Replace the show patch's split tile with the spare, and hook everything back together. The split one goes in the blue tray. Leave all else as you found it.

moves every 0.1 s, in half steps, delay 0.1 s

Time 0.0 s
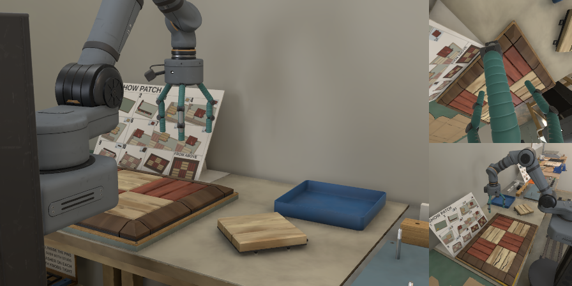C513 R478571593500600501584501446128e456473544

hold
B500503496
B500511485
B500522471
B499534456
B498543445
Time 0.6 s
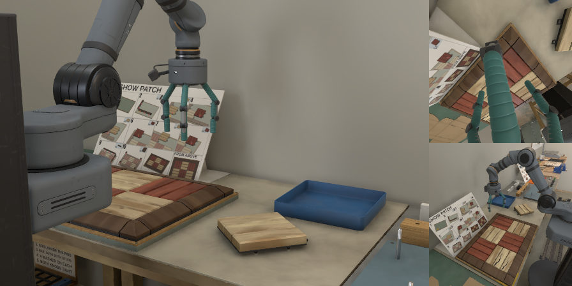C513 R481571592500600501581501441128e456473545

B496550436
B493554430
B490555428
B487554428
B485550432
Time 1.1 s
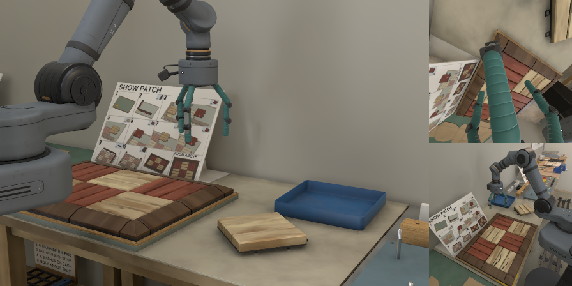C513 R488571586500600501561501421128e451473547

B485544439
B485536448
B487527460
B492517474
B496507489
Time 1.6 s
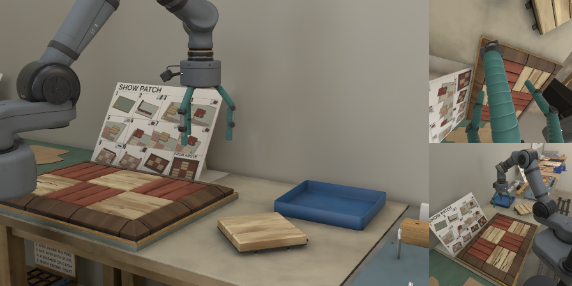C513 R490571577500600501547501412128e447473546

hold
hold
hold
hold
hold
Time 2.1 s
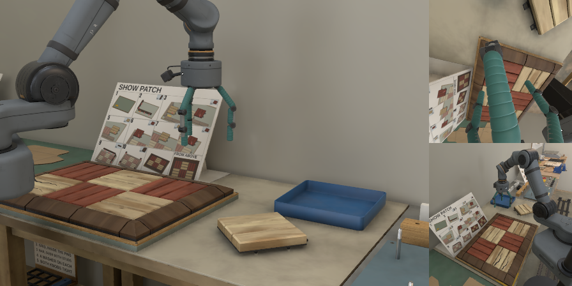C513 R490571576500600501546501411128e446473545

hold
R499500490500504503460
R497502480500508506460
R497508469501516510460
R496516462501522513465
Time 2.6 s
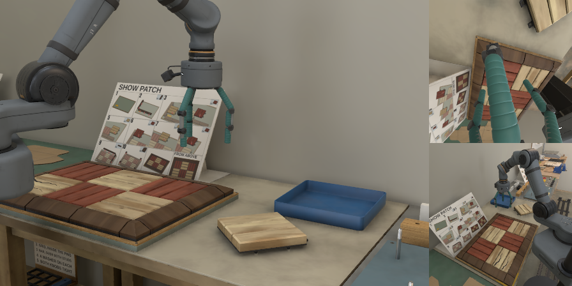C513 R489572574497600501542502409117e447473544

R496526459503526517500
R493536465503530520500
R494544472506532520500
R494550480506530520500
R496552487506530517500
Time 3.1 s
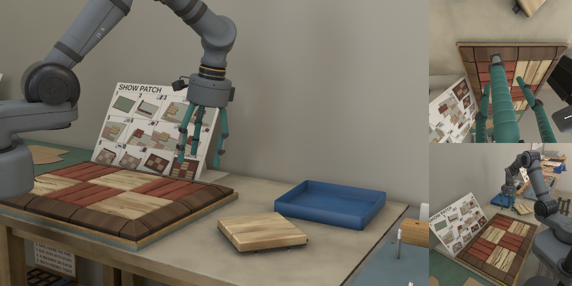C513 R488582564480598508513511401086e458478538

R499550493507528516500
R499544496507522513500
R500536500506516508500
R499522501503508503500
R499510501
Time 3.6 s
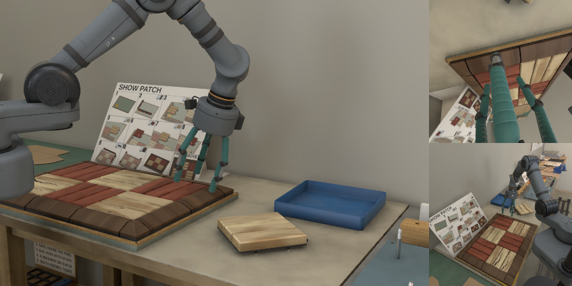C513 R487593563472594517493516402086e466484536

hold
hold
hold
R503510500
R503520500
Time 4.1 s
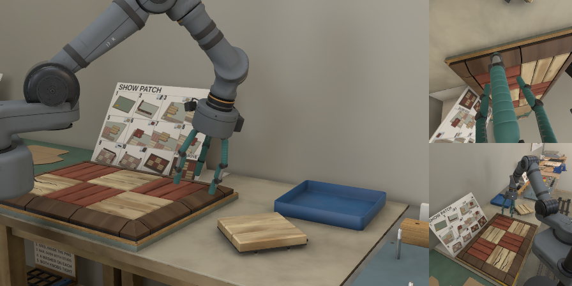C513 R487594563473595517493516402086e467485536

R501532501
R501540501
R500534500
R500522500
hold
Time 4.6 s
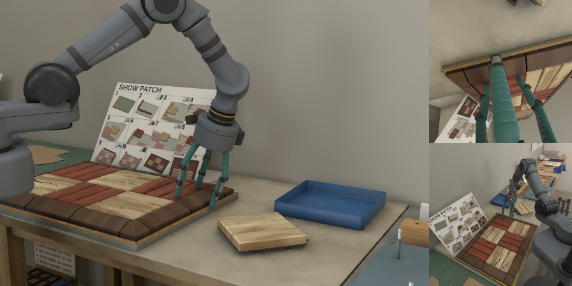C513 R488602564472594518493516402086e470490537

hold
hold
R500506500499498499490
R500506500499498499490
R500508500497500500490
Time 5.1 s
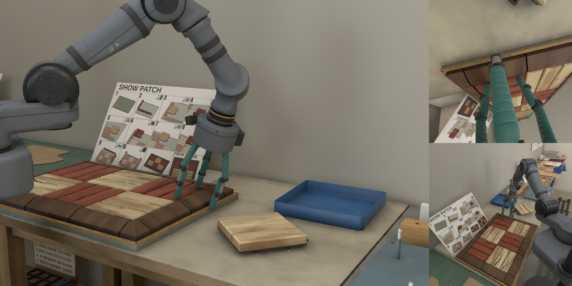C513 R488602564473594518493517402084e471490537

R500508500497500500490
R499510499499500501473
hold
hold
hold
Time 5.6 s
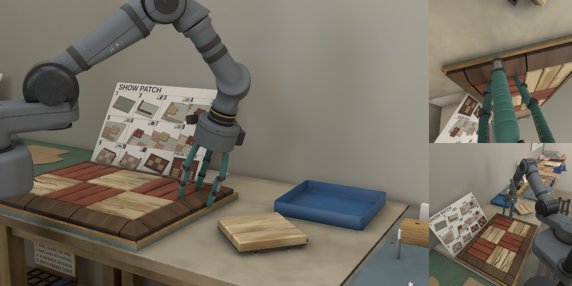C513 R488602563472594519493517402068e471490537

hold
hold
hold
hold
R499502501
R500488500
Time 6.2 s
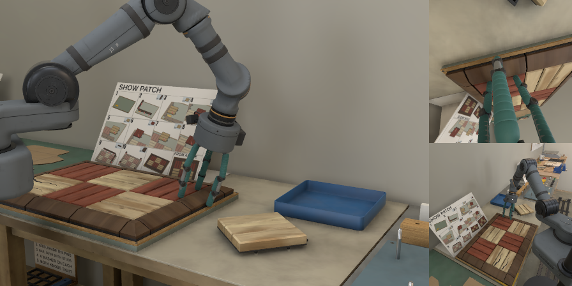C513 R488602563472594519493517402067e471490537

R500464500
R503442503499504499500
R520440525499526499500
R537452554500548500500
R547474569501560501500
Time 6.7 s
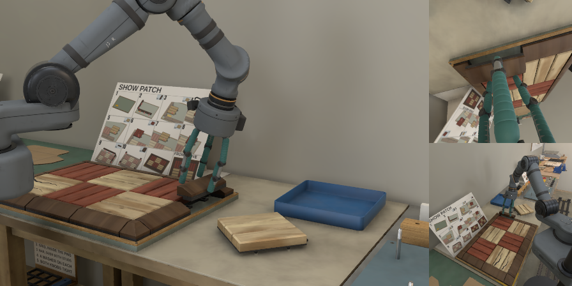C513 R490592565475595519485516402067e466484536

R550492572501562499500
R553500569500564497500
R550502566500564497500
R548504565501564499500
R548508565501564499500
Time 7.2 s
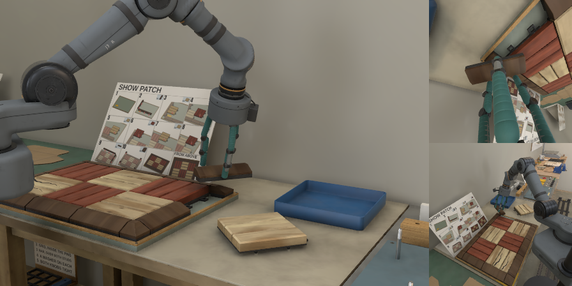C513 R503588584488595530434515427067e465488543

R548514565500564497500
R548520565500564494500
R548528562500560494500
R544536555500558497500
R533542541500548497500
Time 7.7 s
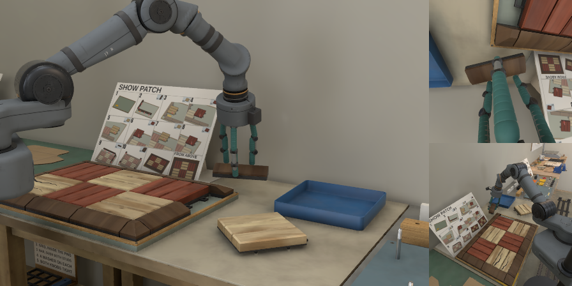C513 R516593601508595531404515477067e464496554

R521544527501536496500
R511538511501522496500
R504528501500512497500
R501520499
R501516499
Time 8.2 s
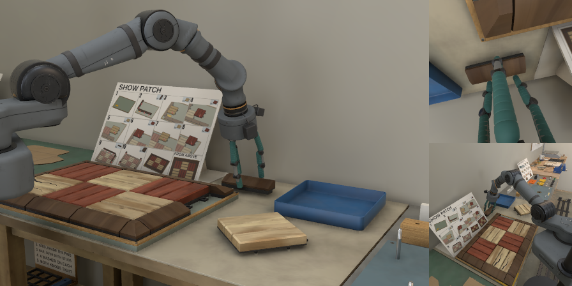C513 R521603608517594528402516506067e464505561

R500508500
hold
hold
R500508500499500501519
hold
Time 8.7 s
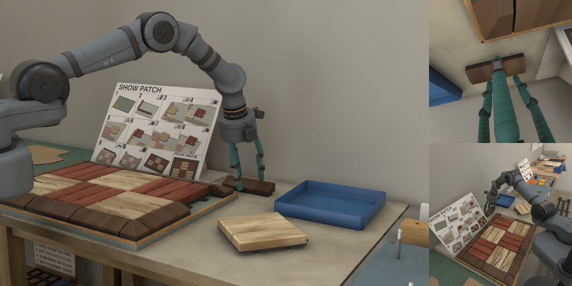C513 R521604608518594528402517507067e465506561

hold
hold
hold
hold
R500494500
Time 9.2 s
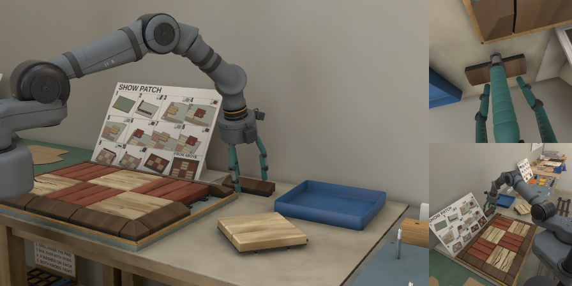C513 R521605608517595527402516507086e465506561

R500482500
R496470496500488500500
R490464493500466500500
R480462489500444500500
R469460486501426501500
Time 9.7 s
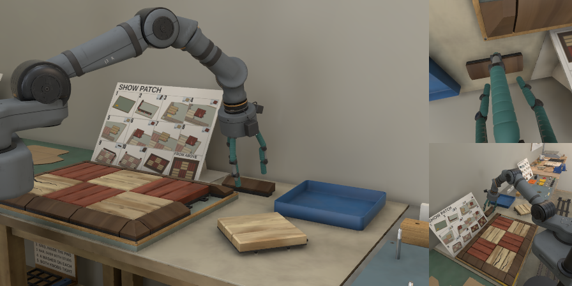C513 R519598607513595530402517490086e465501557

R460462483501418501500
R456470482500416503500
R452476483500416503500
R452482483500416503500
R455486483500416503500
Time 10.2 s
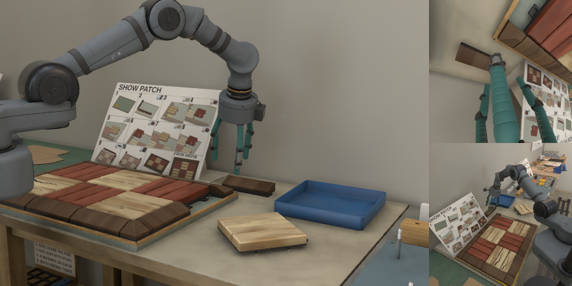C513 R509590603492595531431517430086e469498552

R456490485500416503500
R458494486500416503500
R458496486500416503500
R462496487499416501500
R463496489499416501500
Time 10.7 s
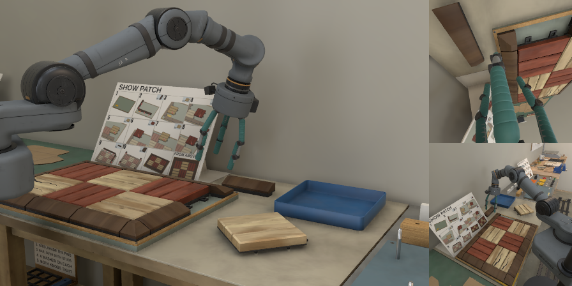C513 R498587599472595516501517401086e472504554

R465500490497418503500
R465502490497418503500
R465502493499416501500
R467504493499416501500
R472510494499418501500
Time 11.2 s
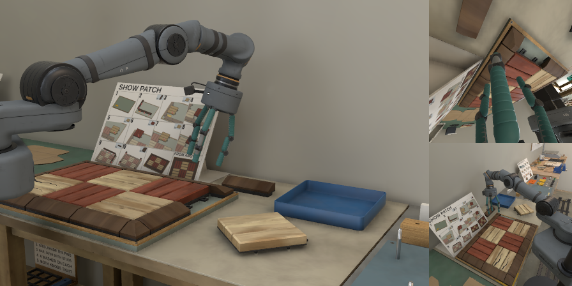C513 R489587596469595491571516431086e468512563

R476518499499422501500
R483522500499434501500
R493524501499452501500
R501520501499472499500
R501514501500488500500
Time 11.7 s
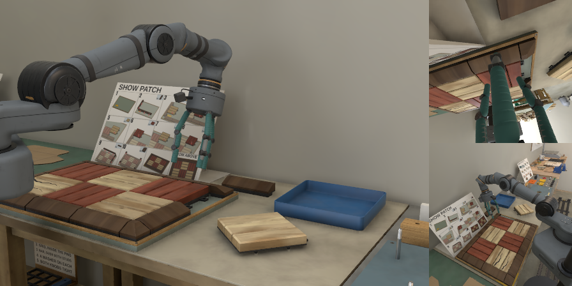C513 R484592596481594474598517488086e461513571

hold
R500502500
hold
hold
R499510501500500500495
R497520500
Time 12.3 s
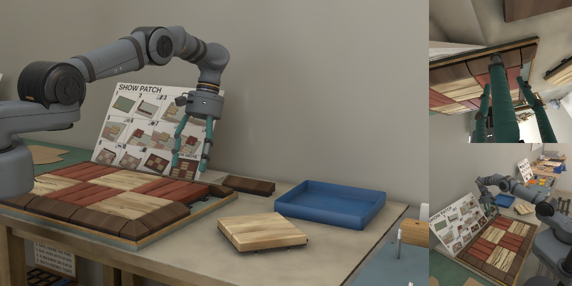C513 R484593596482594473598517493086e461514571

R497532500
R500536500
R500532500
R500520500
R503510500
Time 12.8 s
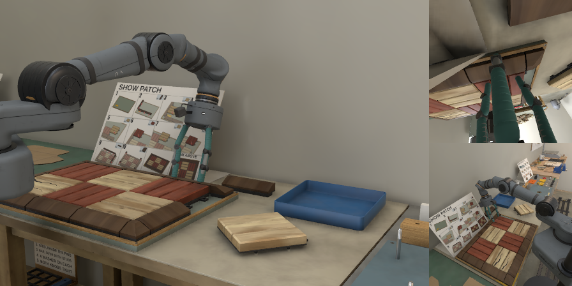C513 R483601596482594472598517493081e461517572

hold
hold
R501504499500500500490
R501504499501500499490
R501504499501500499490
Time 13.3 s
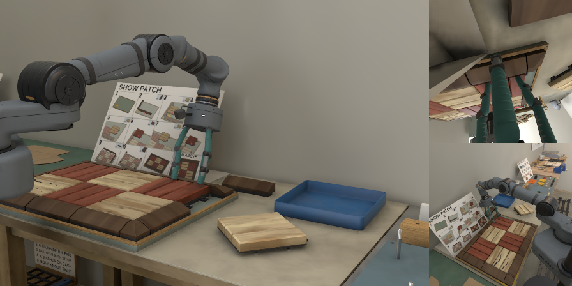C513 R483602596482594472598517493080e461518572

R503506500500498500474
hold
hold
hold
hold
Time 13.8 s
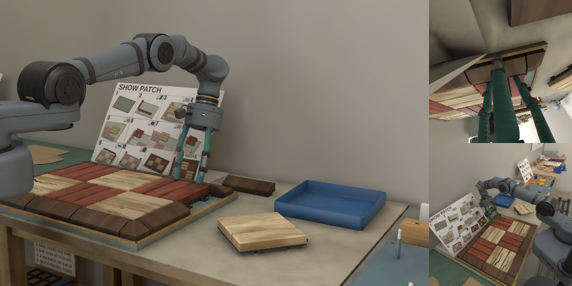C513 R483602596482594473598517494068e461518572

hold
hold
R500498500
R500484500
R501458499499502499500
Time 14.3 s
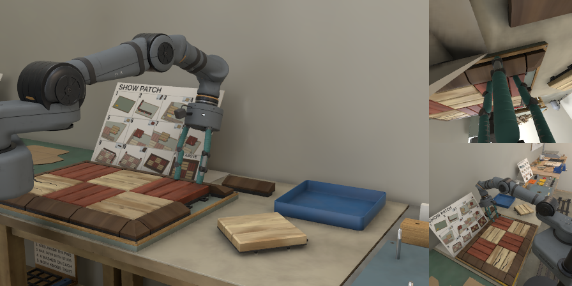C513 R483602596482595473598517494067e461517572

R503438494500510500500
R510442470500530500500
R521458445500552500500
R528476432501562501500
R528490429500564503500
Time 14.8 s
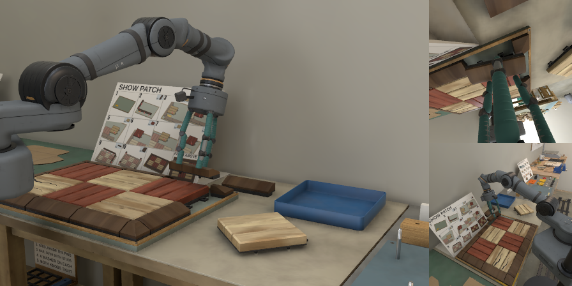C513 R486589590478595477595515473067e464507565

R527498433499564501500
R527502436499564499500
R527504436500564500500
R527504436500564500500
R527510436500564500500
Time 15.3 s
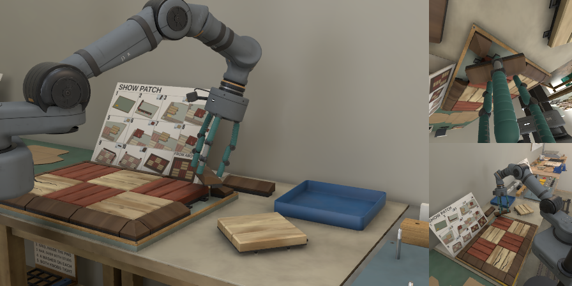C513 R493589572468595494562516423067e473497545

R525516438500562500500
R527526439500560500500
R525536443500558500500e518494436
R518544462500546500500e517502452
R508544480500532497500
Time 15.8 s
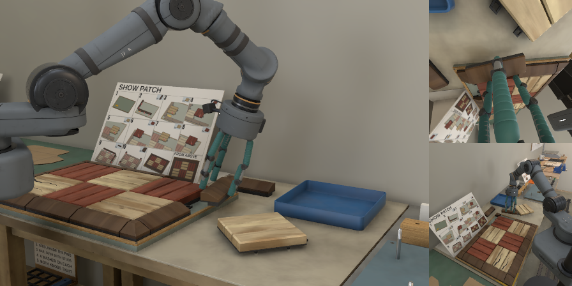C513 R501595555469594513508516402067e478493526

R503538494499518499500
R500528500
R500520500
R500514500
R500508500
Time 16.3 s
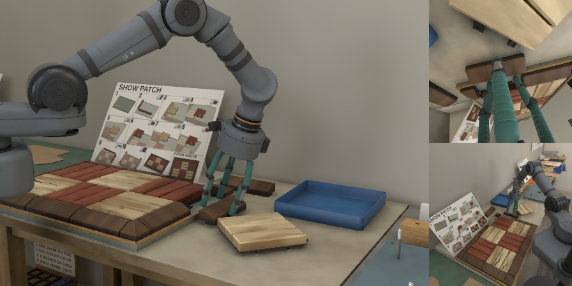C513 R502604553473594518493516402067e481496523

hold
hold
R500506500497498500519
hold
hold
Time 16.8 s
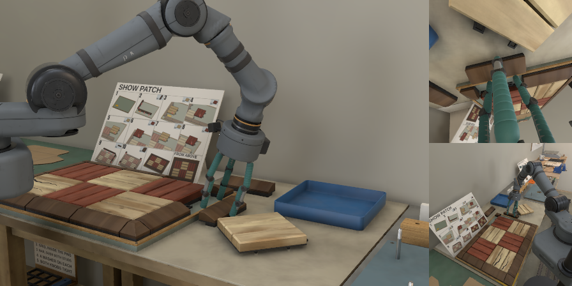C513 R502605553473594518493517402067e482496523

R500502500500500500500
hold
hold
R500492500
R500482500
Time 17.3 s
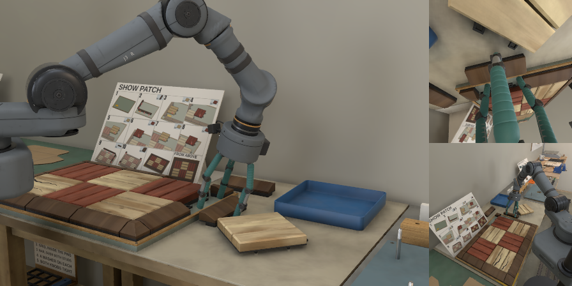C513 R502605553473595518493516402086e482496523

R499472501499488499500
R499466504497464497500
R499464510497440494500
R500466517499426493500
R500470523499420493500
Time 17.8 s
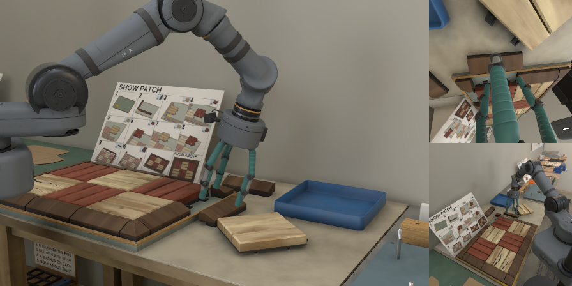C513 R502597554472596508525515404086e478494528

R497478528499418493500
R499484533501418493500
R500486534501418493500
R499490533503418492500
R499492535504418493500
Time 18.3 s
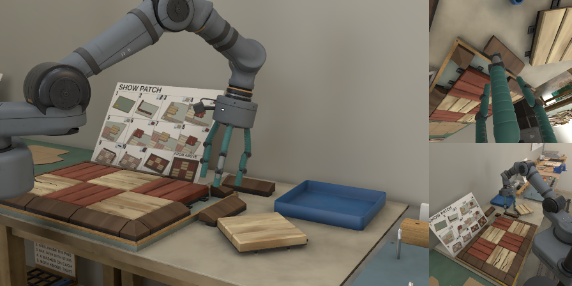C513 R502592561480598491582511444086e473494538

R499494535506418494500
R499496535507418496500
R499498535508418497500
R499498535510418499500
R499500535508418500500
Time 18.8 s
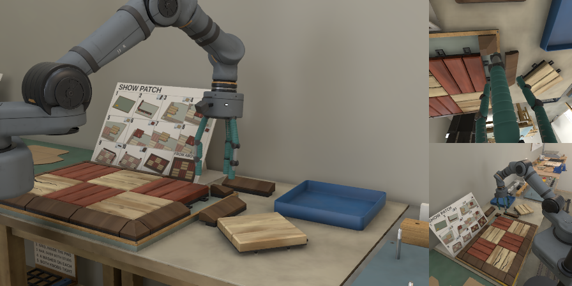C513 R501590571496599487598507520086e466491545

R499500538508418500500
R497502540508420503500
R497504540507420504500
R497510540509420506500
R494518537509424506500
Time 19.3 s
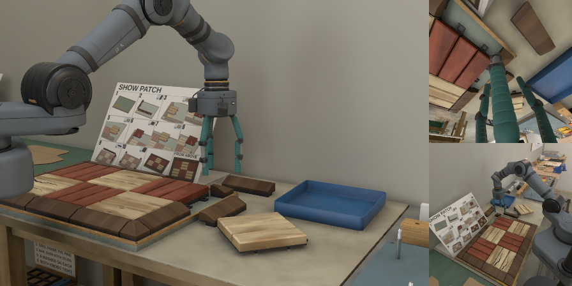C513 R501590581502600494555503583086e463491547

R497522528507436504500
R499522516504452504500
R500520506503470503500
R501512501
R499506501
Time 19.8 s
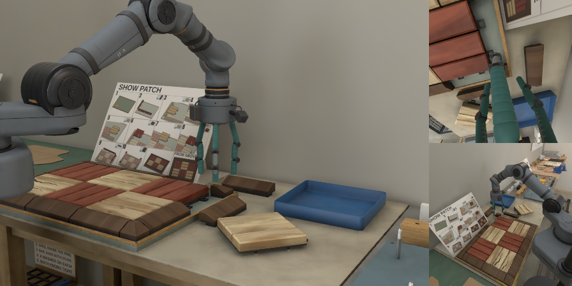C513 R500596588500600500505500600086e465495549

R499502501500500500500
R500500500
hold
hold
R500508500500500500488
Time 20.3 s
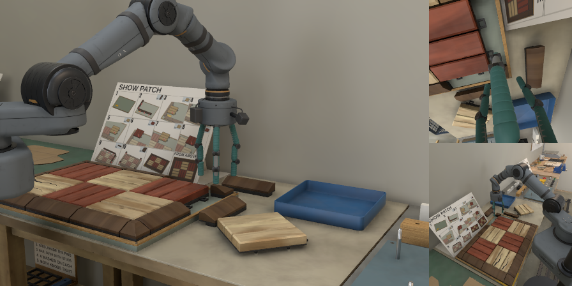C513 R500597588500600500504500600086e465495550

R499518501
R499530501
R500536500
R500530500
R500518500
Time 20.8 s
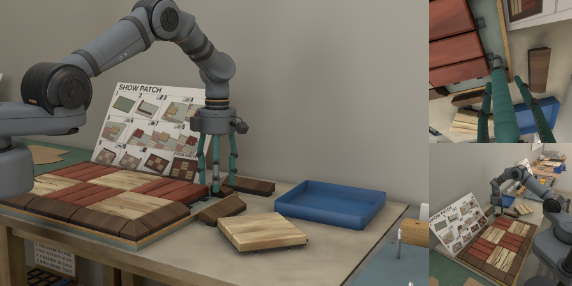C513 R500603588500600500504500600074e466499551

R500508500
hold
hold
R500500500500500500462
hold
hold
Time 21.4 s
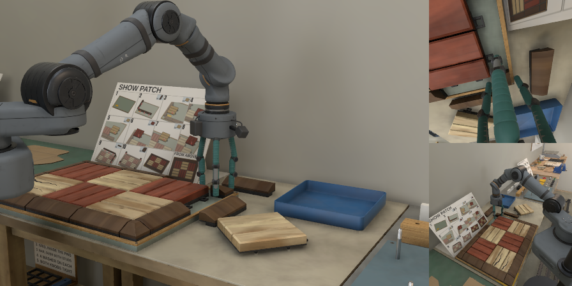C513 R500605588500600500504500600073e466500551

hold
hold
hold
hold
hold
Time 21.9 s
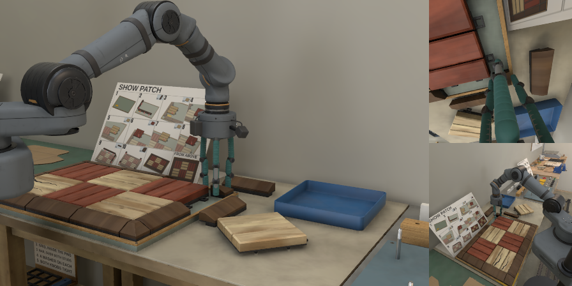C513 R500605588500600500504500600053e466500551

hold
hold
R500490500
R500478500
R500458500
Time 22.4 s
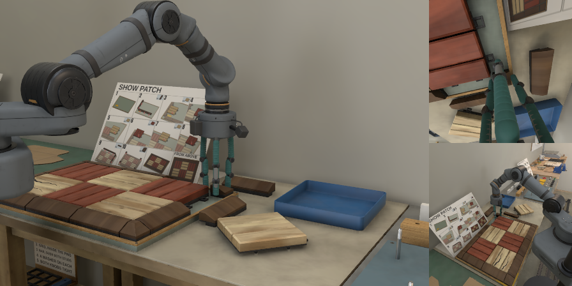C513 R500604588500600500504500600052e466499551

R506444497
R532446482
R559462466
R579486454
R583508453
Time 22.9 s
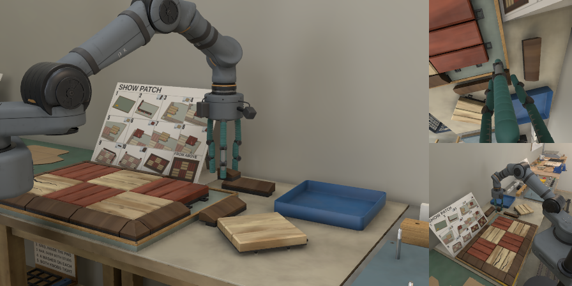C513 R506592584500600500504500600052e468495547

R578530459
R566544464
R544552476
R524550487
R508540497
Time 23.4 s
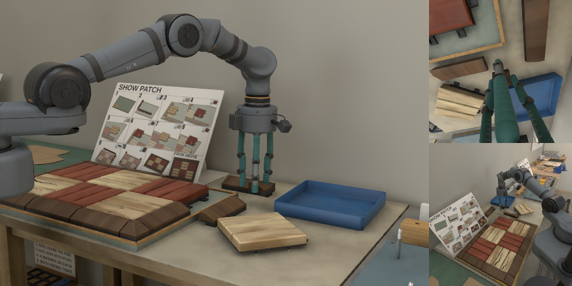C513 R525600574499600500504500600052e479508543

R503528500
R500520500
R500514500
hold
R500502500
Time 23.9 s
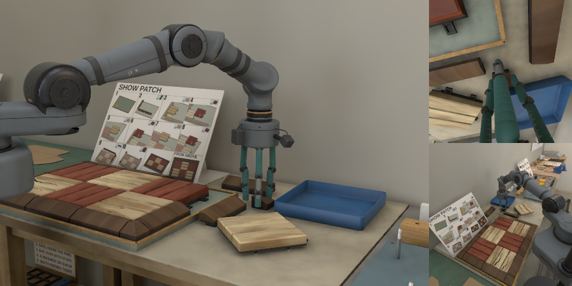C513 R526608573500600500504500600052e481512543

hold
hold
R500502500500500500522
hold
hold
hold
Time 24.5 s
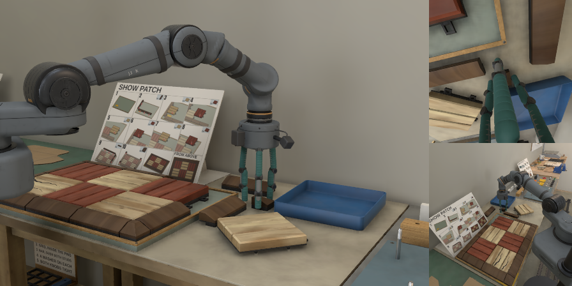C513 R526608573500600500504500600062e481513543

hold
hold
R500492500
R500482500
R496464501500502500500
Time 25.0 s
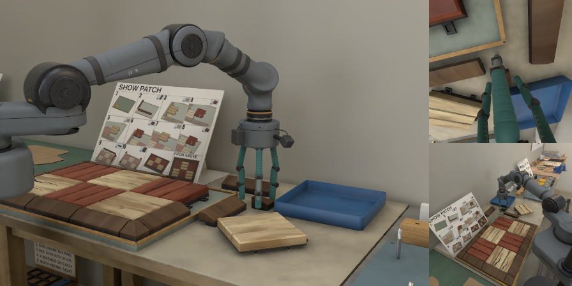C513 R526607573500600500504500600074e481512543

R492444503500504500500
R472438509500510500500
R441446517500514500500
R415462526499518501500e449438503
R404478529499520501500e446448506
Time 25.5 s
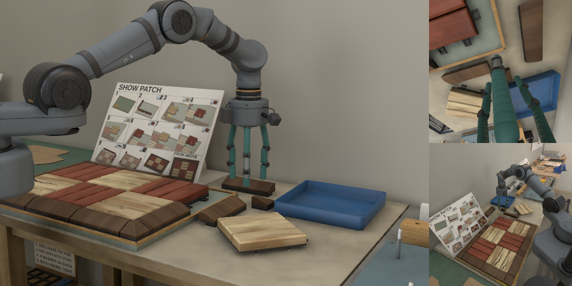C513 R517593576501600501513499599074e475500542

R405494527499520501500e449458509
R410508526499518501500
R428520521500514503500
R456530513500510503500
R480528506
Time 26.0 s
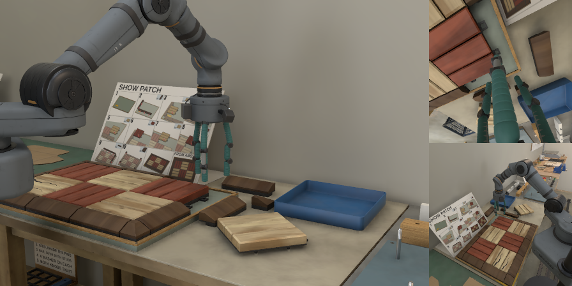C513 R494595583500600500529500596074e462490545

R493518501
R499508501500500500500
R500502500
hold
hold
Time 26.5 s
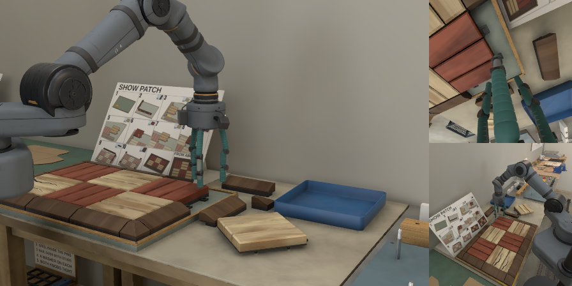C513 R493598583500600500530500595074e462491546

hold
R503508500500500500530
R506520500
R504536501
R501544501
R497538500
R496524499
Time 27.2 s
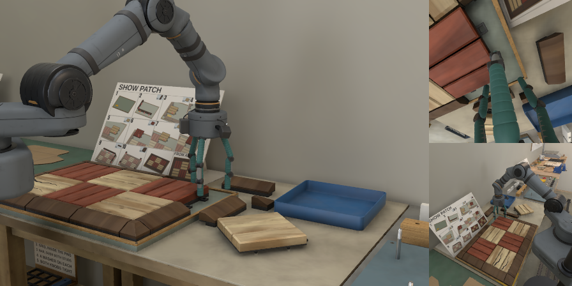C513 R494605583500600499530501595097e464495548

R496512499
hold
hold
hold
R500498500500500500464
hold
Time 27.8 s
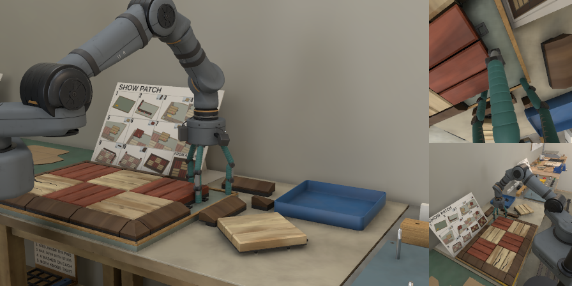C513 R493608583500600500530500595104e464497549

R500500500
hold
hold
R501504499500500500500
hold
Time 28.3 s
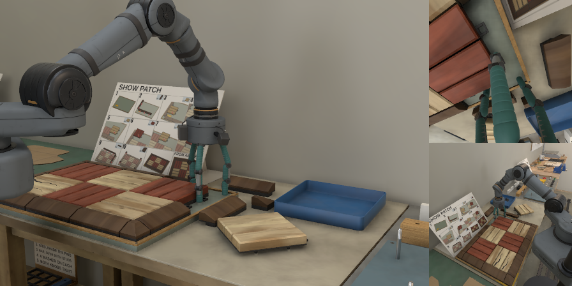C513 R493608583500600500530500595086e464496549

hold
hold
hold
R501496499
R501486499
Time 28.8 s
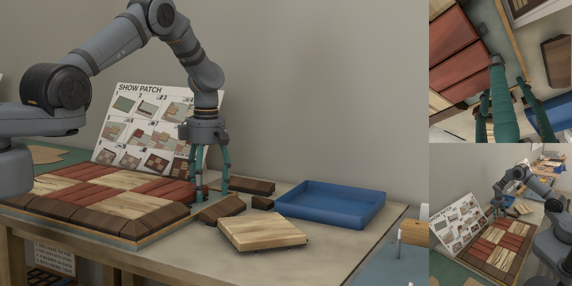C513 R493608583500600500530500595085e464496549

R501468499
R499450499
R500440497500506503500
R501440493500518503500
R501460482499538501500
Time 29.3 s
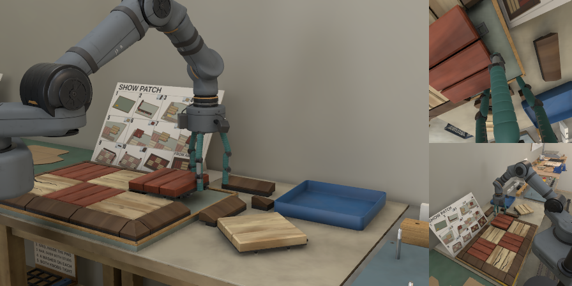C513 R493598583501600501531499595085e462491546

R500480472499556501500
R498490467499564501500
R494490466499562504500
R489490469499562504500
R484490470499564504500
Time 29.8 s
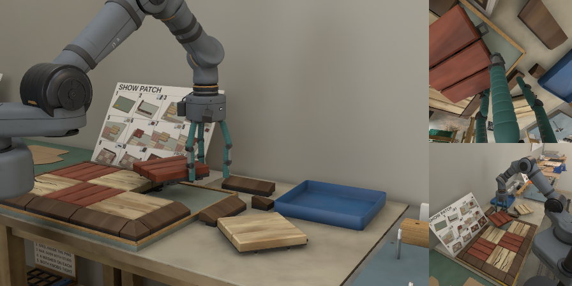C513 R493592576501600500573499568085e460485540

R480492472499564501500
R477492475500564503500
R473490476500564503500
R472490480500562503500
R470492485500562503500
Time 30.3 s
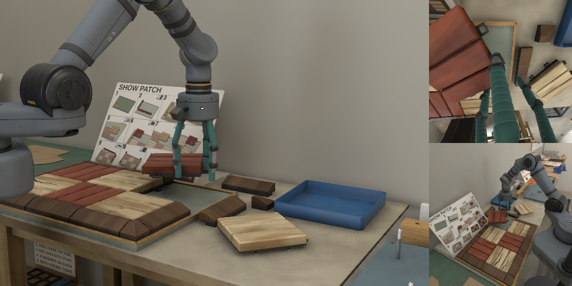C513 R488590569500600500599500512085e457479535

R467492487500564503500
R466494492501564501500
R463496494501564501500
R465500499501564501500
R466502503501562501500
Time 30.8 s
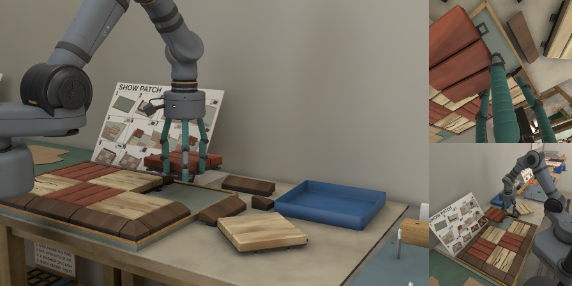C513 R479589565499600500588500452085e451474534

R466504509501564501500
R468504513501564499500
R470504516501564499500
R473504518503564500500
R476506521503564500500
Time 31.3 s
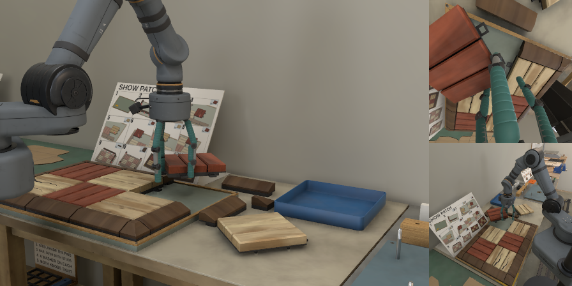C513 R470591568499600500544500410085e447473537

R479506524501564499500
R482504527501562499500
R486506528501556499500e493508521
R490514521503544497500e497512523
R494524514501530496500e501514521
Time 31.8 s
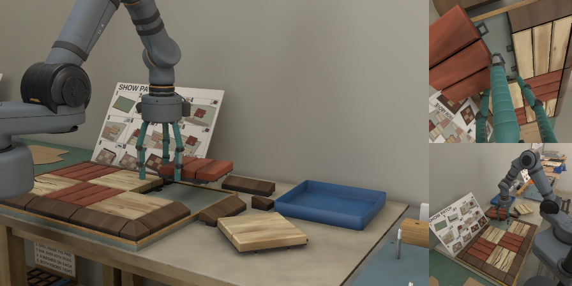C513 R465593575499600500485500401085e445474544

R497528508503516497500
R500528503
R501520499
R500508500
R499500499500500497500
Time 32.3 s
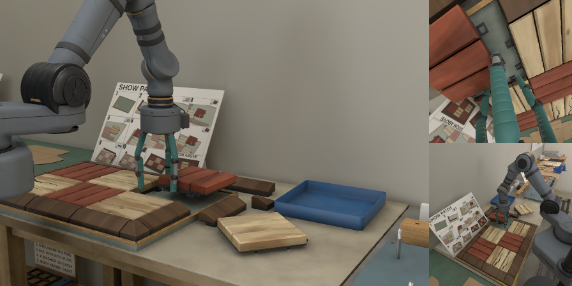C513 R464600577499600501471501404085e447478548

hold
R500498500500500497500
R501498501
R501498501500502497500
hold
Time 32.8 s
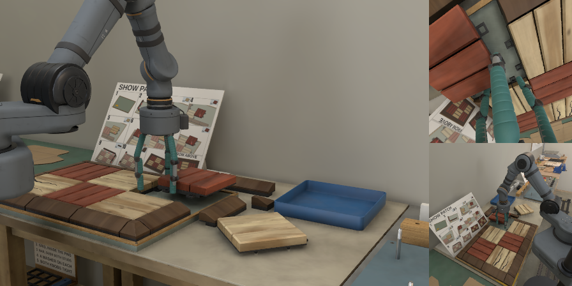C513 R464601577499600501471500404085e447478549

hold
R500504500500500497500
R500510500
R500514500
R500516500
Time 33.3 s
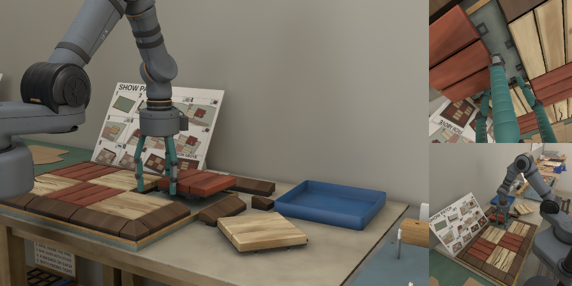C513 R464602577500600500470500405085e447479550

R500518500
R500518500
R500516500
R500512500
R500508500499500501500
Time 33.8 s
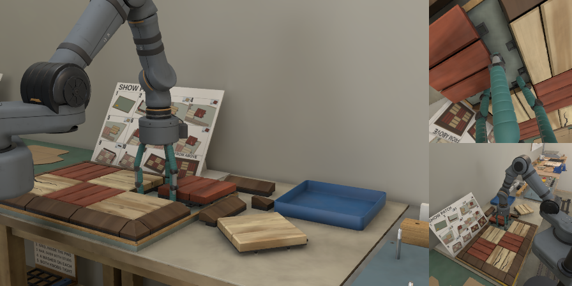C513 R464607577501600501469501405085e448481552

hold
hold
R501504501497500503519
hold
hold
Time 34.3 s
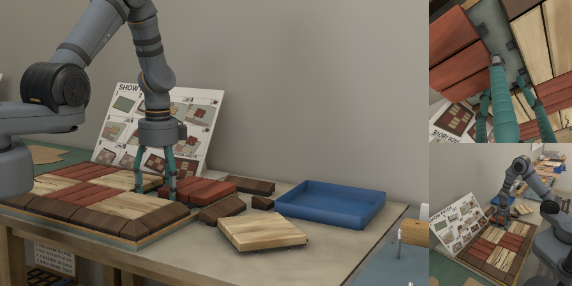C513 R464608577501600501469501405086e449482553

hold
R501498499
hold
R500498500
R500488500
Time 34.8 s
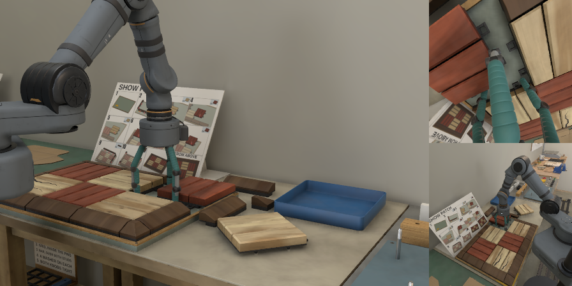C513 R464608577500600500469500405104e449482553

R500472500
R500450497501498501500
R500434489503496503500
R503432460507492507500
R505440432510488513500
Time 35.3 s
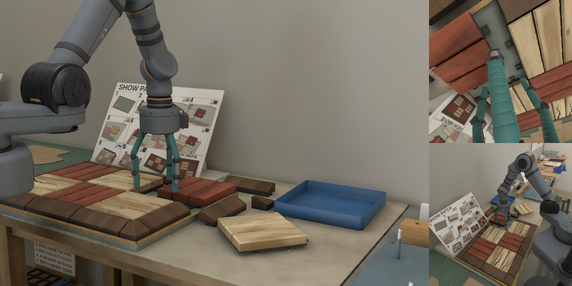C513 R464598576499600502471501404104e446476546

R508456409513486516500
R507474400513484518500
R507488397513484518500
R508496395513484518500
R507504400510484518500
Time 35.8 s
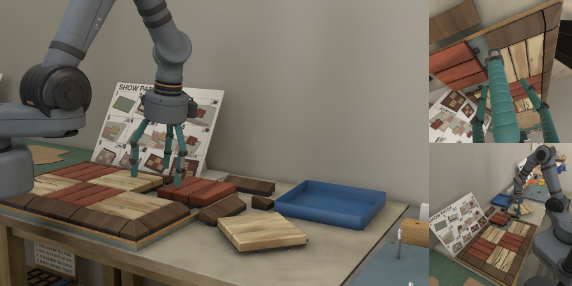C513 R466587553486598512483510402104e449469519

R507512411510486516500
R505524438506490511500
R503532463503494508500
R500526486
R499514496
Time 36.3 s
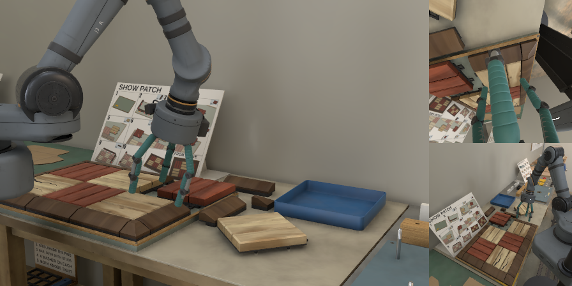C513 R468592533473595518493516402104e459472506

hold
R500500500
hold
hold
R501510499500500500482
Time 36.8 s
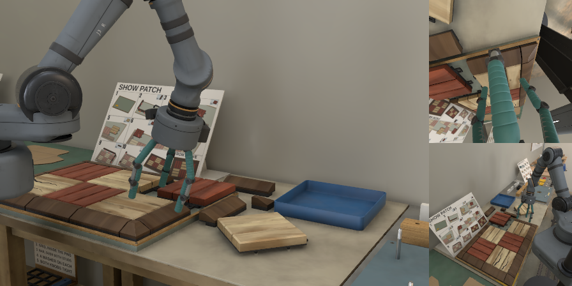C513 R468594532473595518493516402104e461473506

R503520500500498500500
R503530500
R501536499
R501532499
R500520500
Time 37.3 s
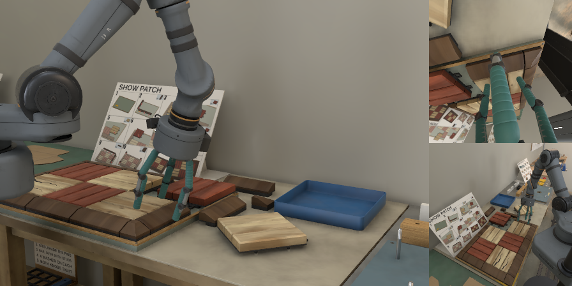C513 R468601532472594517493516401086e467478508

R500508500
hold
hold
R500502500500500500464
hold
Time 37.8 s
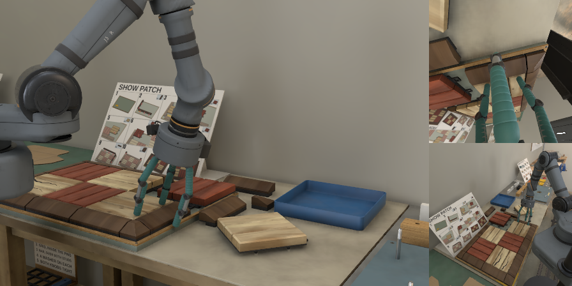C513 R468602532473595518493516402086e467479508

hold
hold
hold
hold
hold
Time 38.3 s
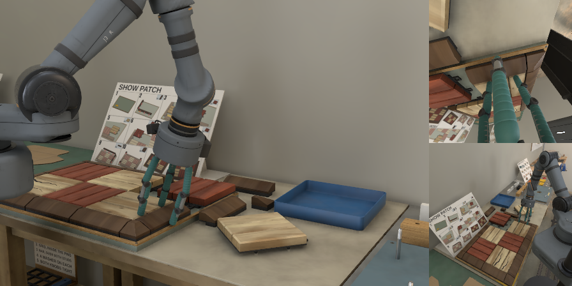C513 R468602532472594518493517402068e467479508

hold
hold
hold
R499494499
R499480499
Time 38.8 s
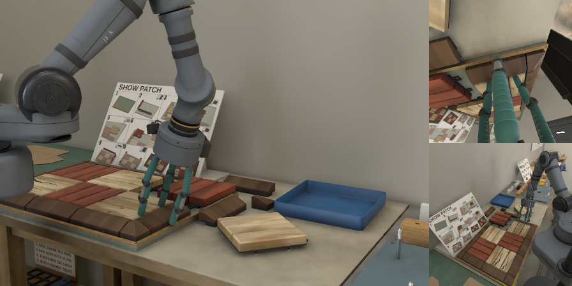C513 R468602532472594518493517402067e467479508

R500454500
R504438493
R518448462
R535472431
R544506416
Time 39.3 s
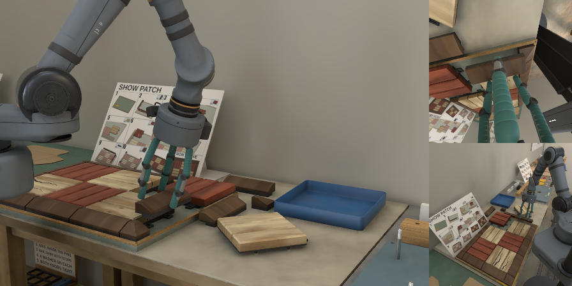C513 R470591528473595517494516402067e460472503

R538536422
R525552446
R513554473
R507544490
R503532497
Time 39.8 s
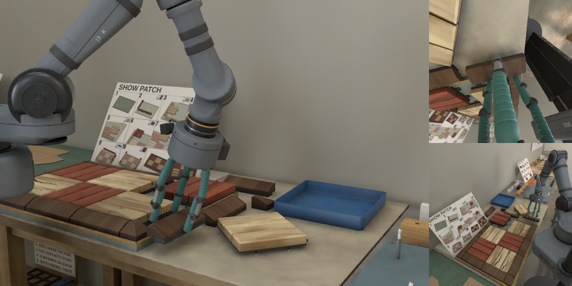C513 R478601511472594518493516402067e471480493

R500522500
R500516500
R500508500
hold
hold
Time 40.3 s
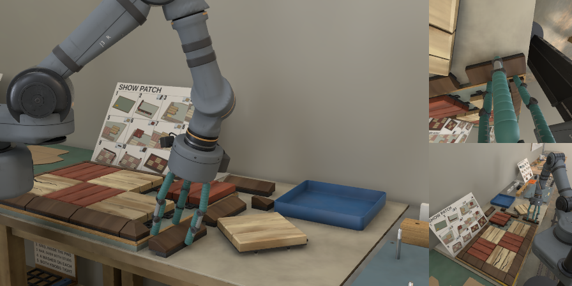C513 R478605511473595517493516402067e473482493

R499506501500500500519
hold
hold
hold
hold
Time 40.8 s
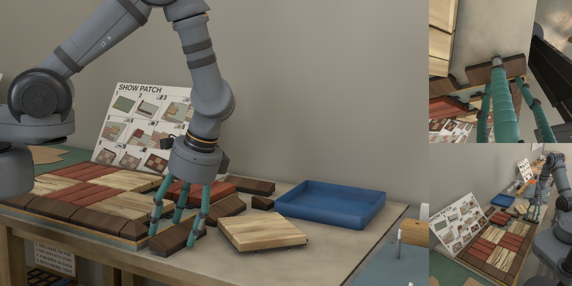C513 R478606511473595517493516402082e473483493

hold
R500492500
R500480500
R499466504499494499500
R499454516496486496500
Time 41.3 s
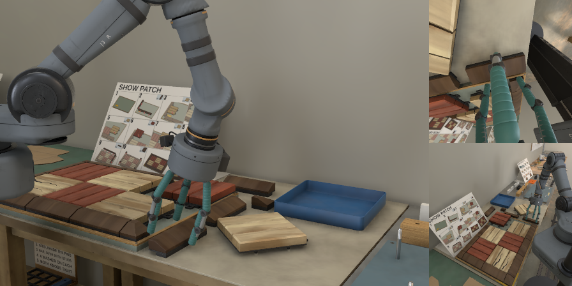C513 R478604511473595517493516402086e472481493

R496456533496476493500
R493464552494470489500
R493476561493466487500
R492484565496464487500
R492490565496466487500
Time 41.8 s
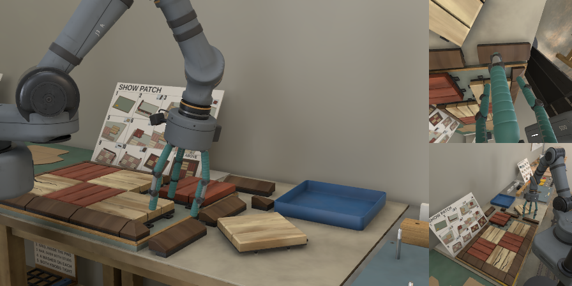C513 R477593521479597508517511402086e461473503

R492494562497466486500e472496545
R493498564500466486500
R492500565500466486500
R493506566501466487500
R492512568501468487500
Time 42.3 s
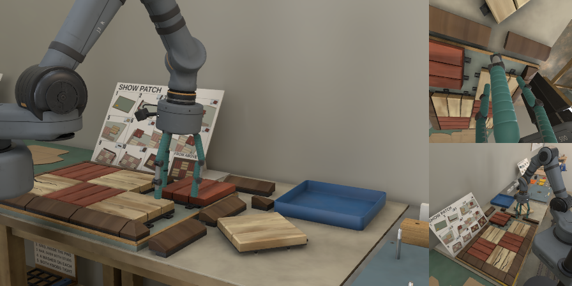C513 R475592539491600500549504413086e454472517

R493520552503474489500
R494528534503480492500
R497526517501488496500
R500516508
R501506501
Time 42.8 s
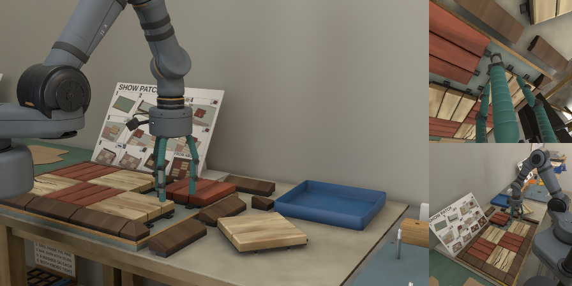C513 R473597551499600499567500426086e452474528

R500502497501500499500
hold
hold
hold
R503508500500500500518
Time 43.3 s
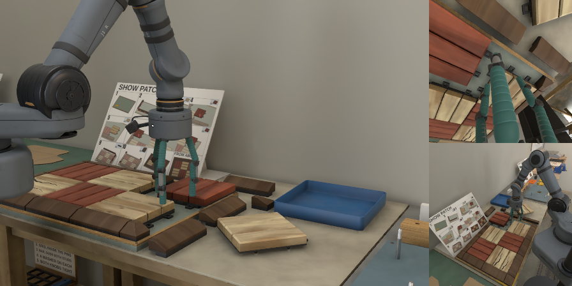C513 R473598551500600500567500426086e452475528

R504520499
R504534499
R500544500
R497538500
R496524499
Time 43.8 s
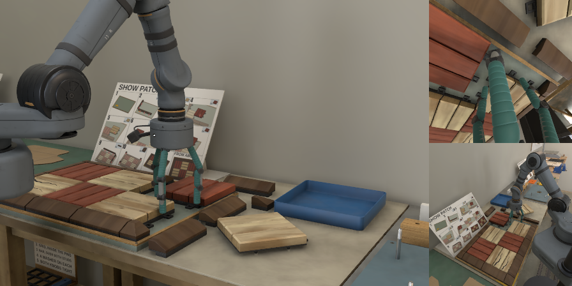C513 R474605551500600500567500426104e456479531

R497510500
hold
hold
R500500500500500500464
hold
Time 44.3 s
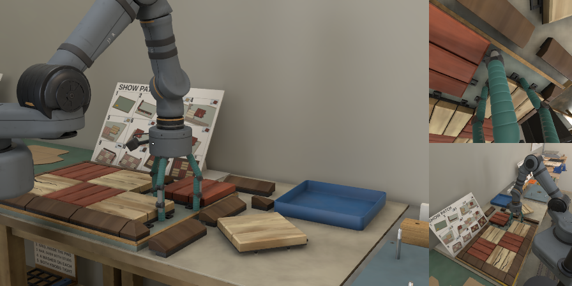C513 R473608551500600500567500426104e457481533

hold
hold
hold
hold
hold
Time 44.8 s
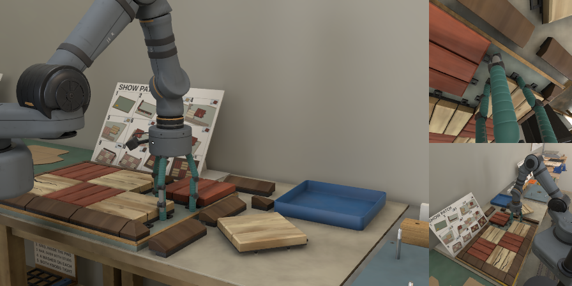C513 R473608551500600501567500426086e457481533

hold
hold
hold
R501496499
R501486499
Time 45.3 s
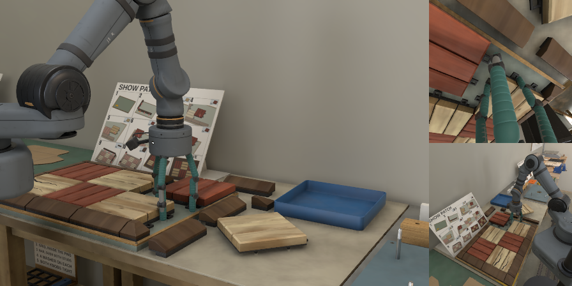C513 R473608551500600500567500426085e457481533

R500470500
R499452499
R500436500
R507426507
R531438528
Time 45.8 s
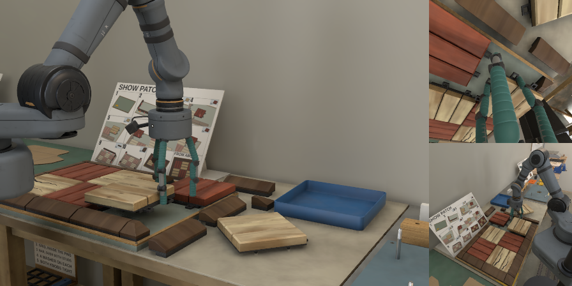C513 R474596551501600500568500426085e452474528

R558460552
R572482566
R577496570
R575500569
R574500568
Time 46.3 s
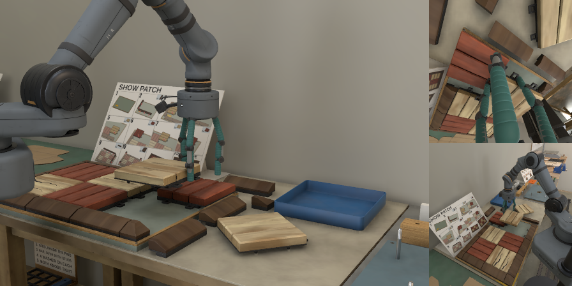C513 R490589566499600500568500426085e456477532

R575500569
R577504568
R569510563
R560518554
R540528537
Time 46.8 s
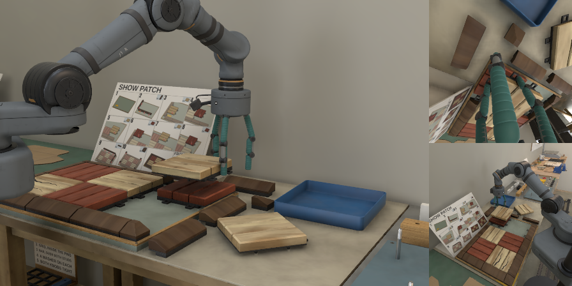C513 R510590584499600500568500426085e468494546

R523536520
R509532508
R501526501
R499520499
R497514497
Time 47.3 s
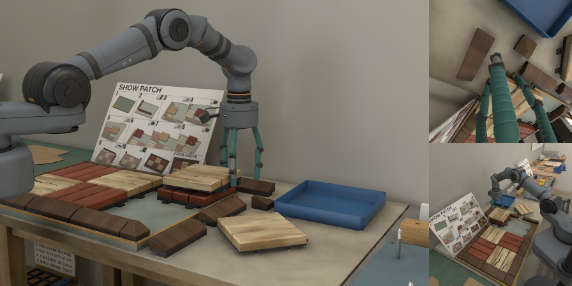C513 R514599588501600500568500426085e472504552

R499508499
hold
hold
hold
R500502500499500499519
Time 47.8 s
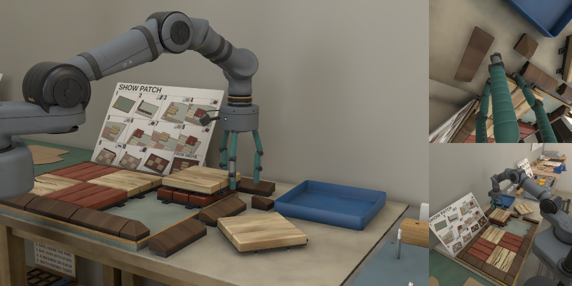C513 R514600588499600500568501426085e473506552

hold
hold
hold
hold
hold
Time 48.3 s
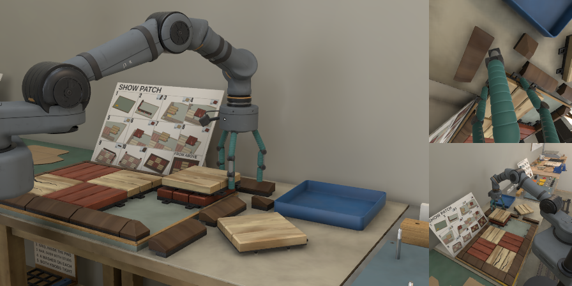C513 R514600588500600500568500426104e472506552

R501494501
R500482500
R499462501
R493444504499496501500
R470444513499488504500
R438460528497480508500
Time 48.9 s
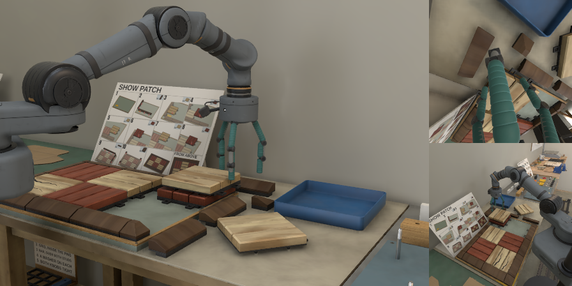C513 R513593588500600500568500427104e471502552

R414476538496472513500
R405490544494468514500
R407498543493466513500
R410500543493466513500
R412500540492468514500
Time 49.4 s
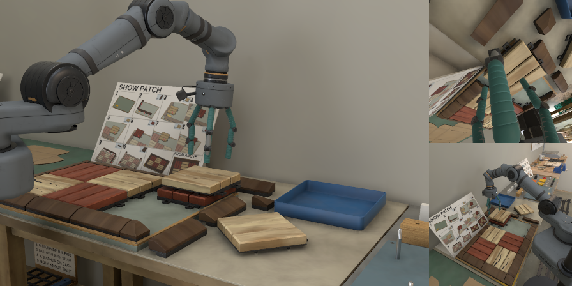C513 R492586598490599495585505447104e461497559

R412500540490468513500
R412502540489468511500
R410502543490468510500
R411506541490468510500
R417514538490472510500
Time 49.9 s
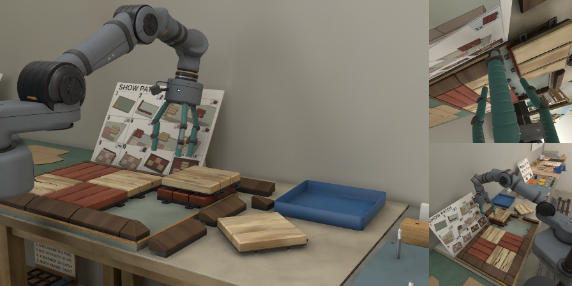C513 R468587609483597482596512475104e450502574

R434524530493478507500
R458532517496484504500
R479528507497490503500
R494516503
R500506503500500500500
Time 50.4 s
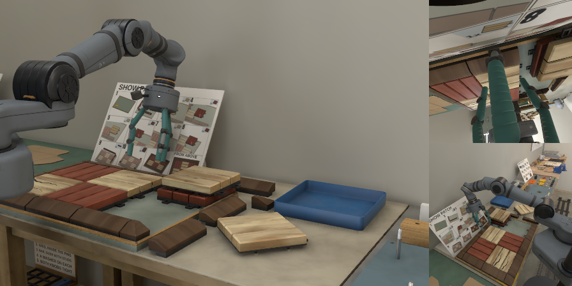C513 R452593616482595473598516493104e441510584

hold
hold
hold
R499510499500500500477
R497520497
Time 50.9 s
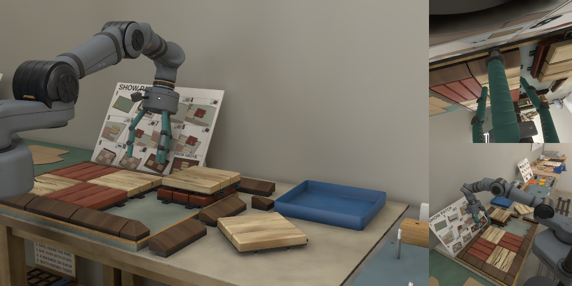C513 R452594617483595473598516493104e441510585

R497532500
R499538501
R500532500
R500520500
R500510500
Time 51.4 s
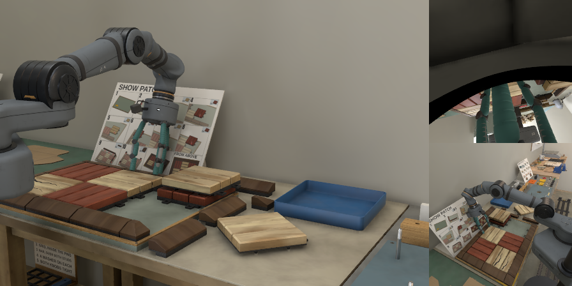C513 R452602616482594472598516493081e442514585

hold
hold
R501504501500500500490
R501504501500500500490
R501504501501500499490
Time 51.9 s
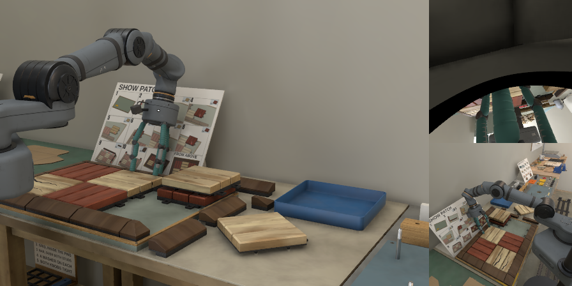C513 R452602616482594472598517493081e442515586

R500504500501500499471
hold
hold
hold
hold
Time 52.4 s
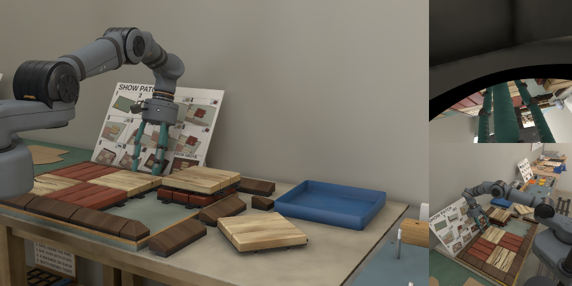C513 R451602616482595473598517493067e442514585

hold
hold
R503498500
R503484500
R501460499
R500440494
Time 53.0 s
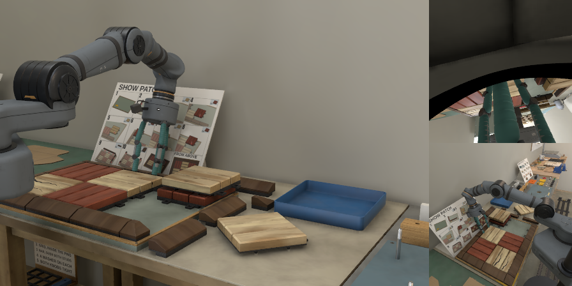C513 R452600616482595473598516493067e442513585

R504434476
R510442453e511444460
R513460436e517448446
R515474425e518448445
R515484419e517448441
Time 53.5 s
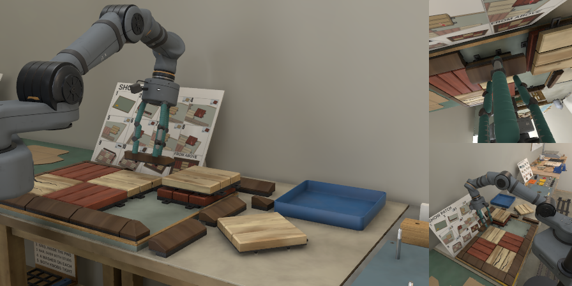C513 R454586608483595473599516493067e443499576

R517490415
R518496408
R521498402
R521500402
R521504402
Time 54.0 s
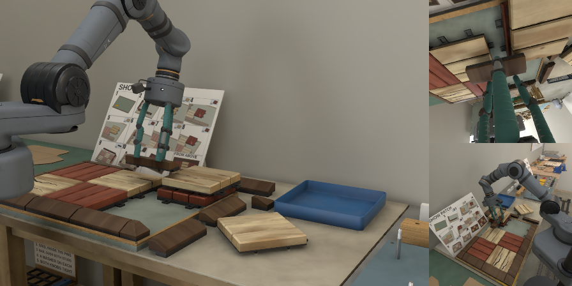C513 R459584584483595474599516493067e447486558

R521510402
R518518405
R517532412
R515544425
R508548455
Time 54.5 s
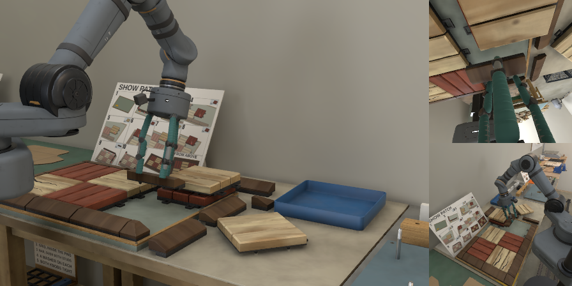C513 R464589558483595473598516493067e452480541

R503548480
R501540496
R501528499
R500518500500500500500
R500514500
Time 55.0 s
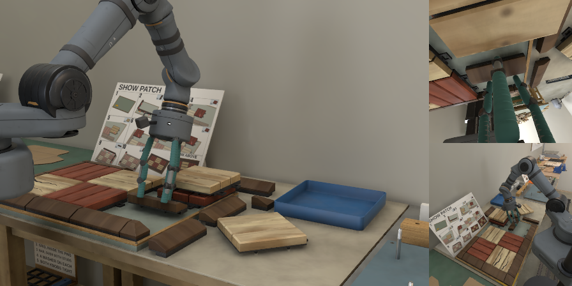C513 R465600551483595472598516493067e456485542

hold
hold
R500504500500500500519
hold
R501504501
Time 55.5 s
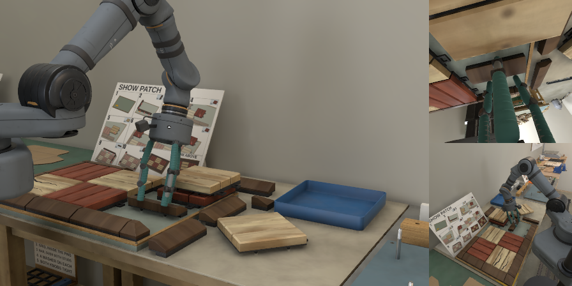C513 R465602551483595473598516493070e457486542

hold
hold
hold
R500498500
R500488500
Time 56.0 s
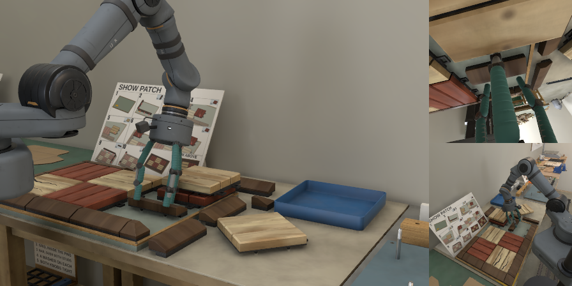C513 R465602551482595473598516493086e457486543

R500474500
R500454500500498500500
R500440506500494500500
R497442534506476497500
R496454569510452496500
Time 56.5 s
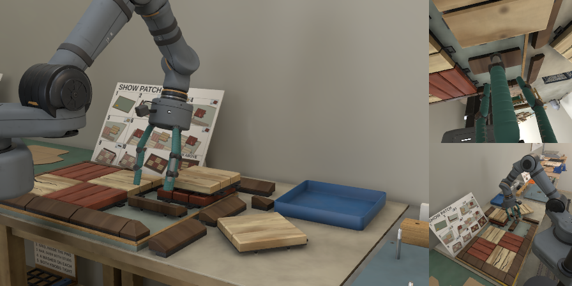C513 R465591552484595473599516497086e453480539

R493472592513438496500
R493490600514434497500
R495500602517430497500
R493506603518428501500
R490510603518428504500
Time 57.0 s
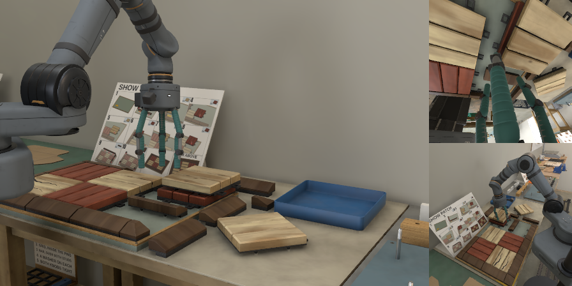C513 R464586578501599483582509556086e443478547

R490516600517432506500
R492528591517438506500
R493538575516448507500
R497542548510462507500
R499538524507476504500
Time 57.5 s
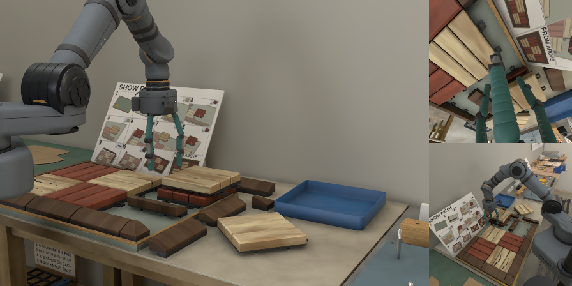C513 R461593602501600497538502593086e442485558

R500526508506488503500
R500512500
hold
hold
hold
R501510499500500500518
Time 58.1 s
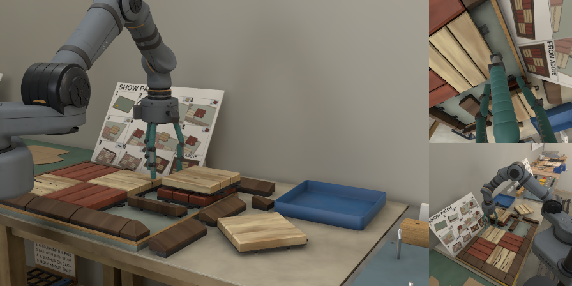C513 R461598603500600500530500595086e444489560

R501520499
R503534500e507524504
R500544500
R499538499
R496524499
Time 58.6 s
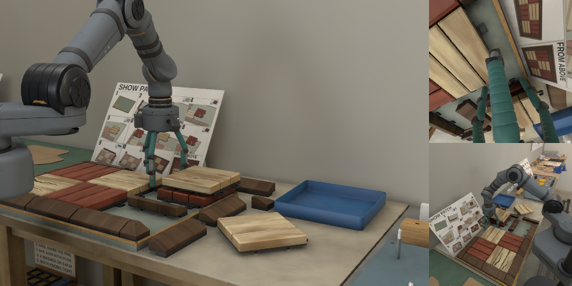C513 R462605603500600500530500595104e445493562

R497512500
hold
hold
hold
R500498500500500500464
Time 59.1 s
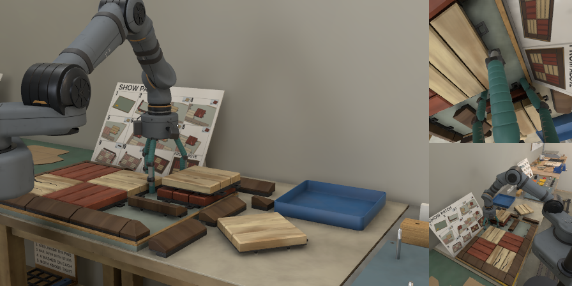C513 R461608603500600500530500595104e445495563

hold
R500500500
hold
hold
hold
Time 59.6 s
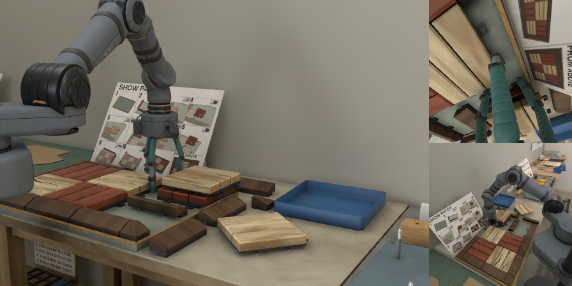C513 R461608603500600500530500595087e445495562

hold
hold
hold
hold
R501496499
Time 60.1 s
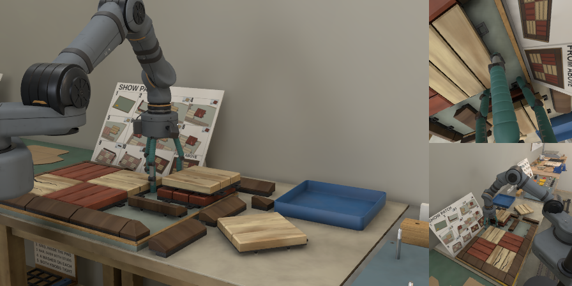C513 R461608603500600500530500595086e445495562

R501486499
R500466500
R499446499
R501428499
R511418497
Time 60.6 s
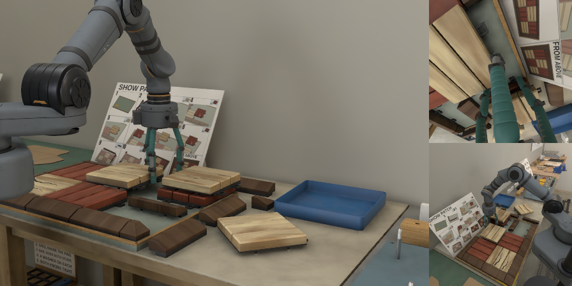C513 R461599603501600500530500595085e444491560

R538422490
R569436481
R589458476
R599474474
R602484474
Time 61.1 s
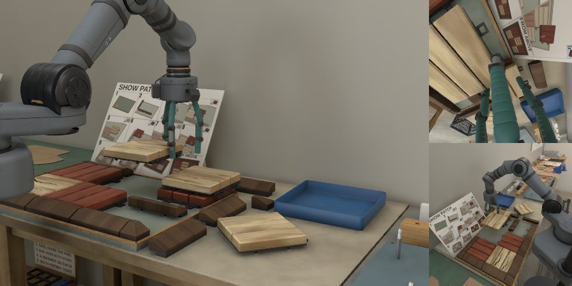C513 R480582598500600500530500596085e451485552

R602490471
R602496471
R602500471
R593508474500502500500
R583516479
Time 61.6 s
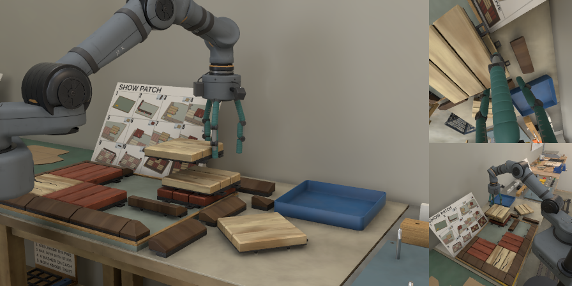C513 R505581591500600500530500595085e463493550

R558528484
R531536491
R511534497
R501528499
R499522499
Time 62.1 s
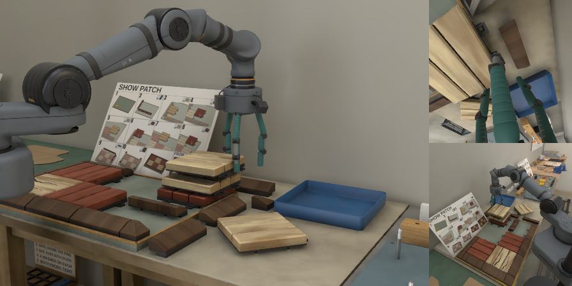C513 R516590588501600500530500595085e472504551

R499516499
hold
hold
R500500500
hold
R500502500500500497519
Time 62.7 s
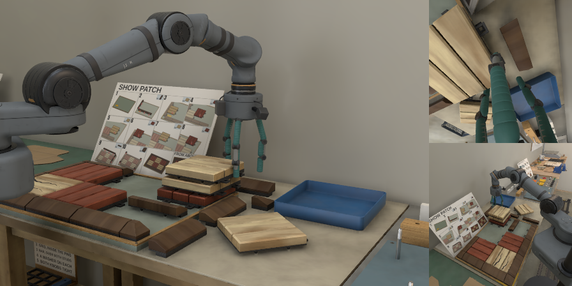C513 R516593588499600500530500595085e473506551

hold
hold
hold
hold
hold
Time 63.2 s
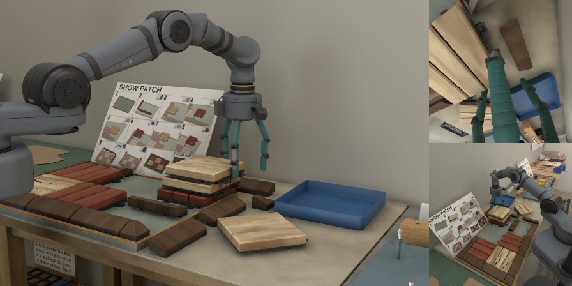C513 R516593588500600500531500595104e472505551

R500498500
R500488500
R500474500
R494454500
R483440497
R452448489
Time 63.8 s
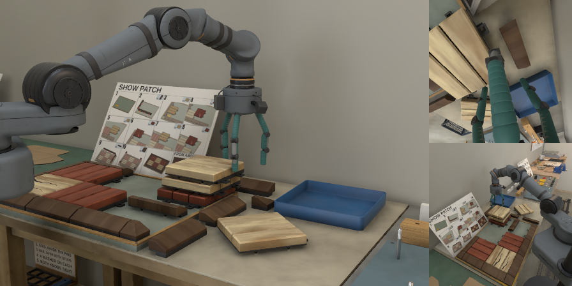C513 R516587588501600500530500595104e471502550

R419466482
R401484478
R397494476
R397498476
R397500476
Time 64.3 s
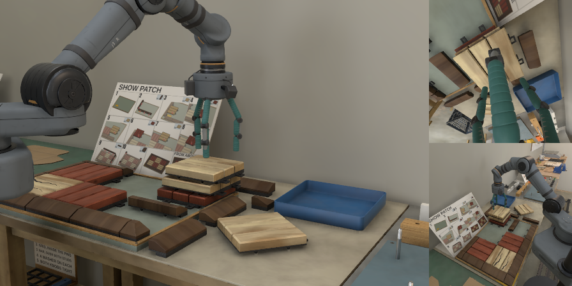C513 R495579584502600500531499595104e458483543

R397504476
R397506476
R400510476e456478476
R401516478
R402524476
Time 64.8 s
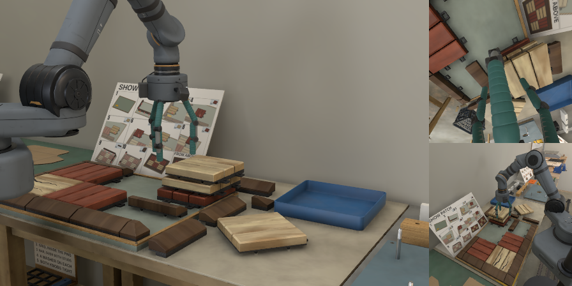C513 R467580578501600500531499595104e443473535

R404534481
R415546483500498503500
R435554486
R462554490
R482546496
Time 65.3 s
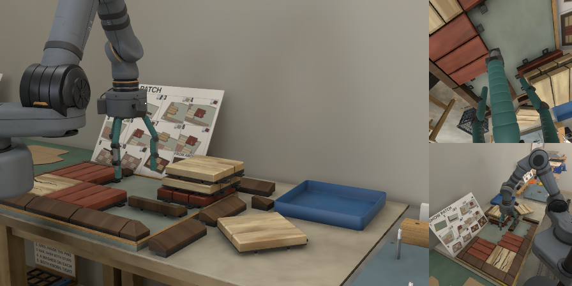C513 R443591572501600500530499595104e433471536

R494528497
R499512499
R500504500
hold
hold
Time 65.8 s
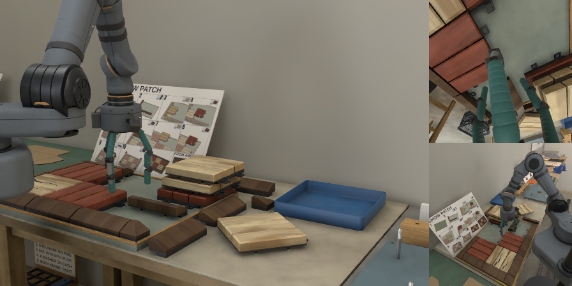C513 R441598572500600500530500595104e434475541

hold
R503510500
R506522500
R504534501
R500542500
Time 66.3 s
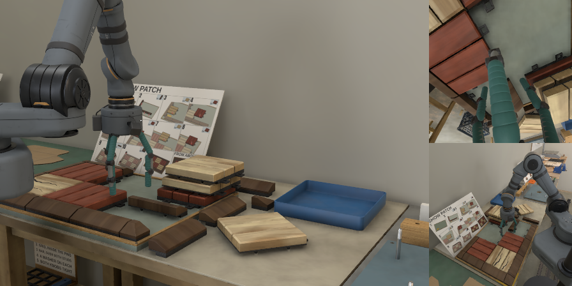C513 R442600572500600500530500595104e435476543

R497536500
R496524499
R499510499
hold
hold
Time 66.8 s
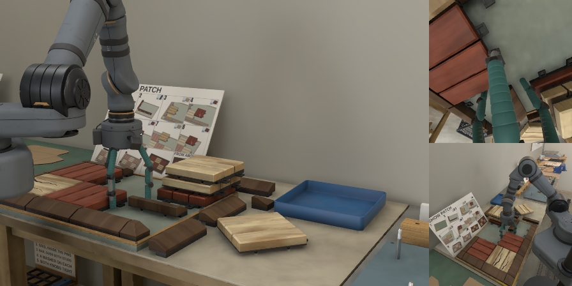C513 R441608572500600500530500595104e436481548

hold
R500500500500500500464
hold
hold
hold
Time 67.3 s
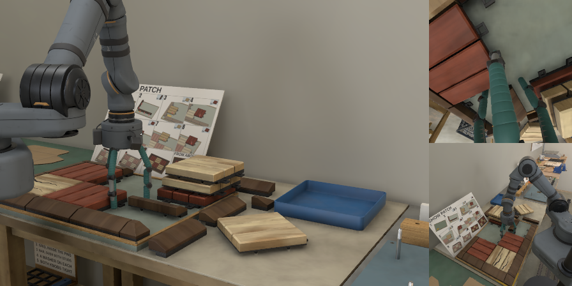C513 R441608572500600500530500595093e436481548

hold
hold
hold
hold
hold
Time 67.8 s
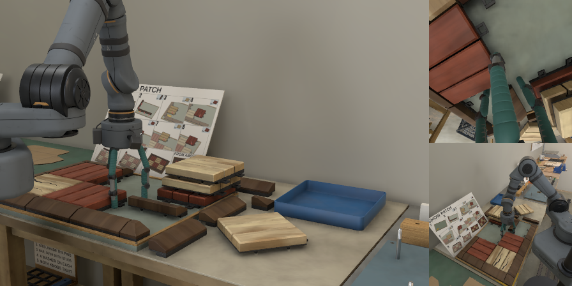C513 R441608572500600500530500595086e436481548

hold
R501494499
R500484500
R499466501
R500450500
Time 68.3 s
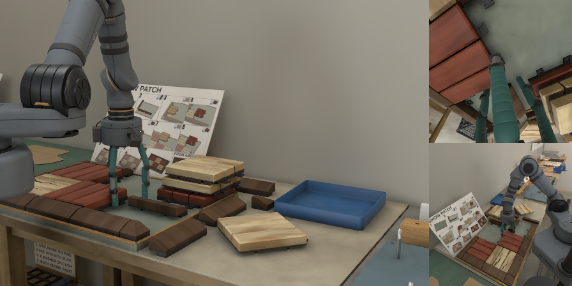C513 R441606572501600501530499595085e435480546

R501430499499506501500
R506418497499516501500
R525414494499536501500
R548418489499554501500
R569434481500564503500
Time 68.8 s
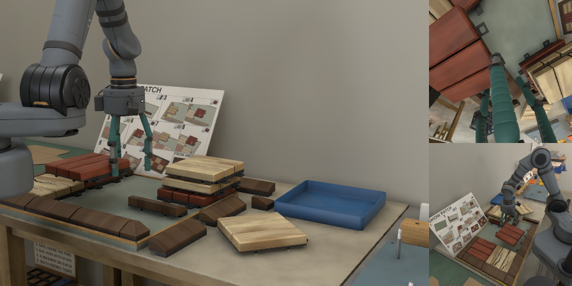C513 R445585571501600500548499588085e433469534

R582452477500566500500
R586468476500566500500
R588476477500566500500
R588484477500564500500
R589490476500566500500
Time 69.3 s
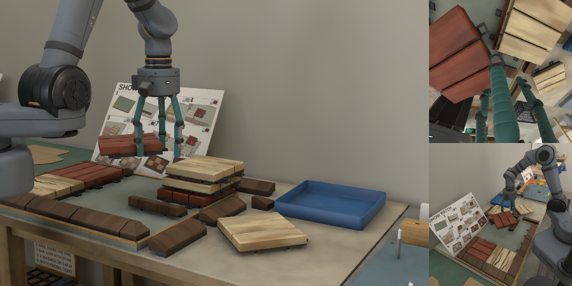C513 R468575564500600500590500543085e440467524

R590494474500564500500
R593496474501564499500
R590504477501558499500
R581514479501550499500
R555528484501536499500
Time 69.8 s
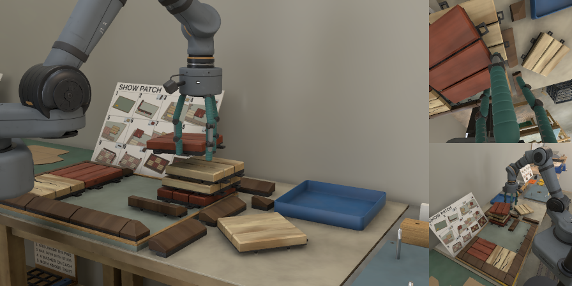C513 R492575557500600499599500485085e453472524

R530538493501524499500
R510536499
R500528503503502500500
R499520501
R497514500
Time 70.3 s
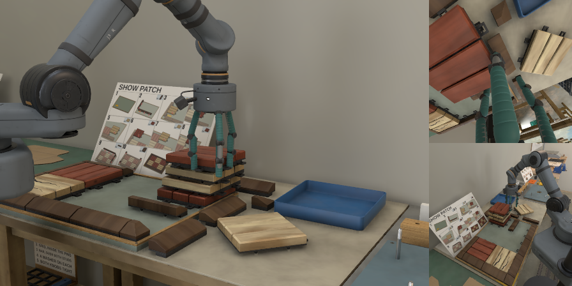C513 R498584556500600499595500469085e460477526

R499510499
hold
hold
R497502500499500499519
hold
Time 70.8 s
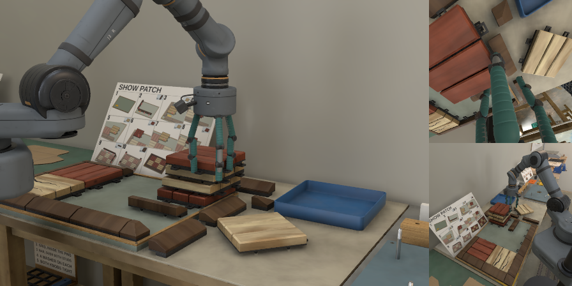C513 R498585556500600501595500469086e461478525

hold
R501500501499498501500
hold
hold
R500498500
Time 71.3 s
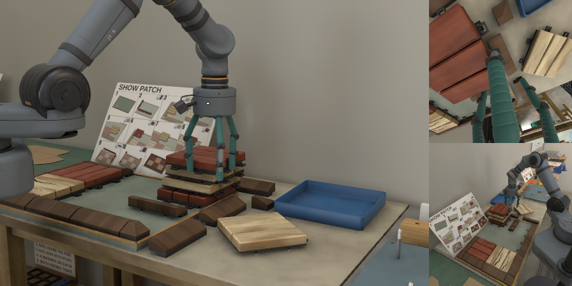C513 R498586556500600500595500470104e461478526

R500486500
R500472500
R496452504
R487440513499498501500
R463450537497496503500
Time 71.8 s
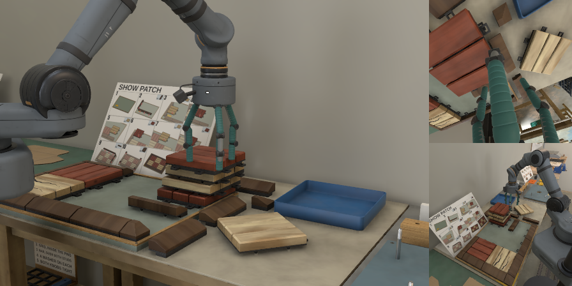C513 R498578557500600500595500470104e458476525

R441470562493496504500
R427486577492496506500
R427496579494494506500
R427500574494494506500
R427500574494494506500
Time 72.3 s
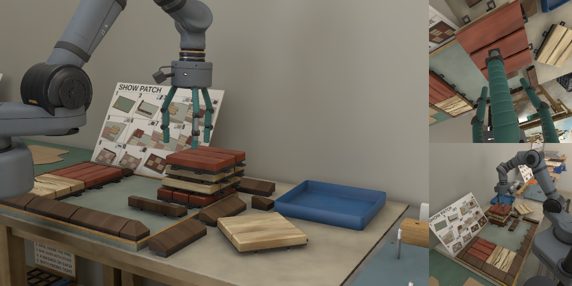C513 R481572574496600495597503475104e450474535

R425500578494492506500
R425502578493492507500
R427500577493492507500
R428500575494494506500
R428502575494494506500
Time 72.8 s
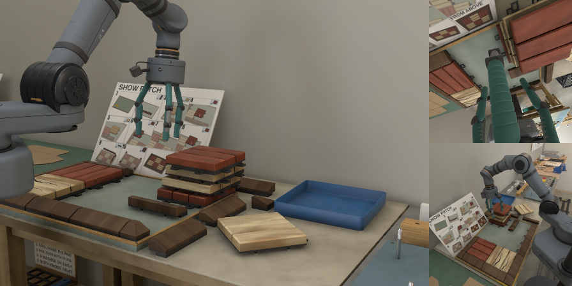C513 R460571595490599488598507481104e443478553

R428506575494492506500
R427508577494492506500
R428510575494492506500
R427516577494494506500
R428522575494494506500
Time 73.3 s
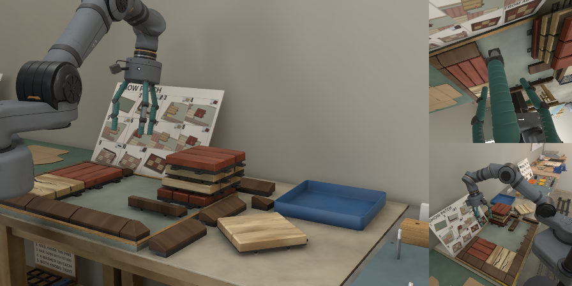C513 R440573616486597481598512487104e434488573

R431530572494494506500
R435540568494494503500
R444554560494494503500
R455562548497494503500
R473560530499496501500
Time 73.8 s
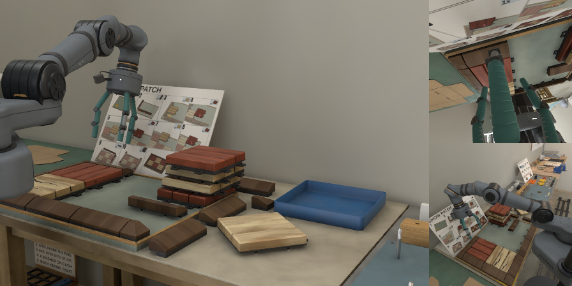C513 R423584634483595473598515492104e422510595

R490550513499498501500
R500530506
R501514504
hold
hold
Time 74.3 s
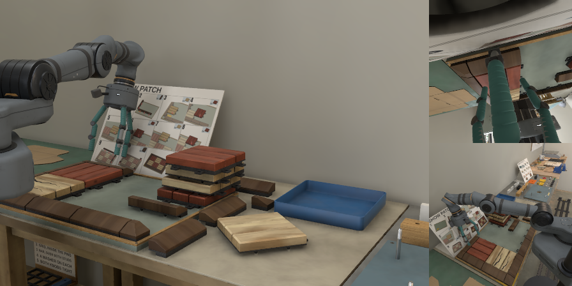C513 R420593636482594472598516493104e418524600

hold
hold
R500508500500498500477
R497520497
R497532497
R500536500
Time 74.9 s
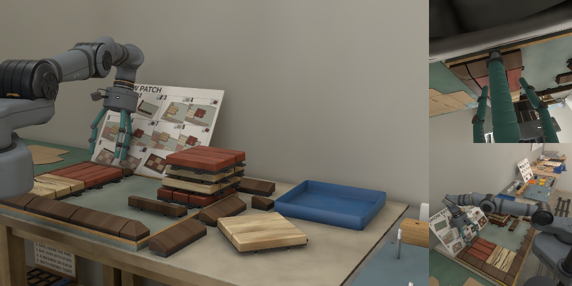C513 R420596636483594472599516494097e418524600

R501532501
R500522503
hold
hold
R500504500
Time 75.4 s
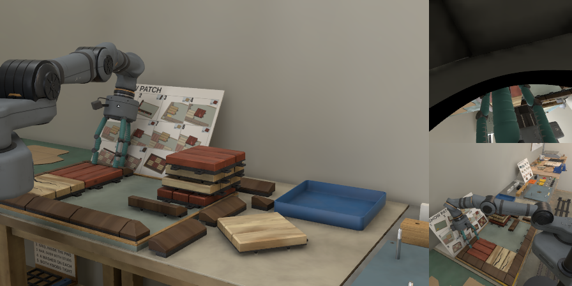C513 R420602636482594472598517494081e419527600

hold
hold
R500504500500500500469
hold
hold
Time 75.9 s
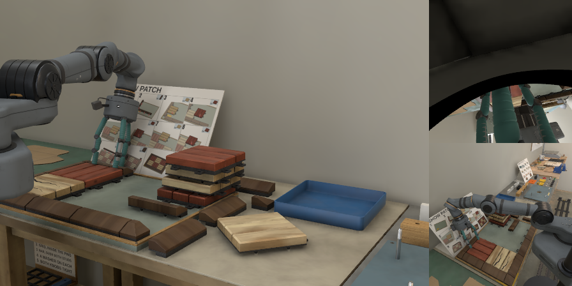C513 R420602636482594473598517493080e419526600

hold
hold
hold
hold
hold
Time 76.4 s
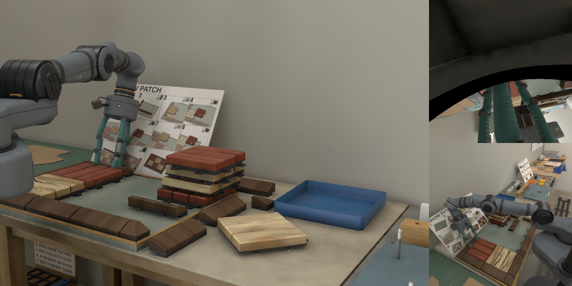C513 R420601636482594473598517494067e419526600

hold
R501506501
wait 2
R501496501
R500480500
R500452500
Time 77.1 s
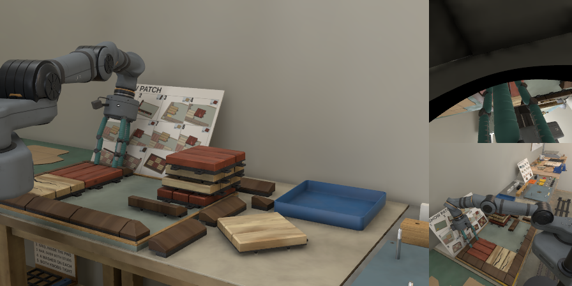C513 R420601636482594472598517494067e419526600

R503428497
R514412486
R530406473
R548414457
R562430443
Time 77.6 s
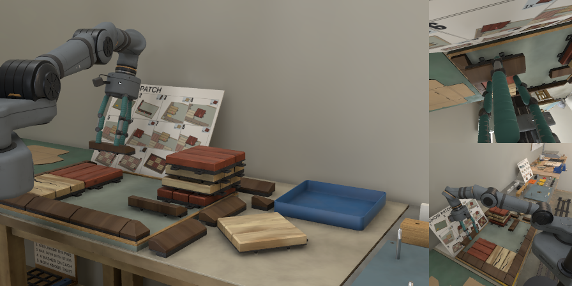C513 R423582634483595473598516494067e420513597

R571446435
R576458432
R580466430
R583474428
R585480426
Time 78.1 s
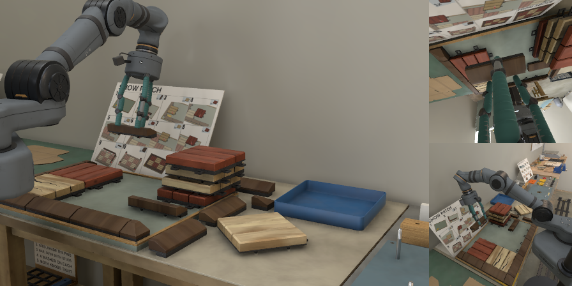C513 R442568618482595473598517494067e432496584

R585484429
R582488429
R582492429
R585494429
R585496429
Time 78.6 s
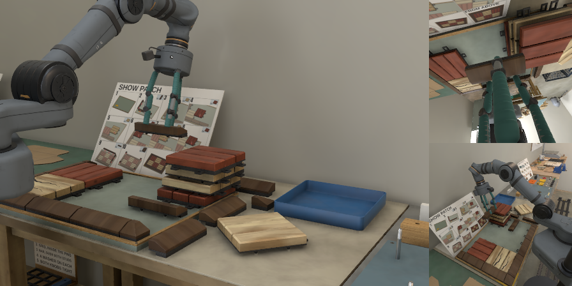C513 R465564598483595473598516494067e445489570

R583500430
R578506433
R563516445
R548524460
R525526480
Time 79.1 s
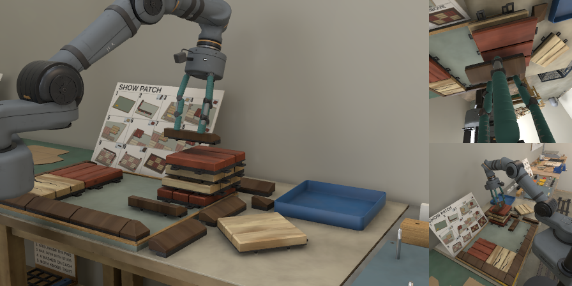C513 R486565580482595473598517494067e457490559

R510524493
R501520499
R500516500
hold
R499504501500502500500
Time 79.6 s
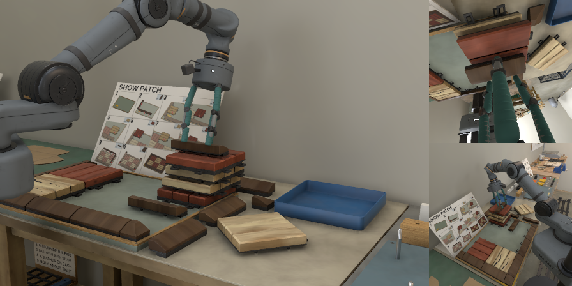C513 R490572577483595472598516494067e460492558

hold
hold
R499504501500500500519
hold
hold
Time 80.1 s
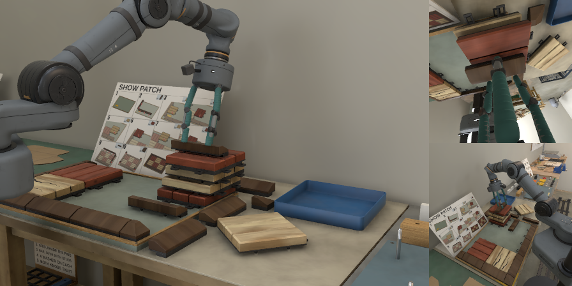C513 R490572577482595473598516493067e460492558

hold
hold
hold
R503492500
R501482501
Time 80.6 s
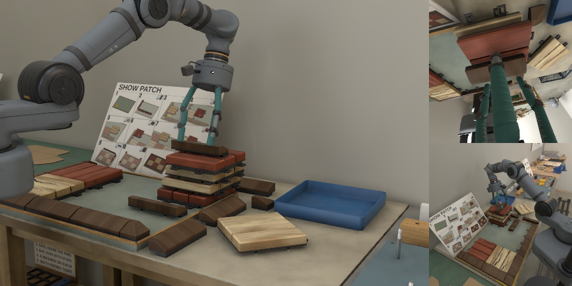C513 R490572577482595473598516493086e460492558

R492470506501496499500
R477460517503486497500
R456462533504476499500
R438480548506470497500
R429496554506466497500
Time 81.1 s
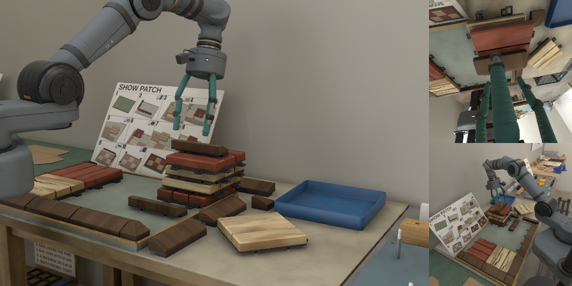C513 R485564581486595474599515503086e454487559

R431500553507464499500
R434504550510466499500
R435506548510466499500e455482506
R437508550508466500500
R438510548508466500500
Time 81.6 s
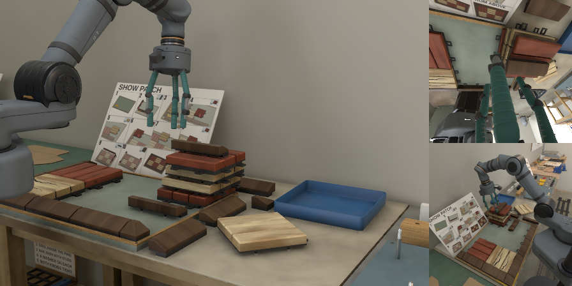C513 R466564595497598478593511536086e439479562

R438514548510466501500
R439516547510466501500
R441520545508466503500
R441526545508466503500
R444532545508466503500
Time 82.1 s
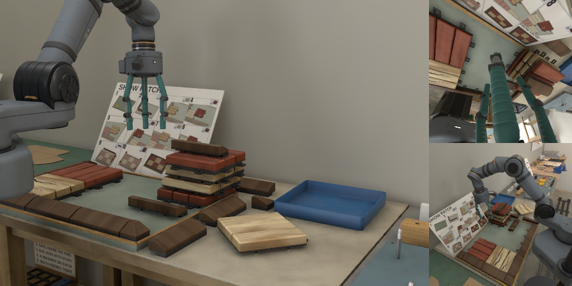C513 R448569609503599487574507567086e427478567

R442538544510464504500
R445546541510466504500
R451558538510466504500
R460570531509466506500
R469576523509468506500
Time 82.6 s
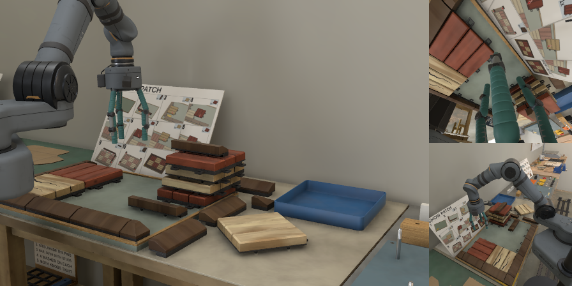C513 R434580620503600495550503586086e422481572

R482570513506474506500
R493556507504482504500
R499538501504490504500
R500520500504496501500
hold
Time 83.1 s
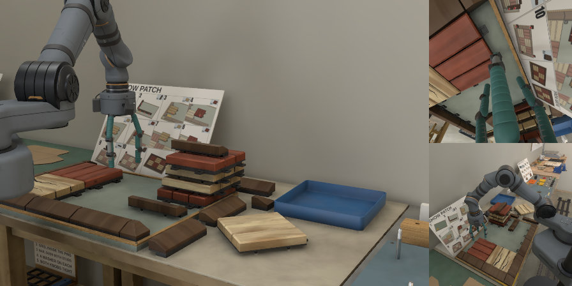C513 R429597624500600499531501595086e422488578

R500500500500500500500
hold
hold
hold
R501510499500500500518
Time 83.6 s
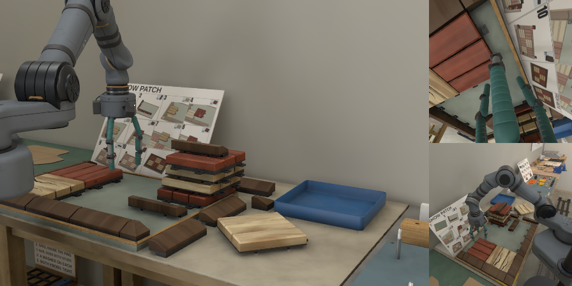C513 R430598624500600500530500595086e422488578

R501522499
R501536499
R500544500
R497538500
R496524499
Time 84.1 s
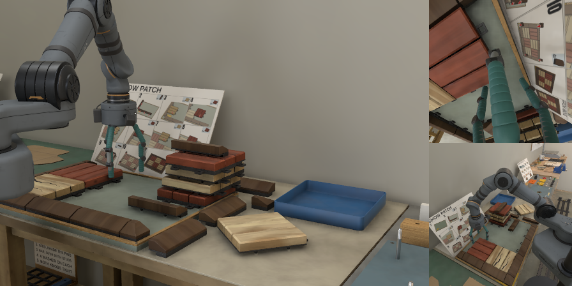C513 R430605623500600500530500595104e423492580

R497512497
hold
hold
hold
R500500500500500500464
hold
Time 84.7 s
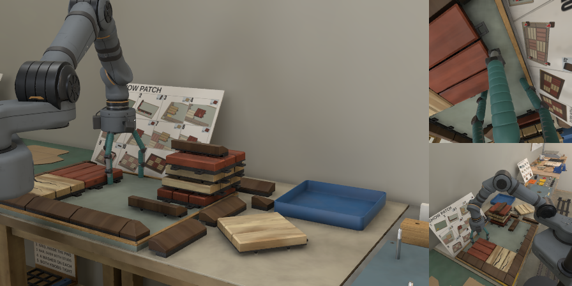C513 R429608623500600500530500595104e423494581

hold
hold
hold
hold
R501504499
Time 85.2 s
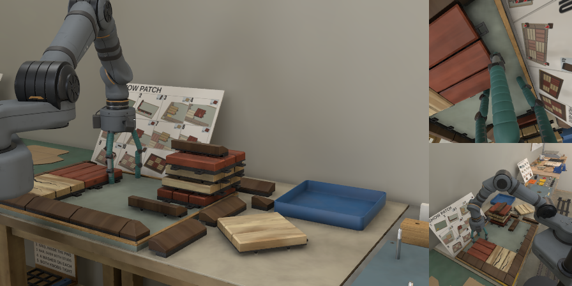C513 R429608623500600500530500595087e423493581

hold
hold
hold
R501496499
R503484500
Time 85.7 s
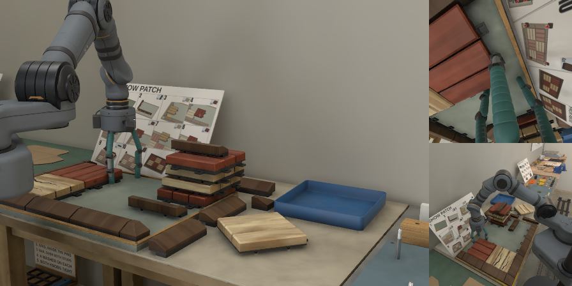C513 R429608623500600500530500595086e423493581

R501464501
R499446499
R499434499500510503500
R497432494500524503500
R491448483499544501500
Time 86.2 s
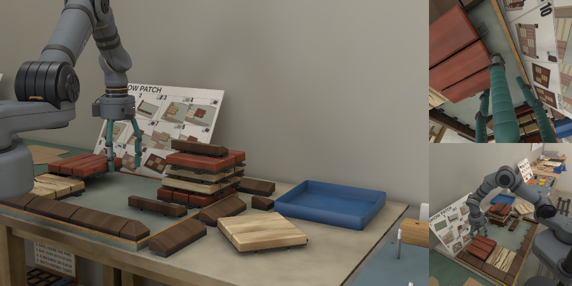C513 R429597623501600500533500594085e422487577

R484470470499560501500
R482484465499564501500
R482490465499564501500
R482496465497566503500
R483498466499566504500
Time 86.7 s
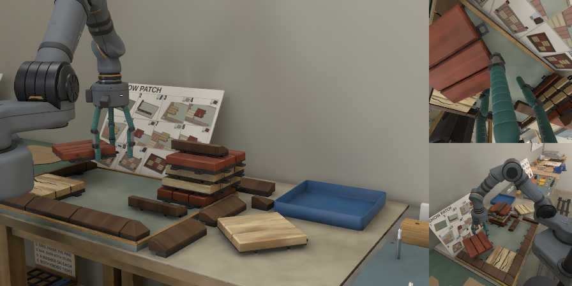C513 R426589616501600500577499564085e419479570

R483500466500566503500
R483502463500566503500
R482506465500566503500
R483514466500564503500
R487526476499558501500
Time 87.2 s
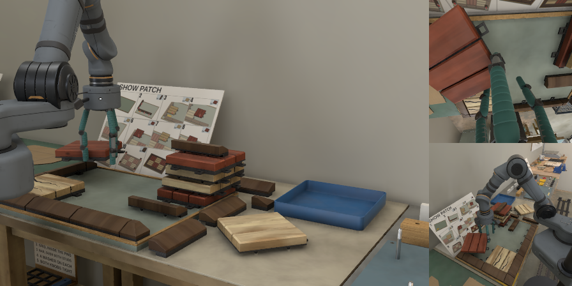C513 R421591606500600500600500505085e417475565

R491540483499548501500
R496548493501526501500
R499550499
R499540499503500500500
R500530500
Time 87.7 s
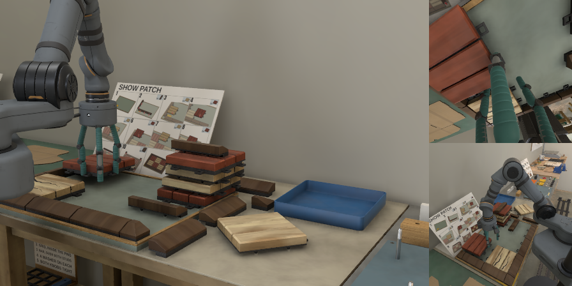C513 R419602603499600498596500471085e417479571

R499520501
R500514500
R500508497
R500504497
hold
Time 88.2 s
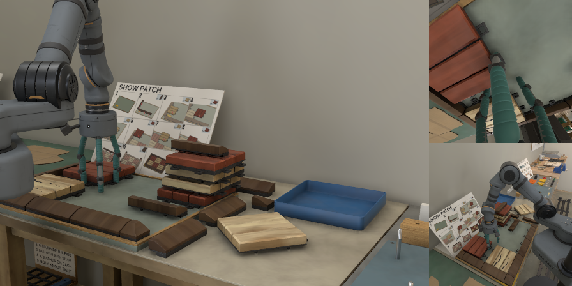C513 R419608603499600501596501471085e417482574

hold
R500502497499502499519
hold
hold
hold
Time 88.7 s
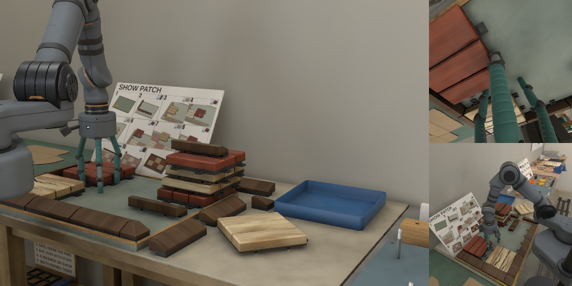C513 R419608602500600501595500470096e417482574

hold
hold
R500494500
R500484500
R500470500500498500500
R500454500500492500500
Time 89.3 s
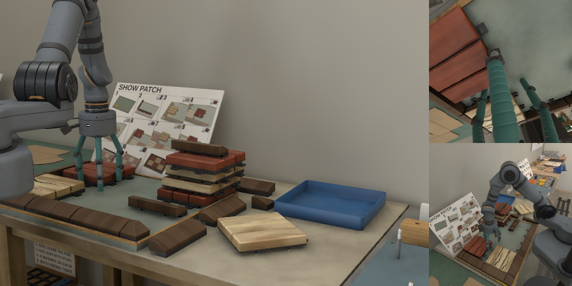C513 R419606602500600500595500470104e417481573

R499450499500474500500
R494458494500448500500
R489470489497430500500
R484480482497424500500
R482488479499422501500
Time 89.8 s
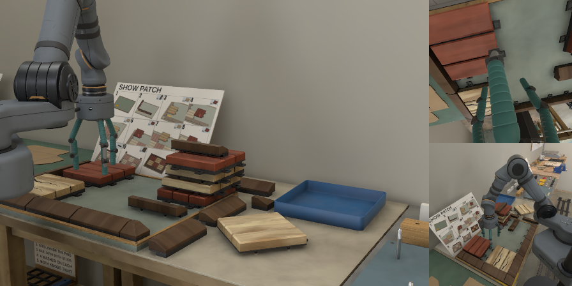C513 R418595601500600500600500505104e415475565

R480492477499422501500
R479496476499424501500
R477500477500422500500
R480506477500426500500
R483512480499434501500
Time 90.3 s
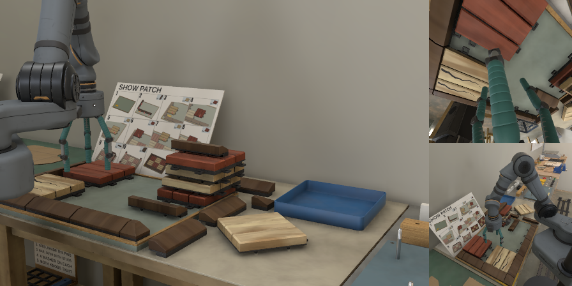C513 R412593595500600500570499571104e413472560

R487516487499446501500
R494520492499460501500
R497516497500476500500
R500510500500490500500
R500504500
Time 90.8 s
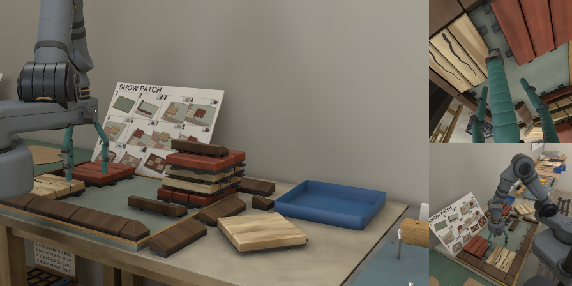C513 R409597592500600500531500595104e412474561

hold
hold
R501510499500500500500
R503522497500498500500
R501536499
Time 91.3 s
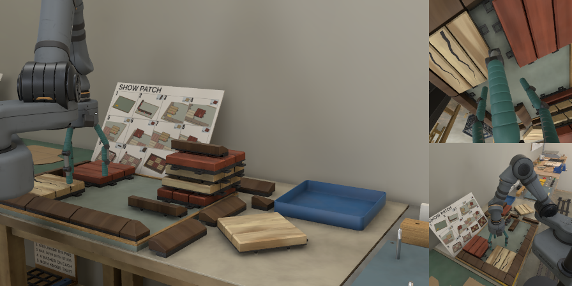C513 R410599592500600500530500595104e412474562

R500544500
R497538500
R496524499
hold
R499502499
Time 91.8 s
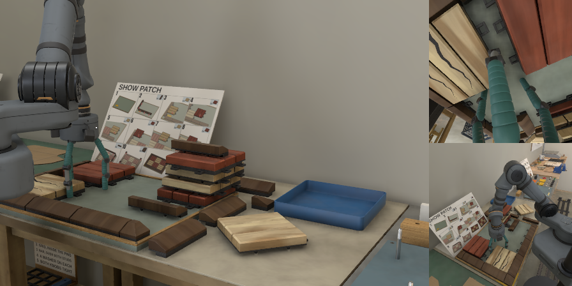C513 R409608591500600500529500596104e411480569

R500500500
hold
R500500500500500500464
hold
hold
hold
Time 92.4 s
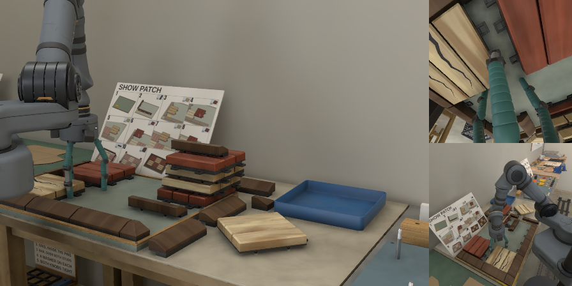C513 R409608591500600500529500596097e411480569

hold
hold
hold
hold
hold
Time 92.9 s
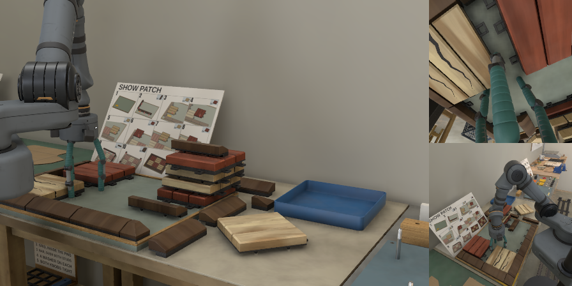C513 R409608592500600500529500596086e411480568

hold
R501496499
R501488499
R500472500
R500458500
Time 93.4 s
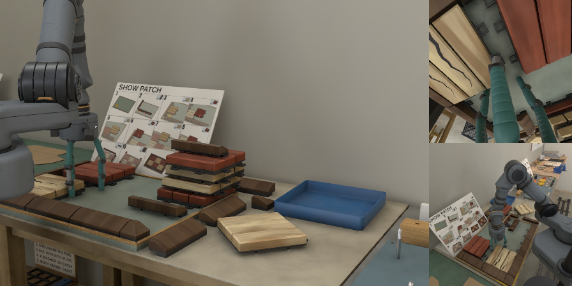C513 R409607591501600500529500596085e411479568

R500444500
R500432500
R500426500
R500426500
R499436501
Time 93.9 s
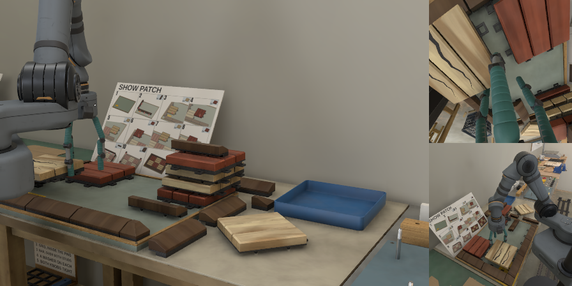C513 R409591591501600500529499596085e412470556

R499448501
R500464500
R500476500
R500486500
hold
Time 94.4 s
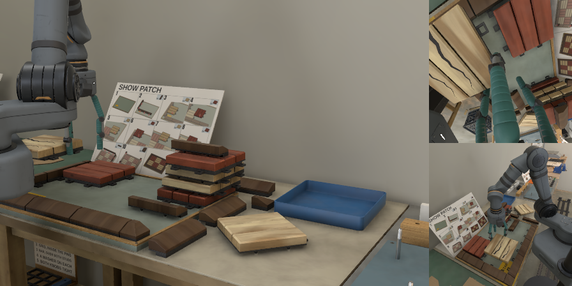C513 R409579591501600500529500596085e412466547

hold
hold
B502498500
R500498500500500503500 B505492500
B509483500
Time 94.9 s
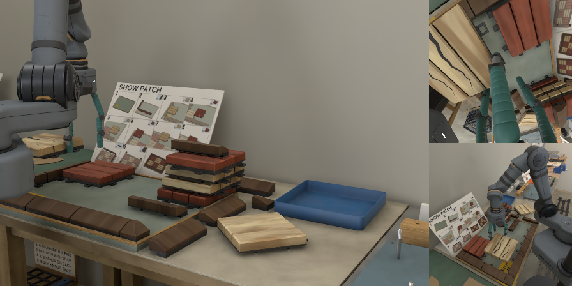C513 R410578591501600500529500596085e412466547

R503498497 B515474500
B520465500
R503500497499500504500 B524458500
B528453500
B530448500
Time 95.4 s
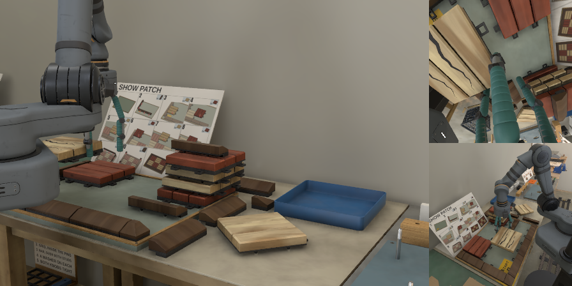C513 R427578580500600500529500596085e427466538

B531445500
R499496499 B533443500
B534442500
B533443500
B532445500
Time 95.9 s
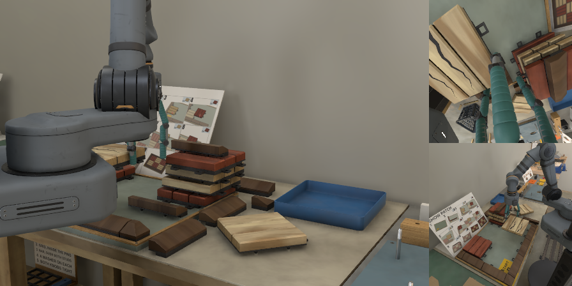C513 R457578561500600500529500596085e457466519

B530448500
B527453500
B524459500
B520466500
B515474500
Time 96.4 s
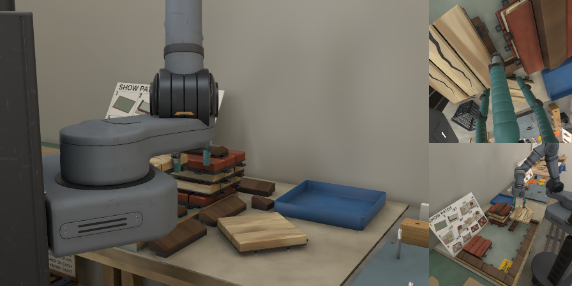C513 R483578545500600500529500596085e484466502

B510482500
B505491500
hold
hold
R499490501499502501500 B500500500
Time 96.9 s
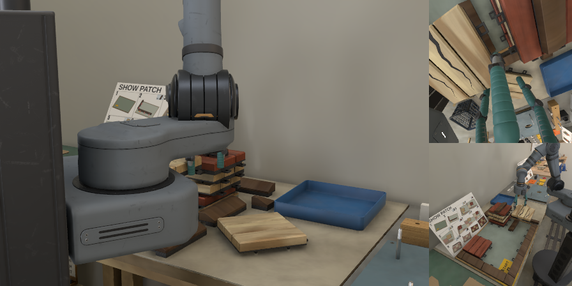C513 R489578541500600500529500596085e492466497

R504478499500506503500
R513464499500512503500
R521456501499518501500
R540452506499524501500
R559454508500530500500
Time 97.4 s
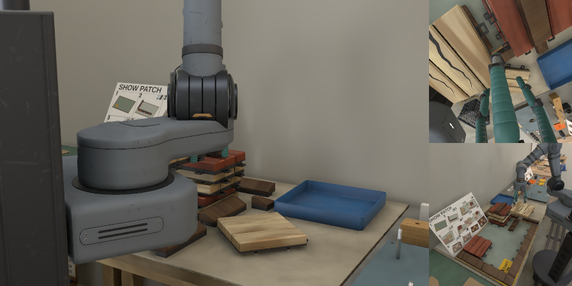C513 R492570541499600500539501592085e493464493

R576464508500534500500
R583474510500536500500
R583484510499536501500
R582490508500538500500
R582496508500538500500
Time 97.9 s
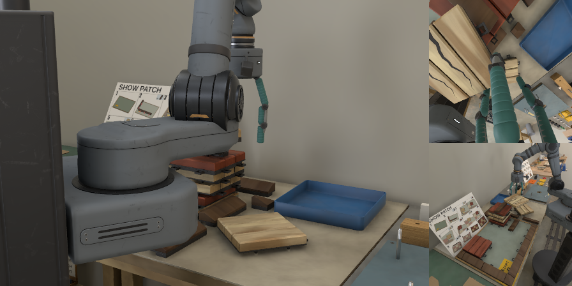C513 R514562544499600499567502574085e501465492

R582498508501536501500
R581500510501536501500
R579502508501536499500
R578506510501536499500
R578508510501536499500
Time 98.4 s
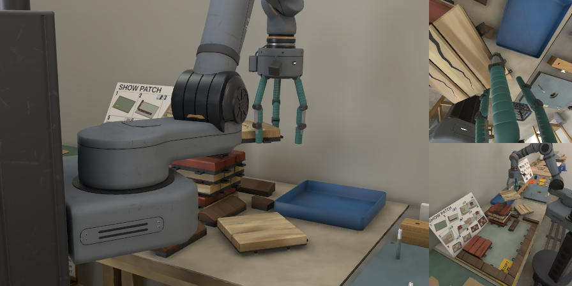C513 R536563546499600499589501546085e511469496

R579510508501538499500
R579514508501538501500
R578520510503536500500
R578526510503536500500
R578534510501536499500
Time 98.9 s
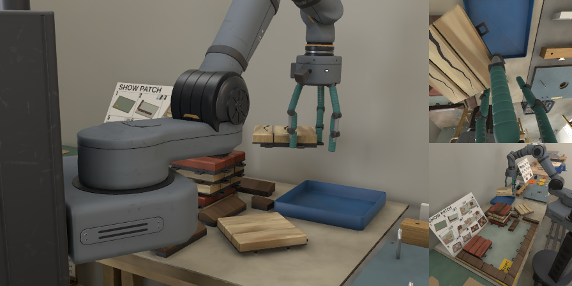C513 R558568548499600499599501512085e524477503

R575546510501536499500
R562562508503534497500
R548574508504532499500
R528576506503526500500
R511568503503518500500
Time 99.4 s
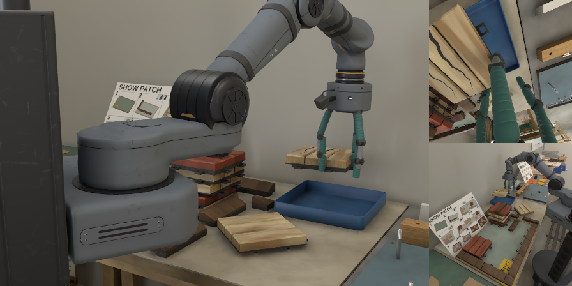C513 R575584550498600498597501478085e537492509

R500554503
R497538503
R497522503
R499508501503500500500
R499500501
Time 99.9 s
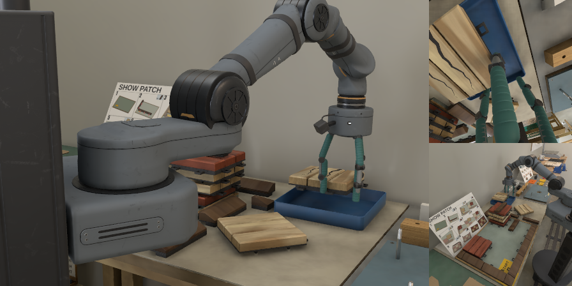C513 R576596550499600499596501472085e540498512

hold
R499496501503500500500
R500498500
hold
R500498500503500500500
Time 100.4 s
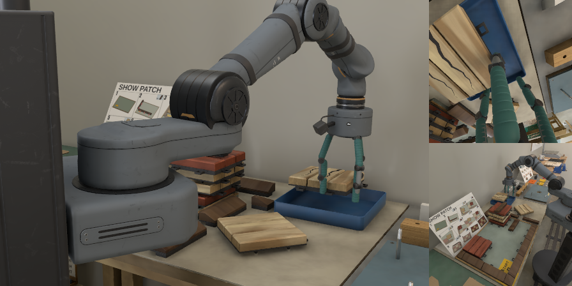C513 R575596550499600499596501472085e540498512

R499504501
R494512503503500500500
R494526500
R497536500503500500500
R500536500
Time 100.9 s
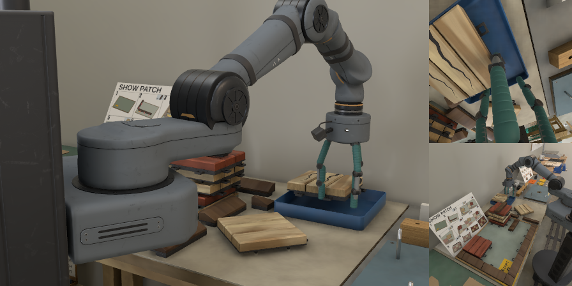C513 R575601551500600499596500472085e540499512

R500530500
R500524500
R500520500
R500516500
R500514500
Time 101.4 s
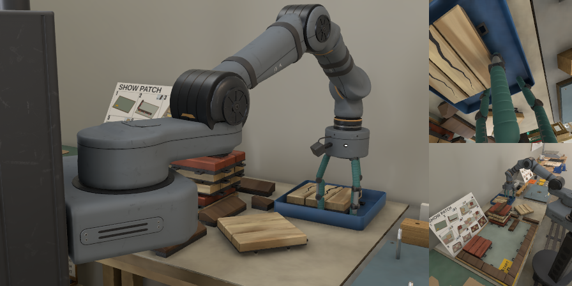C513 R575609551500600501596501472085e542503514

hold
hold
hold
R499506499497500500513
hold
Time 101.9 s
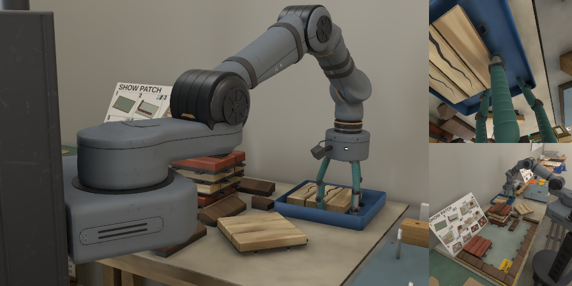C513 R575610551500600501596501472086e542503514

R500504500
hold
R500494500
R500482500
R499464499500496500500
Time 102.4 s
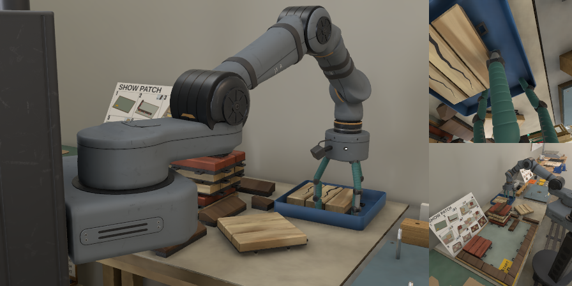C513 R575609551500600500596500472098e542504514

R496446499500486500500
R484444496499466501500
R466454492499438501500
R452470489500422500500
R448482487500418500500
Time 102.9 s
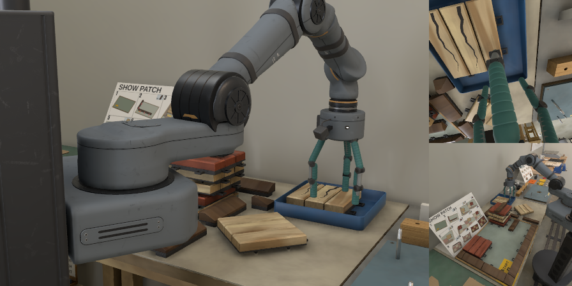C513 R570597549500600500600500506098e538495511

R449490486499416501500
R450494487499416501500
R449498486499416501500
R449498486499418501500
R450498487499418501500
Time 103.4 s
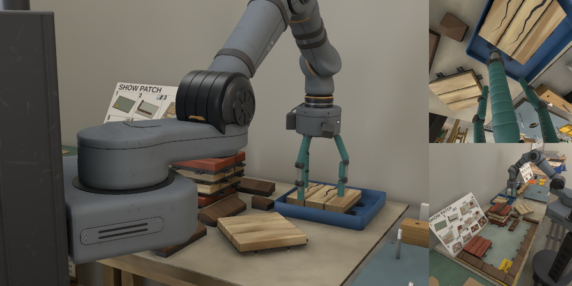C513 R554595545501600500559499581098e529485506

R450500487499416501500
R450502487497416503500
R448504487500418503500
R448508487500420503500
R450512487499424501500
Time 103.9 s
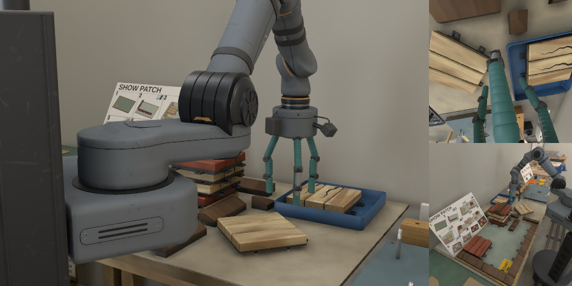C513 R542595542500600500491500600098e523481504

R458520489499434501500
R473524493499450501500
R487522496500470503500
R496514499
R499506499
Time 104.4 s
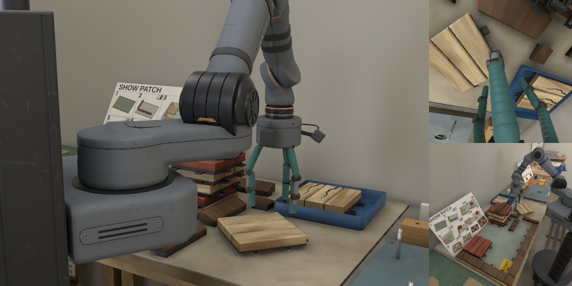C513 R534601540499600500447500584098e520482505

hold
hold
hold
R501502501503500497506
R501504501507500496500
R500504500511500494500
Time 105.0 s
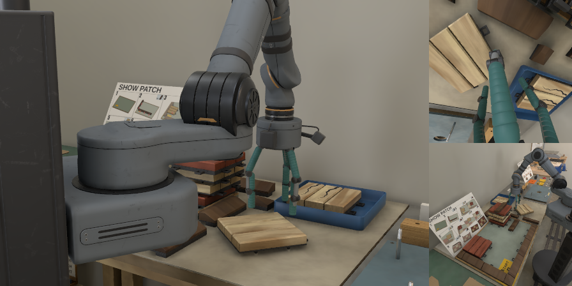C513 R534601541500600501447499585099e520482505

R500506500516500493500
R501510499520500489500
R503510500523500489500
R503508503521500490500e496508465
R500506503517500491500e493520448
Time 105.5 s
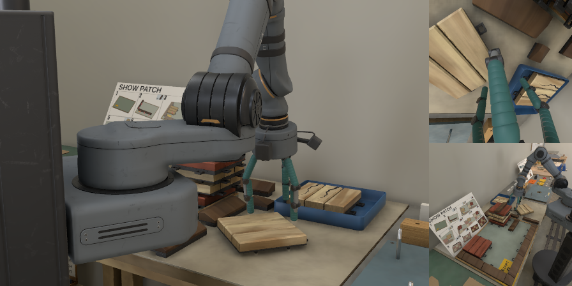C513 R534603541509598516446491584104e518480501

R496504499513500496500
R494504497508500497500
R493504490
R490502479
R486500472
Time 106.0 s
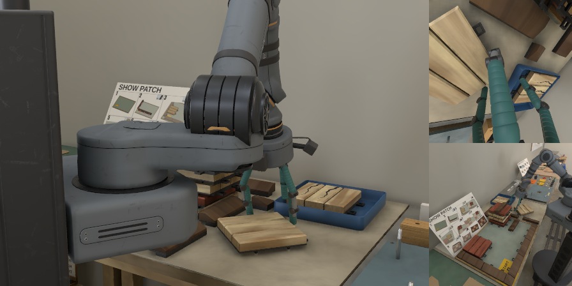C513 R533604540514596526446485583104e516484489

R486502472499502501500
R494508483490502507500
R503514497482500510500e523490568
R503520508477498511500
R500518506477500511500
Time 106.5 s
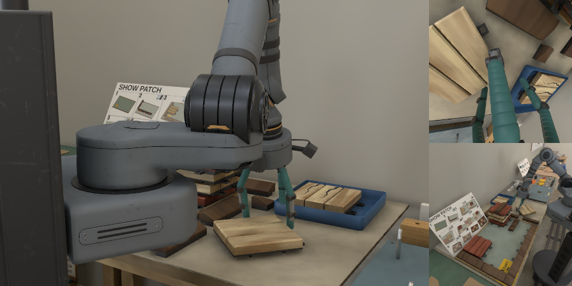C513 R532606535510598520447488584104e517482494

R499514504477500511500
R503514506476500510500
R501516504484500507500
R499514499
R499508496
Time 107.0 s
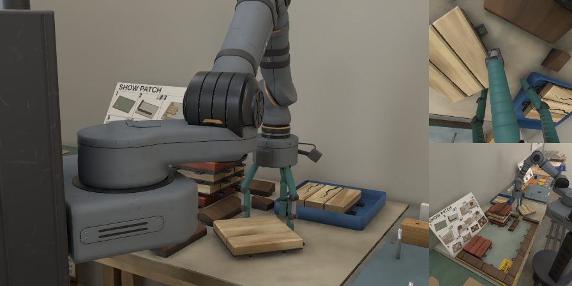C513 R532611537499600500447500585104e522487506

R500502497
hold
hold
R500500500500500500464
hold
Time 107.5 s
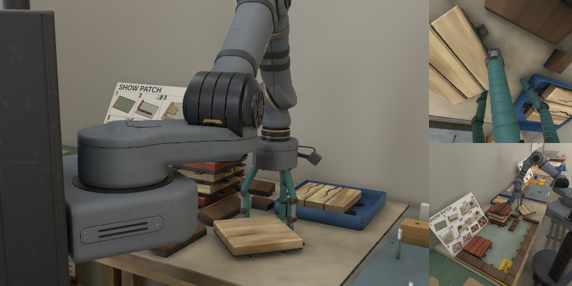C513 R532612536500600500447500585104e522488507

R500500500
hold
hold
hold
hold
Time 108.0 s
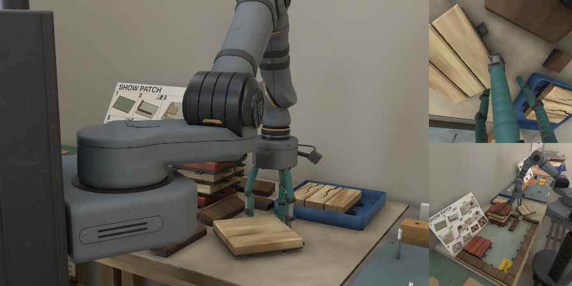C513 R532611536500600501447499585086e522487506

hold
hold
hold
R499498499
R499488499
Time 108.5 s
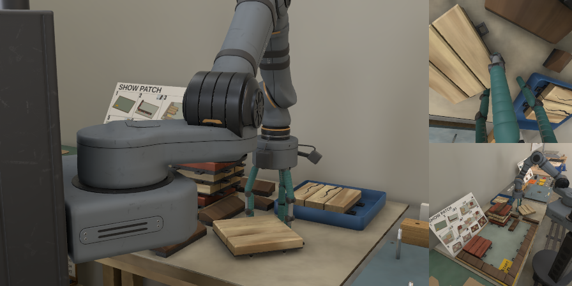C513 R532611536500600501447499585086e522487506

R500468500
R499450499
R500432500
R500420500497500500500
R500408500
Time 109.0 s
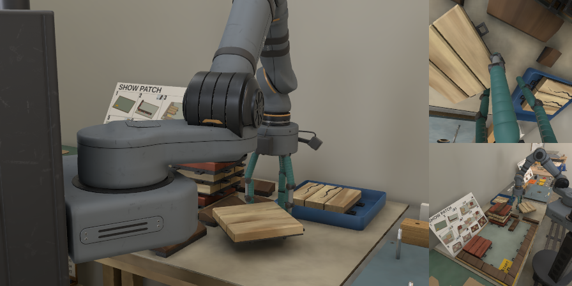C513 R532601536500600501447499585085e520481501

R500402500
R501404501
R501410501
R501424501
R500440500
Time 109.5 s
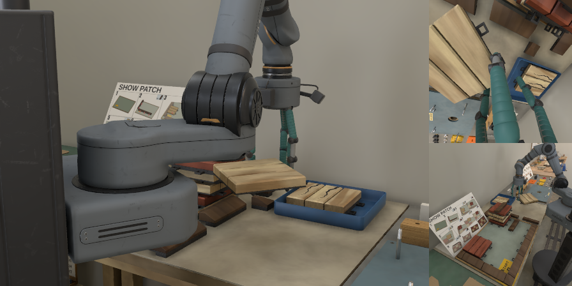C513 R532576536500600501447499585085e514470489

R500456500
R500470500
R500486500
R500496500
hold
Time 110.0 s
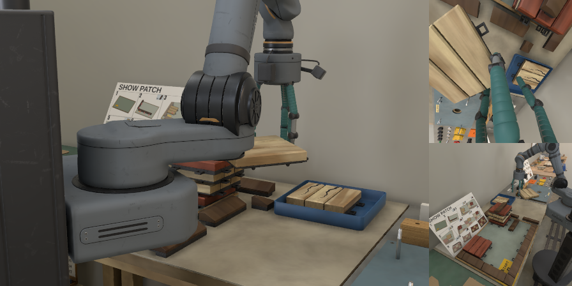C513 R532565536500600501447499585085e512467485

hold
hold
B498504500
B493512500
R497498500496500501500 B487522499
B482531499
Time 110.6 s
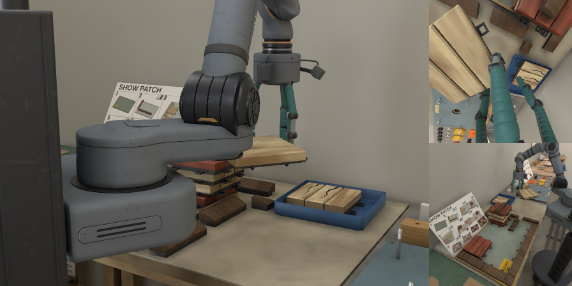C513 R531565537500600501447499585085e511467487

B478538499
B475544499
B472549498
B468553498
B467556499
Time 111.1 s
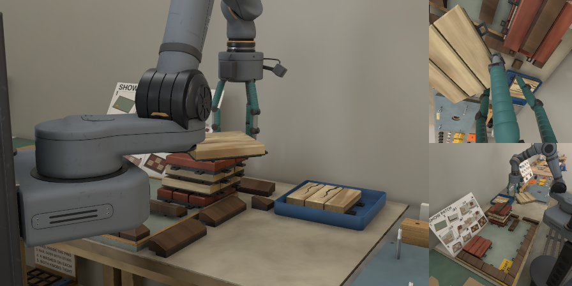C513 R507565552499600500447500585085e484468504

B467558499
B466558498
B466557498
B468554498
B471549499
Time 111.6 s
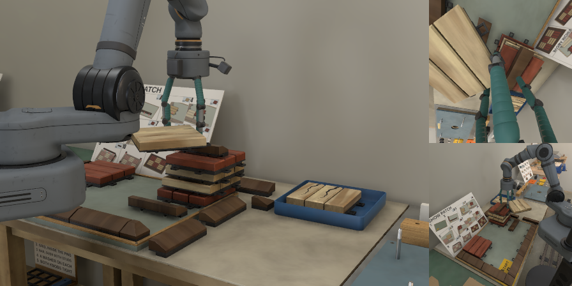C513 R479565569500600500448500585085e460468519

B474544499
B477538499
B481531499
B487523499
B492514499
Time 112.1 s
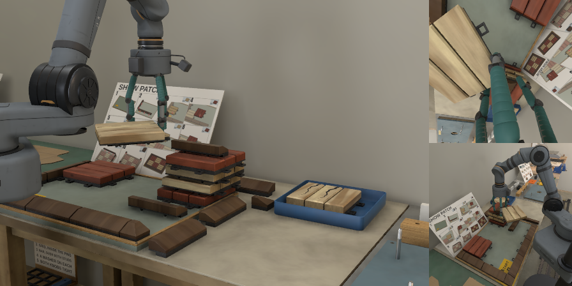C513 R457565583500600500448500586085e437468534

hold
hold
hold
hold
hold
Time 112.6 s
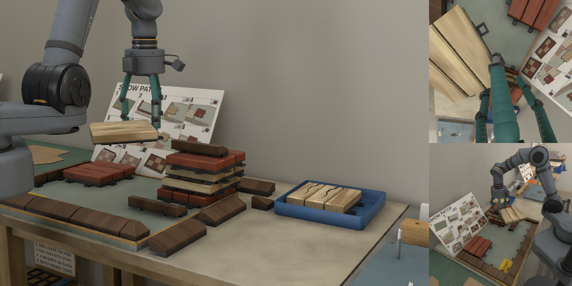C513 R454565585500600500448500586085e434467535

hold
hold
hold
R493498501499502501500
R483498503499506501500
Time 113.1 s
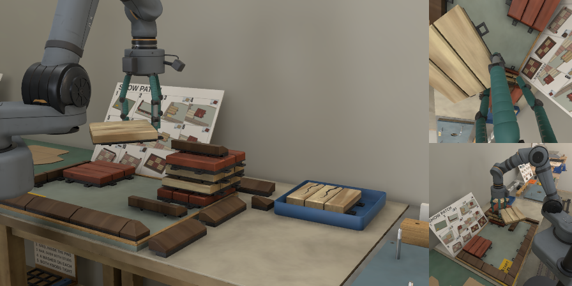C513 R454565585500600500448500586085e434467536

R469498503497510500500
R455500506497514500500
R442502507497520500500
R434506510499524501500
R426512512499528501500
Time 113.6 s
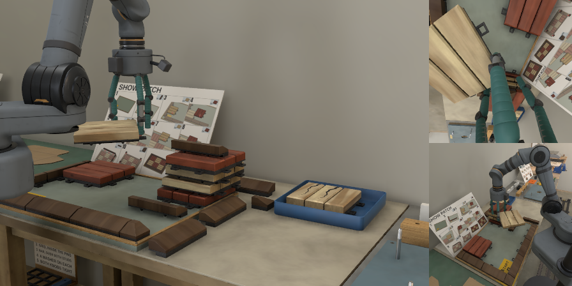C513 R445565587500600500459500591085e430466536

R422516510499532501500
R425522510496534501500
R429530509497534503500
R435540509497534503500
R441548506499534501500
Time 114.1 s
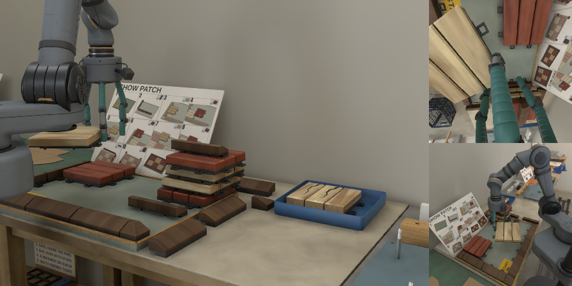C513 R425571590500600499489501599085e421466541

R449558506499532501500
R459566504500532503500
R472570503499530504500
R483568500499526504500
R492558500500518503500
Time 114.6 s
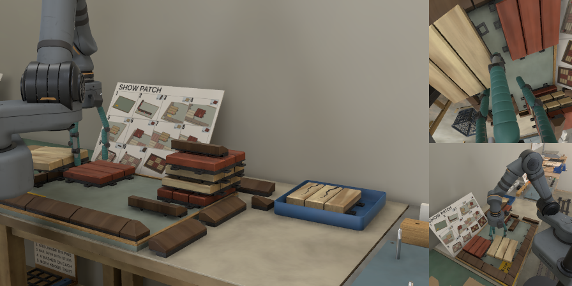C513 R412590592500600499523501597085e415473556

R499546499499510501500
R500530497
R500518500500502503500
R500510500
R500506500
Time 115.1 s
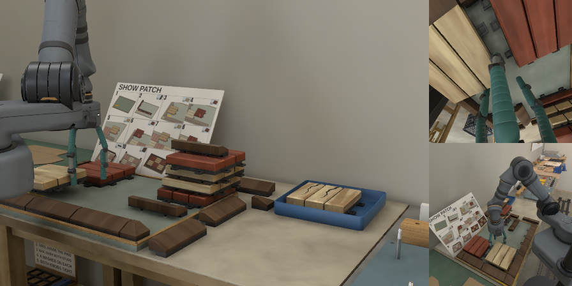C513 R411601592500600499530501595085e414477561

hold
R499500499
R499500499501500501500
hold
R500498500500500503500
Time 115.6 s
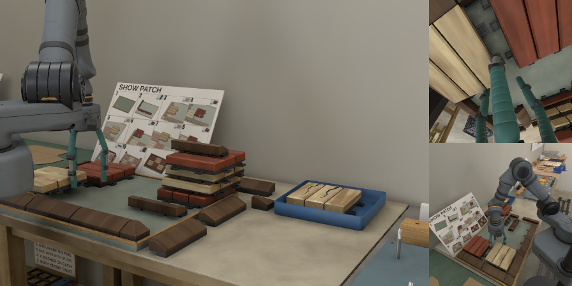C513 R411602592500600499530501595085e414478562

hold
hold
R493500499
R487502496
R489510497
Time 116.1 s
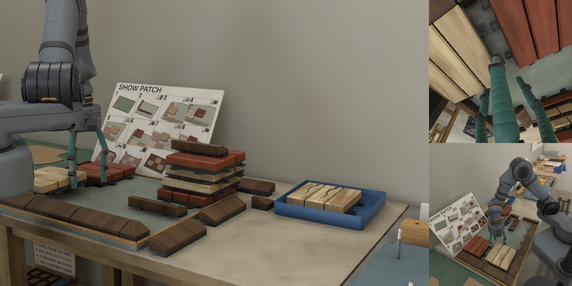C513 R411602592500600499531501595085e414478562

R494516497
R499520499
R501520499
R500514500
R499508499
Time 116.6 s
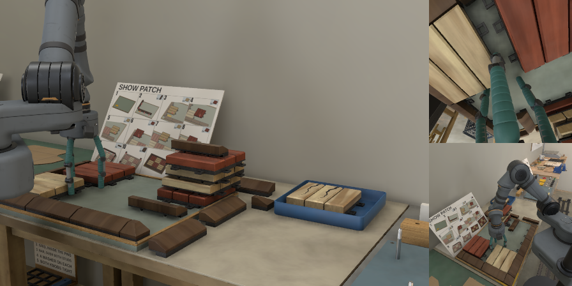C513 R409606591500600499530501595085e413481565

R500504500
R500502500
hold
R500502500
hold
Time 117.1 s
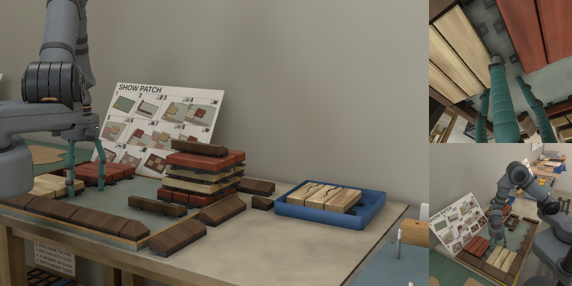C513 R409608591498600499530501595085e413481565

hold
R500504500500500497519
hold
hold
hold
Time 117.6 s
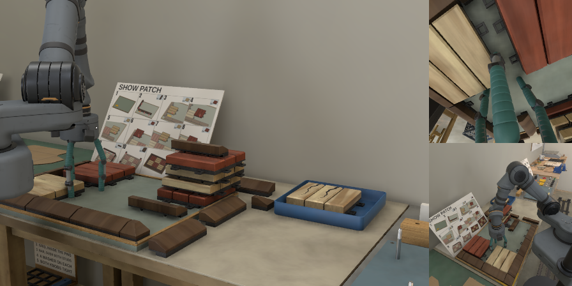C513 R409608591499600500530500595090e413482566

hold
hold
R500494500
R500482500
R500468500500502500500
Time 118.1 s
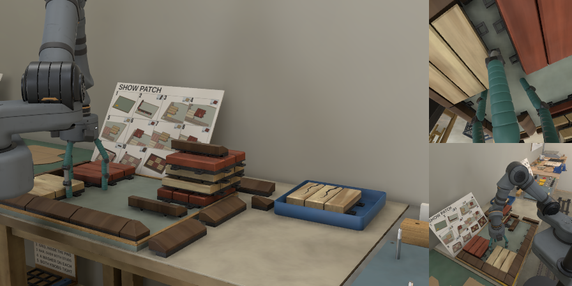C513 R409607591500600500530501595104e413481565

R500452500500506500500
R503448503500524500500
R507458507500552500500
R513470513499570499500
R517478520499576499500
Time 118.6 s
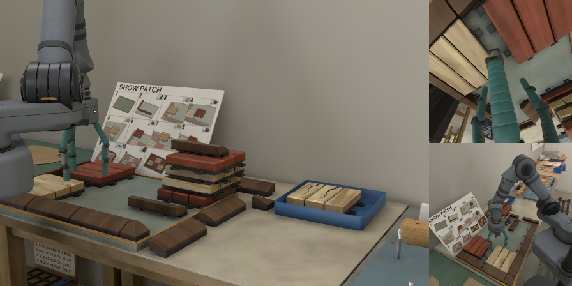C513 R410596592499600500549500587104e414475558

R518486524500578500500
R520492523500578500500
R523498523500578497500
R523502525500576497500
R520506523500574500500
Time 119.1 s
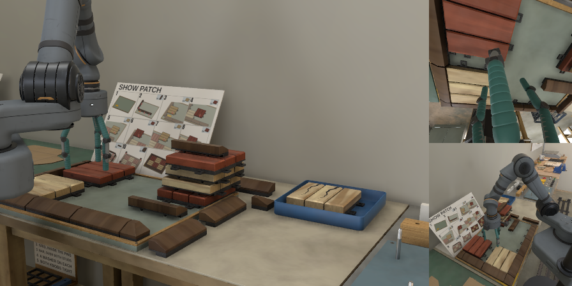C513 R415593598500600500595501531104e416474560

R518512521501568499500
R514516514501556499500
R507518507501540499500
R503516503501524499500
R500510500
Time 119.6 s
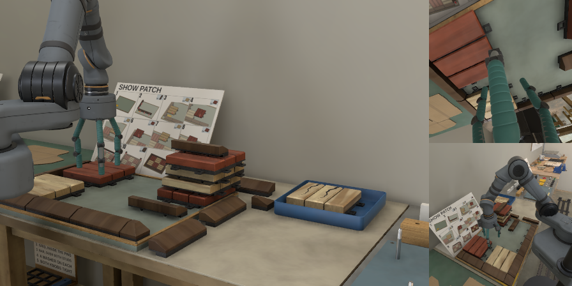C513 R419596602500600500597500474104e418477565

R500504500
hold
hold
R500510497
R499522496
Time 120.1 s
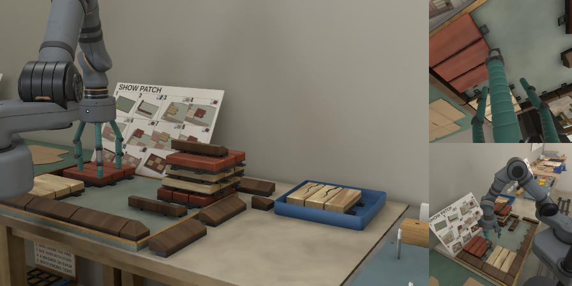C513 R419598602500600500596500471104e418478566

R500536497
R500544500
R499538501
R499524504
R497510503
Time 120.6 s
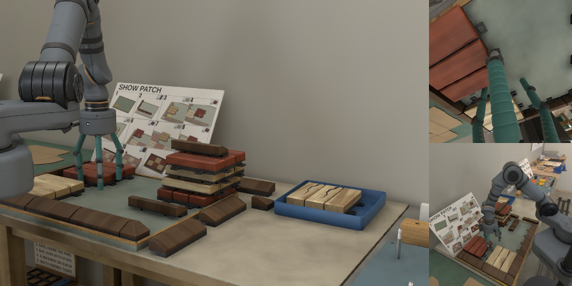C513 R419607602500600499596500470104e418483571

R499502501
hold
hold
R500500500500500500464
hold
hold
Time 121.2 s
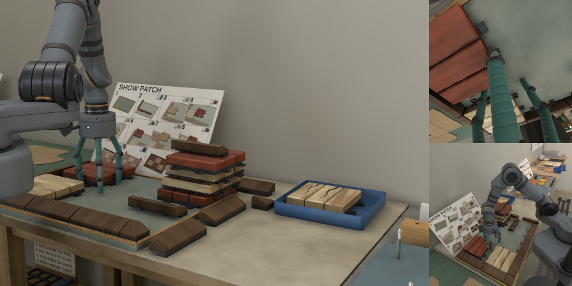C513 R419608602500600500596500471103e418484572

hold
hold
hold
hold
hold
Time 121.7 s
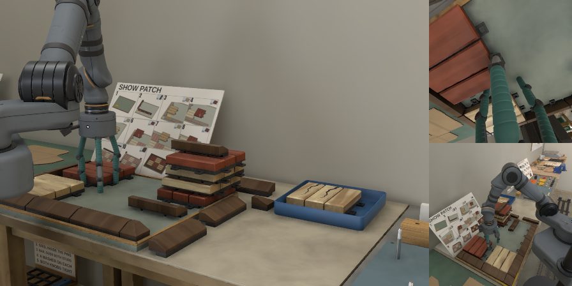C513 R419608603500600500596500471086e418484571

hold
hold
R501494499
R501484499
R500466503
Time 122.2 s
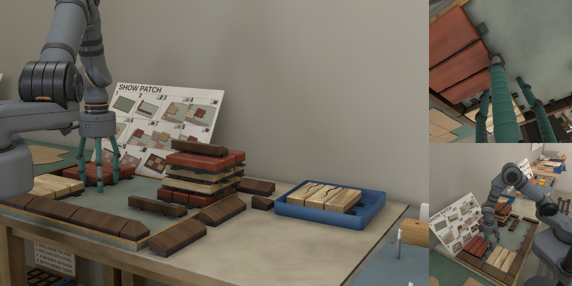C513 R419608602500600500596500471085e418484571

R500450503501498501500
R501438504501490501500
R506440508503480500500
R511458520503462500500
R517480531501444501500
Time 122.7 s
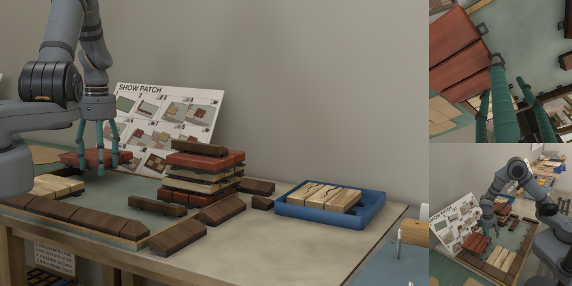C513 R419595603500600499598500479085e418477565

R518492535501438501500
R518496532503436500500
R517496531503436500500
R516498530501436501500
R517500531503436503500
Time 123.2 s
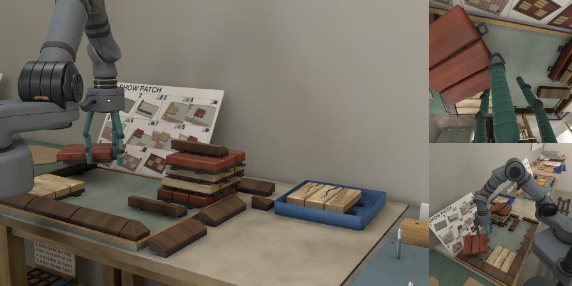C513 R424592611500600499593501536085e420480568

R518500530504436501500
R518500530504438501500
R516502530503438503500
R516506530503444503500
R516512527501450501500
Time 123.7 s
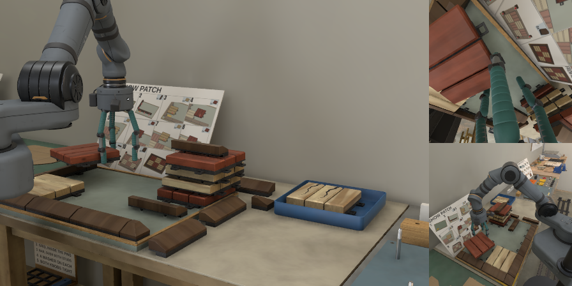C513 R429593619500600499555501584085e423485572

R510524516501466501500
R503532506501484501500
R500528500
R499520499
R499510499
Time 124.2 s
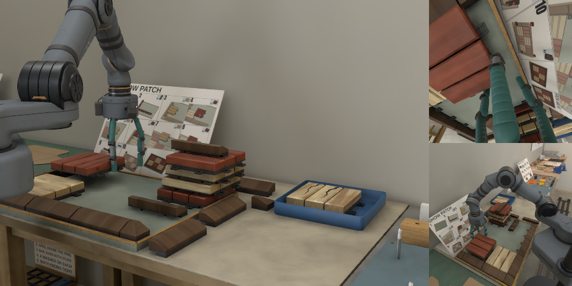C513 R431600623500600500531500595085e424491577

R499506499
R499502499
R499500499
R500500500500498503500
hold
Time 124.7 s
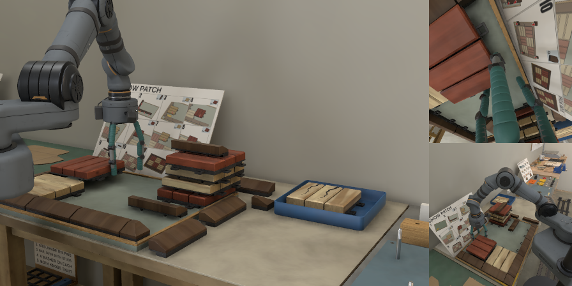C513 R431602623500600500531500595085e424491577

hold
R500496500499500501500
hold
R499498499
hold
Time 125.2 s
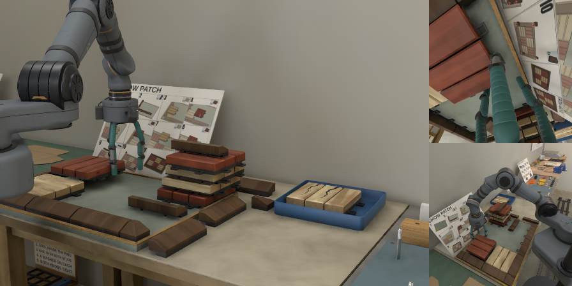C513 R431602624500600500530500595085e424491578

R493500499
R487504499
R487510499
R493516499
R499520499
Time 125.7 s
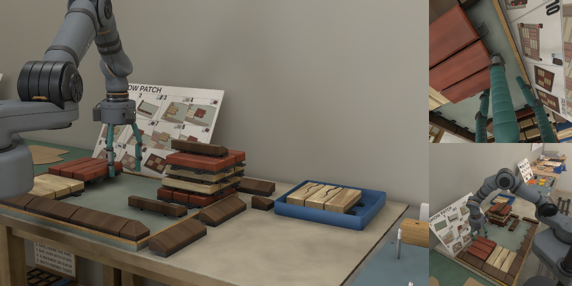C513 R429603623500600500530500595085e423492578

R500520497499500504500
R500514500
R500508500
R499504499
hold
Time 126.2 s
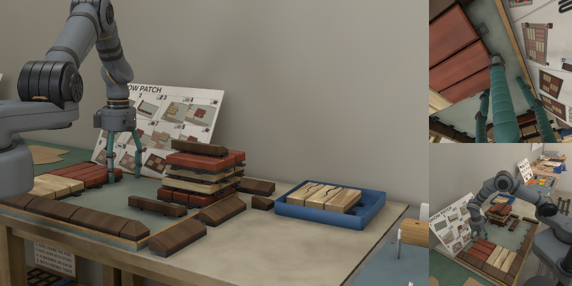C513 R429608623499600500530500595085e424495580

hold
R499504499
hold
hold
R499506499499500499519
hold
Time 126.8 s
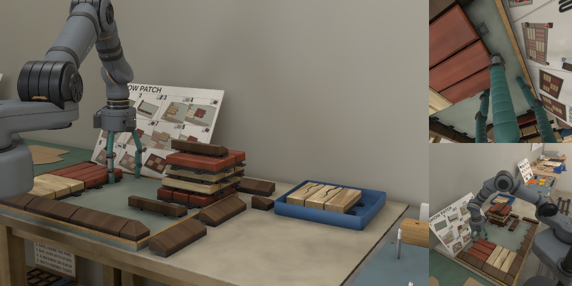C513 R429608623499600500530500595086e424495580

hold
hold
hold
hold
R501492501
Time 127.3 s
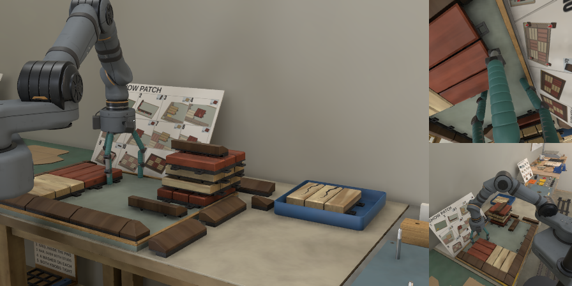C513 R429608623500600500530501595104e424495580

R501480501
R500460500500502500500
R501438499499506499500
R507418496497514497500
R514406491496524496500
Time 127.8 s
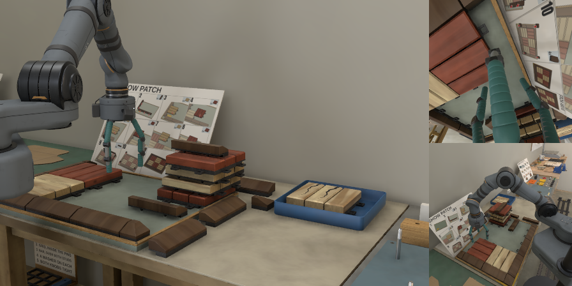C513 R429598623500600499533501594104e423490577

R521404484493532496500
R532408476491536494500
R542418469489538494500
R549430462490538496500
R556442457490536496500
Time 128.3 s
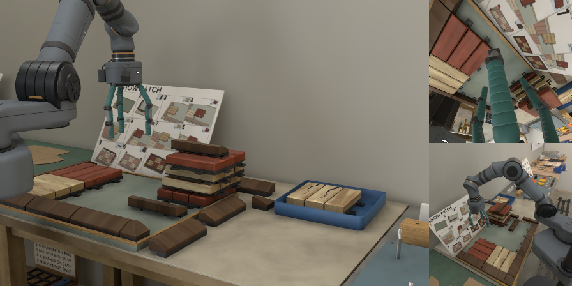C513 R437573617503600493561504579104e423480569

R563452453489536497500
R565460452489536497500
R566468450489538497500
R568474449489538500500
R569480447489536500500
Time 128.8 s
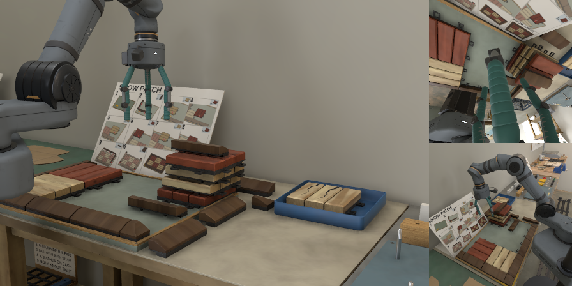C513 R454561604501599484584508553104e431477563

R571484446489536500500
R572486445490536501500
R573490443490536501500
R576494440490536501500
R575500442490534501500
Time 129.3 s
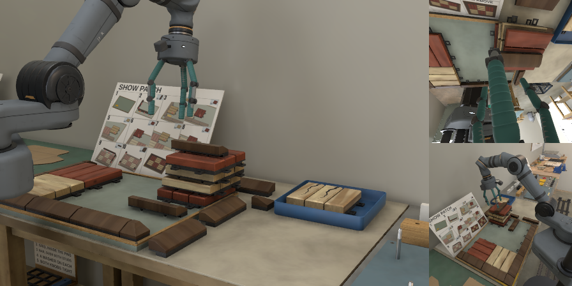C513 R474557589492597476597514521104e444480560

R575506442493534501500
R561518453493528501500
R538532470496520501500
R517532489497510500500
R506518497
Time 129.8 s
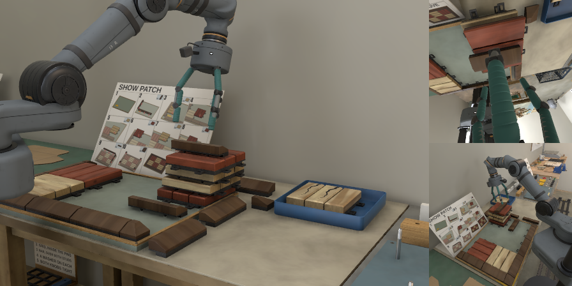C513 R489562577483595474598516495104e459489556

R500506500
R500502500500500500500
hold
hold
hold
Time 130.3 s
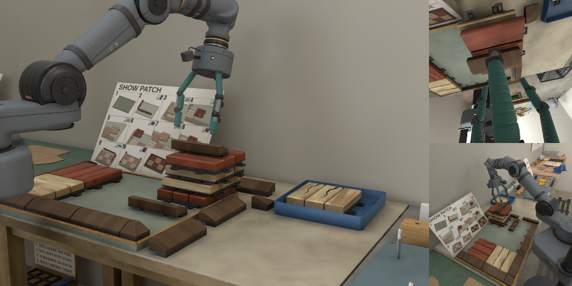C513 R490563577483595473598516494104e460490556

R500508500500500500482
R503518500500502500500
R503530500
R500536500
R500530500
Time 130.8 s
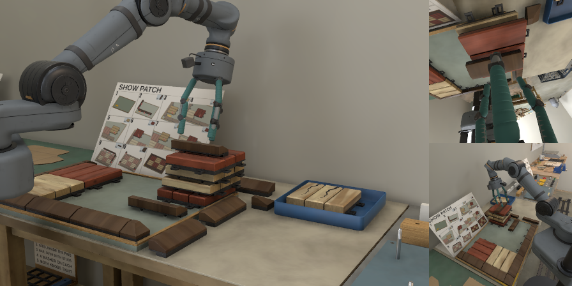C513 R490569577482595473598516493086e461491557

R500518500
R501508499
hold
R501500501
hold
R500500500500500500464
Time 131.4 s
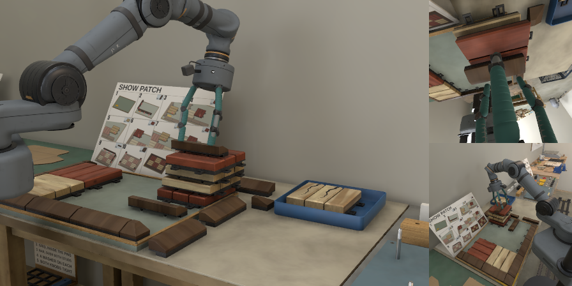C513 R490572577482595473598516493086e461492557

hold
hold
hold
hold
hold
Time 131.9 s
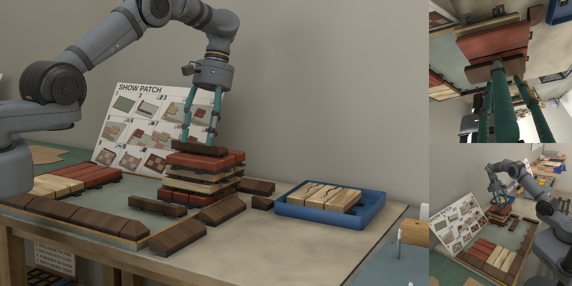C513 R490572577482595473598516493069e461492557

hold
hold
hold
hold
R499490501
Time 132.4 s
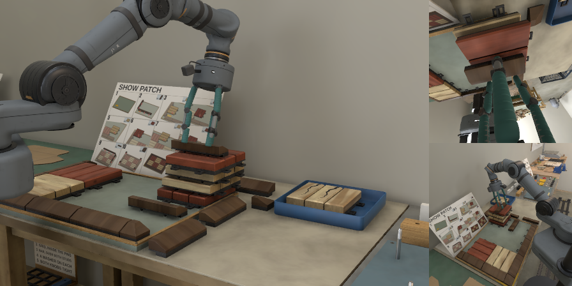C513 R490572577482595473598516493067e461492557

R496482504
R480474517
R463470531
R442478550
R427488562500500500500
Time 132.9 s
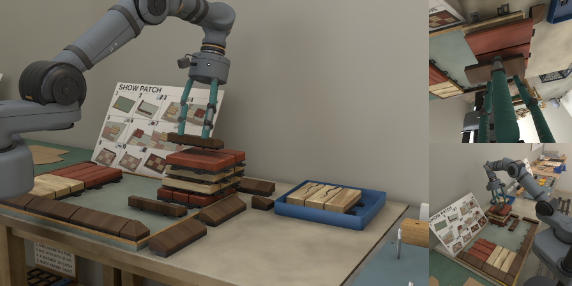C513 R486567580483595474598516493067e458490558

R421496565
R422500564
R422502564
R422502567501500499500
R422504567
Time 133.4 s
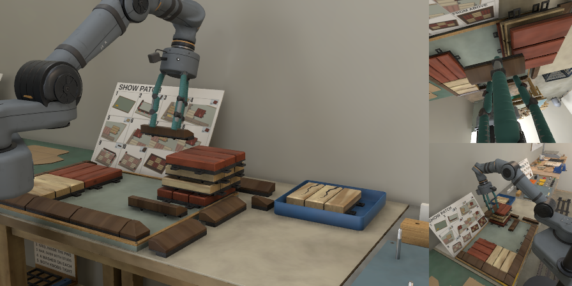C513 R465566598483595473598516493067e446489569

R421506565
R422510564
R424514565503500500500
R424520565
R425524564
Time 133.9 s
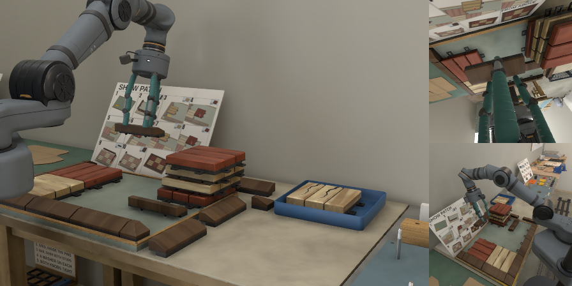C513 R444568616483595474599515493067e433494581

R427532562
R432542560503498500500
R442554553
R451564544
R469564528
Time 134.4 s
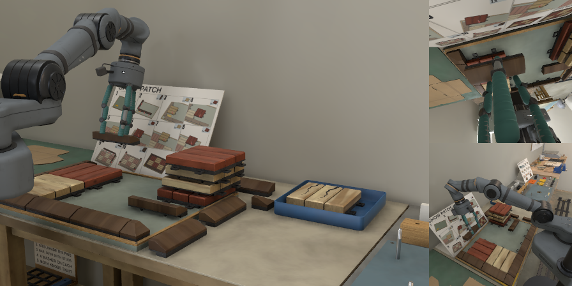C513 R425578632484595474599515494067e421507594

R486556517
R499538507
R501522501
R503510500
R501506501
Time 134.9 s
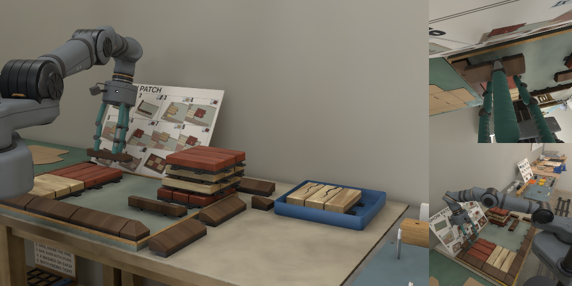C513 R420591636484595475599515494067e419515597

R501504501
R500502500
hold
hold
R501506499
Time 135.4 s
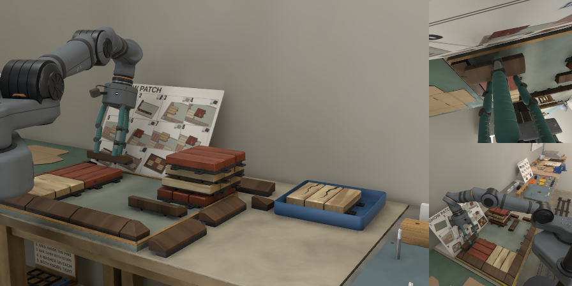C513 R420593636484595475599515494067e419516598

R501516499500502500500
R500526500
R499530501
R499528501
R497524500
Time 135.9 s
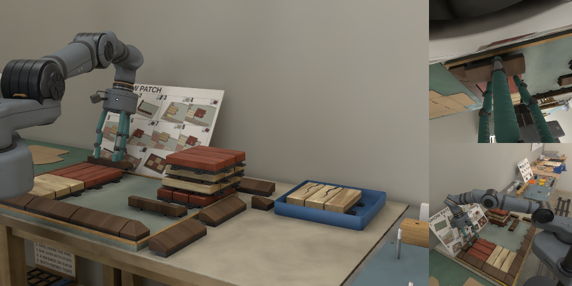C513 R420598636484595475599515493067e419518598

R499516501
R500508500
R501504501
hold
R501506501
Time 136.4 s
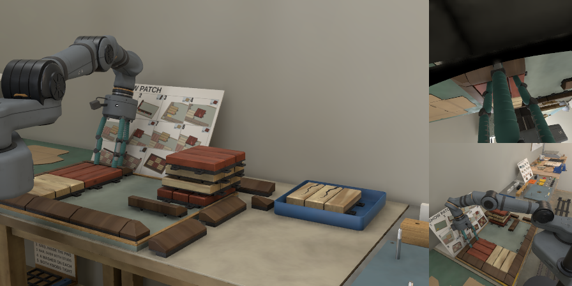C513 R420601636483595475599515493067e419520598

hold
hold
R501506501501500499514
hold
hold
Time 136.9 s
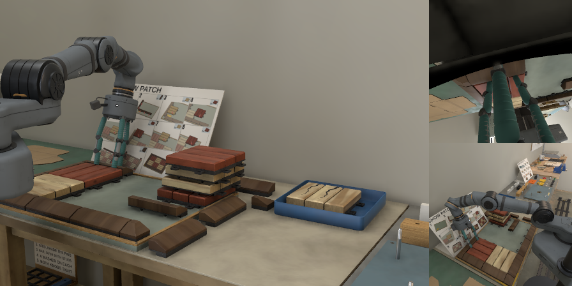C513 R420601636483595475599515493067e419520598

R500506500
hold
hold
R500496500
R500484500
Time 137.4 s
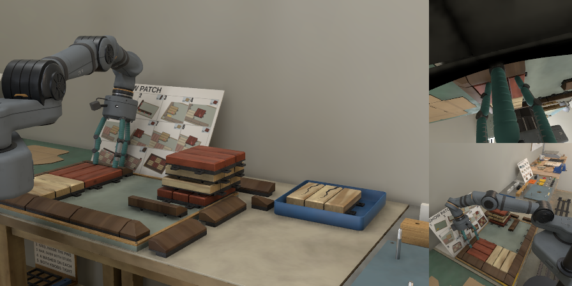C513 R420602636484596476599515493080e420520598

R501462499
R504440496501502499500
R516424484503504497500
R531418469503504497500e524430459
R547424453503504497500
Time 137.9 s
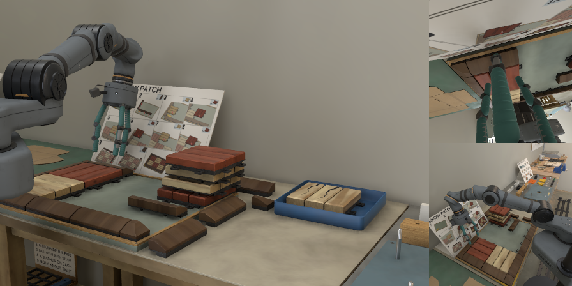C513 R421590635485596477599514492081e420510595

R559438440503506497500
R565452432506506497500
R569462428506506497500
R572470425504506496500
R572478425504508496500
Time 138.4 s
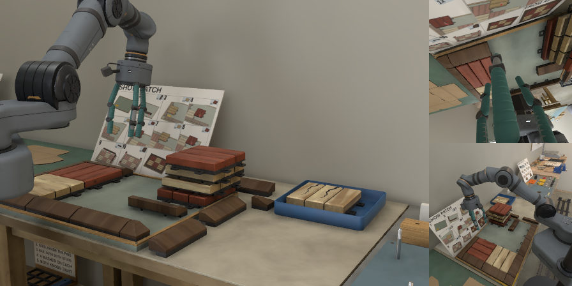C513 R439573617487598484599511487081e433487572

R572484425504508496500
R573488423504506496500
R573490423504506496500
R573492426504508496500
R575496425504508496500
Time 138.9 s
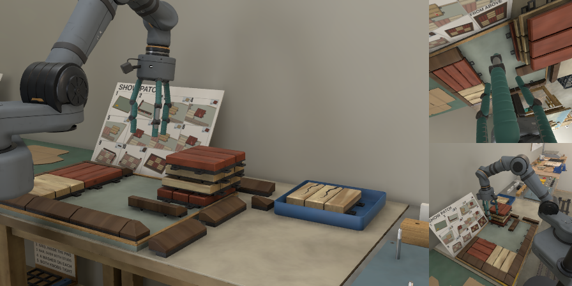C513 R457570598491599490598508482081e440478555

R573498423503506494500
R573498423503506494500
R573498426506506494500
R575500425506508494500
R573502423504508496500
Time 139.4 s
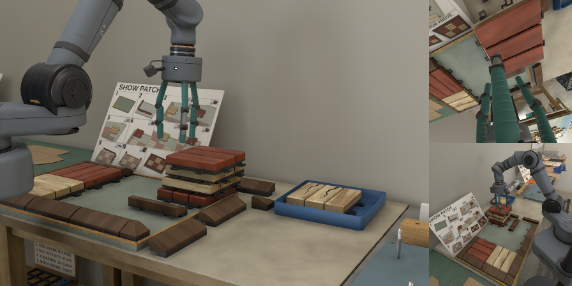C513 R479569575495600496597504475081e449473534

R570506426501506496500
R568510432503504494500
R555518445504504496500
R537528460503504497500
R520528480
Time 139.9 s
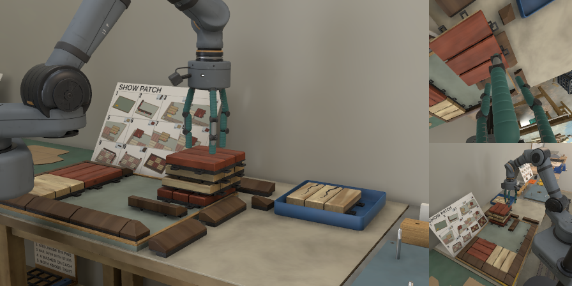C513 R496571559499600500595501470081e455473525

R507518496
R500506500
hold
hold
hold
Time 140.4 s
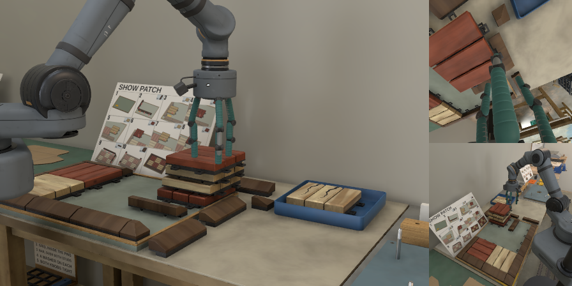C513 R498575556499600500595501469081e458475524

R501510499500500500523
R501520496
R501534496
R501542499
R500536503
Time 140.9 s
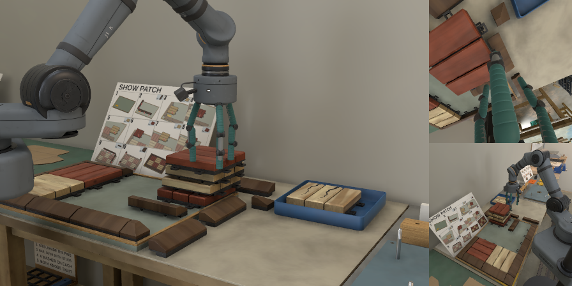C513 R498580555499600500595501470096e459476524

R499524504
R499512504
hold
hold
hold
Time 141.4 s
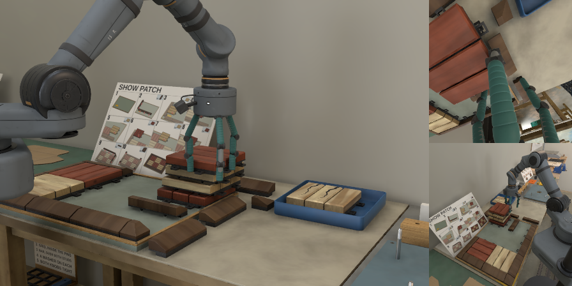C513 R498586556499600500595500469104e461478526

R501500499500498500464
hold
hold
hold
hold
hold
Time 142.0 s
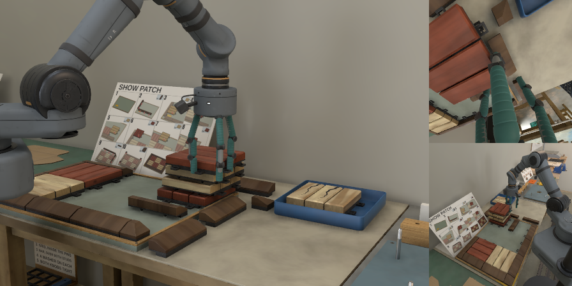C513 R498586556499600500595500470087e461478526

hold
hold
hold
hold
R500492500
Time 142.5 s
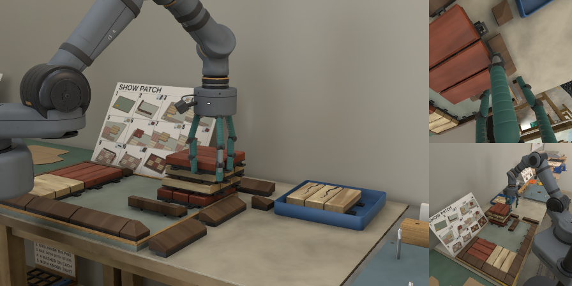C513 R498586556499600500595501470086e461478526

R500482500
R499466501
R494456503503494500500
R472454509503478500500
R448460516501464501500
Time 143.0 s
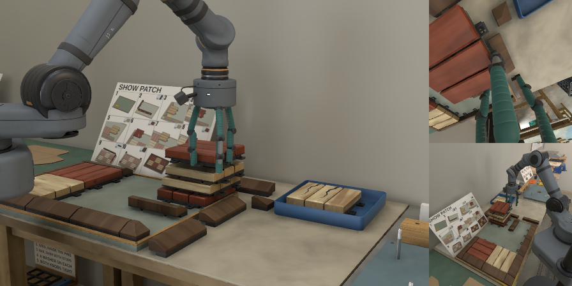C513 R498579556500600499596500472085e459476525

R424474523500450500500
R410490526501442501500
R408500524500438503500
R412504523501438504500
R415508526501438504500
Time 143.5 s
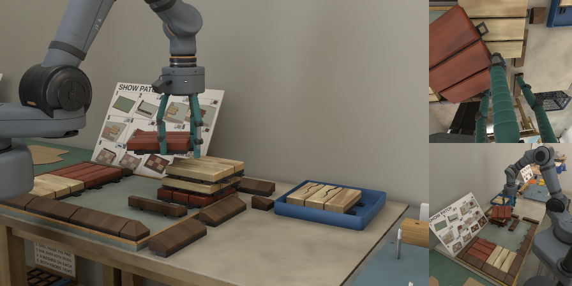C513 R476574562501600499597499526085e443468525

R415512526501438504500
R414518524501438504500
R417526524501440504500
R422538521501440504500
R428552519501440504500
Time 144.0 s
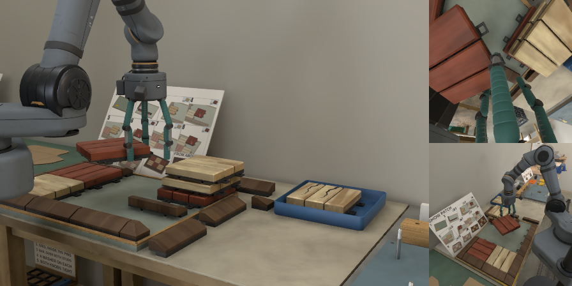C513 R455579569501600499570500572085e436467528

R445562513501446504500
R466564509501456504500e504534538
R483558503501472504500e510534535
R494548500501488504500e511526531
R500532500500496503500e510518518
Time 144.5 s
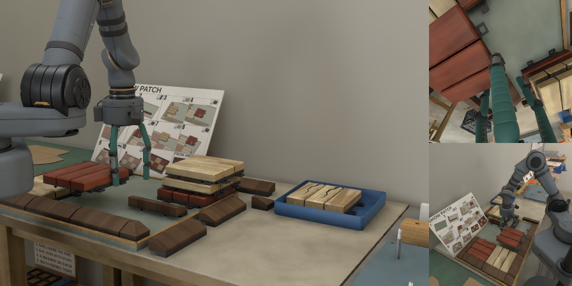C513 R442597572501600500531500595085e434475541

R500518500
R500508497
R500506497
R500504500500500503500
hold
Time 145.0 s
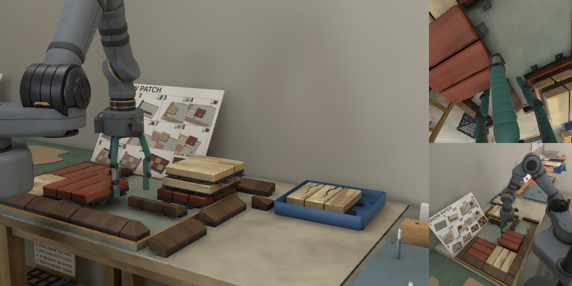C513 R442601572501600500530500595085e435477543

hold
R499498499
hold
hold
R494502497499500504500
R489506494
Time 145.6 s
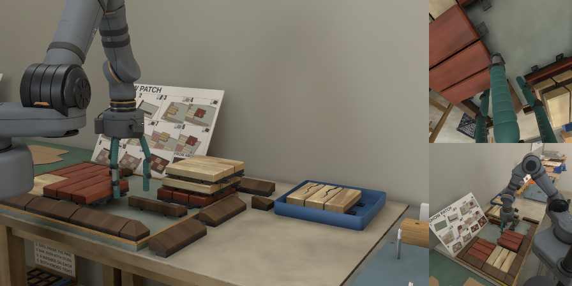C513 R442602572500600500530500595085e435477543

R490512496
R496516499
R500520500
R500518500
R499514499
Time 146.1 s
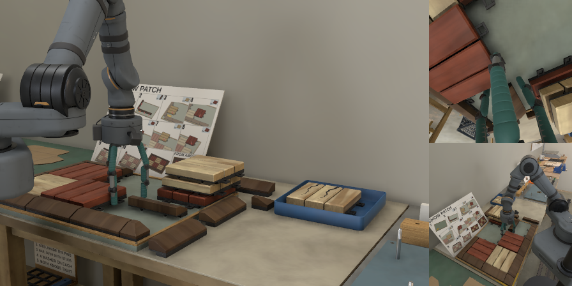C513 R441606572499600500530501595085e435479546

R499508499
R500504500
hold
hold
hold
hold
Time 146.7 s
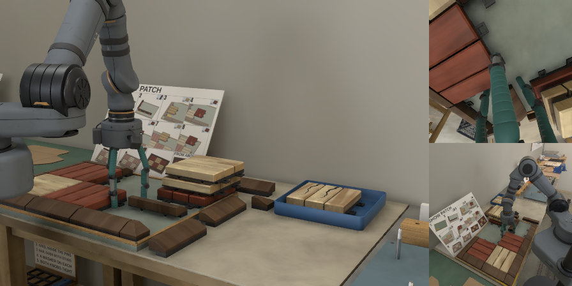C513 R441608572500600500530500595085e436481547

R499506499500500500519
hold
hold
hold
hold
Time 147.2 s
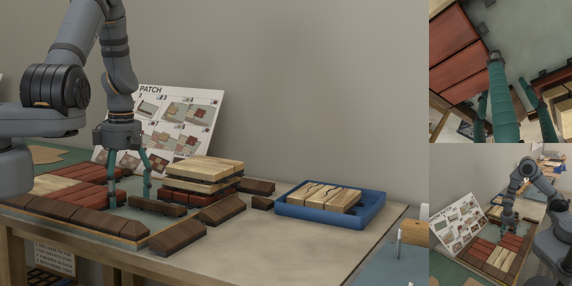C513 R441609571500600500530500595102e436481548

R500498500
R501492501
R501480501
R500460500
R500438500
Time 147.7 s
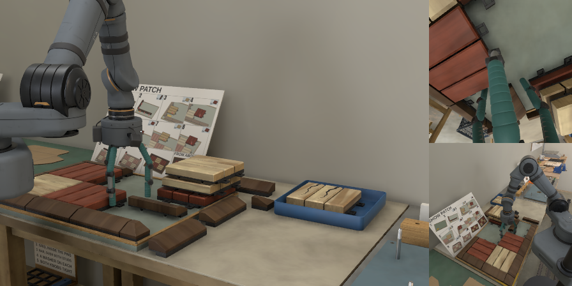C513 R441606571500600500530500595104e435480546

R514424503
R537416508
R559422514
R581438518
R593458520
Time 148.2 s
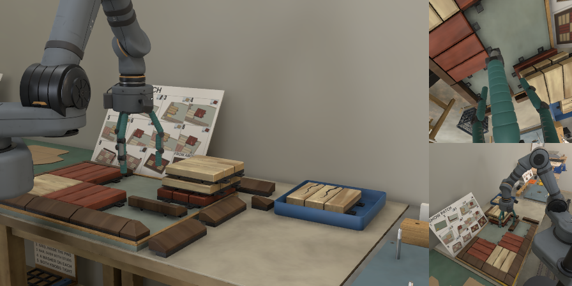C513 R450585574499600501530500595104e435470534

R600470521499502499500
R603478524499502499500
R606484524
R606490524
R608494522
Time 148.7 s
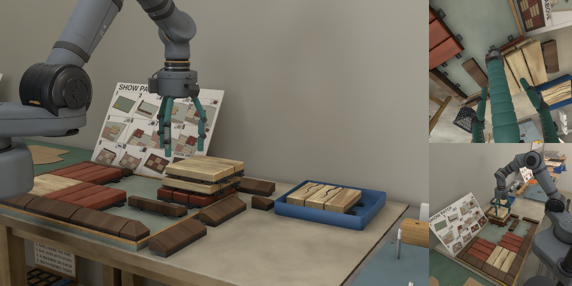C513 R477577579499600500530501595104e447475537

R608496522
R606498524
R603504524
R599512522
R581522518
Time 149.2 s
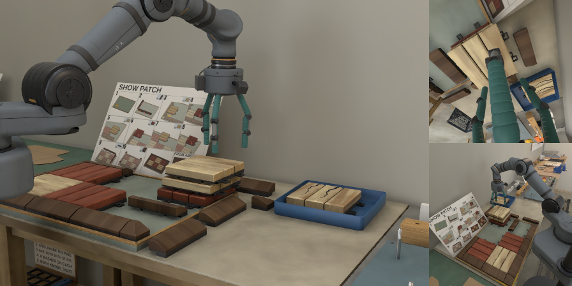C513 R506577585499600499530501595104e464489545

R552532513
R527530507
R511518503
hold
hold
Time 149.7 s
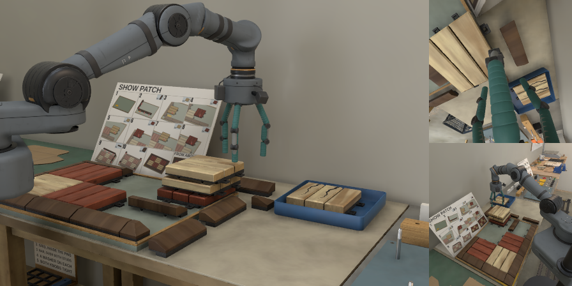C513 R516583588499600500530501595104e472502550

R500500500
hold
hold
R503510503
R504522504
R504534504
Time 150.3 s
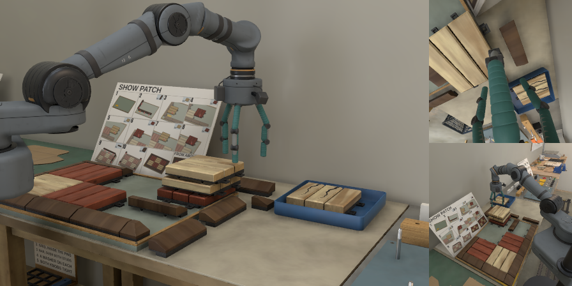C513 R516584588500600500530500595104e472502550

R501542501
R499536499
R496524499
hold
R499502501
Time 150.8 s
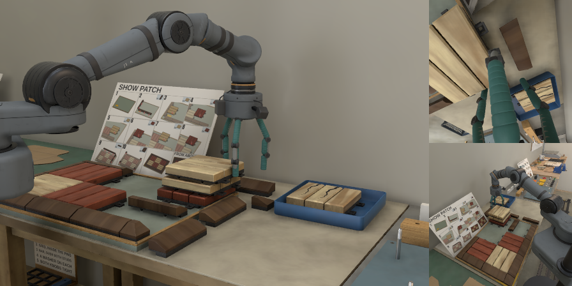C513 R516593588500600500530500595104e473505551

R500500500
hold
R500500500500500500464
hold
hold
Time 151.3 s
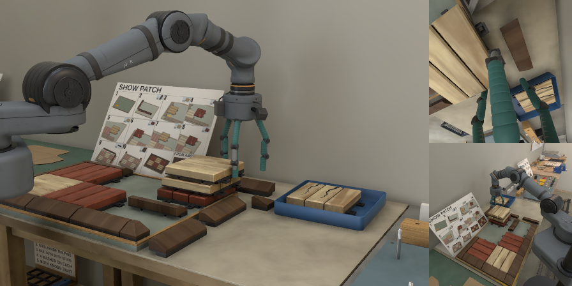C513 R516593588500600500530500595101e473505551

hold
hold
hold
R500500500
hold
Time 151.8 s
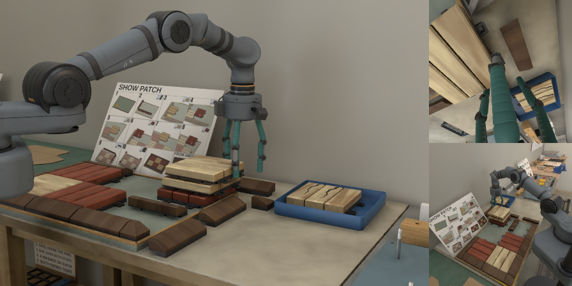C513 R516593588500600500530500595086e473505551

hold
hold
R500492500
R500484500
R500468500
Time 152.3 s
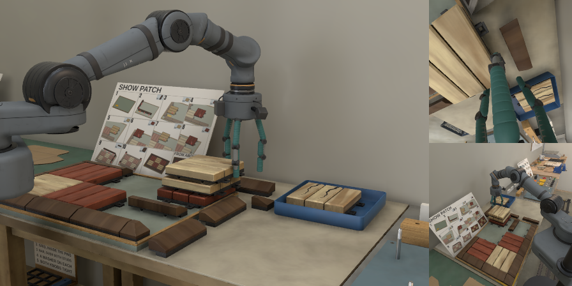C513 R516592588501600500530500595085e472505551

R493458501
R472452506
R448458513
R424474520
R410490523
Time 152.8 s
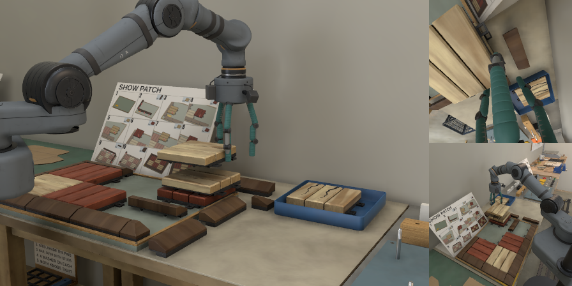C513 R509582591501600500530499595085e468497550

R404498526
R402502524
R402508524
R405514524e460490511
R408524524
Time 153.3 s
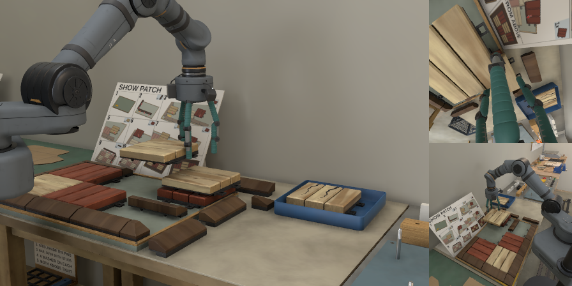C513 R483583598502600500531499595085e454486552

R414532521
R428542519
R446548514
R467548507
R483542503
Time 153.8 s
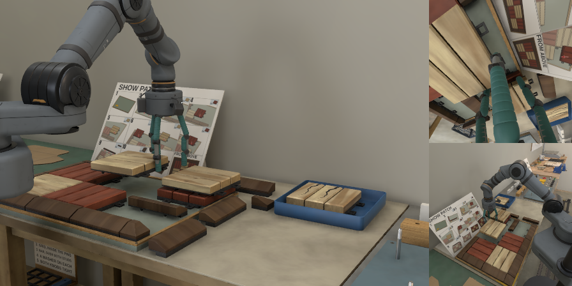C513 R464594603501600500531500595085e445487557

R494530500
R497518500
R499510499
R499504499
R499502499
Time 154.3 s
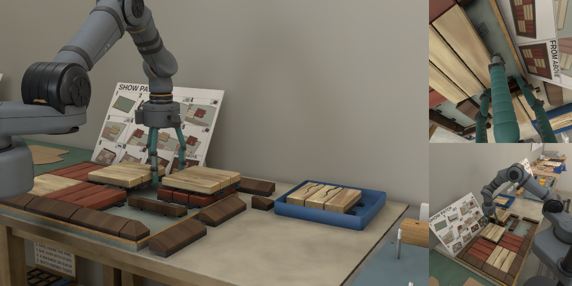C513 R463601603501600500531500595085e445491560

hold
hold
R500498500499500504500
hold
hold
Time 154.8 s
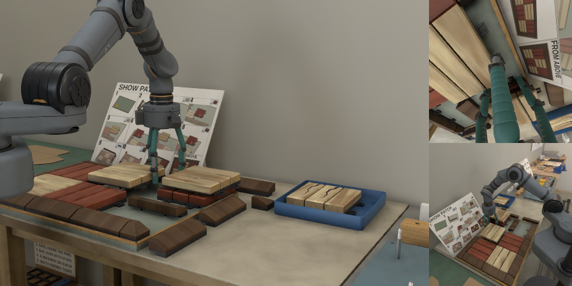C513 R463602603499600499530501595085e445492561

R493500499
R487504496
R490510496
R496518499
R500520500
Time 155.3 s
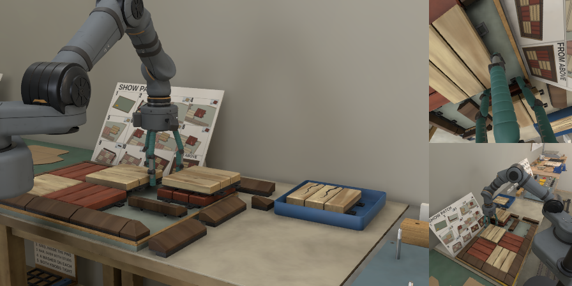C513 R461604603500600499530501595085e445492561

R500520500
R499514499
R499508499
hold
R500502500
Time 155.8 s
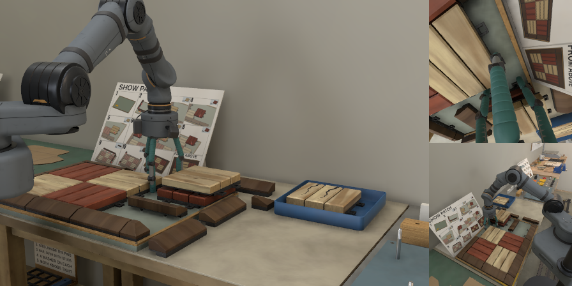C513 R461608603499600500530501595085e445495563

R500504500
hold
hold
R499506499500500500519
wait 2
R500504500
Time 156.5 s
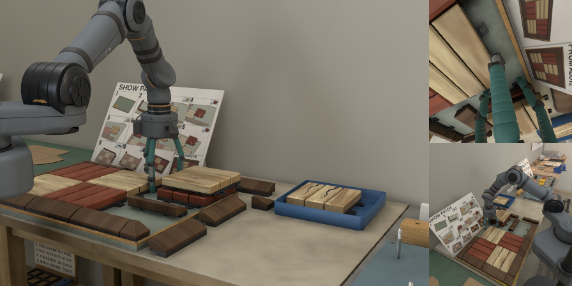C513 R461608603500600500531500595092e445495562

hold
hold
R500492500
R500482500
R500464500
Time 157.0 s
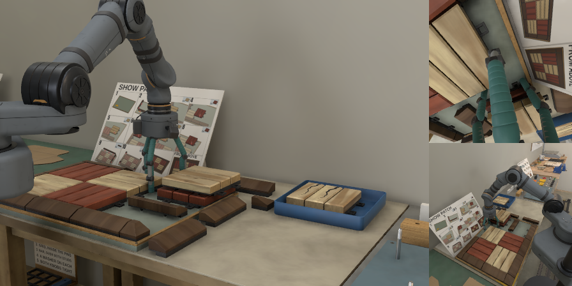C513 R461607603500600500530500595104e445495562

R501446499499502499500
R503432483497516497500
R506430458491538494500
R507440431487556493500
R508458412484566493500
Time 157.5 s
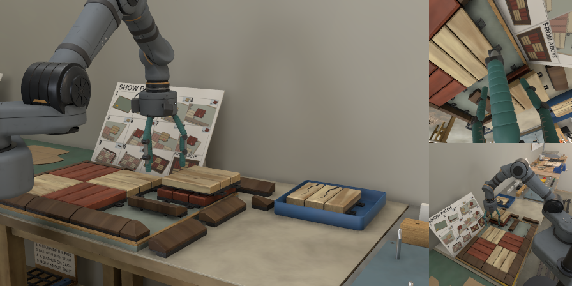C513 R462591597502600496548502588104e443485556

R511476401483568494500
R510488397480570497500
R508494395479572499500
R507498394479572501500
R507504400483566503500
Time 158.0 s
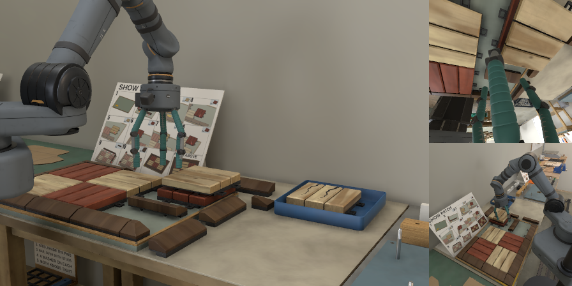C513 R464586570497598480592510539104e444478545

R507514408484558504500
R504524428487546504500
R503532458492530503500
R500528480494518503500
R500516494
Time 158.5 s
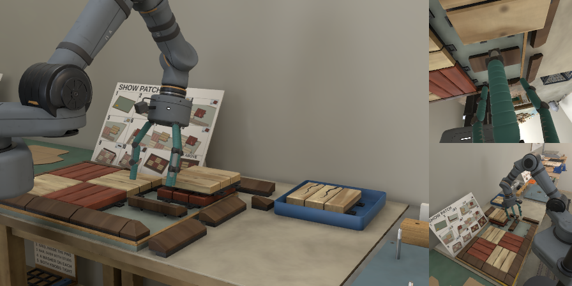C513 R465592551484595474599516495104e452479538

R500506500
hold
hold
hold
R500510500500500500482
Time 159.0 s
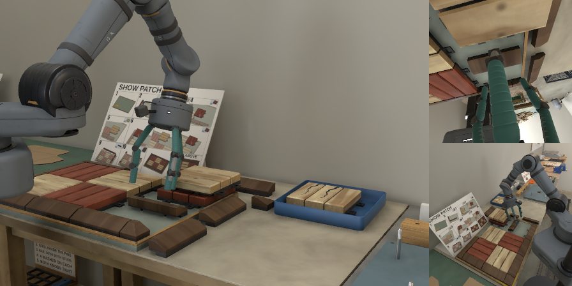C513 R465593551483595473598516493104e454480539

R500520500
R500530500
R500536500
R500532500
R500520500
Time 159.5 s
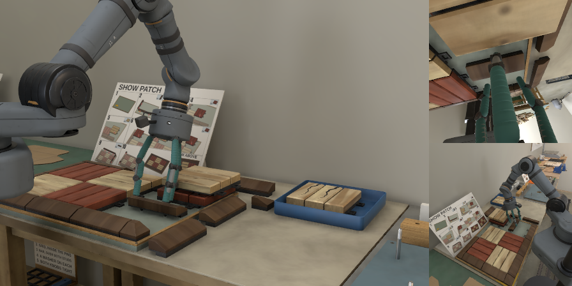C513 R465600551482595473598516493086e456484541

R500508500
hold
R500500500
hold
R500500500500500500464
hold
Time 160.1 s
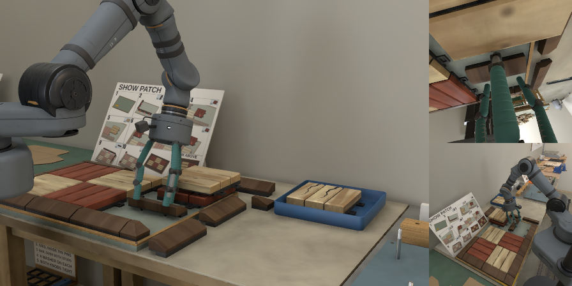C513 R465602551483595473598516493086e457485542

hold
hold
hold
hold
hold
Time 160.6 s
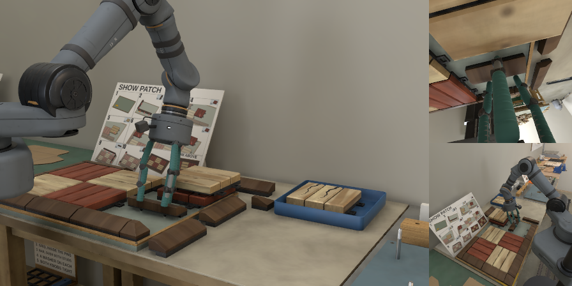C513 R465602551483595473598516493068e457485542

hold
hold
hold
R500490500
R500478500
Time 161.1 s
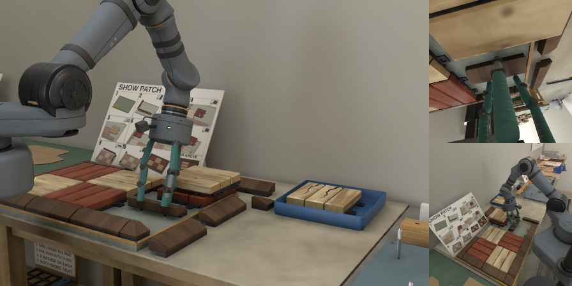C513 R465602551483595473598516493067e457485542

R500458503
R499442513
R492438540
R486446568500500500500
R482462589
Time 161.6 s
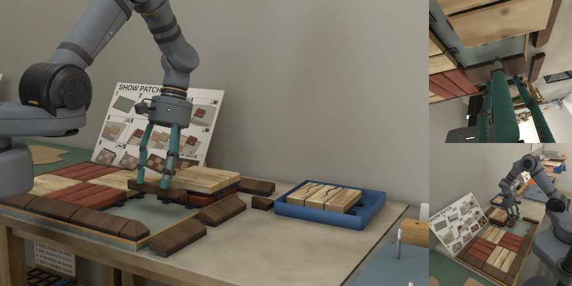C513 R464590555483595474598516493067e452479540

R479478598
R479490600501500499500
R479494600
R478496599
R479500600501500499500
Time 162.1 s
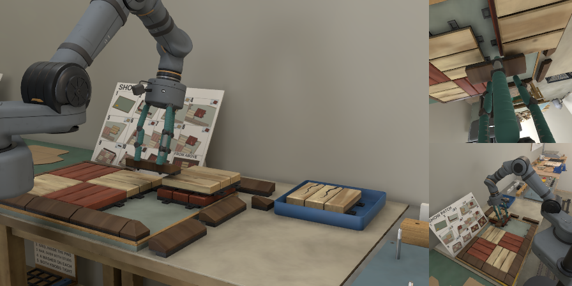C513 R459584580483595474598516493067e447484555

R479504598
R480506593
R482510586
R483516576503500497500
R487526561
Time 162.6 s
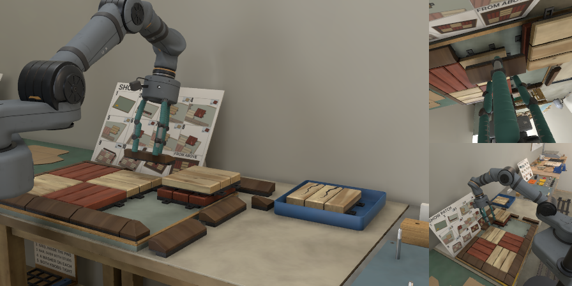C513 R453585606483595474598516493067e443497575

R492532542
R497528523
R500520508503500500500
R503510500
R501506499
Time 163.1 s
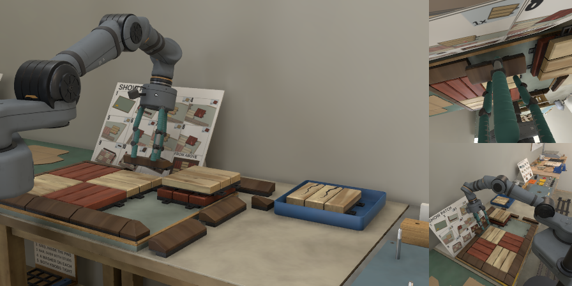C513 R451592616484595474599515493067e441506583

R500504500
hold
R500502500
hold
hold
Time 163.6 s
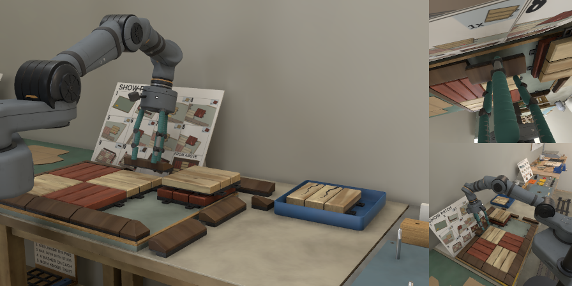C513 R451593616484595475599515493067e441506582

hold
R500506500
R500514500
R500524500
R499530501
R497528500
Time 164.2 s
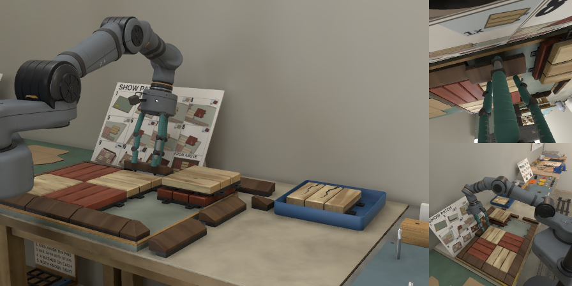C513 R451596616484595475599515493067e441508583

R497522500
R500516500e504514496
R503510500
R503506500
hold
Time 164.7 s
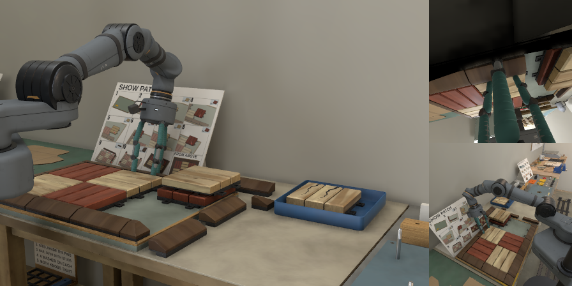C513 R451601616483595475599515493067e442512583

hold
R500506500
hold
hold
R500508500500500500514
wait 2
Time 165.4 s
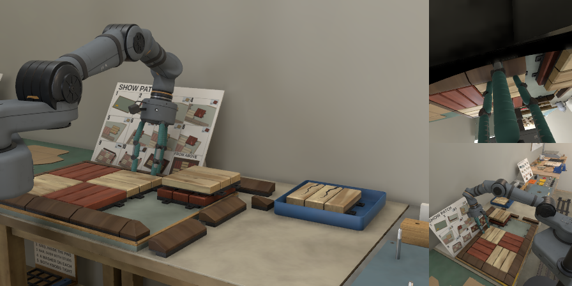C513 R451601616483595475599516493069e442512583

R501506499
hold
hold
R501498499
R501486499
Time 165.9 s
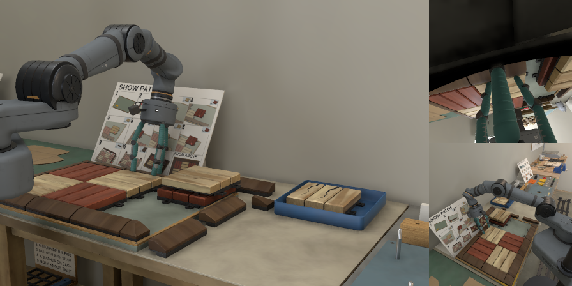C513 R451602616483595475599515493079e442512583

R504464499501496499500
R510444496503488497500
R530438487506476497500
R556444474507462499500
R580458464508452497500
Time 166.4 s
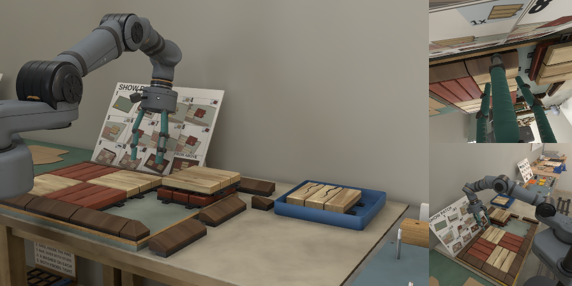C513 R454591615487596476599514503081e442505580

R592472459510448496500
R593484457510446499500
R593492457511444500500
R595496459513444501500
R593498457513444501500
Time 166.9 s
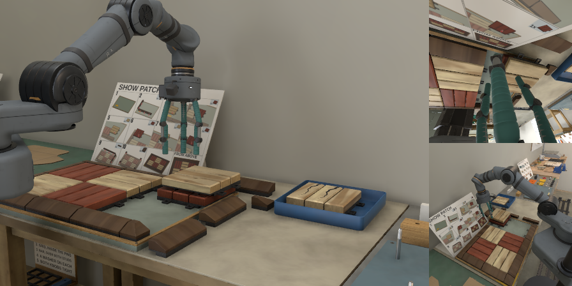C513 R478584604500599483586509551081e450495567

R593500457513444504500
R592502459511446506500
R589506459510452504500
R582514463509456506500
R566520470507464504500
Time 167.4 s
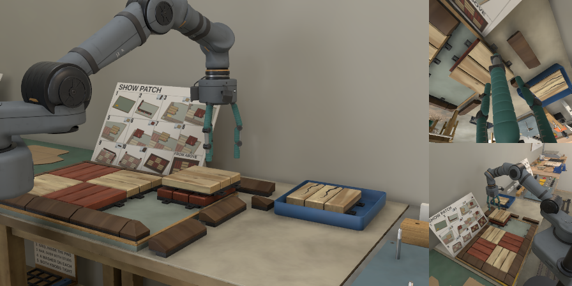C513 R503585592502600495550503587081e464496554

R542528480506474503500
R521526490503484500500
R508516497
R500506503
hold
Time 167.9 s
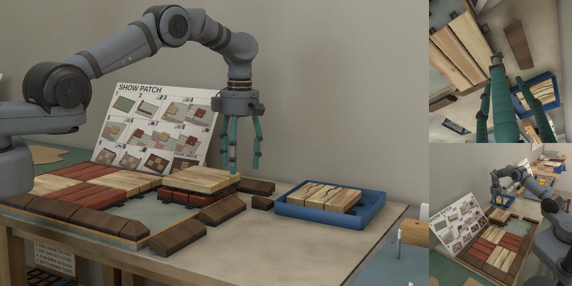C513 R514590587500600499530501596081e471502550

hold
hold
R501508501500500500523
R504520504
R501534504
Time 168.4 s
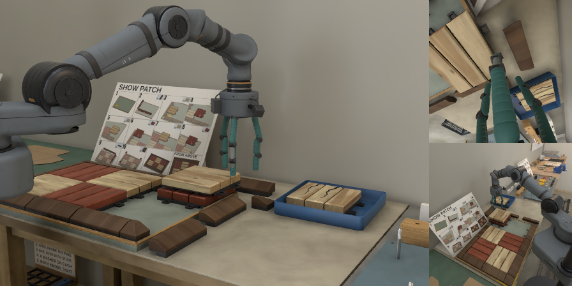C513 R514592588500600499530501595082e471503550

R500542503
R497536500
R497522497
R496512499
hold
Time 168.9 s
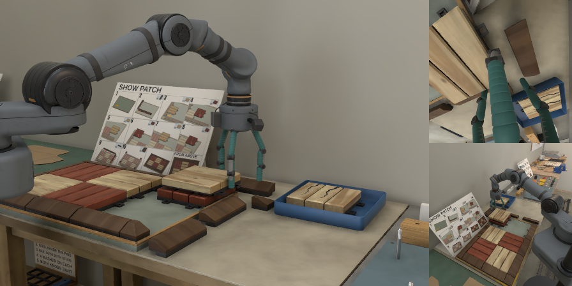C513 R514600588500600499530501595104e473507551

hold
hold
R500500500501500501464
hold
R500500500500500500500
R501500501
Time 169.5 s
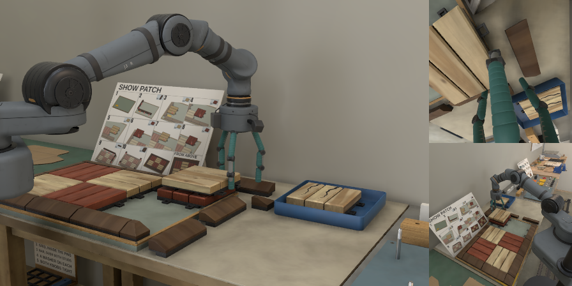C513 R514600588499600500530500595097e473507551

hold
hold
hold
hold
hold
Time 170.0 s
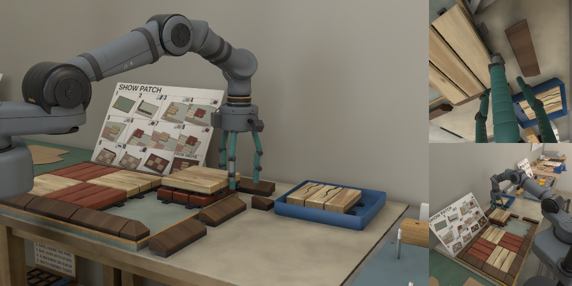C513 R514600588499600500530500595086e473507551

hold
R500494500
R500484500
R499466499
R493452493
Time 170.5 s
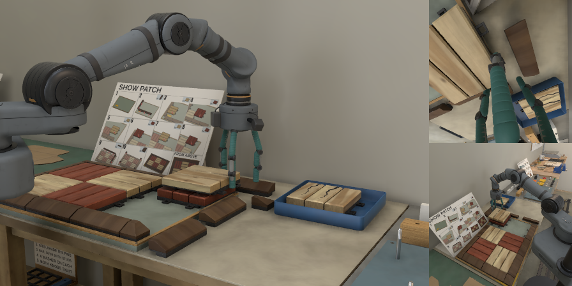C513 R514599588500600500530500595085e472506551

R474450477
R453462456
R433476439
R425486431e464440439
R422494428
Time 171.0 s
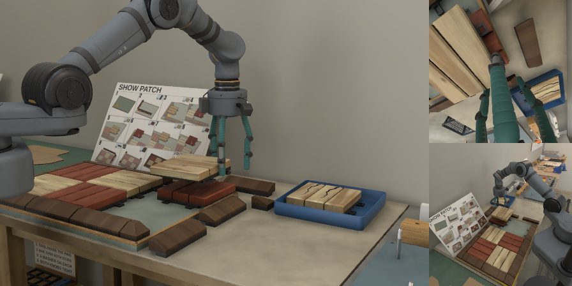C513 R505589580502600501530499595085e466490542

R421500427
R422506428
R423512430497498506500
R431520437
R442526445
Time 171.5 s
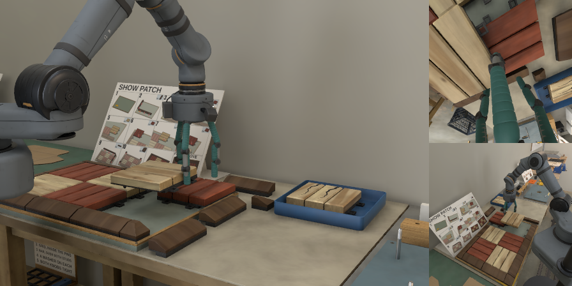C513 R484590561502600501530499596085e454477527

R459534462
R474536477
R487530490
R496520496
R499512499
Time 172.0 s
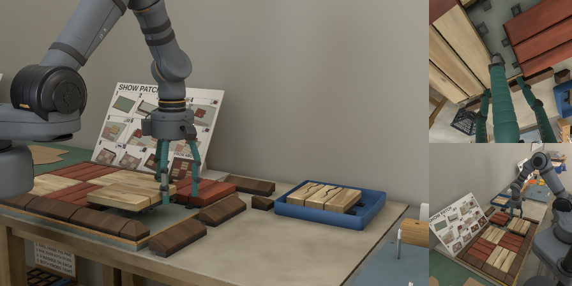C513 R474599552501600500529500596085e453477525

R500506500
hold
R499500499500500503500
R499500499
hold
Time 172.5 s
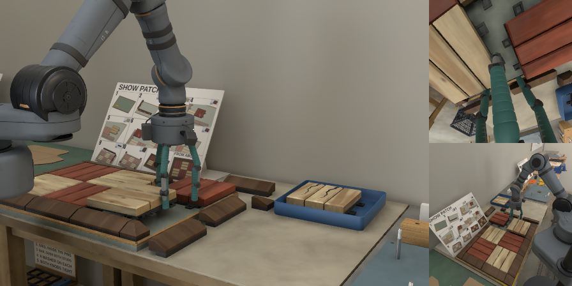C513 R474601552500600500529500596085e454479526

hold
R494502500
R489506500
R490512499
R494516497
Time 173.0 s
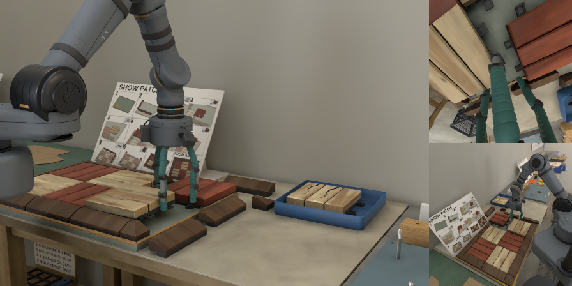C513 R473603552500600500529500596085e454479526

R499518499
R500518500
R500514500
R499510499
hold
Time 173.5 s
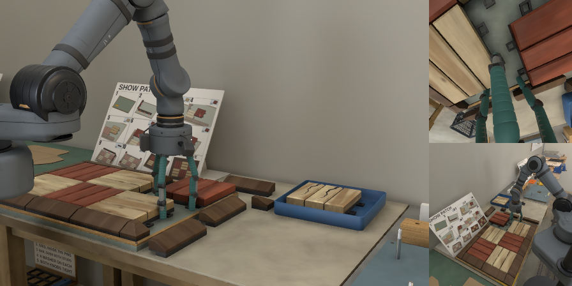C513 R473608552499600500529501596085e456482529

hold
R500502500
hold
hold
R500504500500500500519
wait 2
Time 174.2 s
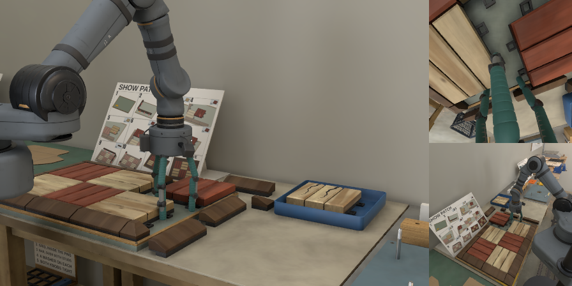C513 R473608552500600500530500596087e456483529

hold
hold
hold
R500494500
R500482500
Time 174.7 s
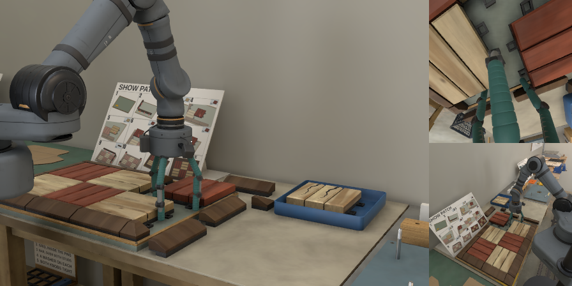C513 R473608551499600500529501596104e456483529

R500466500500504500500
R499450499499510499500
R501444493497528497500
R503452480494556497500
R506464469492574497500
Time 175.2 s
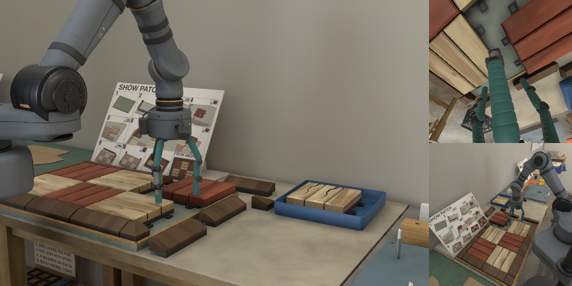C513 R473597550501600499544501590104e452476524

R507474459490580496500
R507482456489582497500
R504488456489580500500
R504492459490578501500
R504494459490580501500
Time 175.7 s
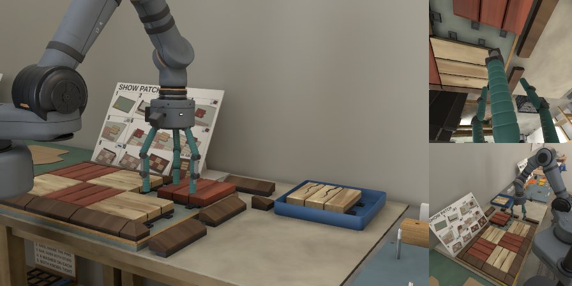C513 R474591539497599490594506534104e451472519

R503496458490580501500
R503498458490580504500
R504498459492580506500
R506498460494580506500
R504500459496580507500
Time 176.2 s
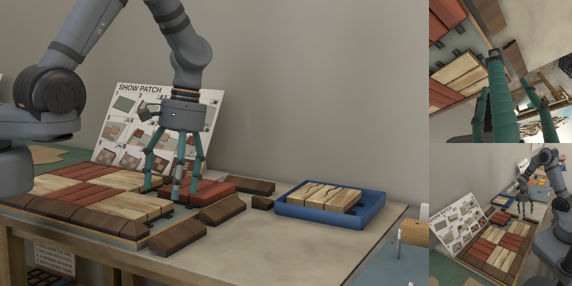C513 R475590528485598489590510458104e456473514

R503502458496578507500
R503502458497578508500
R504504459500578508500
R504510459500576508500
R504516462501572507500
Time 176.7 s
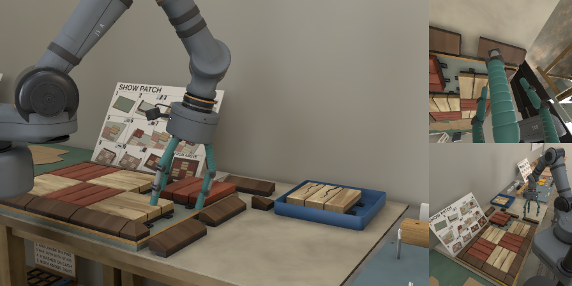C513 R477591517473596504536514408104e462474502

R504520470501560504500
R503522483501544504500
R500518494501526501500
R501512499500512500500
R500506500500502500500
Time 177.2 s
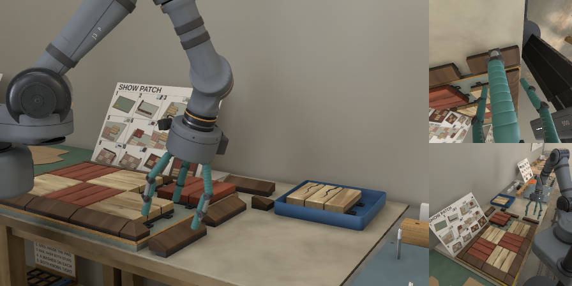C513 R477596511473595517493515401104e466476492

hold
hold
hold
R503508500500498500482
R506518500
R506530500
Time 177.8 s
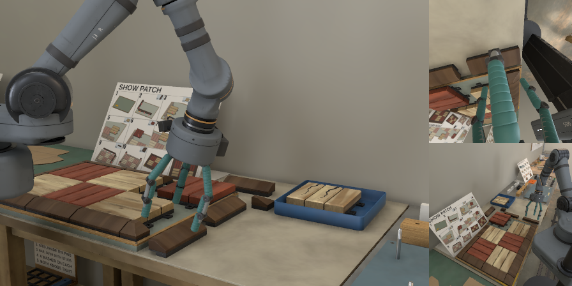C513 R477597511473595517494515401104e467477492

R503536500
R501530499
R500520500
R500510500
hold
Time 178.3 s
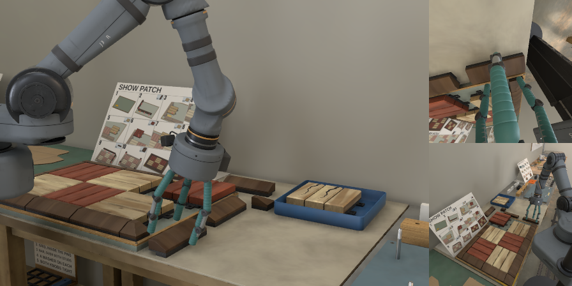C513 R478605511473595516494515401086e473482493

hold
hold
R500500500500500500464
hold
hold
hold
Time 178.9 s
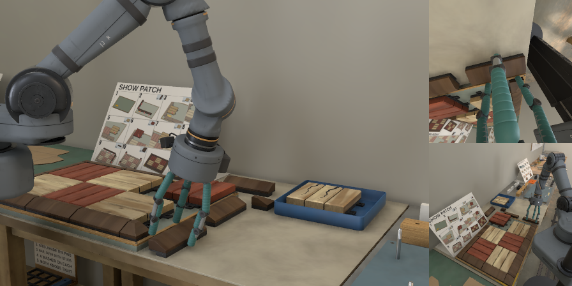C513 R478605511473595516494515401076e473482493

hold
hold
hold
R500500500
hold
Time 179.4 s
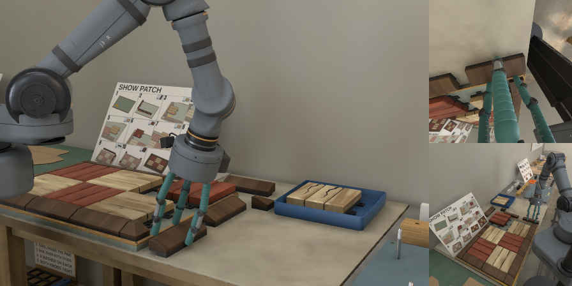C513 R478605511473595516494515401067e473482493

hold
R500490500
R500476500
R497458506
R493442513e455464494
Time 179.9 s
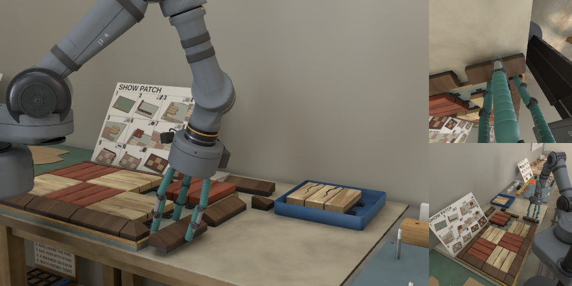C513 R478601511473595517494515401067e471481493

R483432531499500499500
R472434551
R463454571
R462480578500500500500
R468506564500500500500
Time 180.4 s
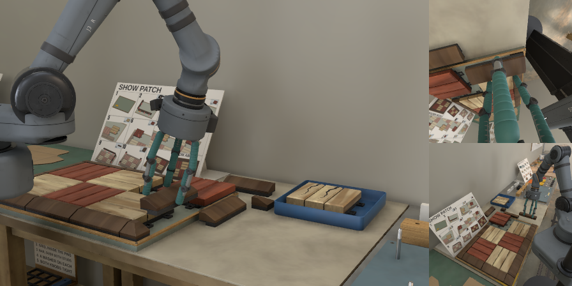C513 R472586524475595516494515401067e457471497

R477526540500500500500
R490528518
R499520504
R500510500
R500506500
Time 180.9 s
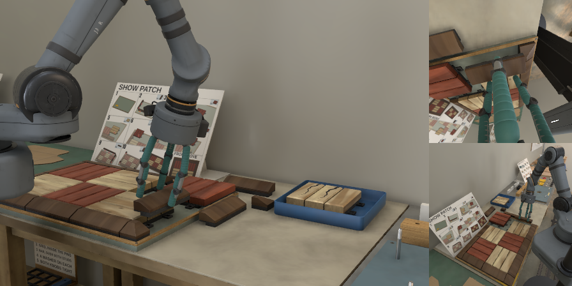C513 R468592532474595516494514401067e458472505

R500504500
hold
hold
R500500500
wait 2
R500506500
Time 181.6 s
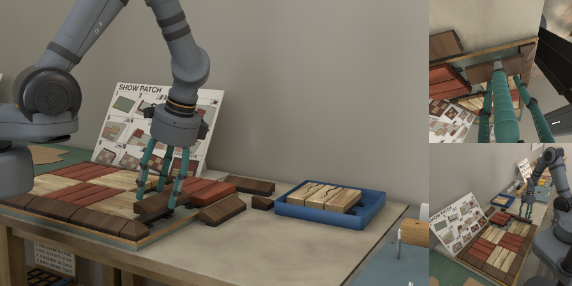C513 R468593532475595516494515401067e459473505

R501514501
R500524500
R500530500
R499530499
R500524497
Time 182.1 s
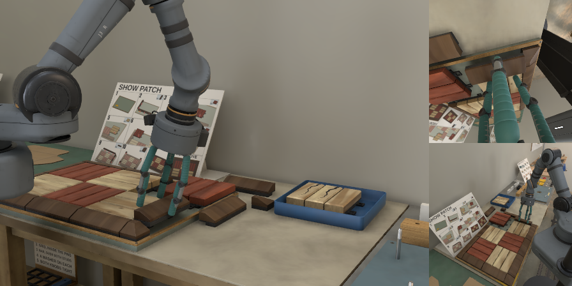C513 R468598532474595516494514401067e462475507

R500516497
R500508500
R500504500
R500504500
hold
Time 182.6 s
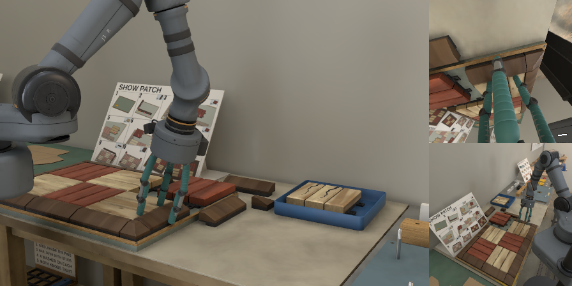C513 R468602532475595516494515401067e465478508

R500504500
hold
hold
R500506500497500500519
hold
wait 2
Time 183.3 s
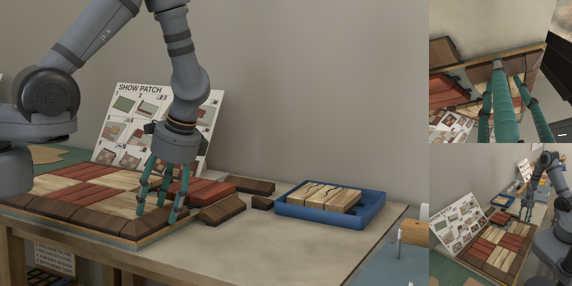C513 R468602531475595516494515401072e465478508

hold
R499500501
R499494501
R500484500
R500472508499500499500
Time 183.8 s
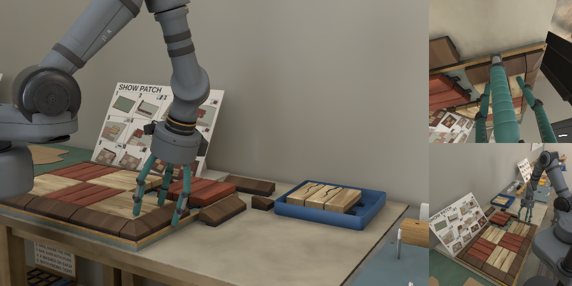C513 R468602532475595515494514401086e465478508

R499460521497504494500
R496460544494508492500
R495470571491512489500
R493482589490514487500
R492490596489514486500
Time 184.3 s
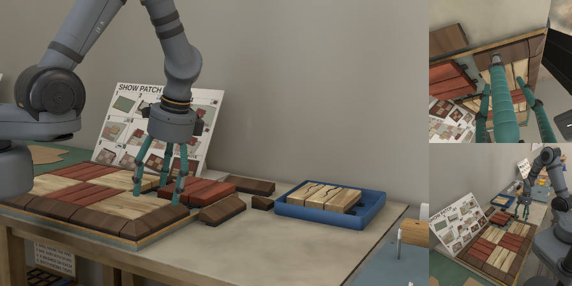C513 R467593541481597513489511401086e455471513

R492496596489516486500
R492502596489516486500
R492508591489516486500
R492514582490514487500
R495522562493510490500
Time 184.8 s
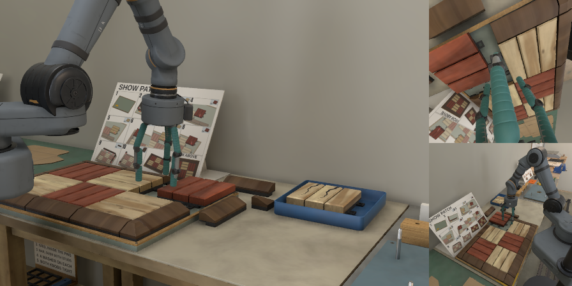C513 R465592567495600504475502403086e447472535

R497528537496506493500
R500524517
R501514504
hold
R499500499
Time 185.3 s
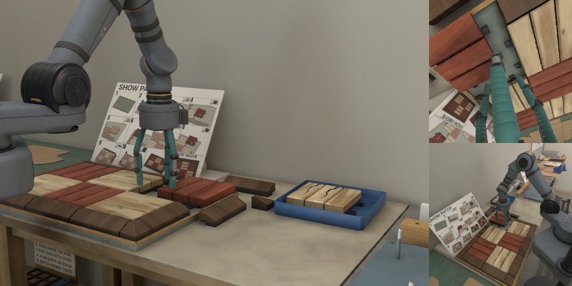C513 R464598577500600500470500404086e446476547

hold
hold
hold
R496510499500502500518
R493520499
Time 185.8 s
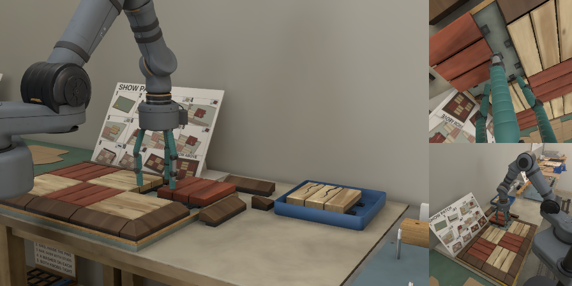C513 R464598576500600500470500405086e446476547

R494534500
R497544500
R501540501
R504526501
R503510500
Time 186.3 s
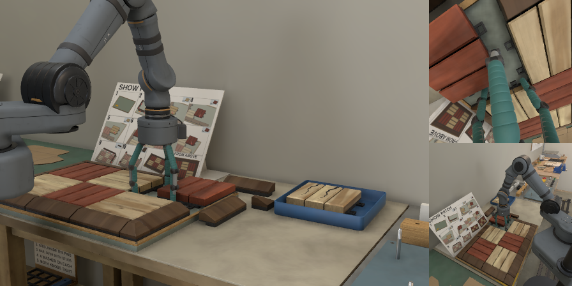C513 R463608576500600500470500405104e448482552

R501502499500500500500
hold
hold
R500500500500500500464
hold
hold
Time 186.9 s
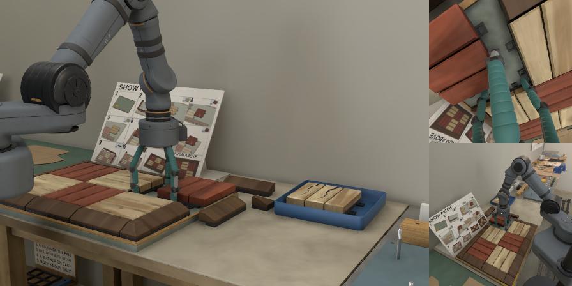C513 R463608576500600500470500405103e449483553

hold
hold
hold
hold
hold
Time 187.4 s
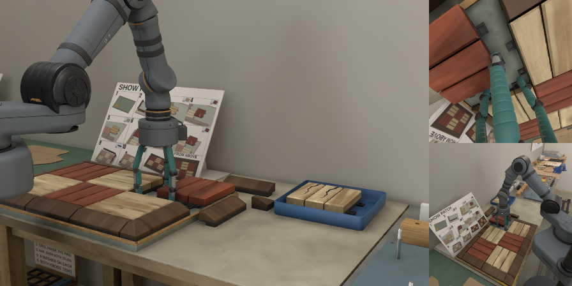C513 R463608576500600500470500405086e449482553

hold
hold
R499494499
R499484499
R501466501
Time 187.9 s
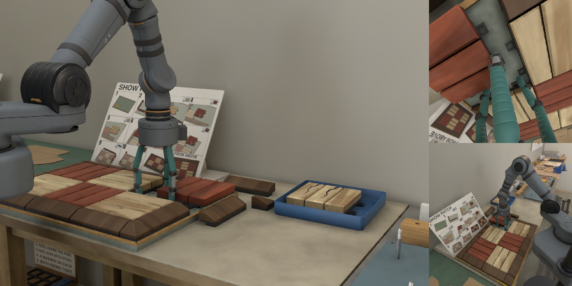C513 R463608576500600500470500405085e449482552

R501448501
R503438497500492497500
R503436492500482497500
R508454483501462499500
R513478473500442500500
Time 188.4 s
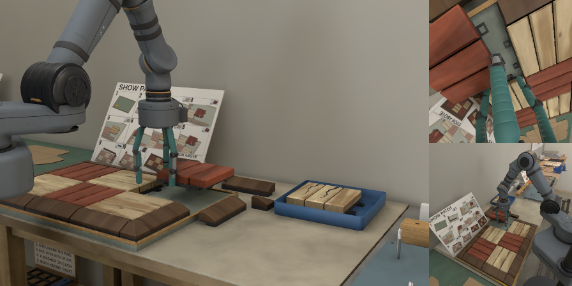C513 R463594576499600500476500403085e444474545

R518492470500436500500
R523492474500434500500
R525490477500434500500
R528490480501434499500
R531492483501434499500
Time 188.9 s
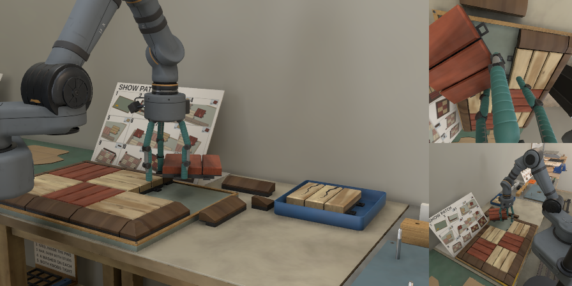C513 R468591569498600499535500406085e447473537

R535492487501434499500
R538494493501434499500
R540496497503434497500
R540498500503434497500
R540500503503436500500
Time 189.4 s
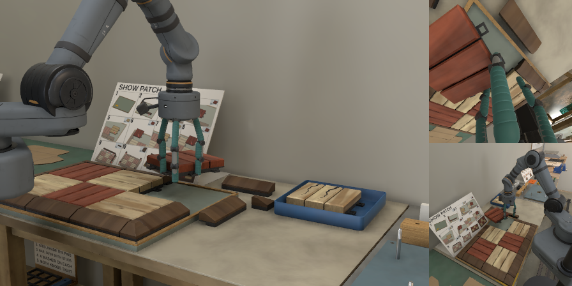C513 R478589566499600499584500446085e451474534

R538502510504436499500
R537504514504436499500
R533504518504436499500
R528504520503434500500
R526506523503434500500
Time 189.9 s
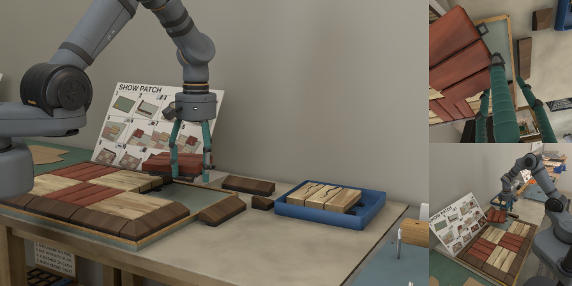C513 R488590568500600500600500506085e457479535

R524506527503434500500
R520506528503434500500
R514506531503434500500
R510506532503434500500
R507506533501436501500
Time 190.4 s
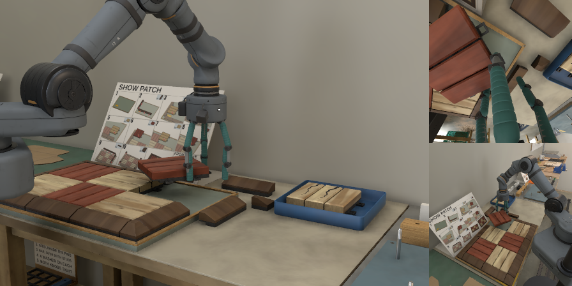C513 R494593576500600500572500570085e461486541

R503506531501440501500
R499508527501446501500
R496518518501464501500
R497530508500484503500
R500528503500494503500
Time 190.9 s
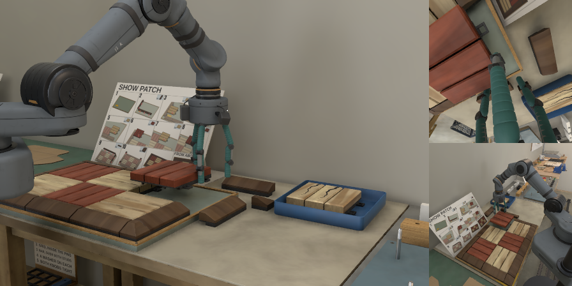C513 R494596583500600500534500594085e462490546

R500520500
R499510499
R497506497
R499504499
hold
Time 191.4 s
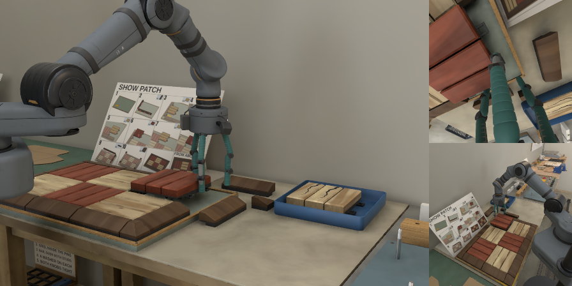C513 R494601583500600500531500595085e463493547

hold
R499498499499498501500
hold
hold
R492500500
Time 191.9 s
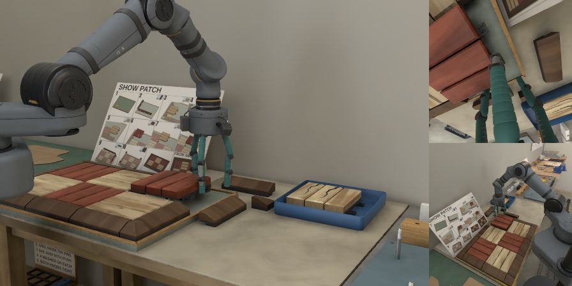C513 R494602583500600500530500595085e463493547

R487504499499498504500
R490510499
R496518499
R499520499
R499520499
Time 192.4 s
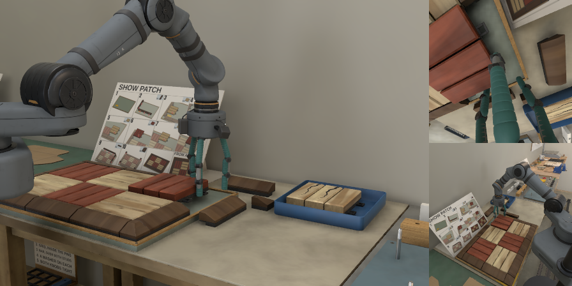C513 R493604583499600499529501596085e463494548

R499514499
R500508500
R500504500500500500500
hold
R499504499
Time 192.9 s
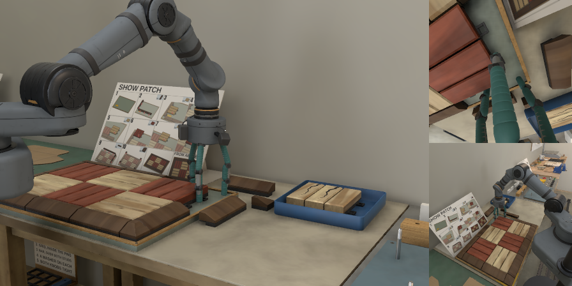C513 R493608583499600500529500596085e464496549

R499506499
hold
hold
R499508499499500499518
hold
R499506499
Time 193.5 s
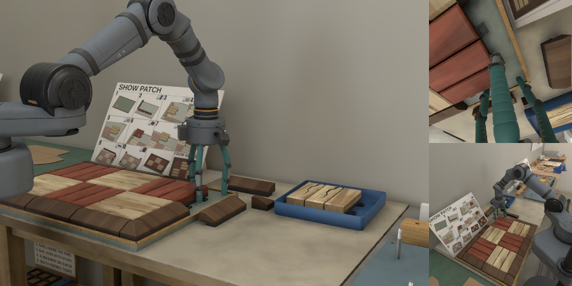C513 R493608583500600501529499596089e464496549

hold
hold
hold
R500494500
R500482500
R500466500500504500500
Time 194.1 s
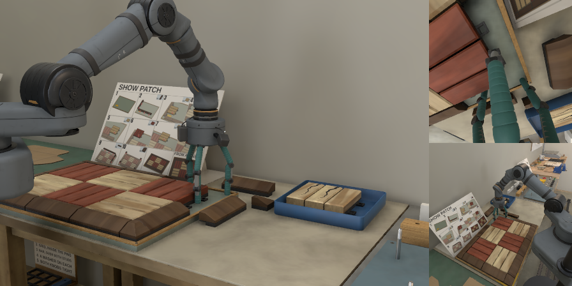C513 R493608583500600500529500596103e464496549

R501450499500512500500
R507450499499532499500
R514462497499558499500
R518476496500576500500
R524484493500582500500
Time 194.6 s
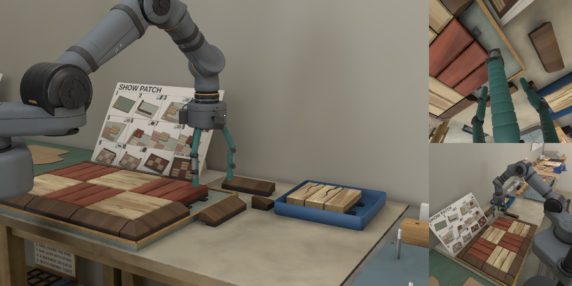C513 R494597583500600500552500585103e462490546

R528488491500582500500e514508491
R527492493500582500500
R527494493499582499500
R527496493499582499500
R524498493500582500500
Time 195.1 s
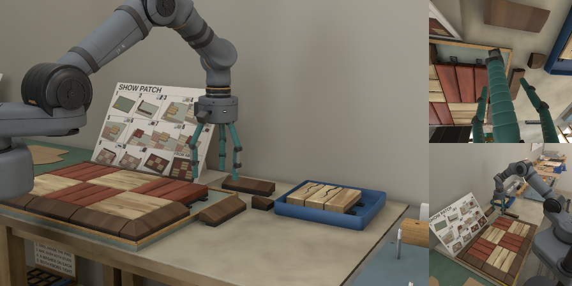C513 R501594581500600500597500523103e465491545

R525498491500582500500
R527498493499582499500
R525498494500582497500
R524500493500582497500
R525500491499582499500
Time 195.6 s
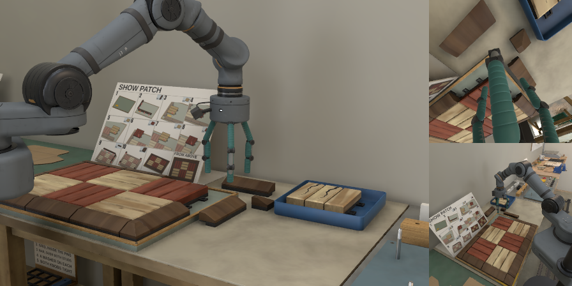C513 R508593579499600500585500447103e469493545

R525500494499582499500
R525500494500582497500
R524502493500582497500
R527502490500582497500
R527502493500580500500
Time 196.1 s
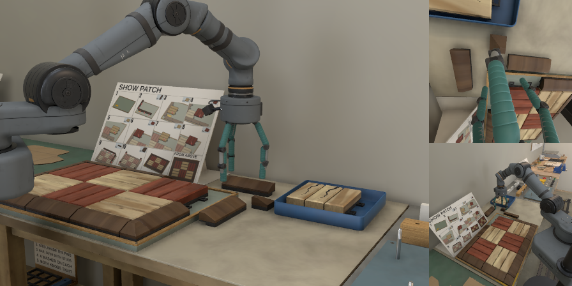C513 R515593577500600500522500402103e472496545

R527504493500580500500
R527506493500582497500
R527508493500582497500
R527510493499580499500
R524516493499576499500
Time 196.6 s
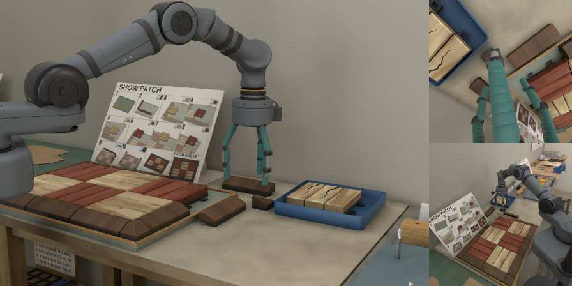C513 R522594574499600500447500415103e476501545

R520518494500564497500
R511518497500546497500
R504514499500528500500
R501510501500512500500
R500506500
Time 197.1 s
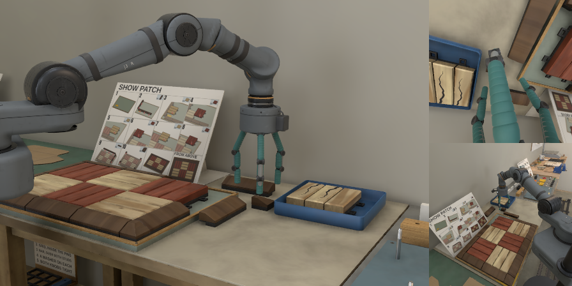C513 R526599573499600500411499453103e478507545

hold
R500500500
hold
hold
R499508501500498500471
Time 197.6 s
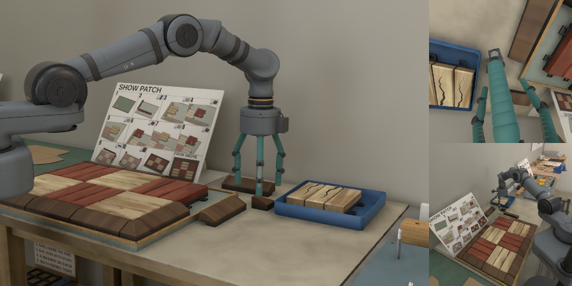C513 R526600573499600500411499454103e478507545

R496518501
R496530501500498500500
R500534500
R500528500
R500520500
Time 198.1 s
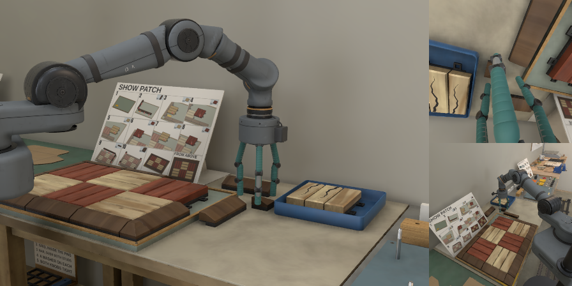C513 R526607573499600500412499453074e479510546

hold
hold
hold
R500500500500500500462
hold
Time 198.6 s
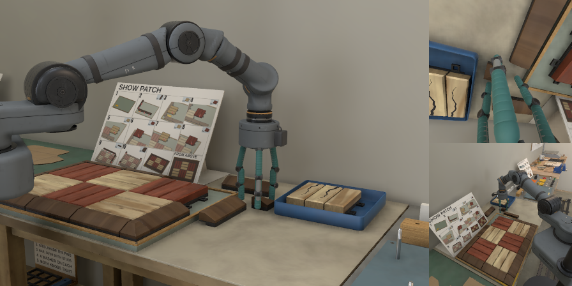C513 R526608573500600500412499453074e479511546

hold
hold
hold
hold
hold
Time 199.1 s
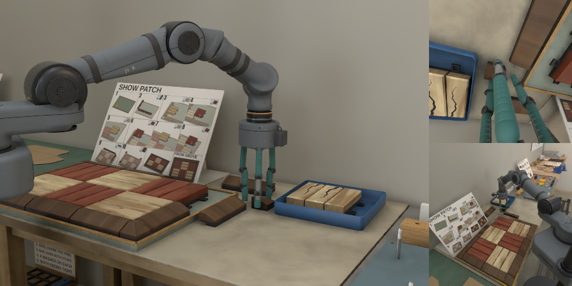C513 R526608573500600500412499453053e479511546

hold
hold
hold
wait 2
R500492500
R500480500
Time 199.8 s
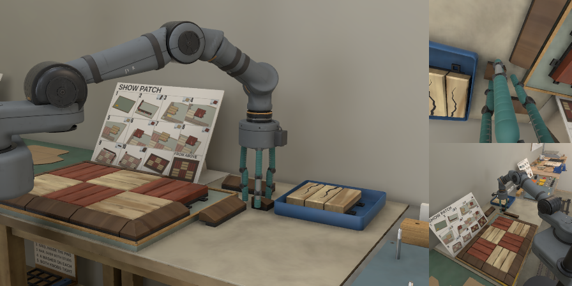C513 R526608573499600500412499453052e479510546

R497462503
R489448506
R470438516
R453436527
R436448536
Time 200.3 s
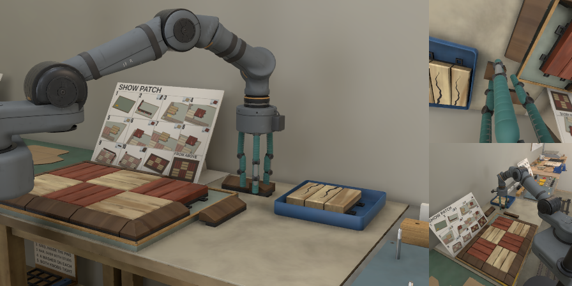C513 R523597575500600500412500453052e476503546

R424466540
R421486543
R427500540e462474521
R445518530e477490517
R468530516
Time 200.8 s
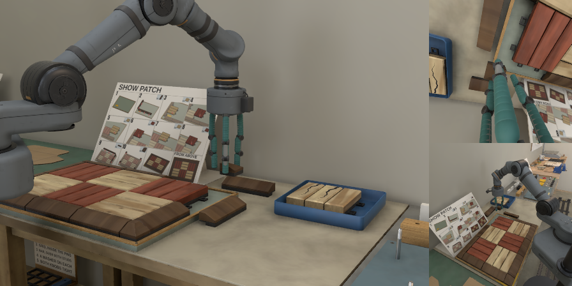C513 R504589586500600500412500453052e463490552

R487528507
R497518503
R497512500
R500508500
R500504500
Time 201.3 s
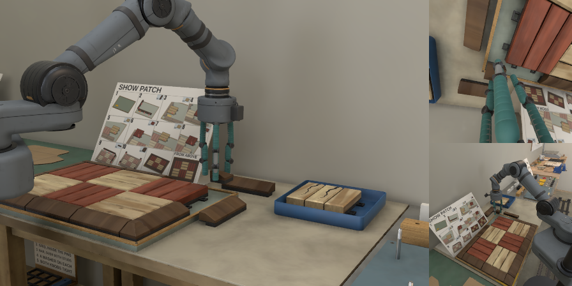C513 R499595588499600500412499453052e462491554

R500502500
hold
hold
R499506501500502500500
R497514503
R497524503
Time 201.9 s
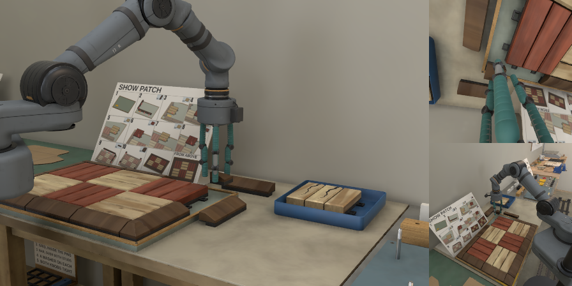C513 R499596588499600500411499454052e463492555

R500530500
R499528499
R500522500
R500516500
R500510500
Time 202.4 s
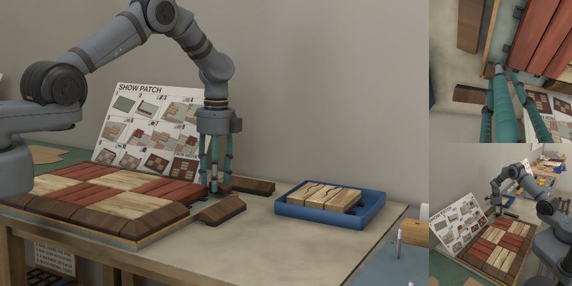C513 R499603588499600500411499454052e464495556

R501508499
R503506497
R503504500
hold
hold
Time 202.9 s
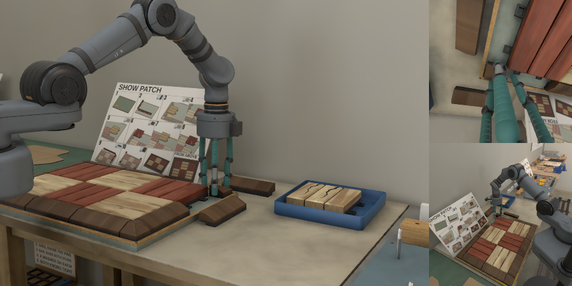C513 R499605588499600500411499454052e465496557

R503504500500500500522
hold
hold
R500500500
hold
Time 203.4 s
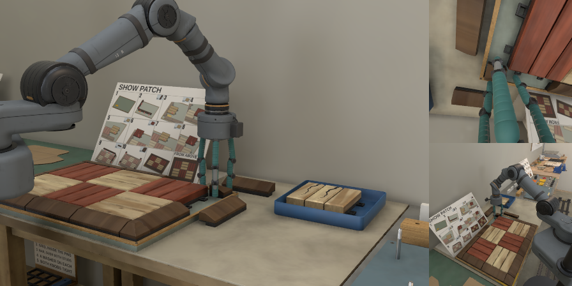C513 R499606588499600500411499454070e465497557

hold
R500494500
R500482500
R500464497501494499500
R501444490506484500500
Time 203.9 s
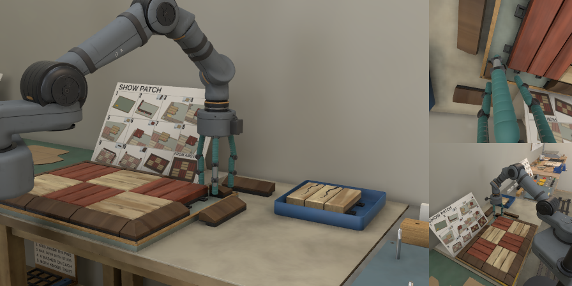C513 R499601588500600500412500453074e464494556

R503440466511466503500
R507450434517444506500
R508468409521428507500
R508484401523422511500
R508498401521422515500
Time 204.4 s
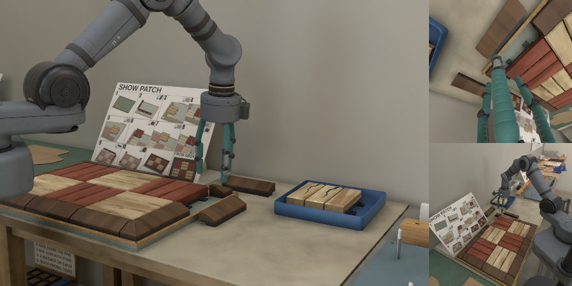C513 R501590573495599513442507419074e464483540

R507508405518428518500
R504520425514442517500
R501530450509460511500
R499530476504476507500
R500518492
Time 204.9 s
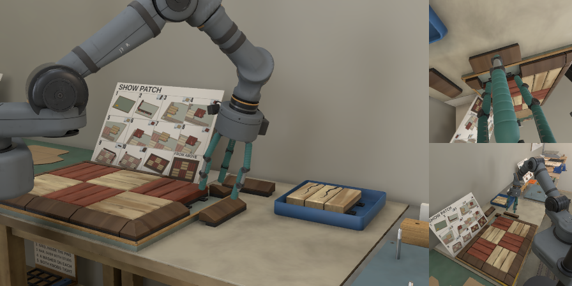C513 R502595553474595517490515402074e477489522

R501508499
hold
R500500500
hold
hold
R500508500500500500512
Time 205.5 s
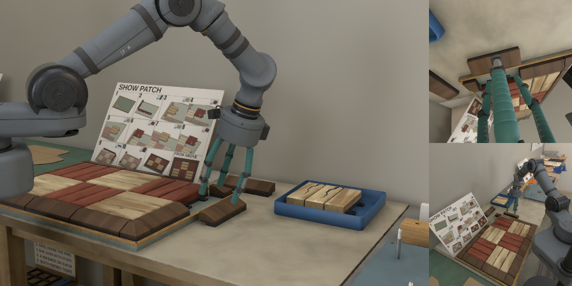C513 R502596553473595517492515401074e478491522

R501516501500498500500
R501528501
R501536501
R500532500
R500520500
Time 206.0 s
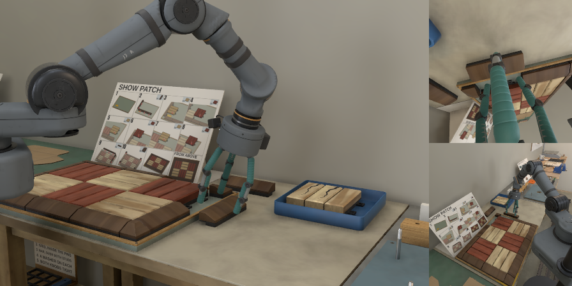C513 R502603553473595517493515401086e481495523

R500510500
hold
hold
hold
R500500500500500500464
hold
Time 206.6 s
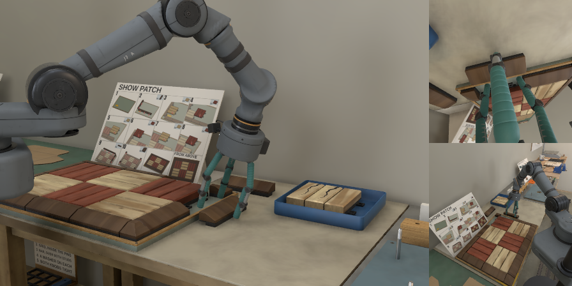C513 R502605553473595517493515401086e481496523

hold
hold
hold
hold
hold
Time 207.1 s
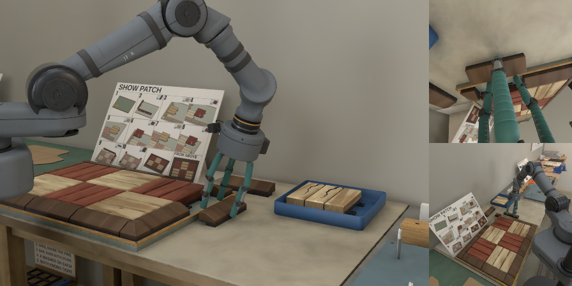C513 R502605553473595517493515401068e481496523

hold
hold
hold
R500490500500498500500
R499476501500494500500
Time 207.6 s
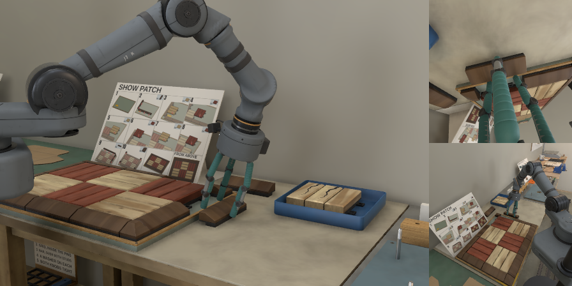C513 R502604553473595516494515401067e481496523

R496456507500478500500
R492442517500462500500
R483442537500448500500
R476448552500440500500
R472460562499436499500
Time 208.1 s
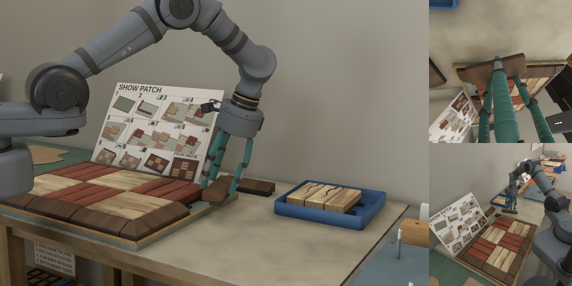C513 R500592558470595508525516404067e477492527

R471472567499434499500
R469482568500434500500
R471488569500436500500
R471492569500436500500
R469496571500436500500
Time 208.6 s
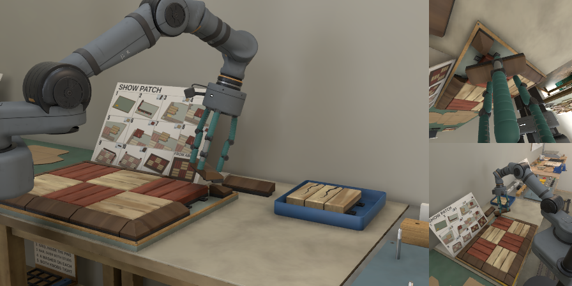C513 R491585576472595489576515437066e470496546

R471502572500436500500
R471506572500438500500
R475518559501448499500
R480530542503460500500
R492528523501476501500
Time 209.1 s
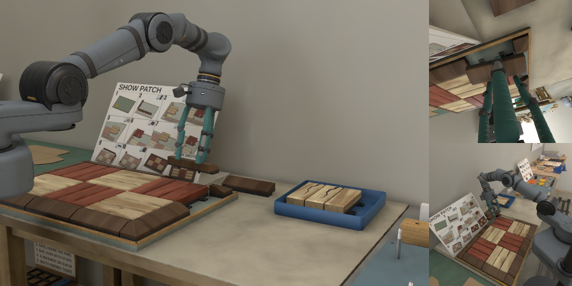C513 R484588594482595476598515487066e461506566

R500520508500490500500
R501512501
R499506499
hold
R500502500
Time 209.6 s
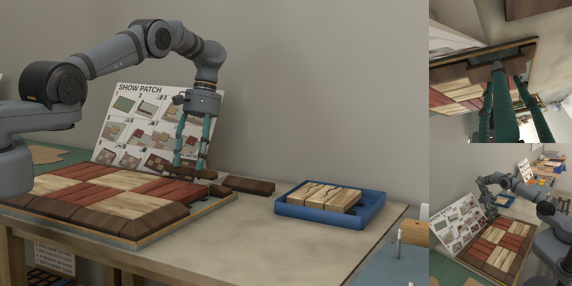C513 R483592596484595474599515494066e460509570

hold
hold
hold
R500506500
R500514500
R499524499
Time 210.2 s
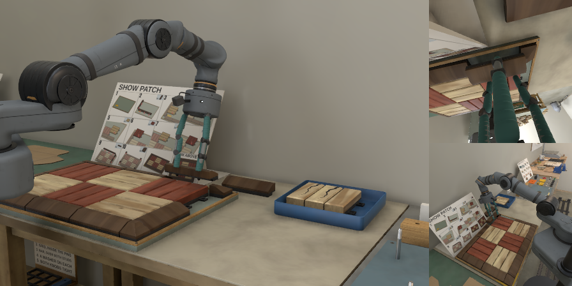C513 R483593596484595474599515494066e460510570

R499530499
R499530501
R500524500
R500516500
R500510500
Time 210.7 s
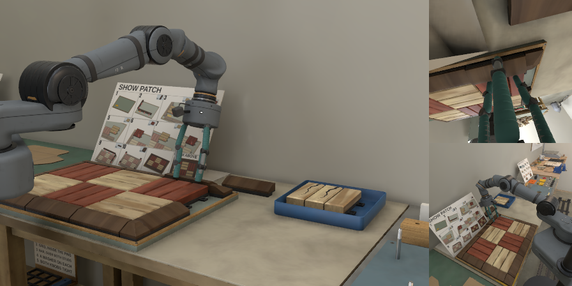C513 R483601596484595474599515494066e460513570

hold
hold
R500506500501500499500
hold
hold
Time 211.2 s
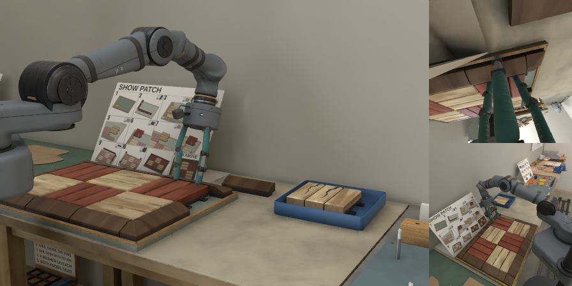C513 R483601596484595475599515494066e461514570

R500508500500500500514
hold
hold
R500506500
hold
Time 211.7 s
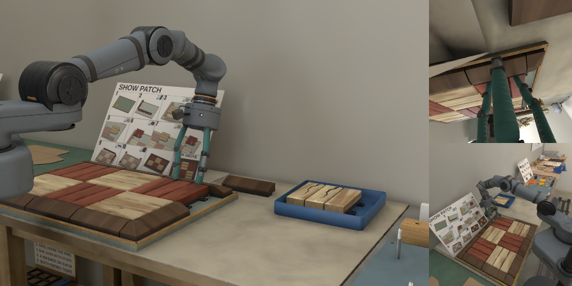C513 R483602596484595475599515494078e461514570

hold
R500502500
R500490500
R500478500500504500500
R504470501500524500500
R508468503499548499500
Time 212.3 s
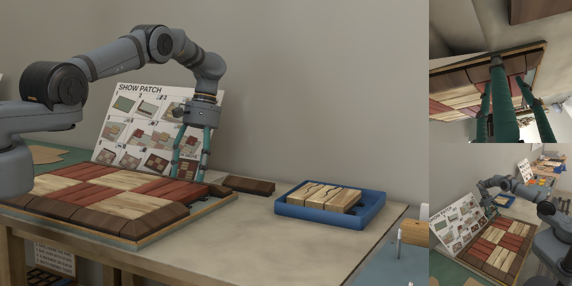C513 R483600596484595475599515493081e461512570

R517470506499566499500
R525474508500578500500
R531480511500582500500
R533488513500582500500
R533492513500582500500
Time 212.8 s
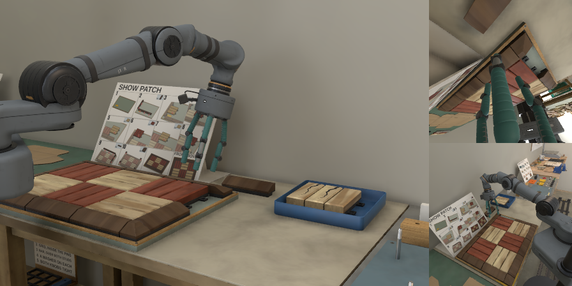C513 R488592598473595489576514437081e467514565

R537494511500582500500
R537494511500582500500e521480462
R537496511501582499500e517464458
R535496513503582497500e507450465
R537498514501582499500e496452473
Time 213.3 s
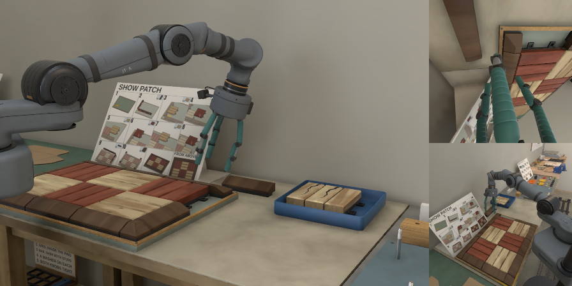C513 R497590601472595511509514401081e473511557

R537498514501582499500e493454479
R538500513501582499500
R540500511501582499500
R540500511500582497500
R541504513500582497500
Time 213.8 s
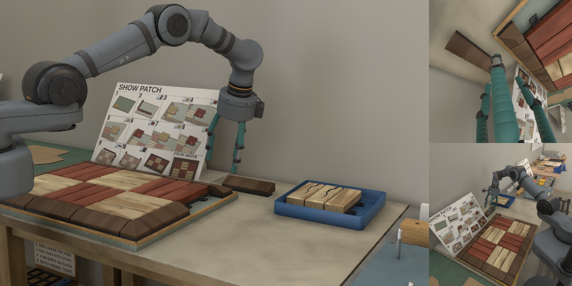C513 R508590604487595528436514424081e472501551

R541508513500582497500
R540514508500578497500
R534518508500570497500
R524520507500556497500
R513520504497540497500
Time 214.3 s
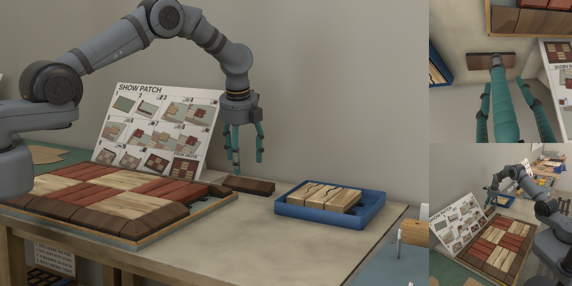C513 R519593607510595530402514487081e467498555

R504516501499520499500
R500510500
R500504497499500499500
R500500500
hold
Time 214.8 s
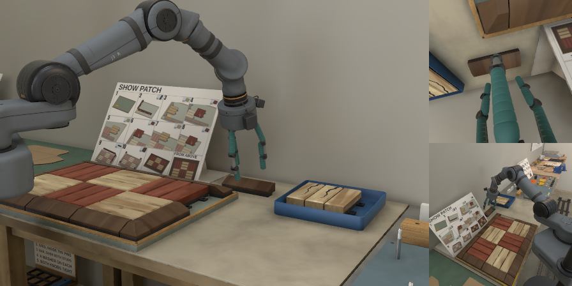C513 R520596607516595526401515506081e466499558

hold
R503508503500500500505
R504518504
R501530504
R500536503
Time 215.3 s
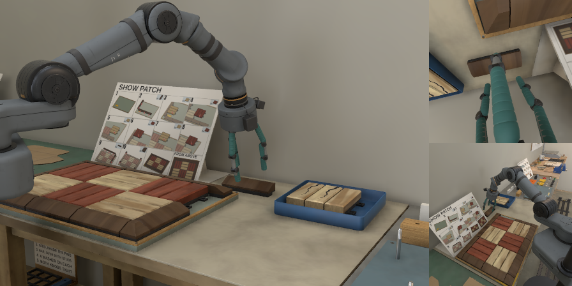C513 R521598608516595526401515506086e466501558

R500530500
R501520499
R500508500
R500502500
hold
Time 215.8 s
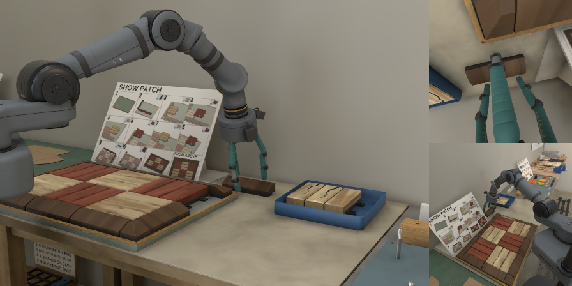C513 R521605608516595526401515506086e468504559

hold
R500500500500500500464
hold
hold
hold
hold
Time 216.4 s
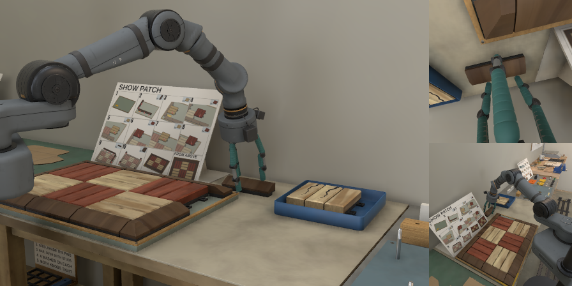C513 R521605608516595526401515506069e468504559

hold
hold
hold
hold
hold
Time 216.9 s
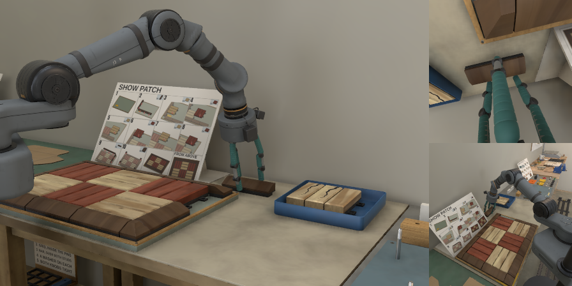C513 R521605608516595526401515506067e468504559

R500490500500498500500
R499478499500492500500
R493458490500478500500
R484442479501462501500
R472438460500448503500
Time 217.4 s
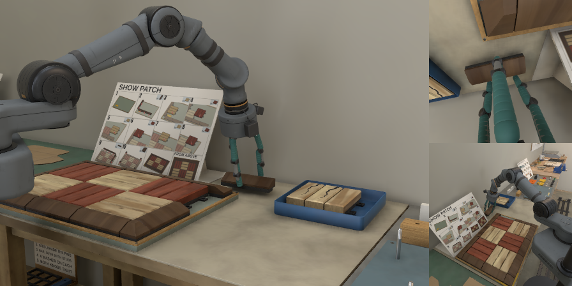C513 R520598606514595528401516494067e467498555

R459446445500440503500
R450460437500436503500
R447470434500434503500
R447480431497434503500
R449486429497434503500
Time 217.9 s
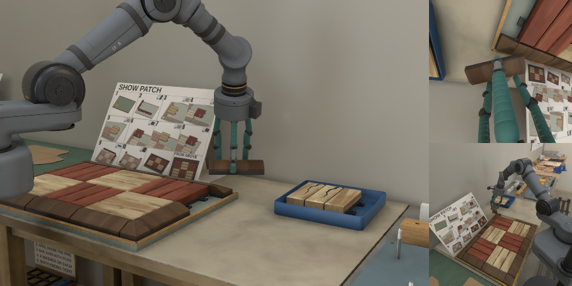C513 R509587593498595531417516446066e467488544

R447492428500434503500
R446494427500434503500
R445498425499434501500
R446506427499436501500
R455518438497448503500
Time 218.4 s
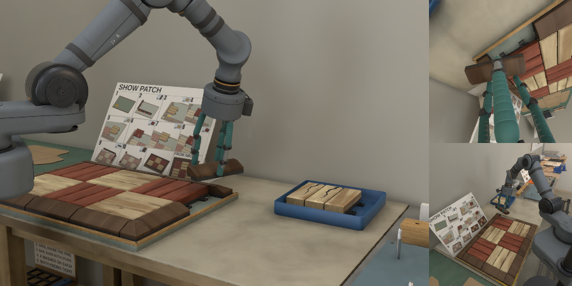C513 R495585573482596523464516408066e466481534

R467528453497460503500
R482528476499476501500
R494520492500490500500
R499512499500496500500
R500508500
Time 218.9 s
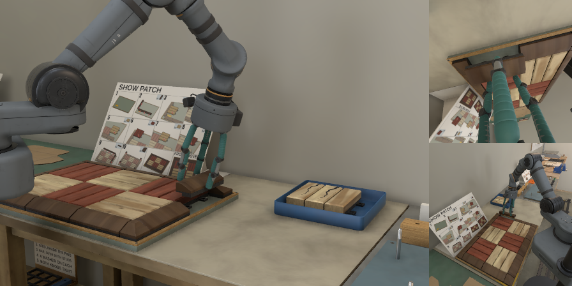C513 R488591563475596516494515401066e467482531

R500504500
R500502500
hold
hold
hold
R500506500
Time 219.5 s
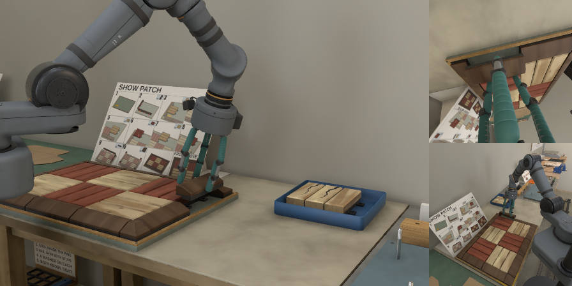C513 R487593563475595515495515401066e468483532

R501514501500502500500
R501524501
R500530500
R500528500
R500522500
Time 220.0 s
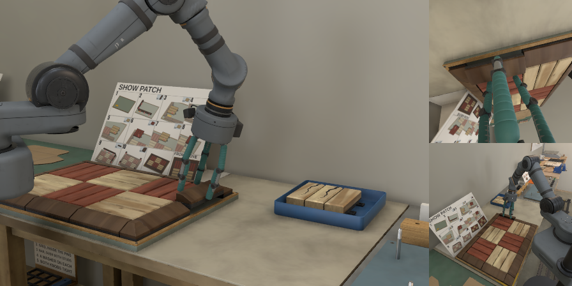C513 R488598564474595515494514401066e470485533

R500516500
R499510499
R500506500
hold
hold
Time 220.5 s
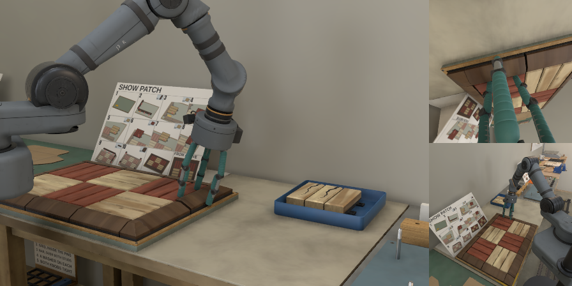C513 R488601564475595516494515401066e472487534

R500506500
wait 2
R500506500497500500540
R500506500497500500540
R500506500499500499539
hold
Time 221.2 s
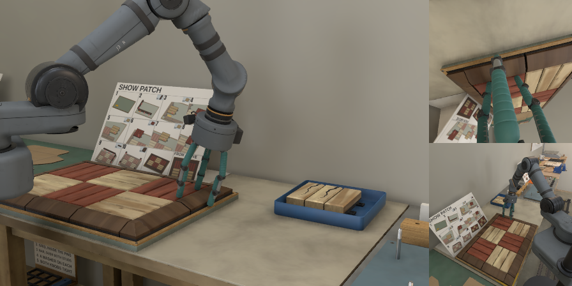C513 R488602563475595516494515401078e472488534

hold
hold
hold
hold
R500492500
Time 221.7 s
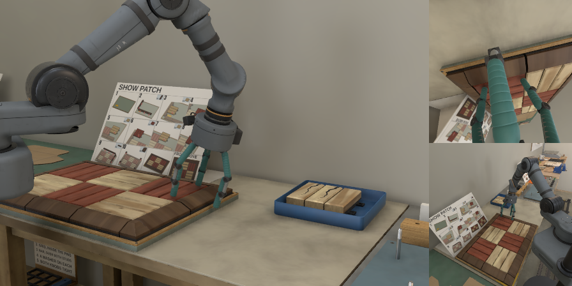C513 R488602563475596516494515401108e472488534

R500480500
R500460500499500499500
R500438500496500496500
R496420496491500489500
R487406490487500482500
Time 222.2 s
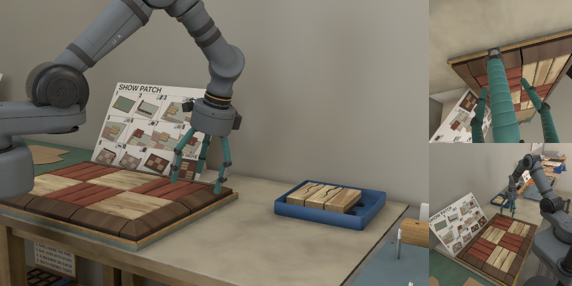C513 R488589563480597513494512401108e464479532

R477402483484498479500
R469408477484498479500
R467426473487500482500
R470446476489500486500
R479466485491500492500
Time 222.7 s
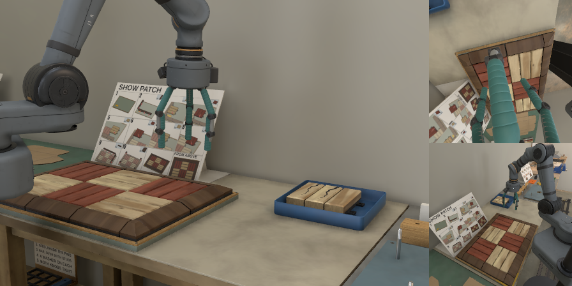C513 R481568558497600503495503400108e443466527

R489484492
R496496496
hold
hold
hold
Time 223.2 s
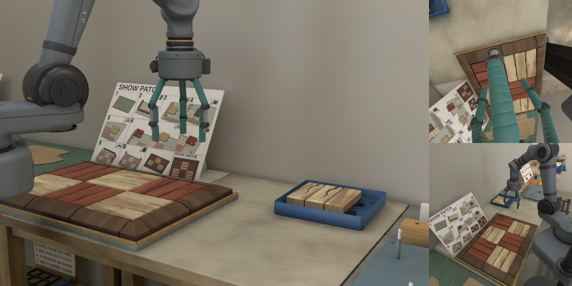C513 R478565556500600500496500400108e437464525

hold
hold
hold
hold
hold
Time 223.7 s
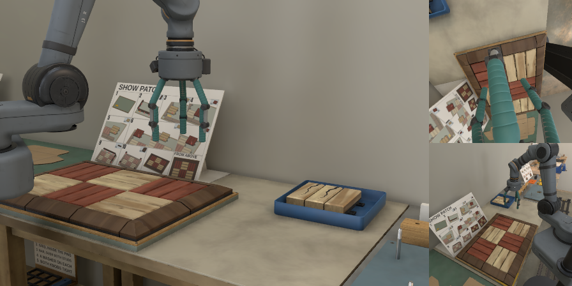C513 R478565556500600500496500400108e437464525

hold
hold
hold
hold
hold
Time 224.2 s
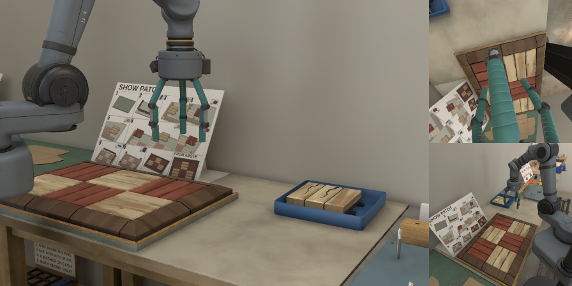C513 R478565556500600500496500400108e437464525

done
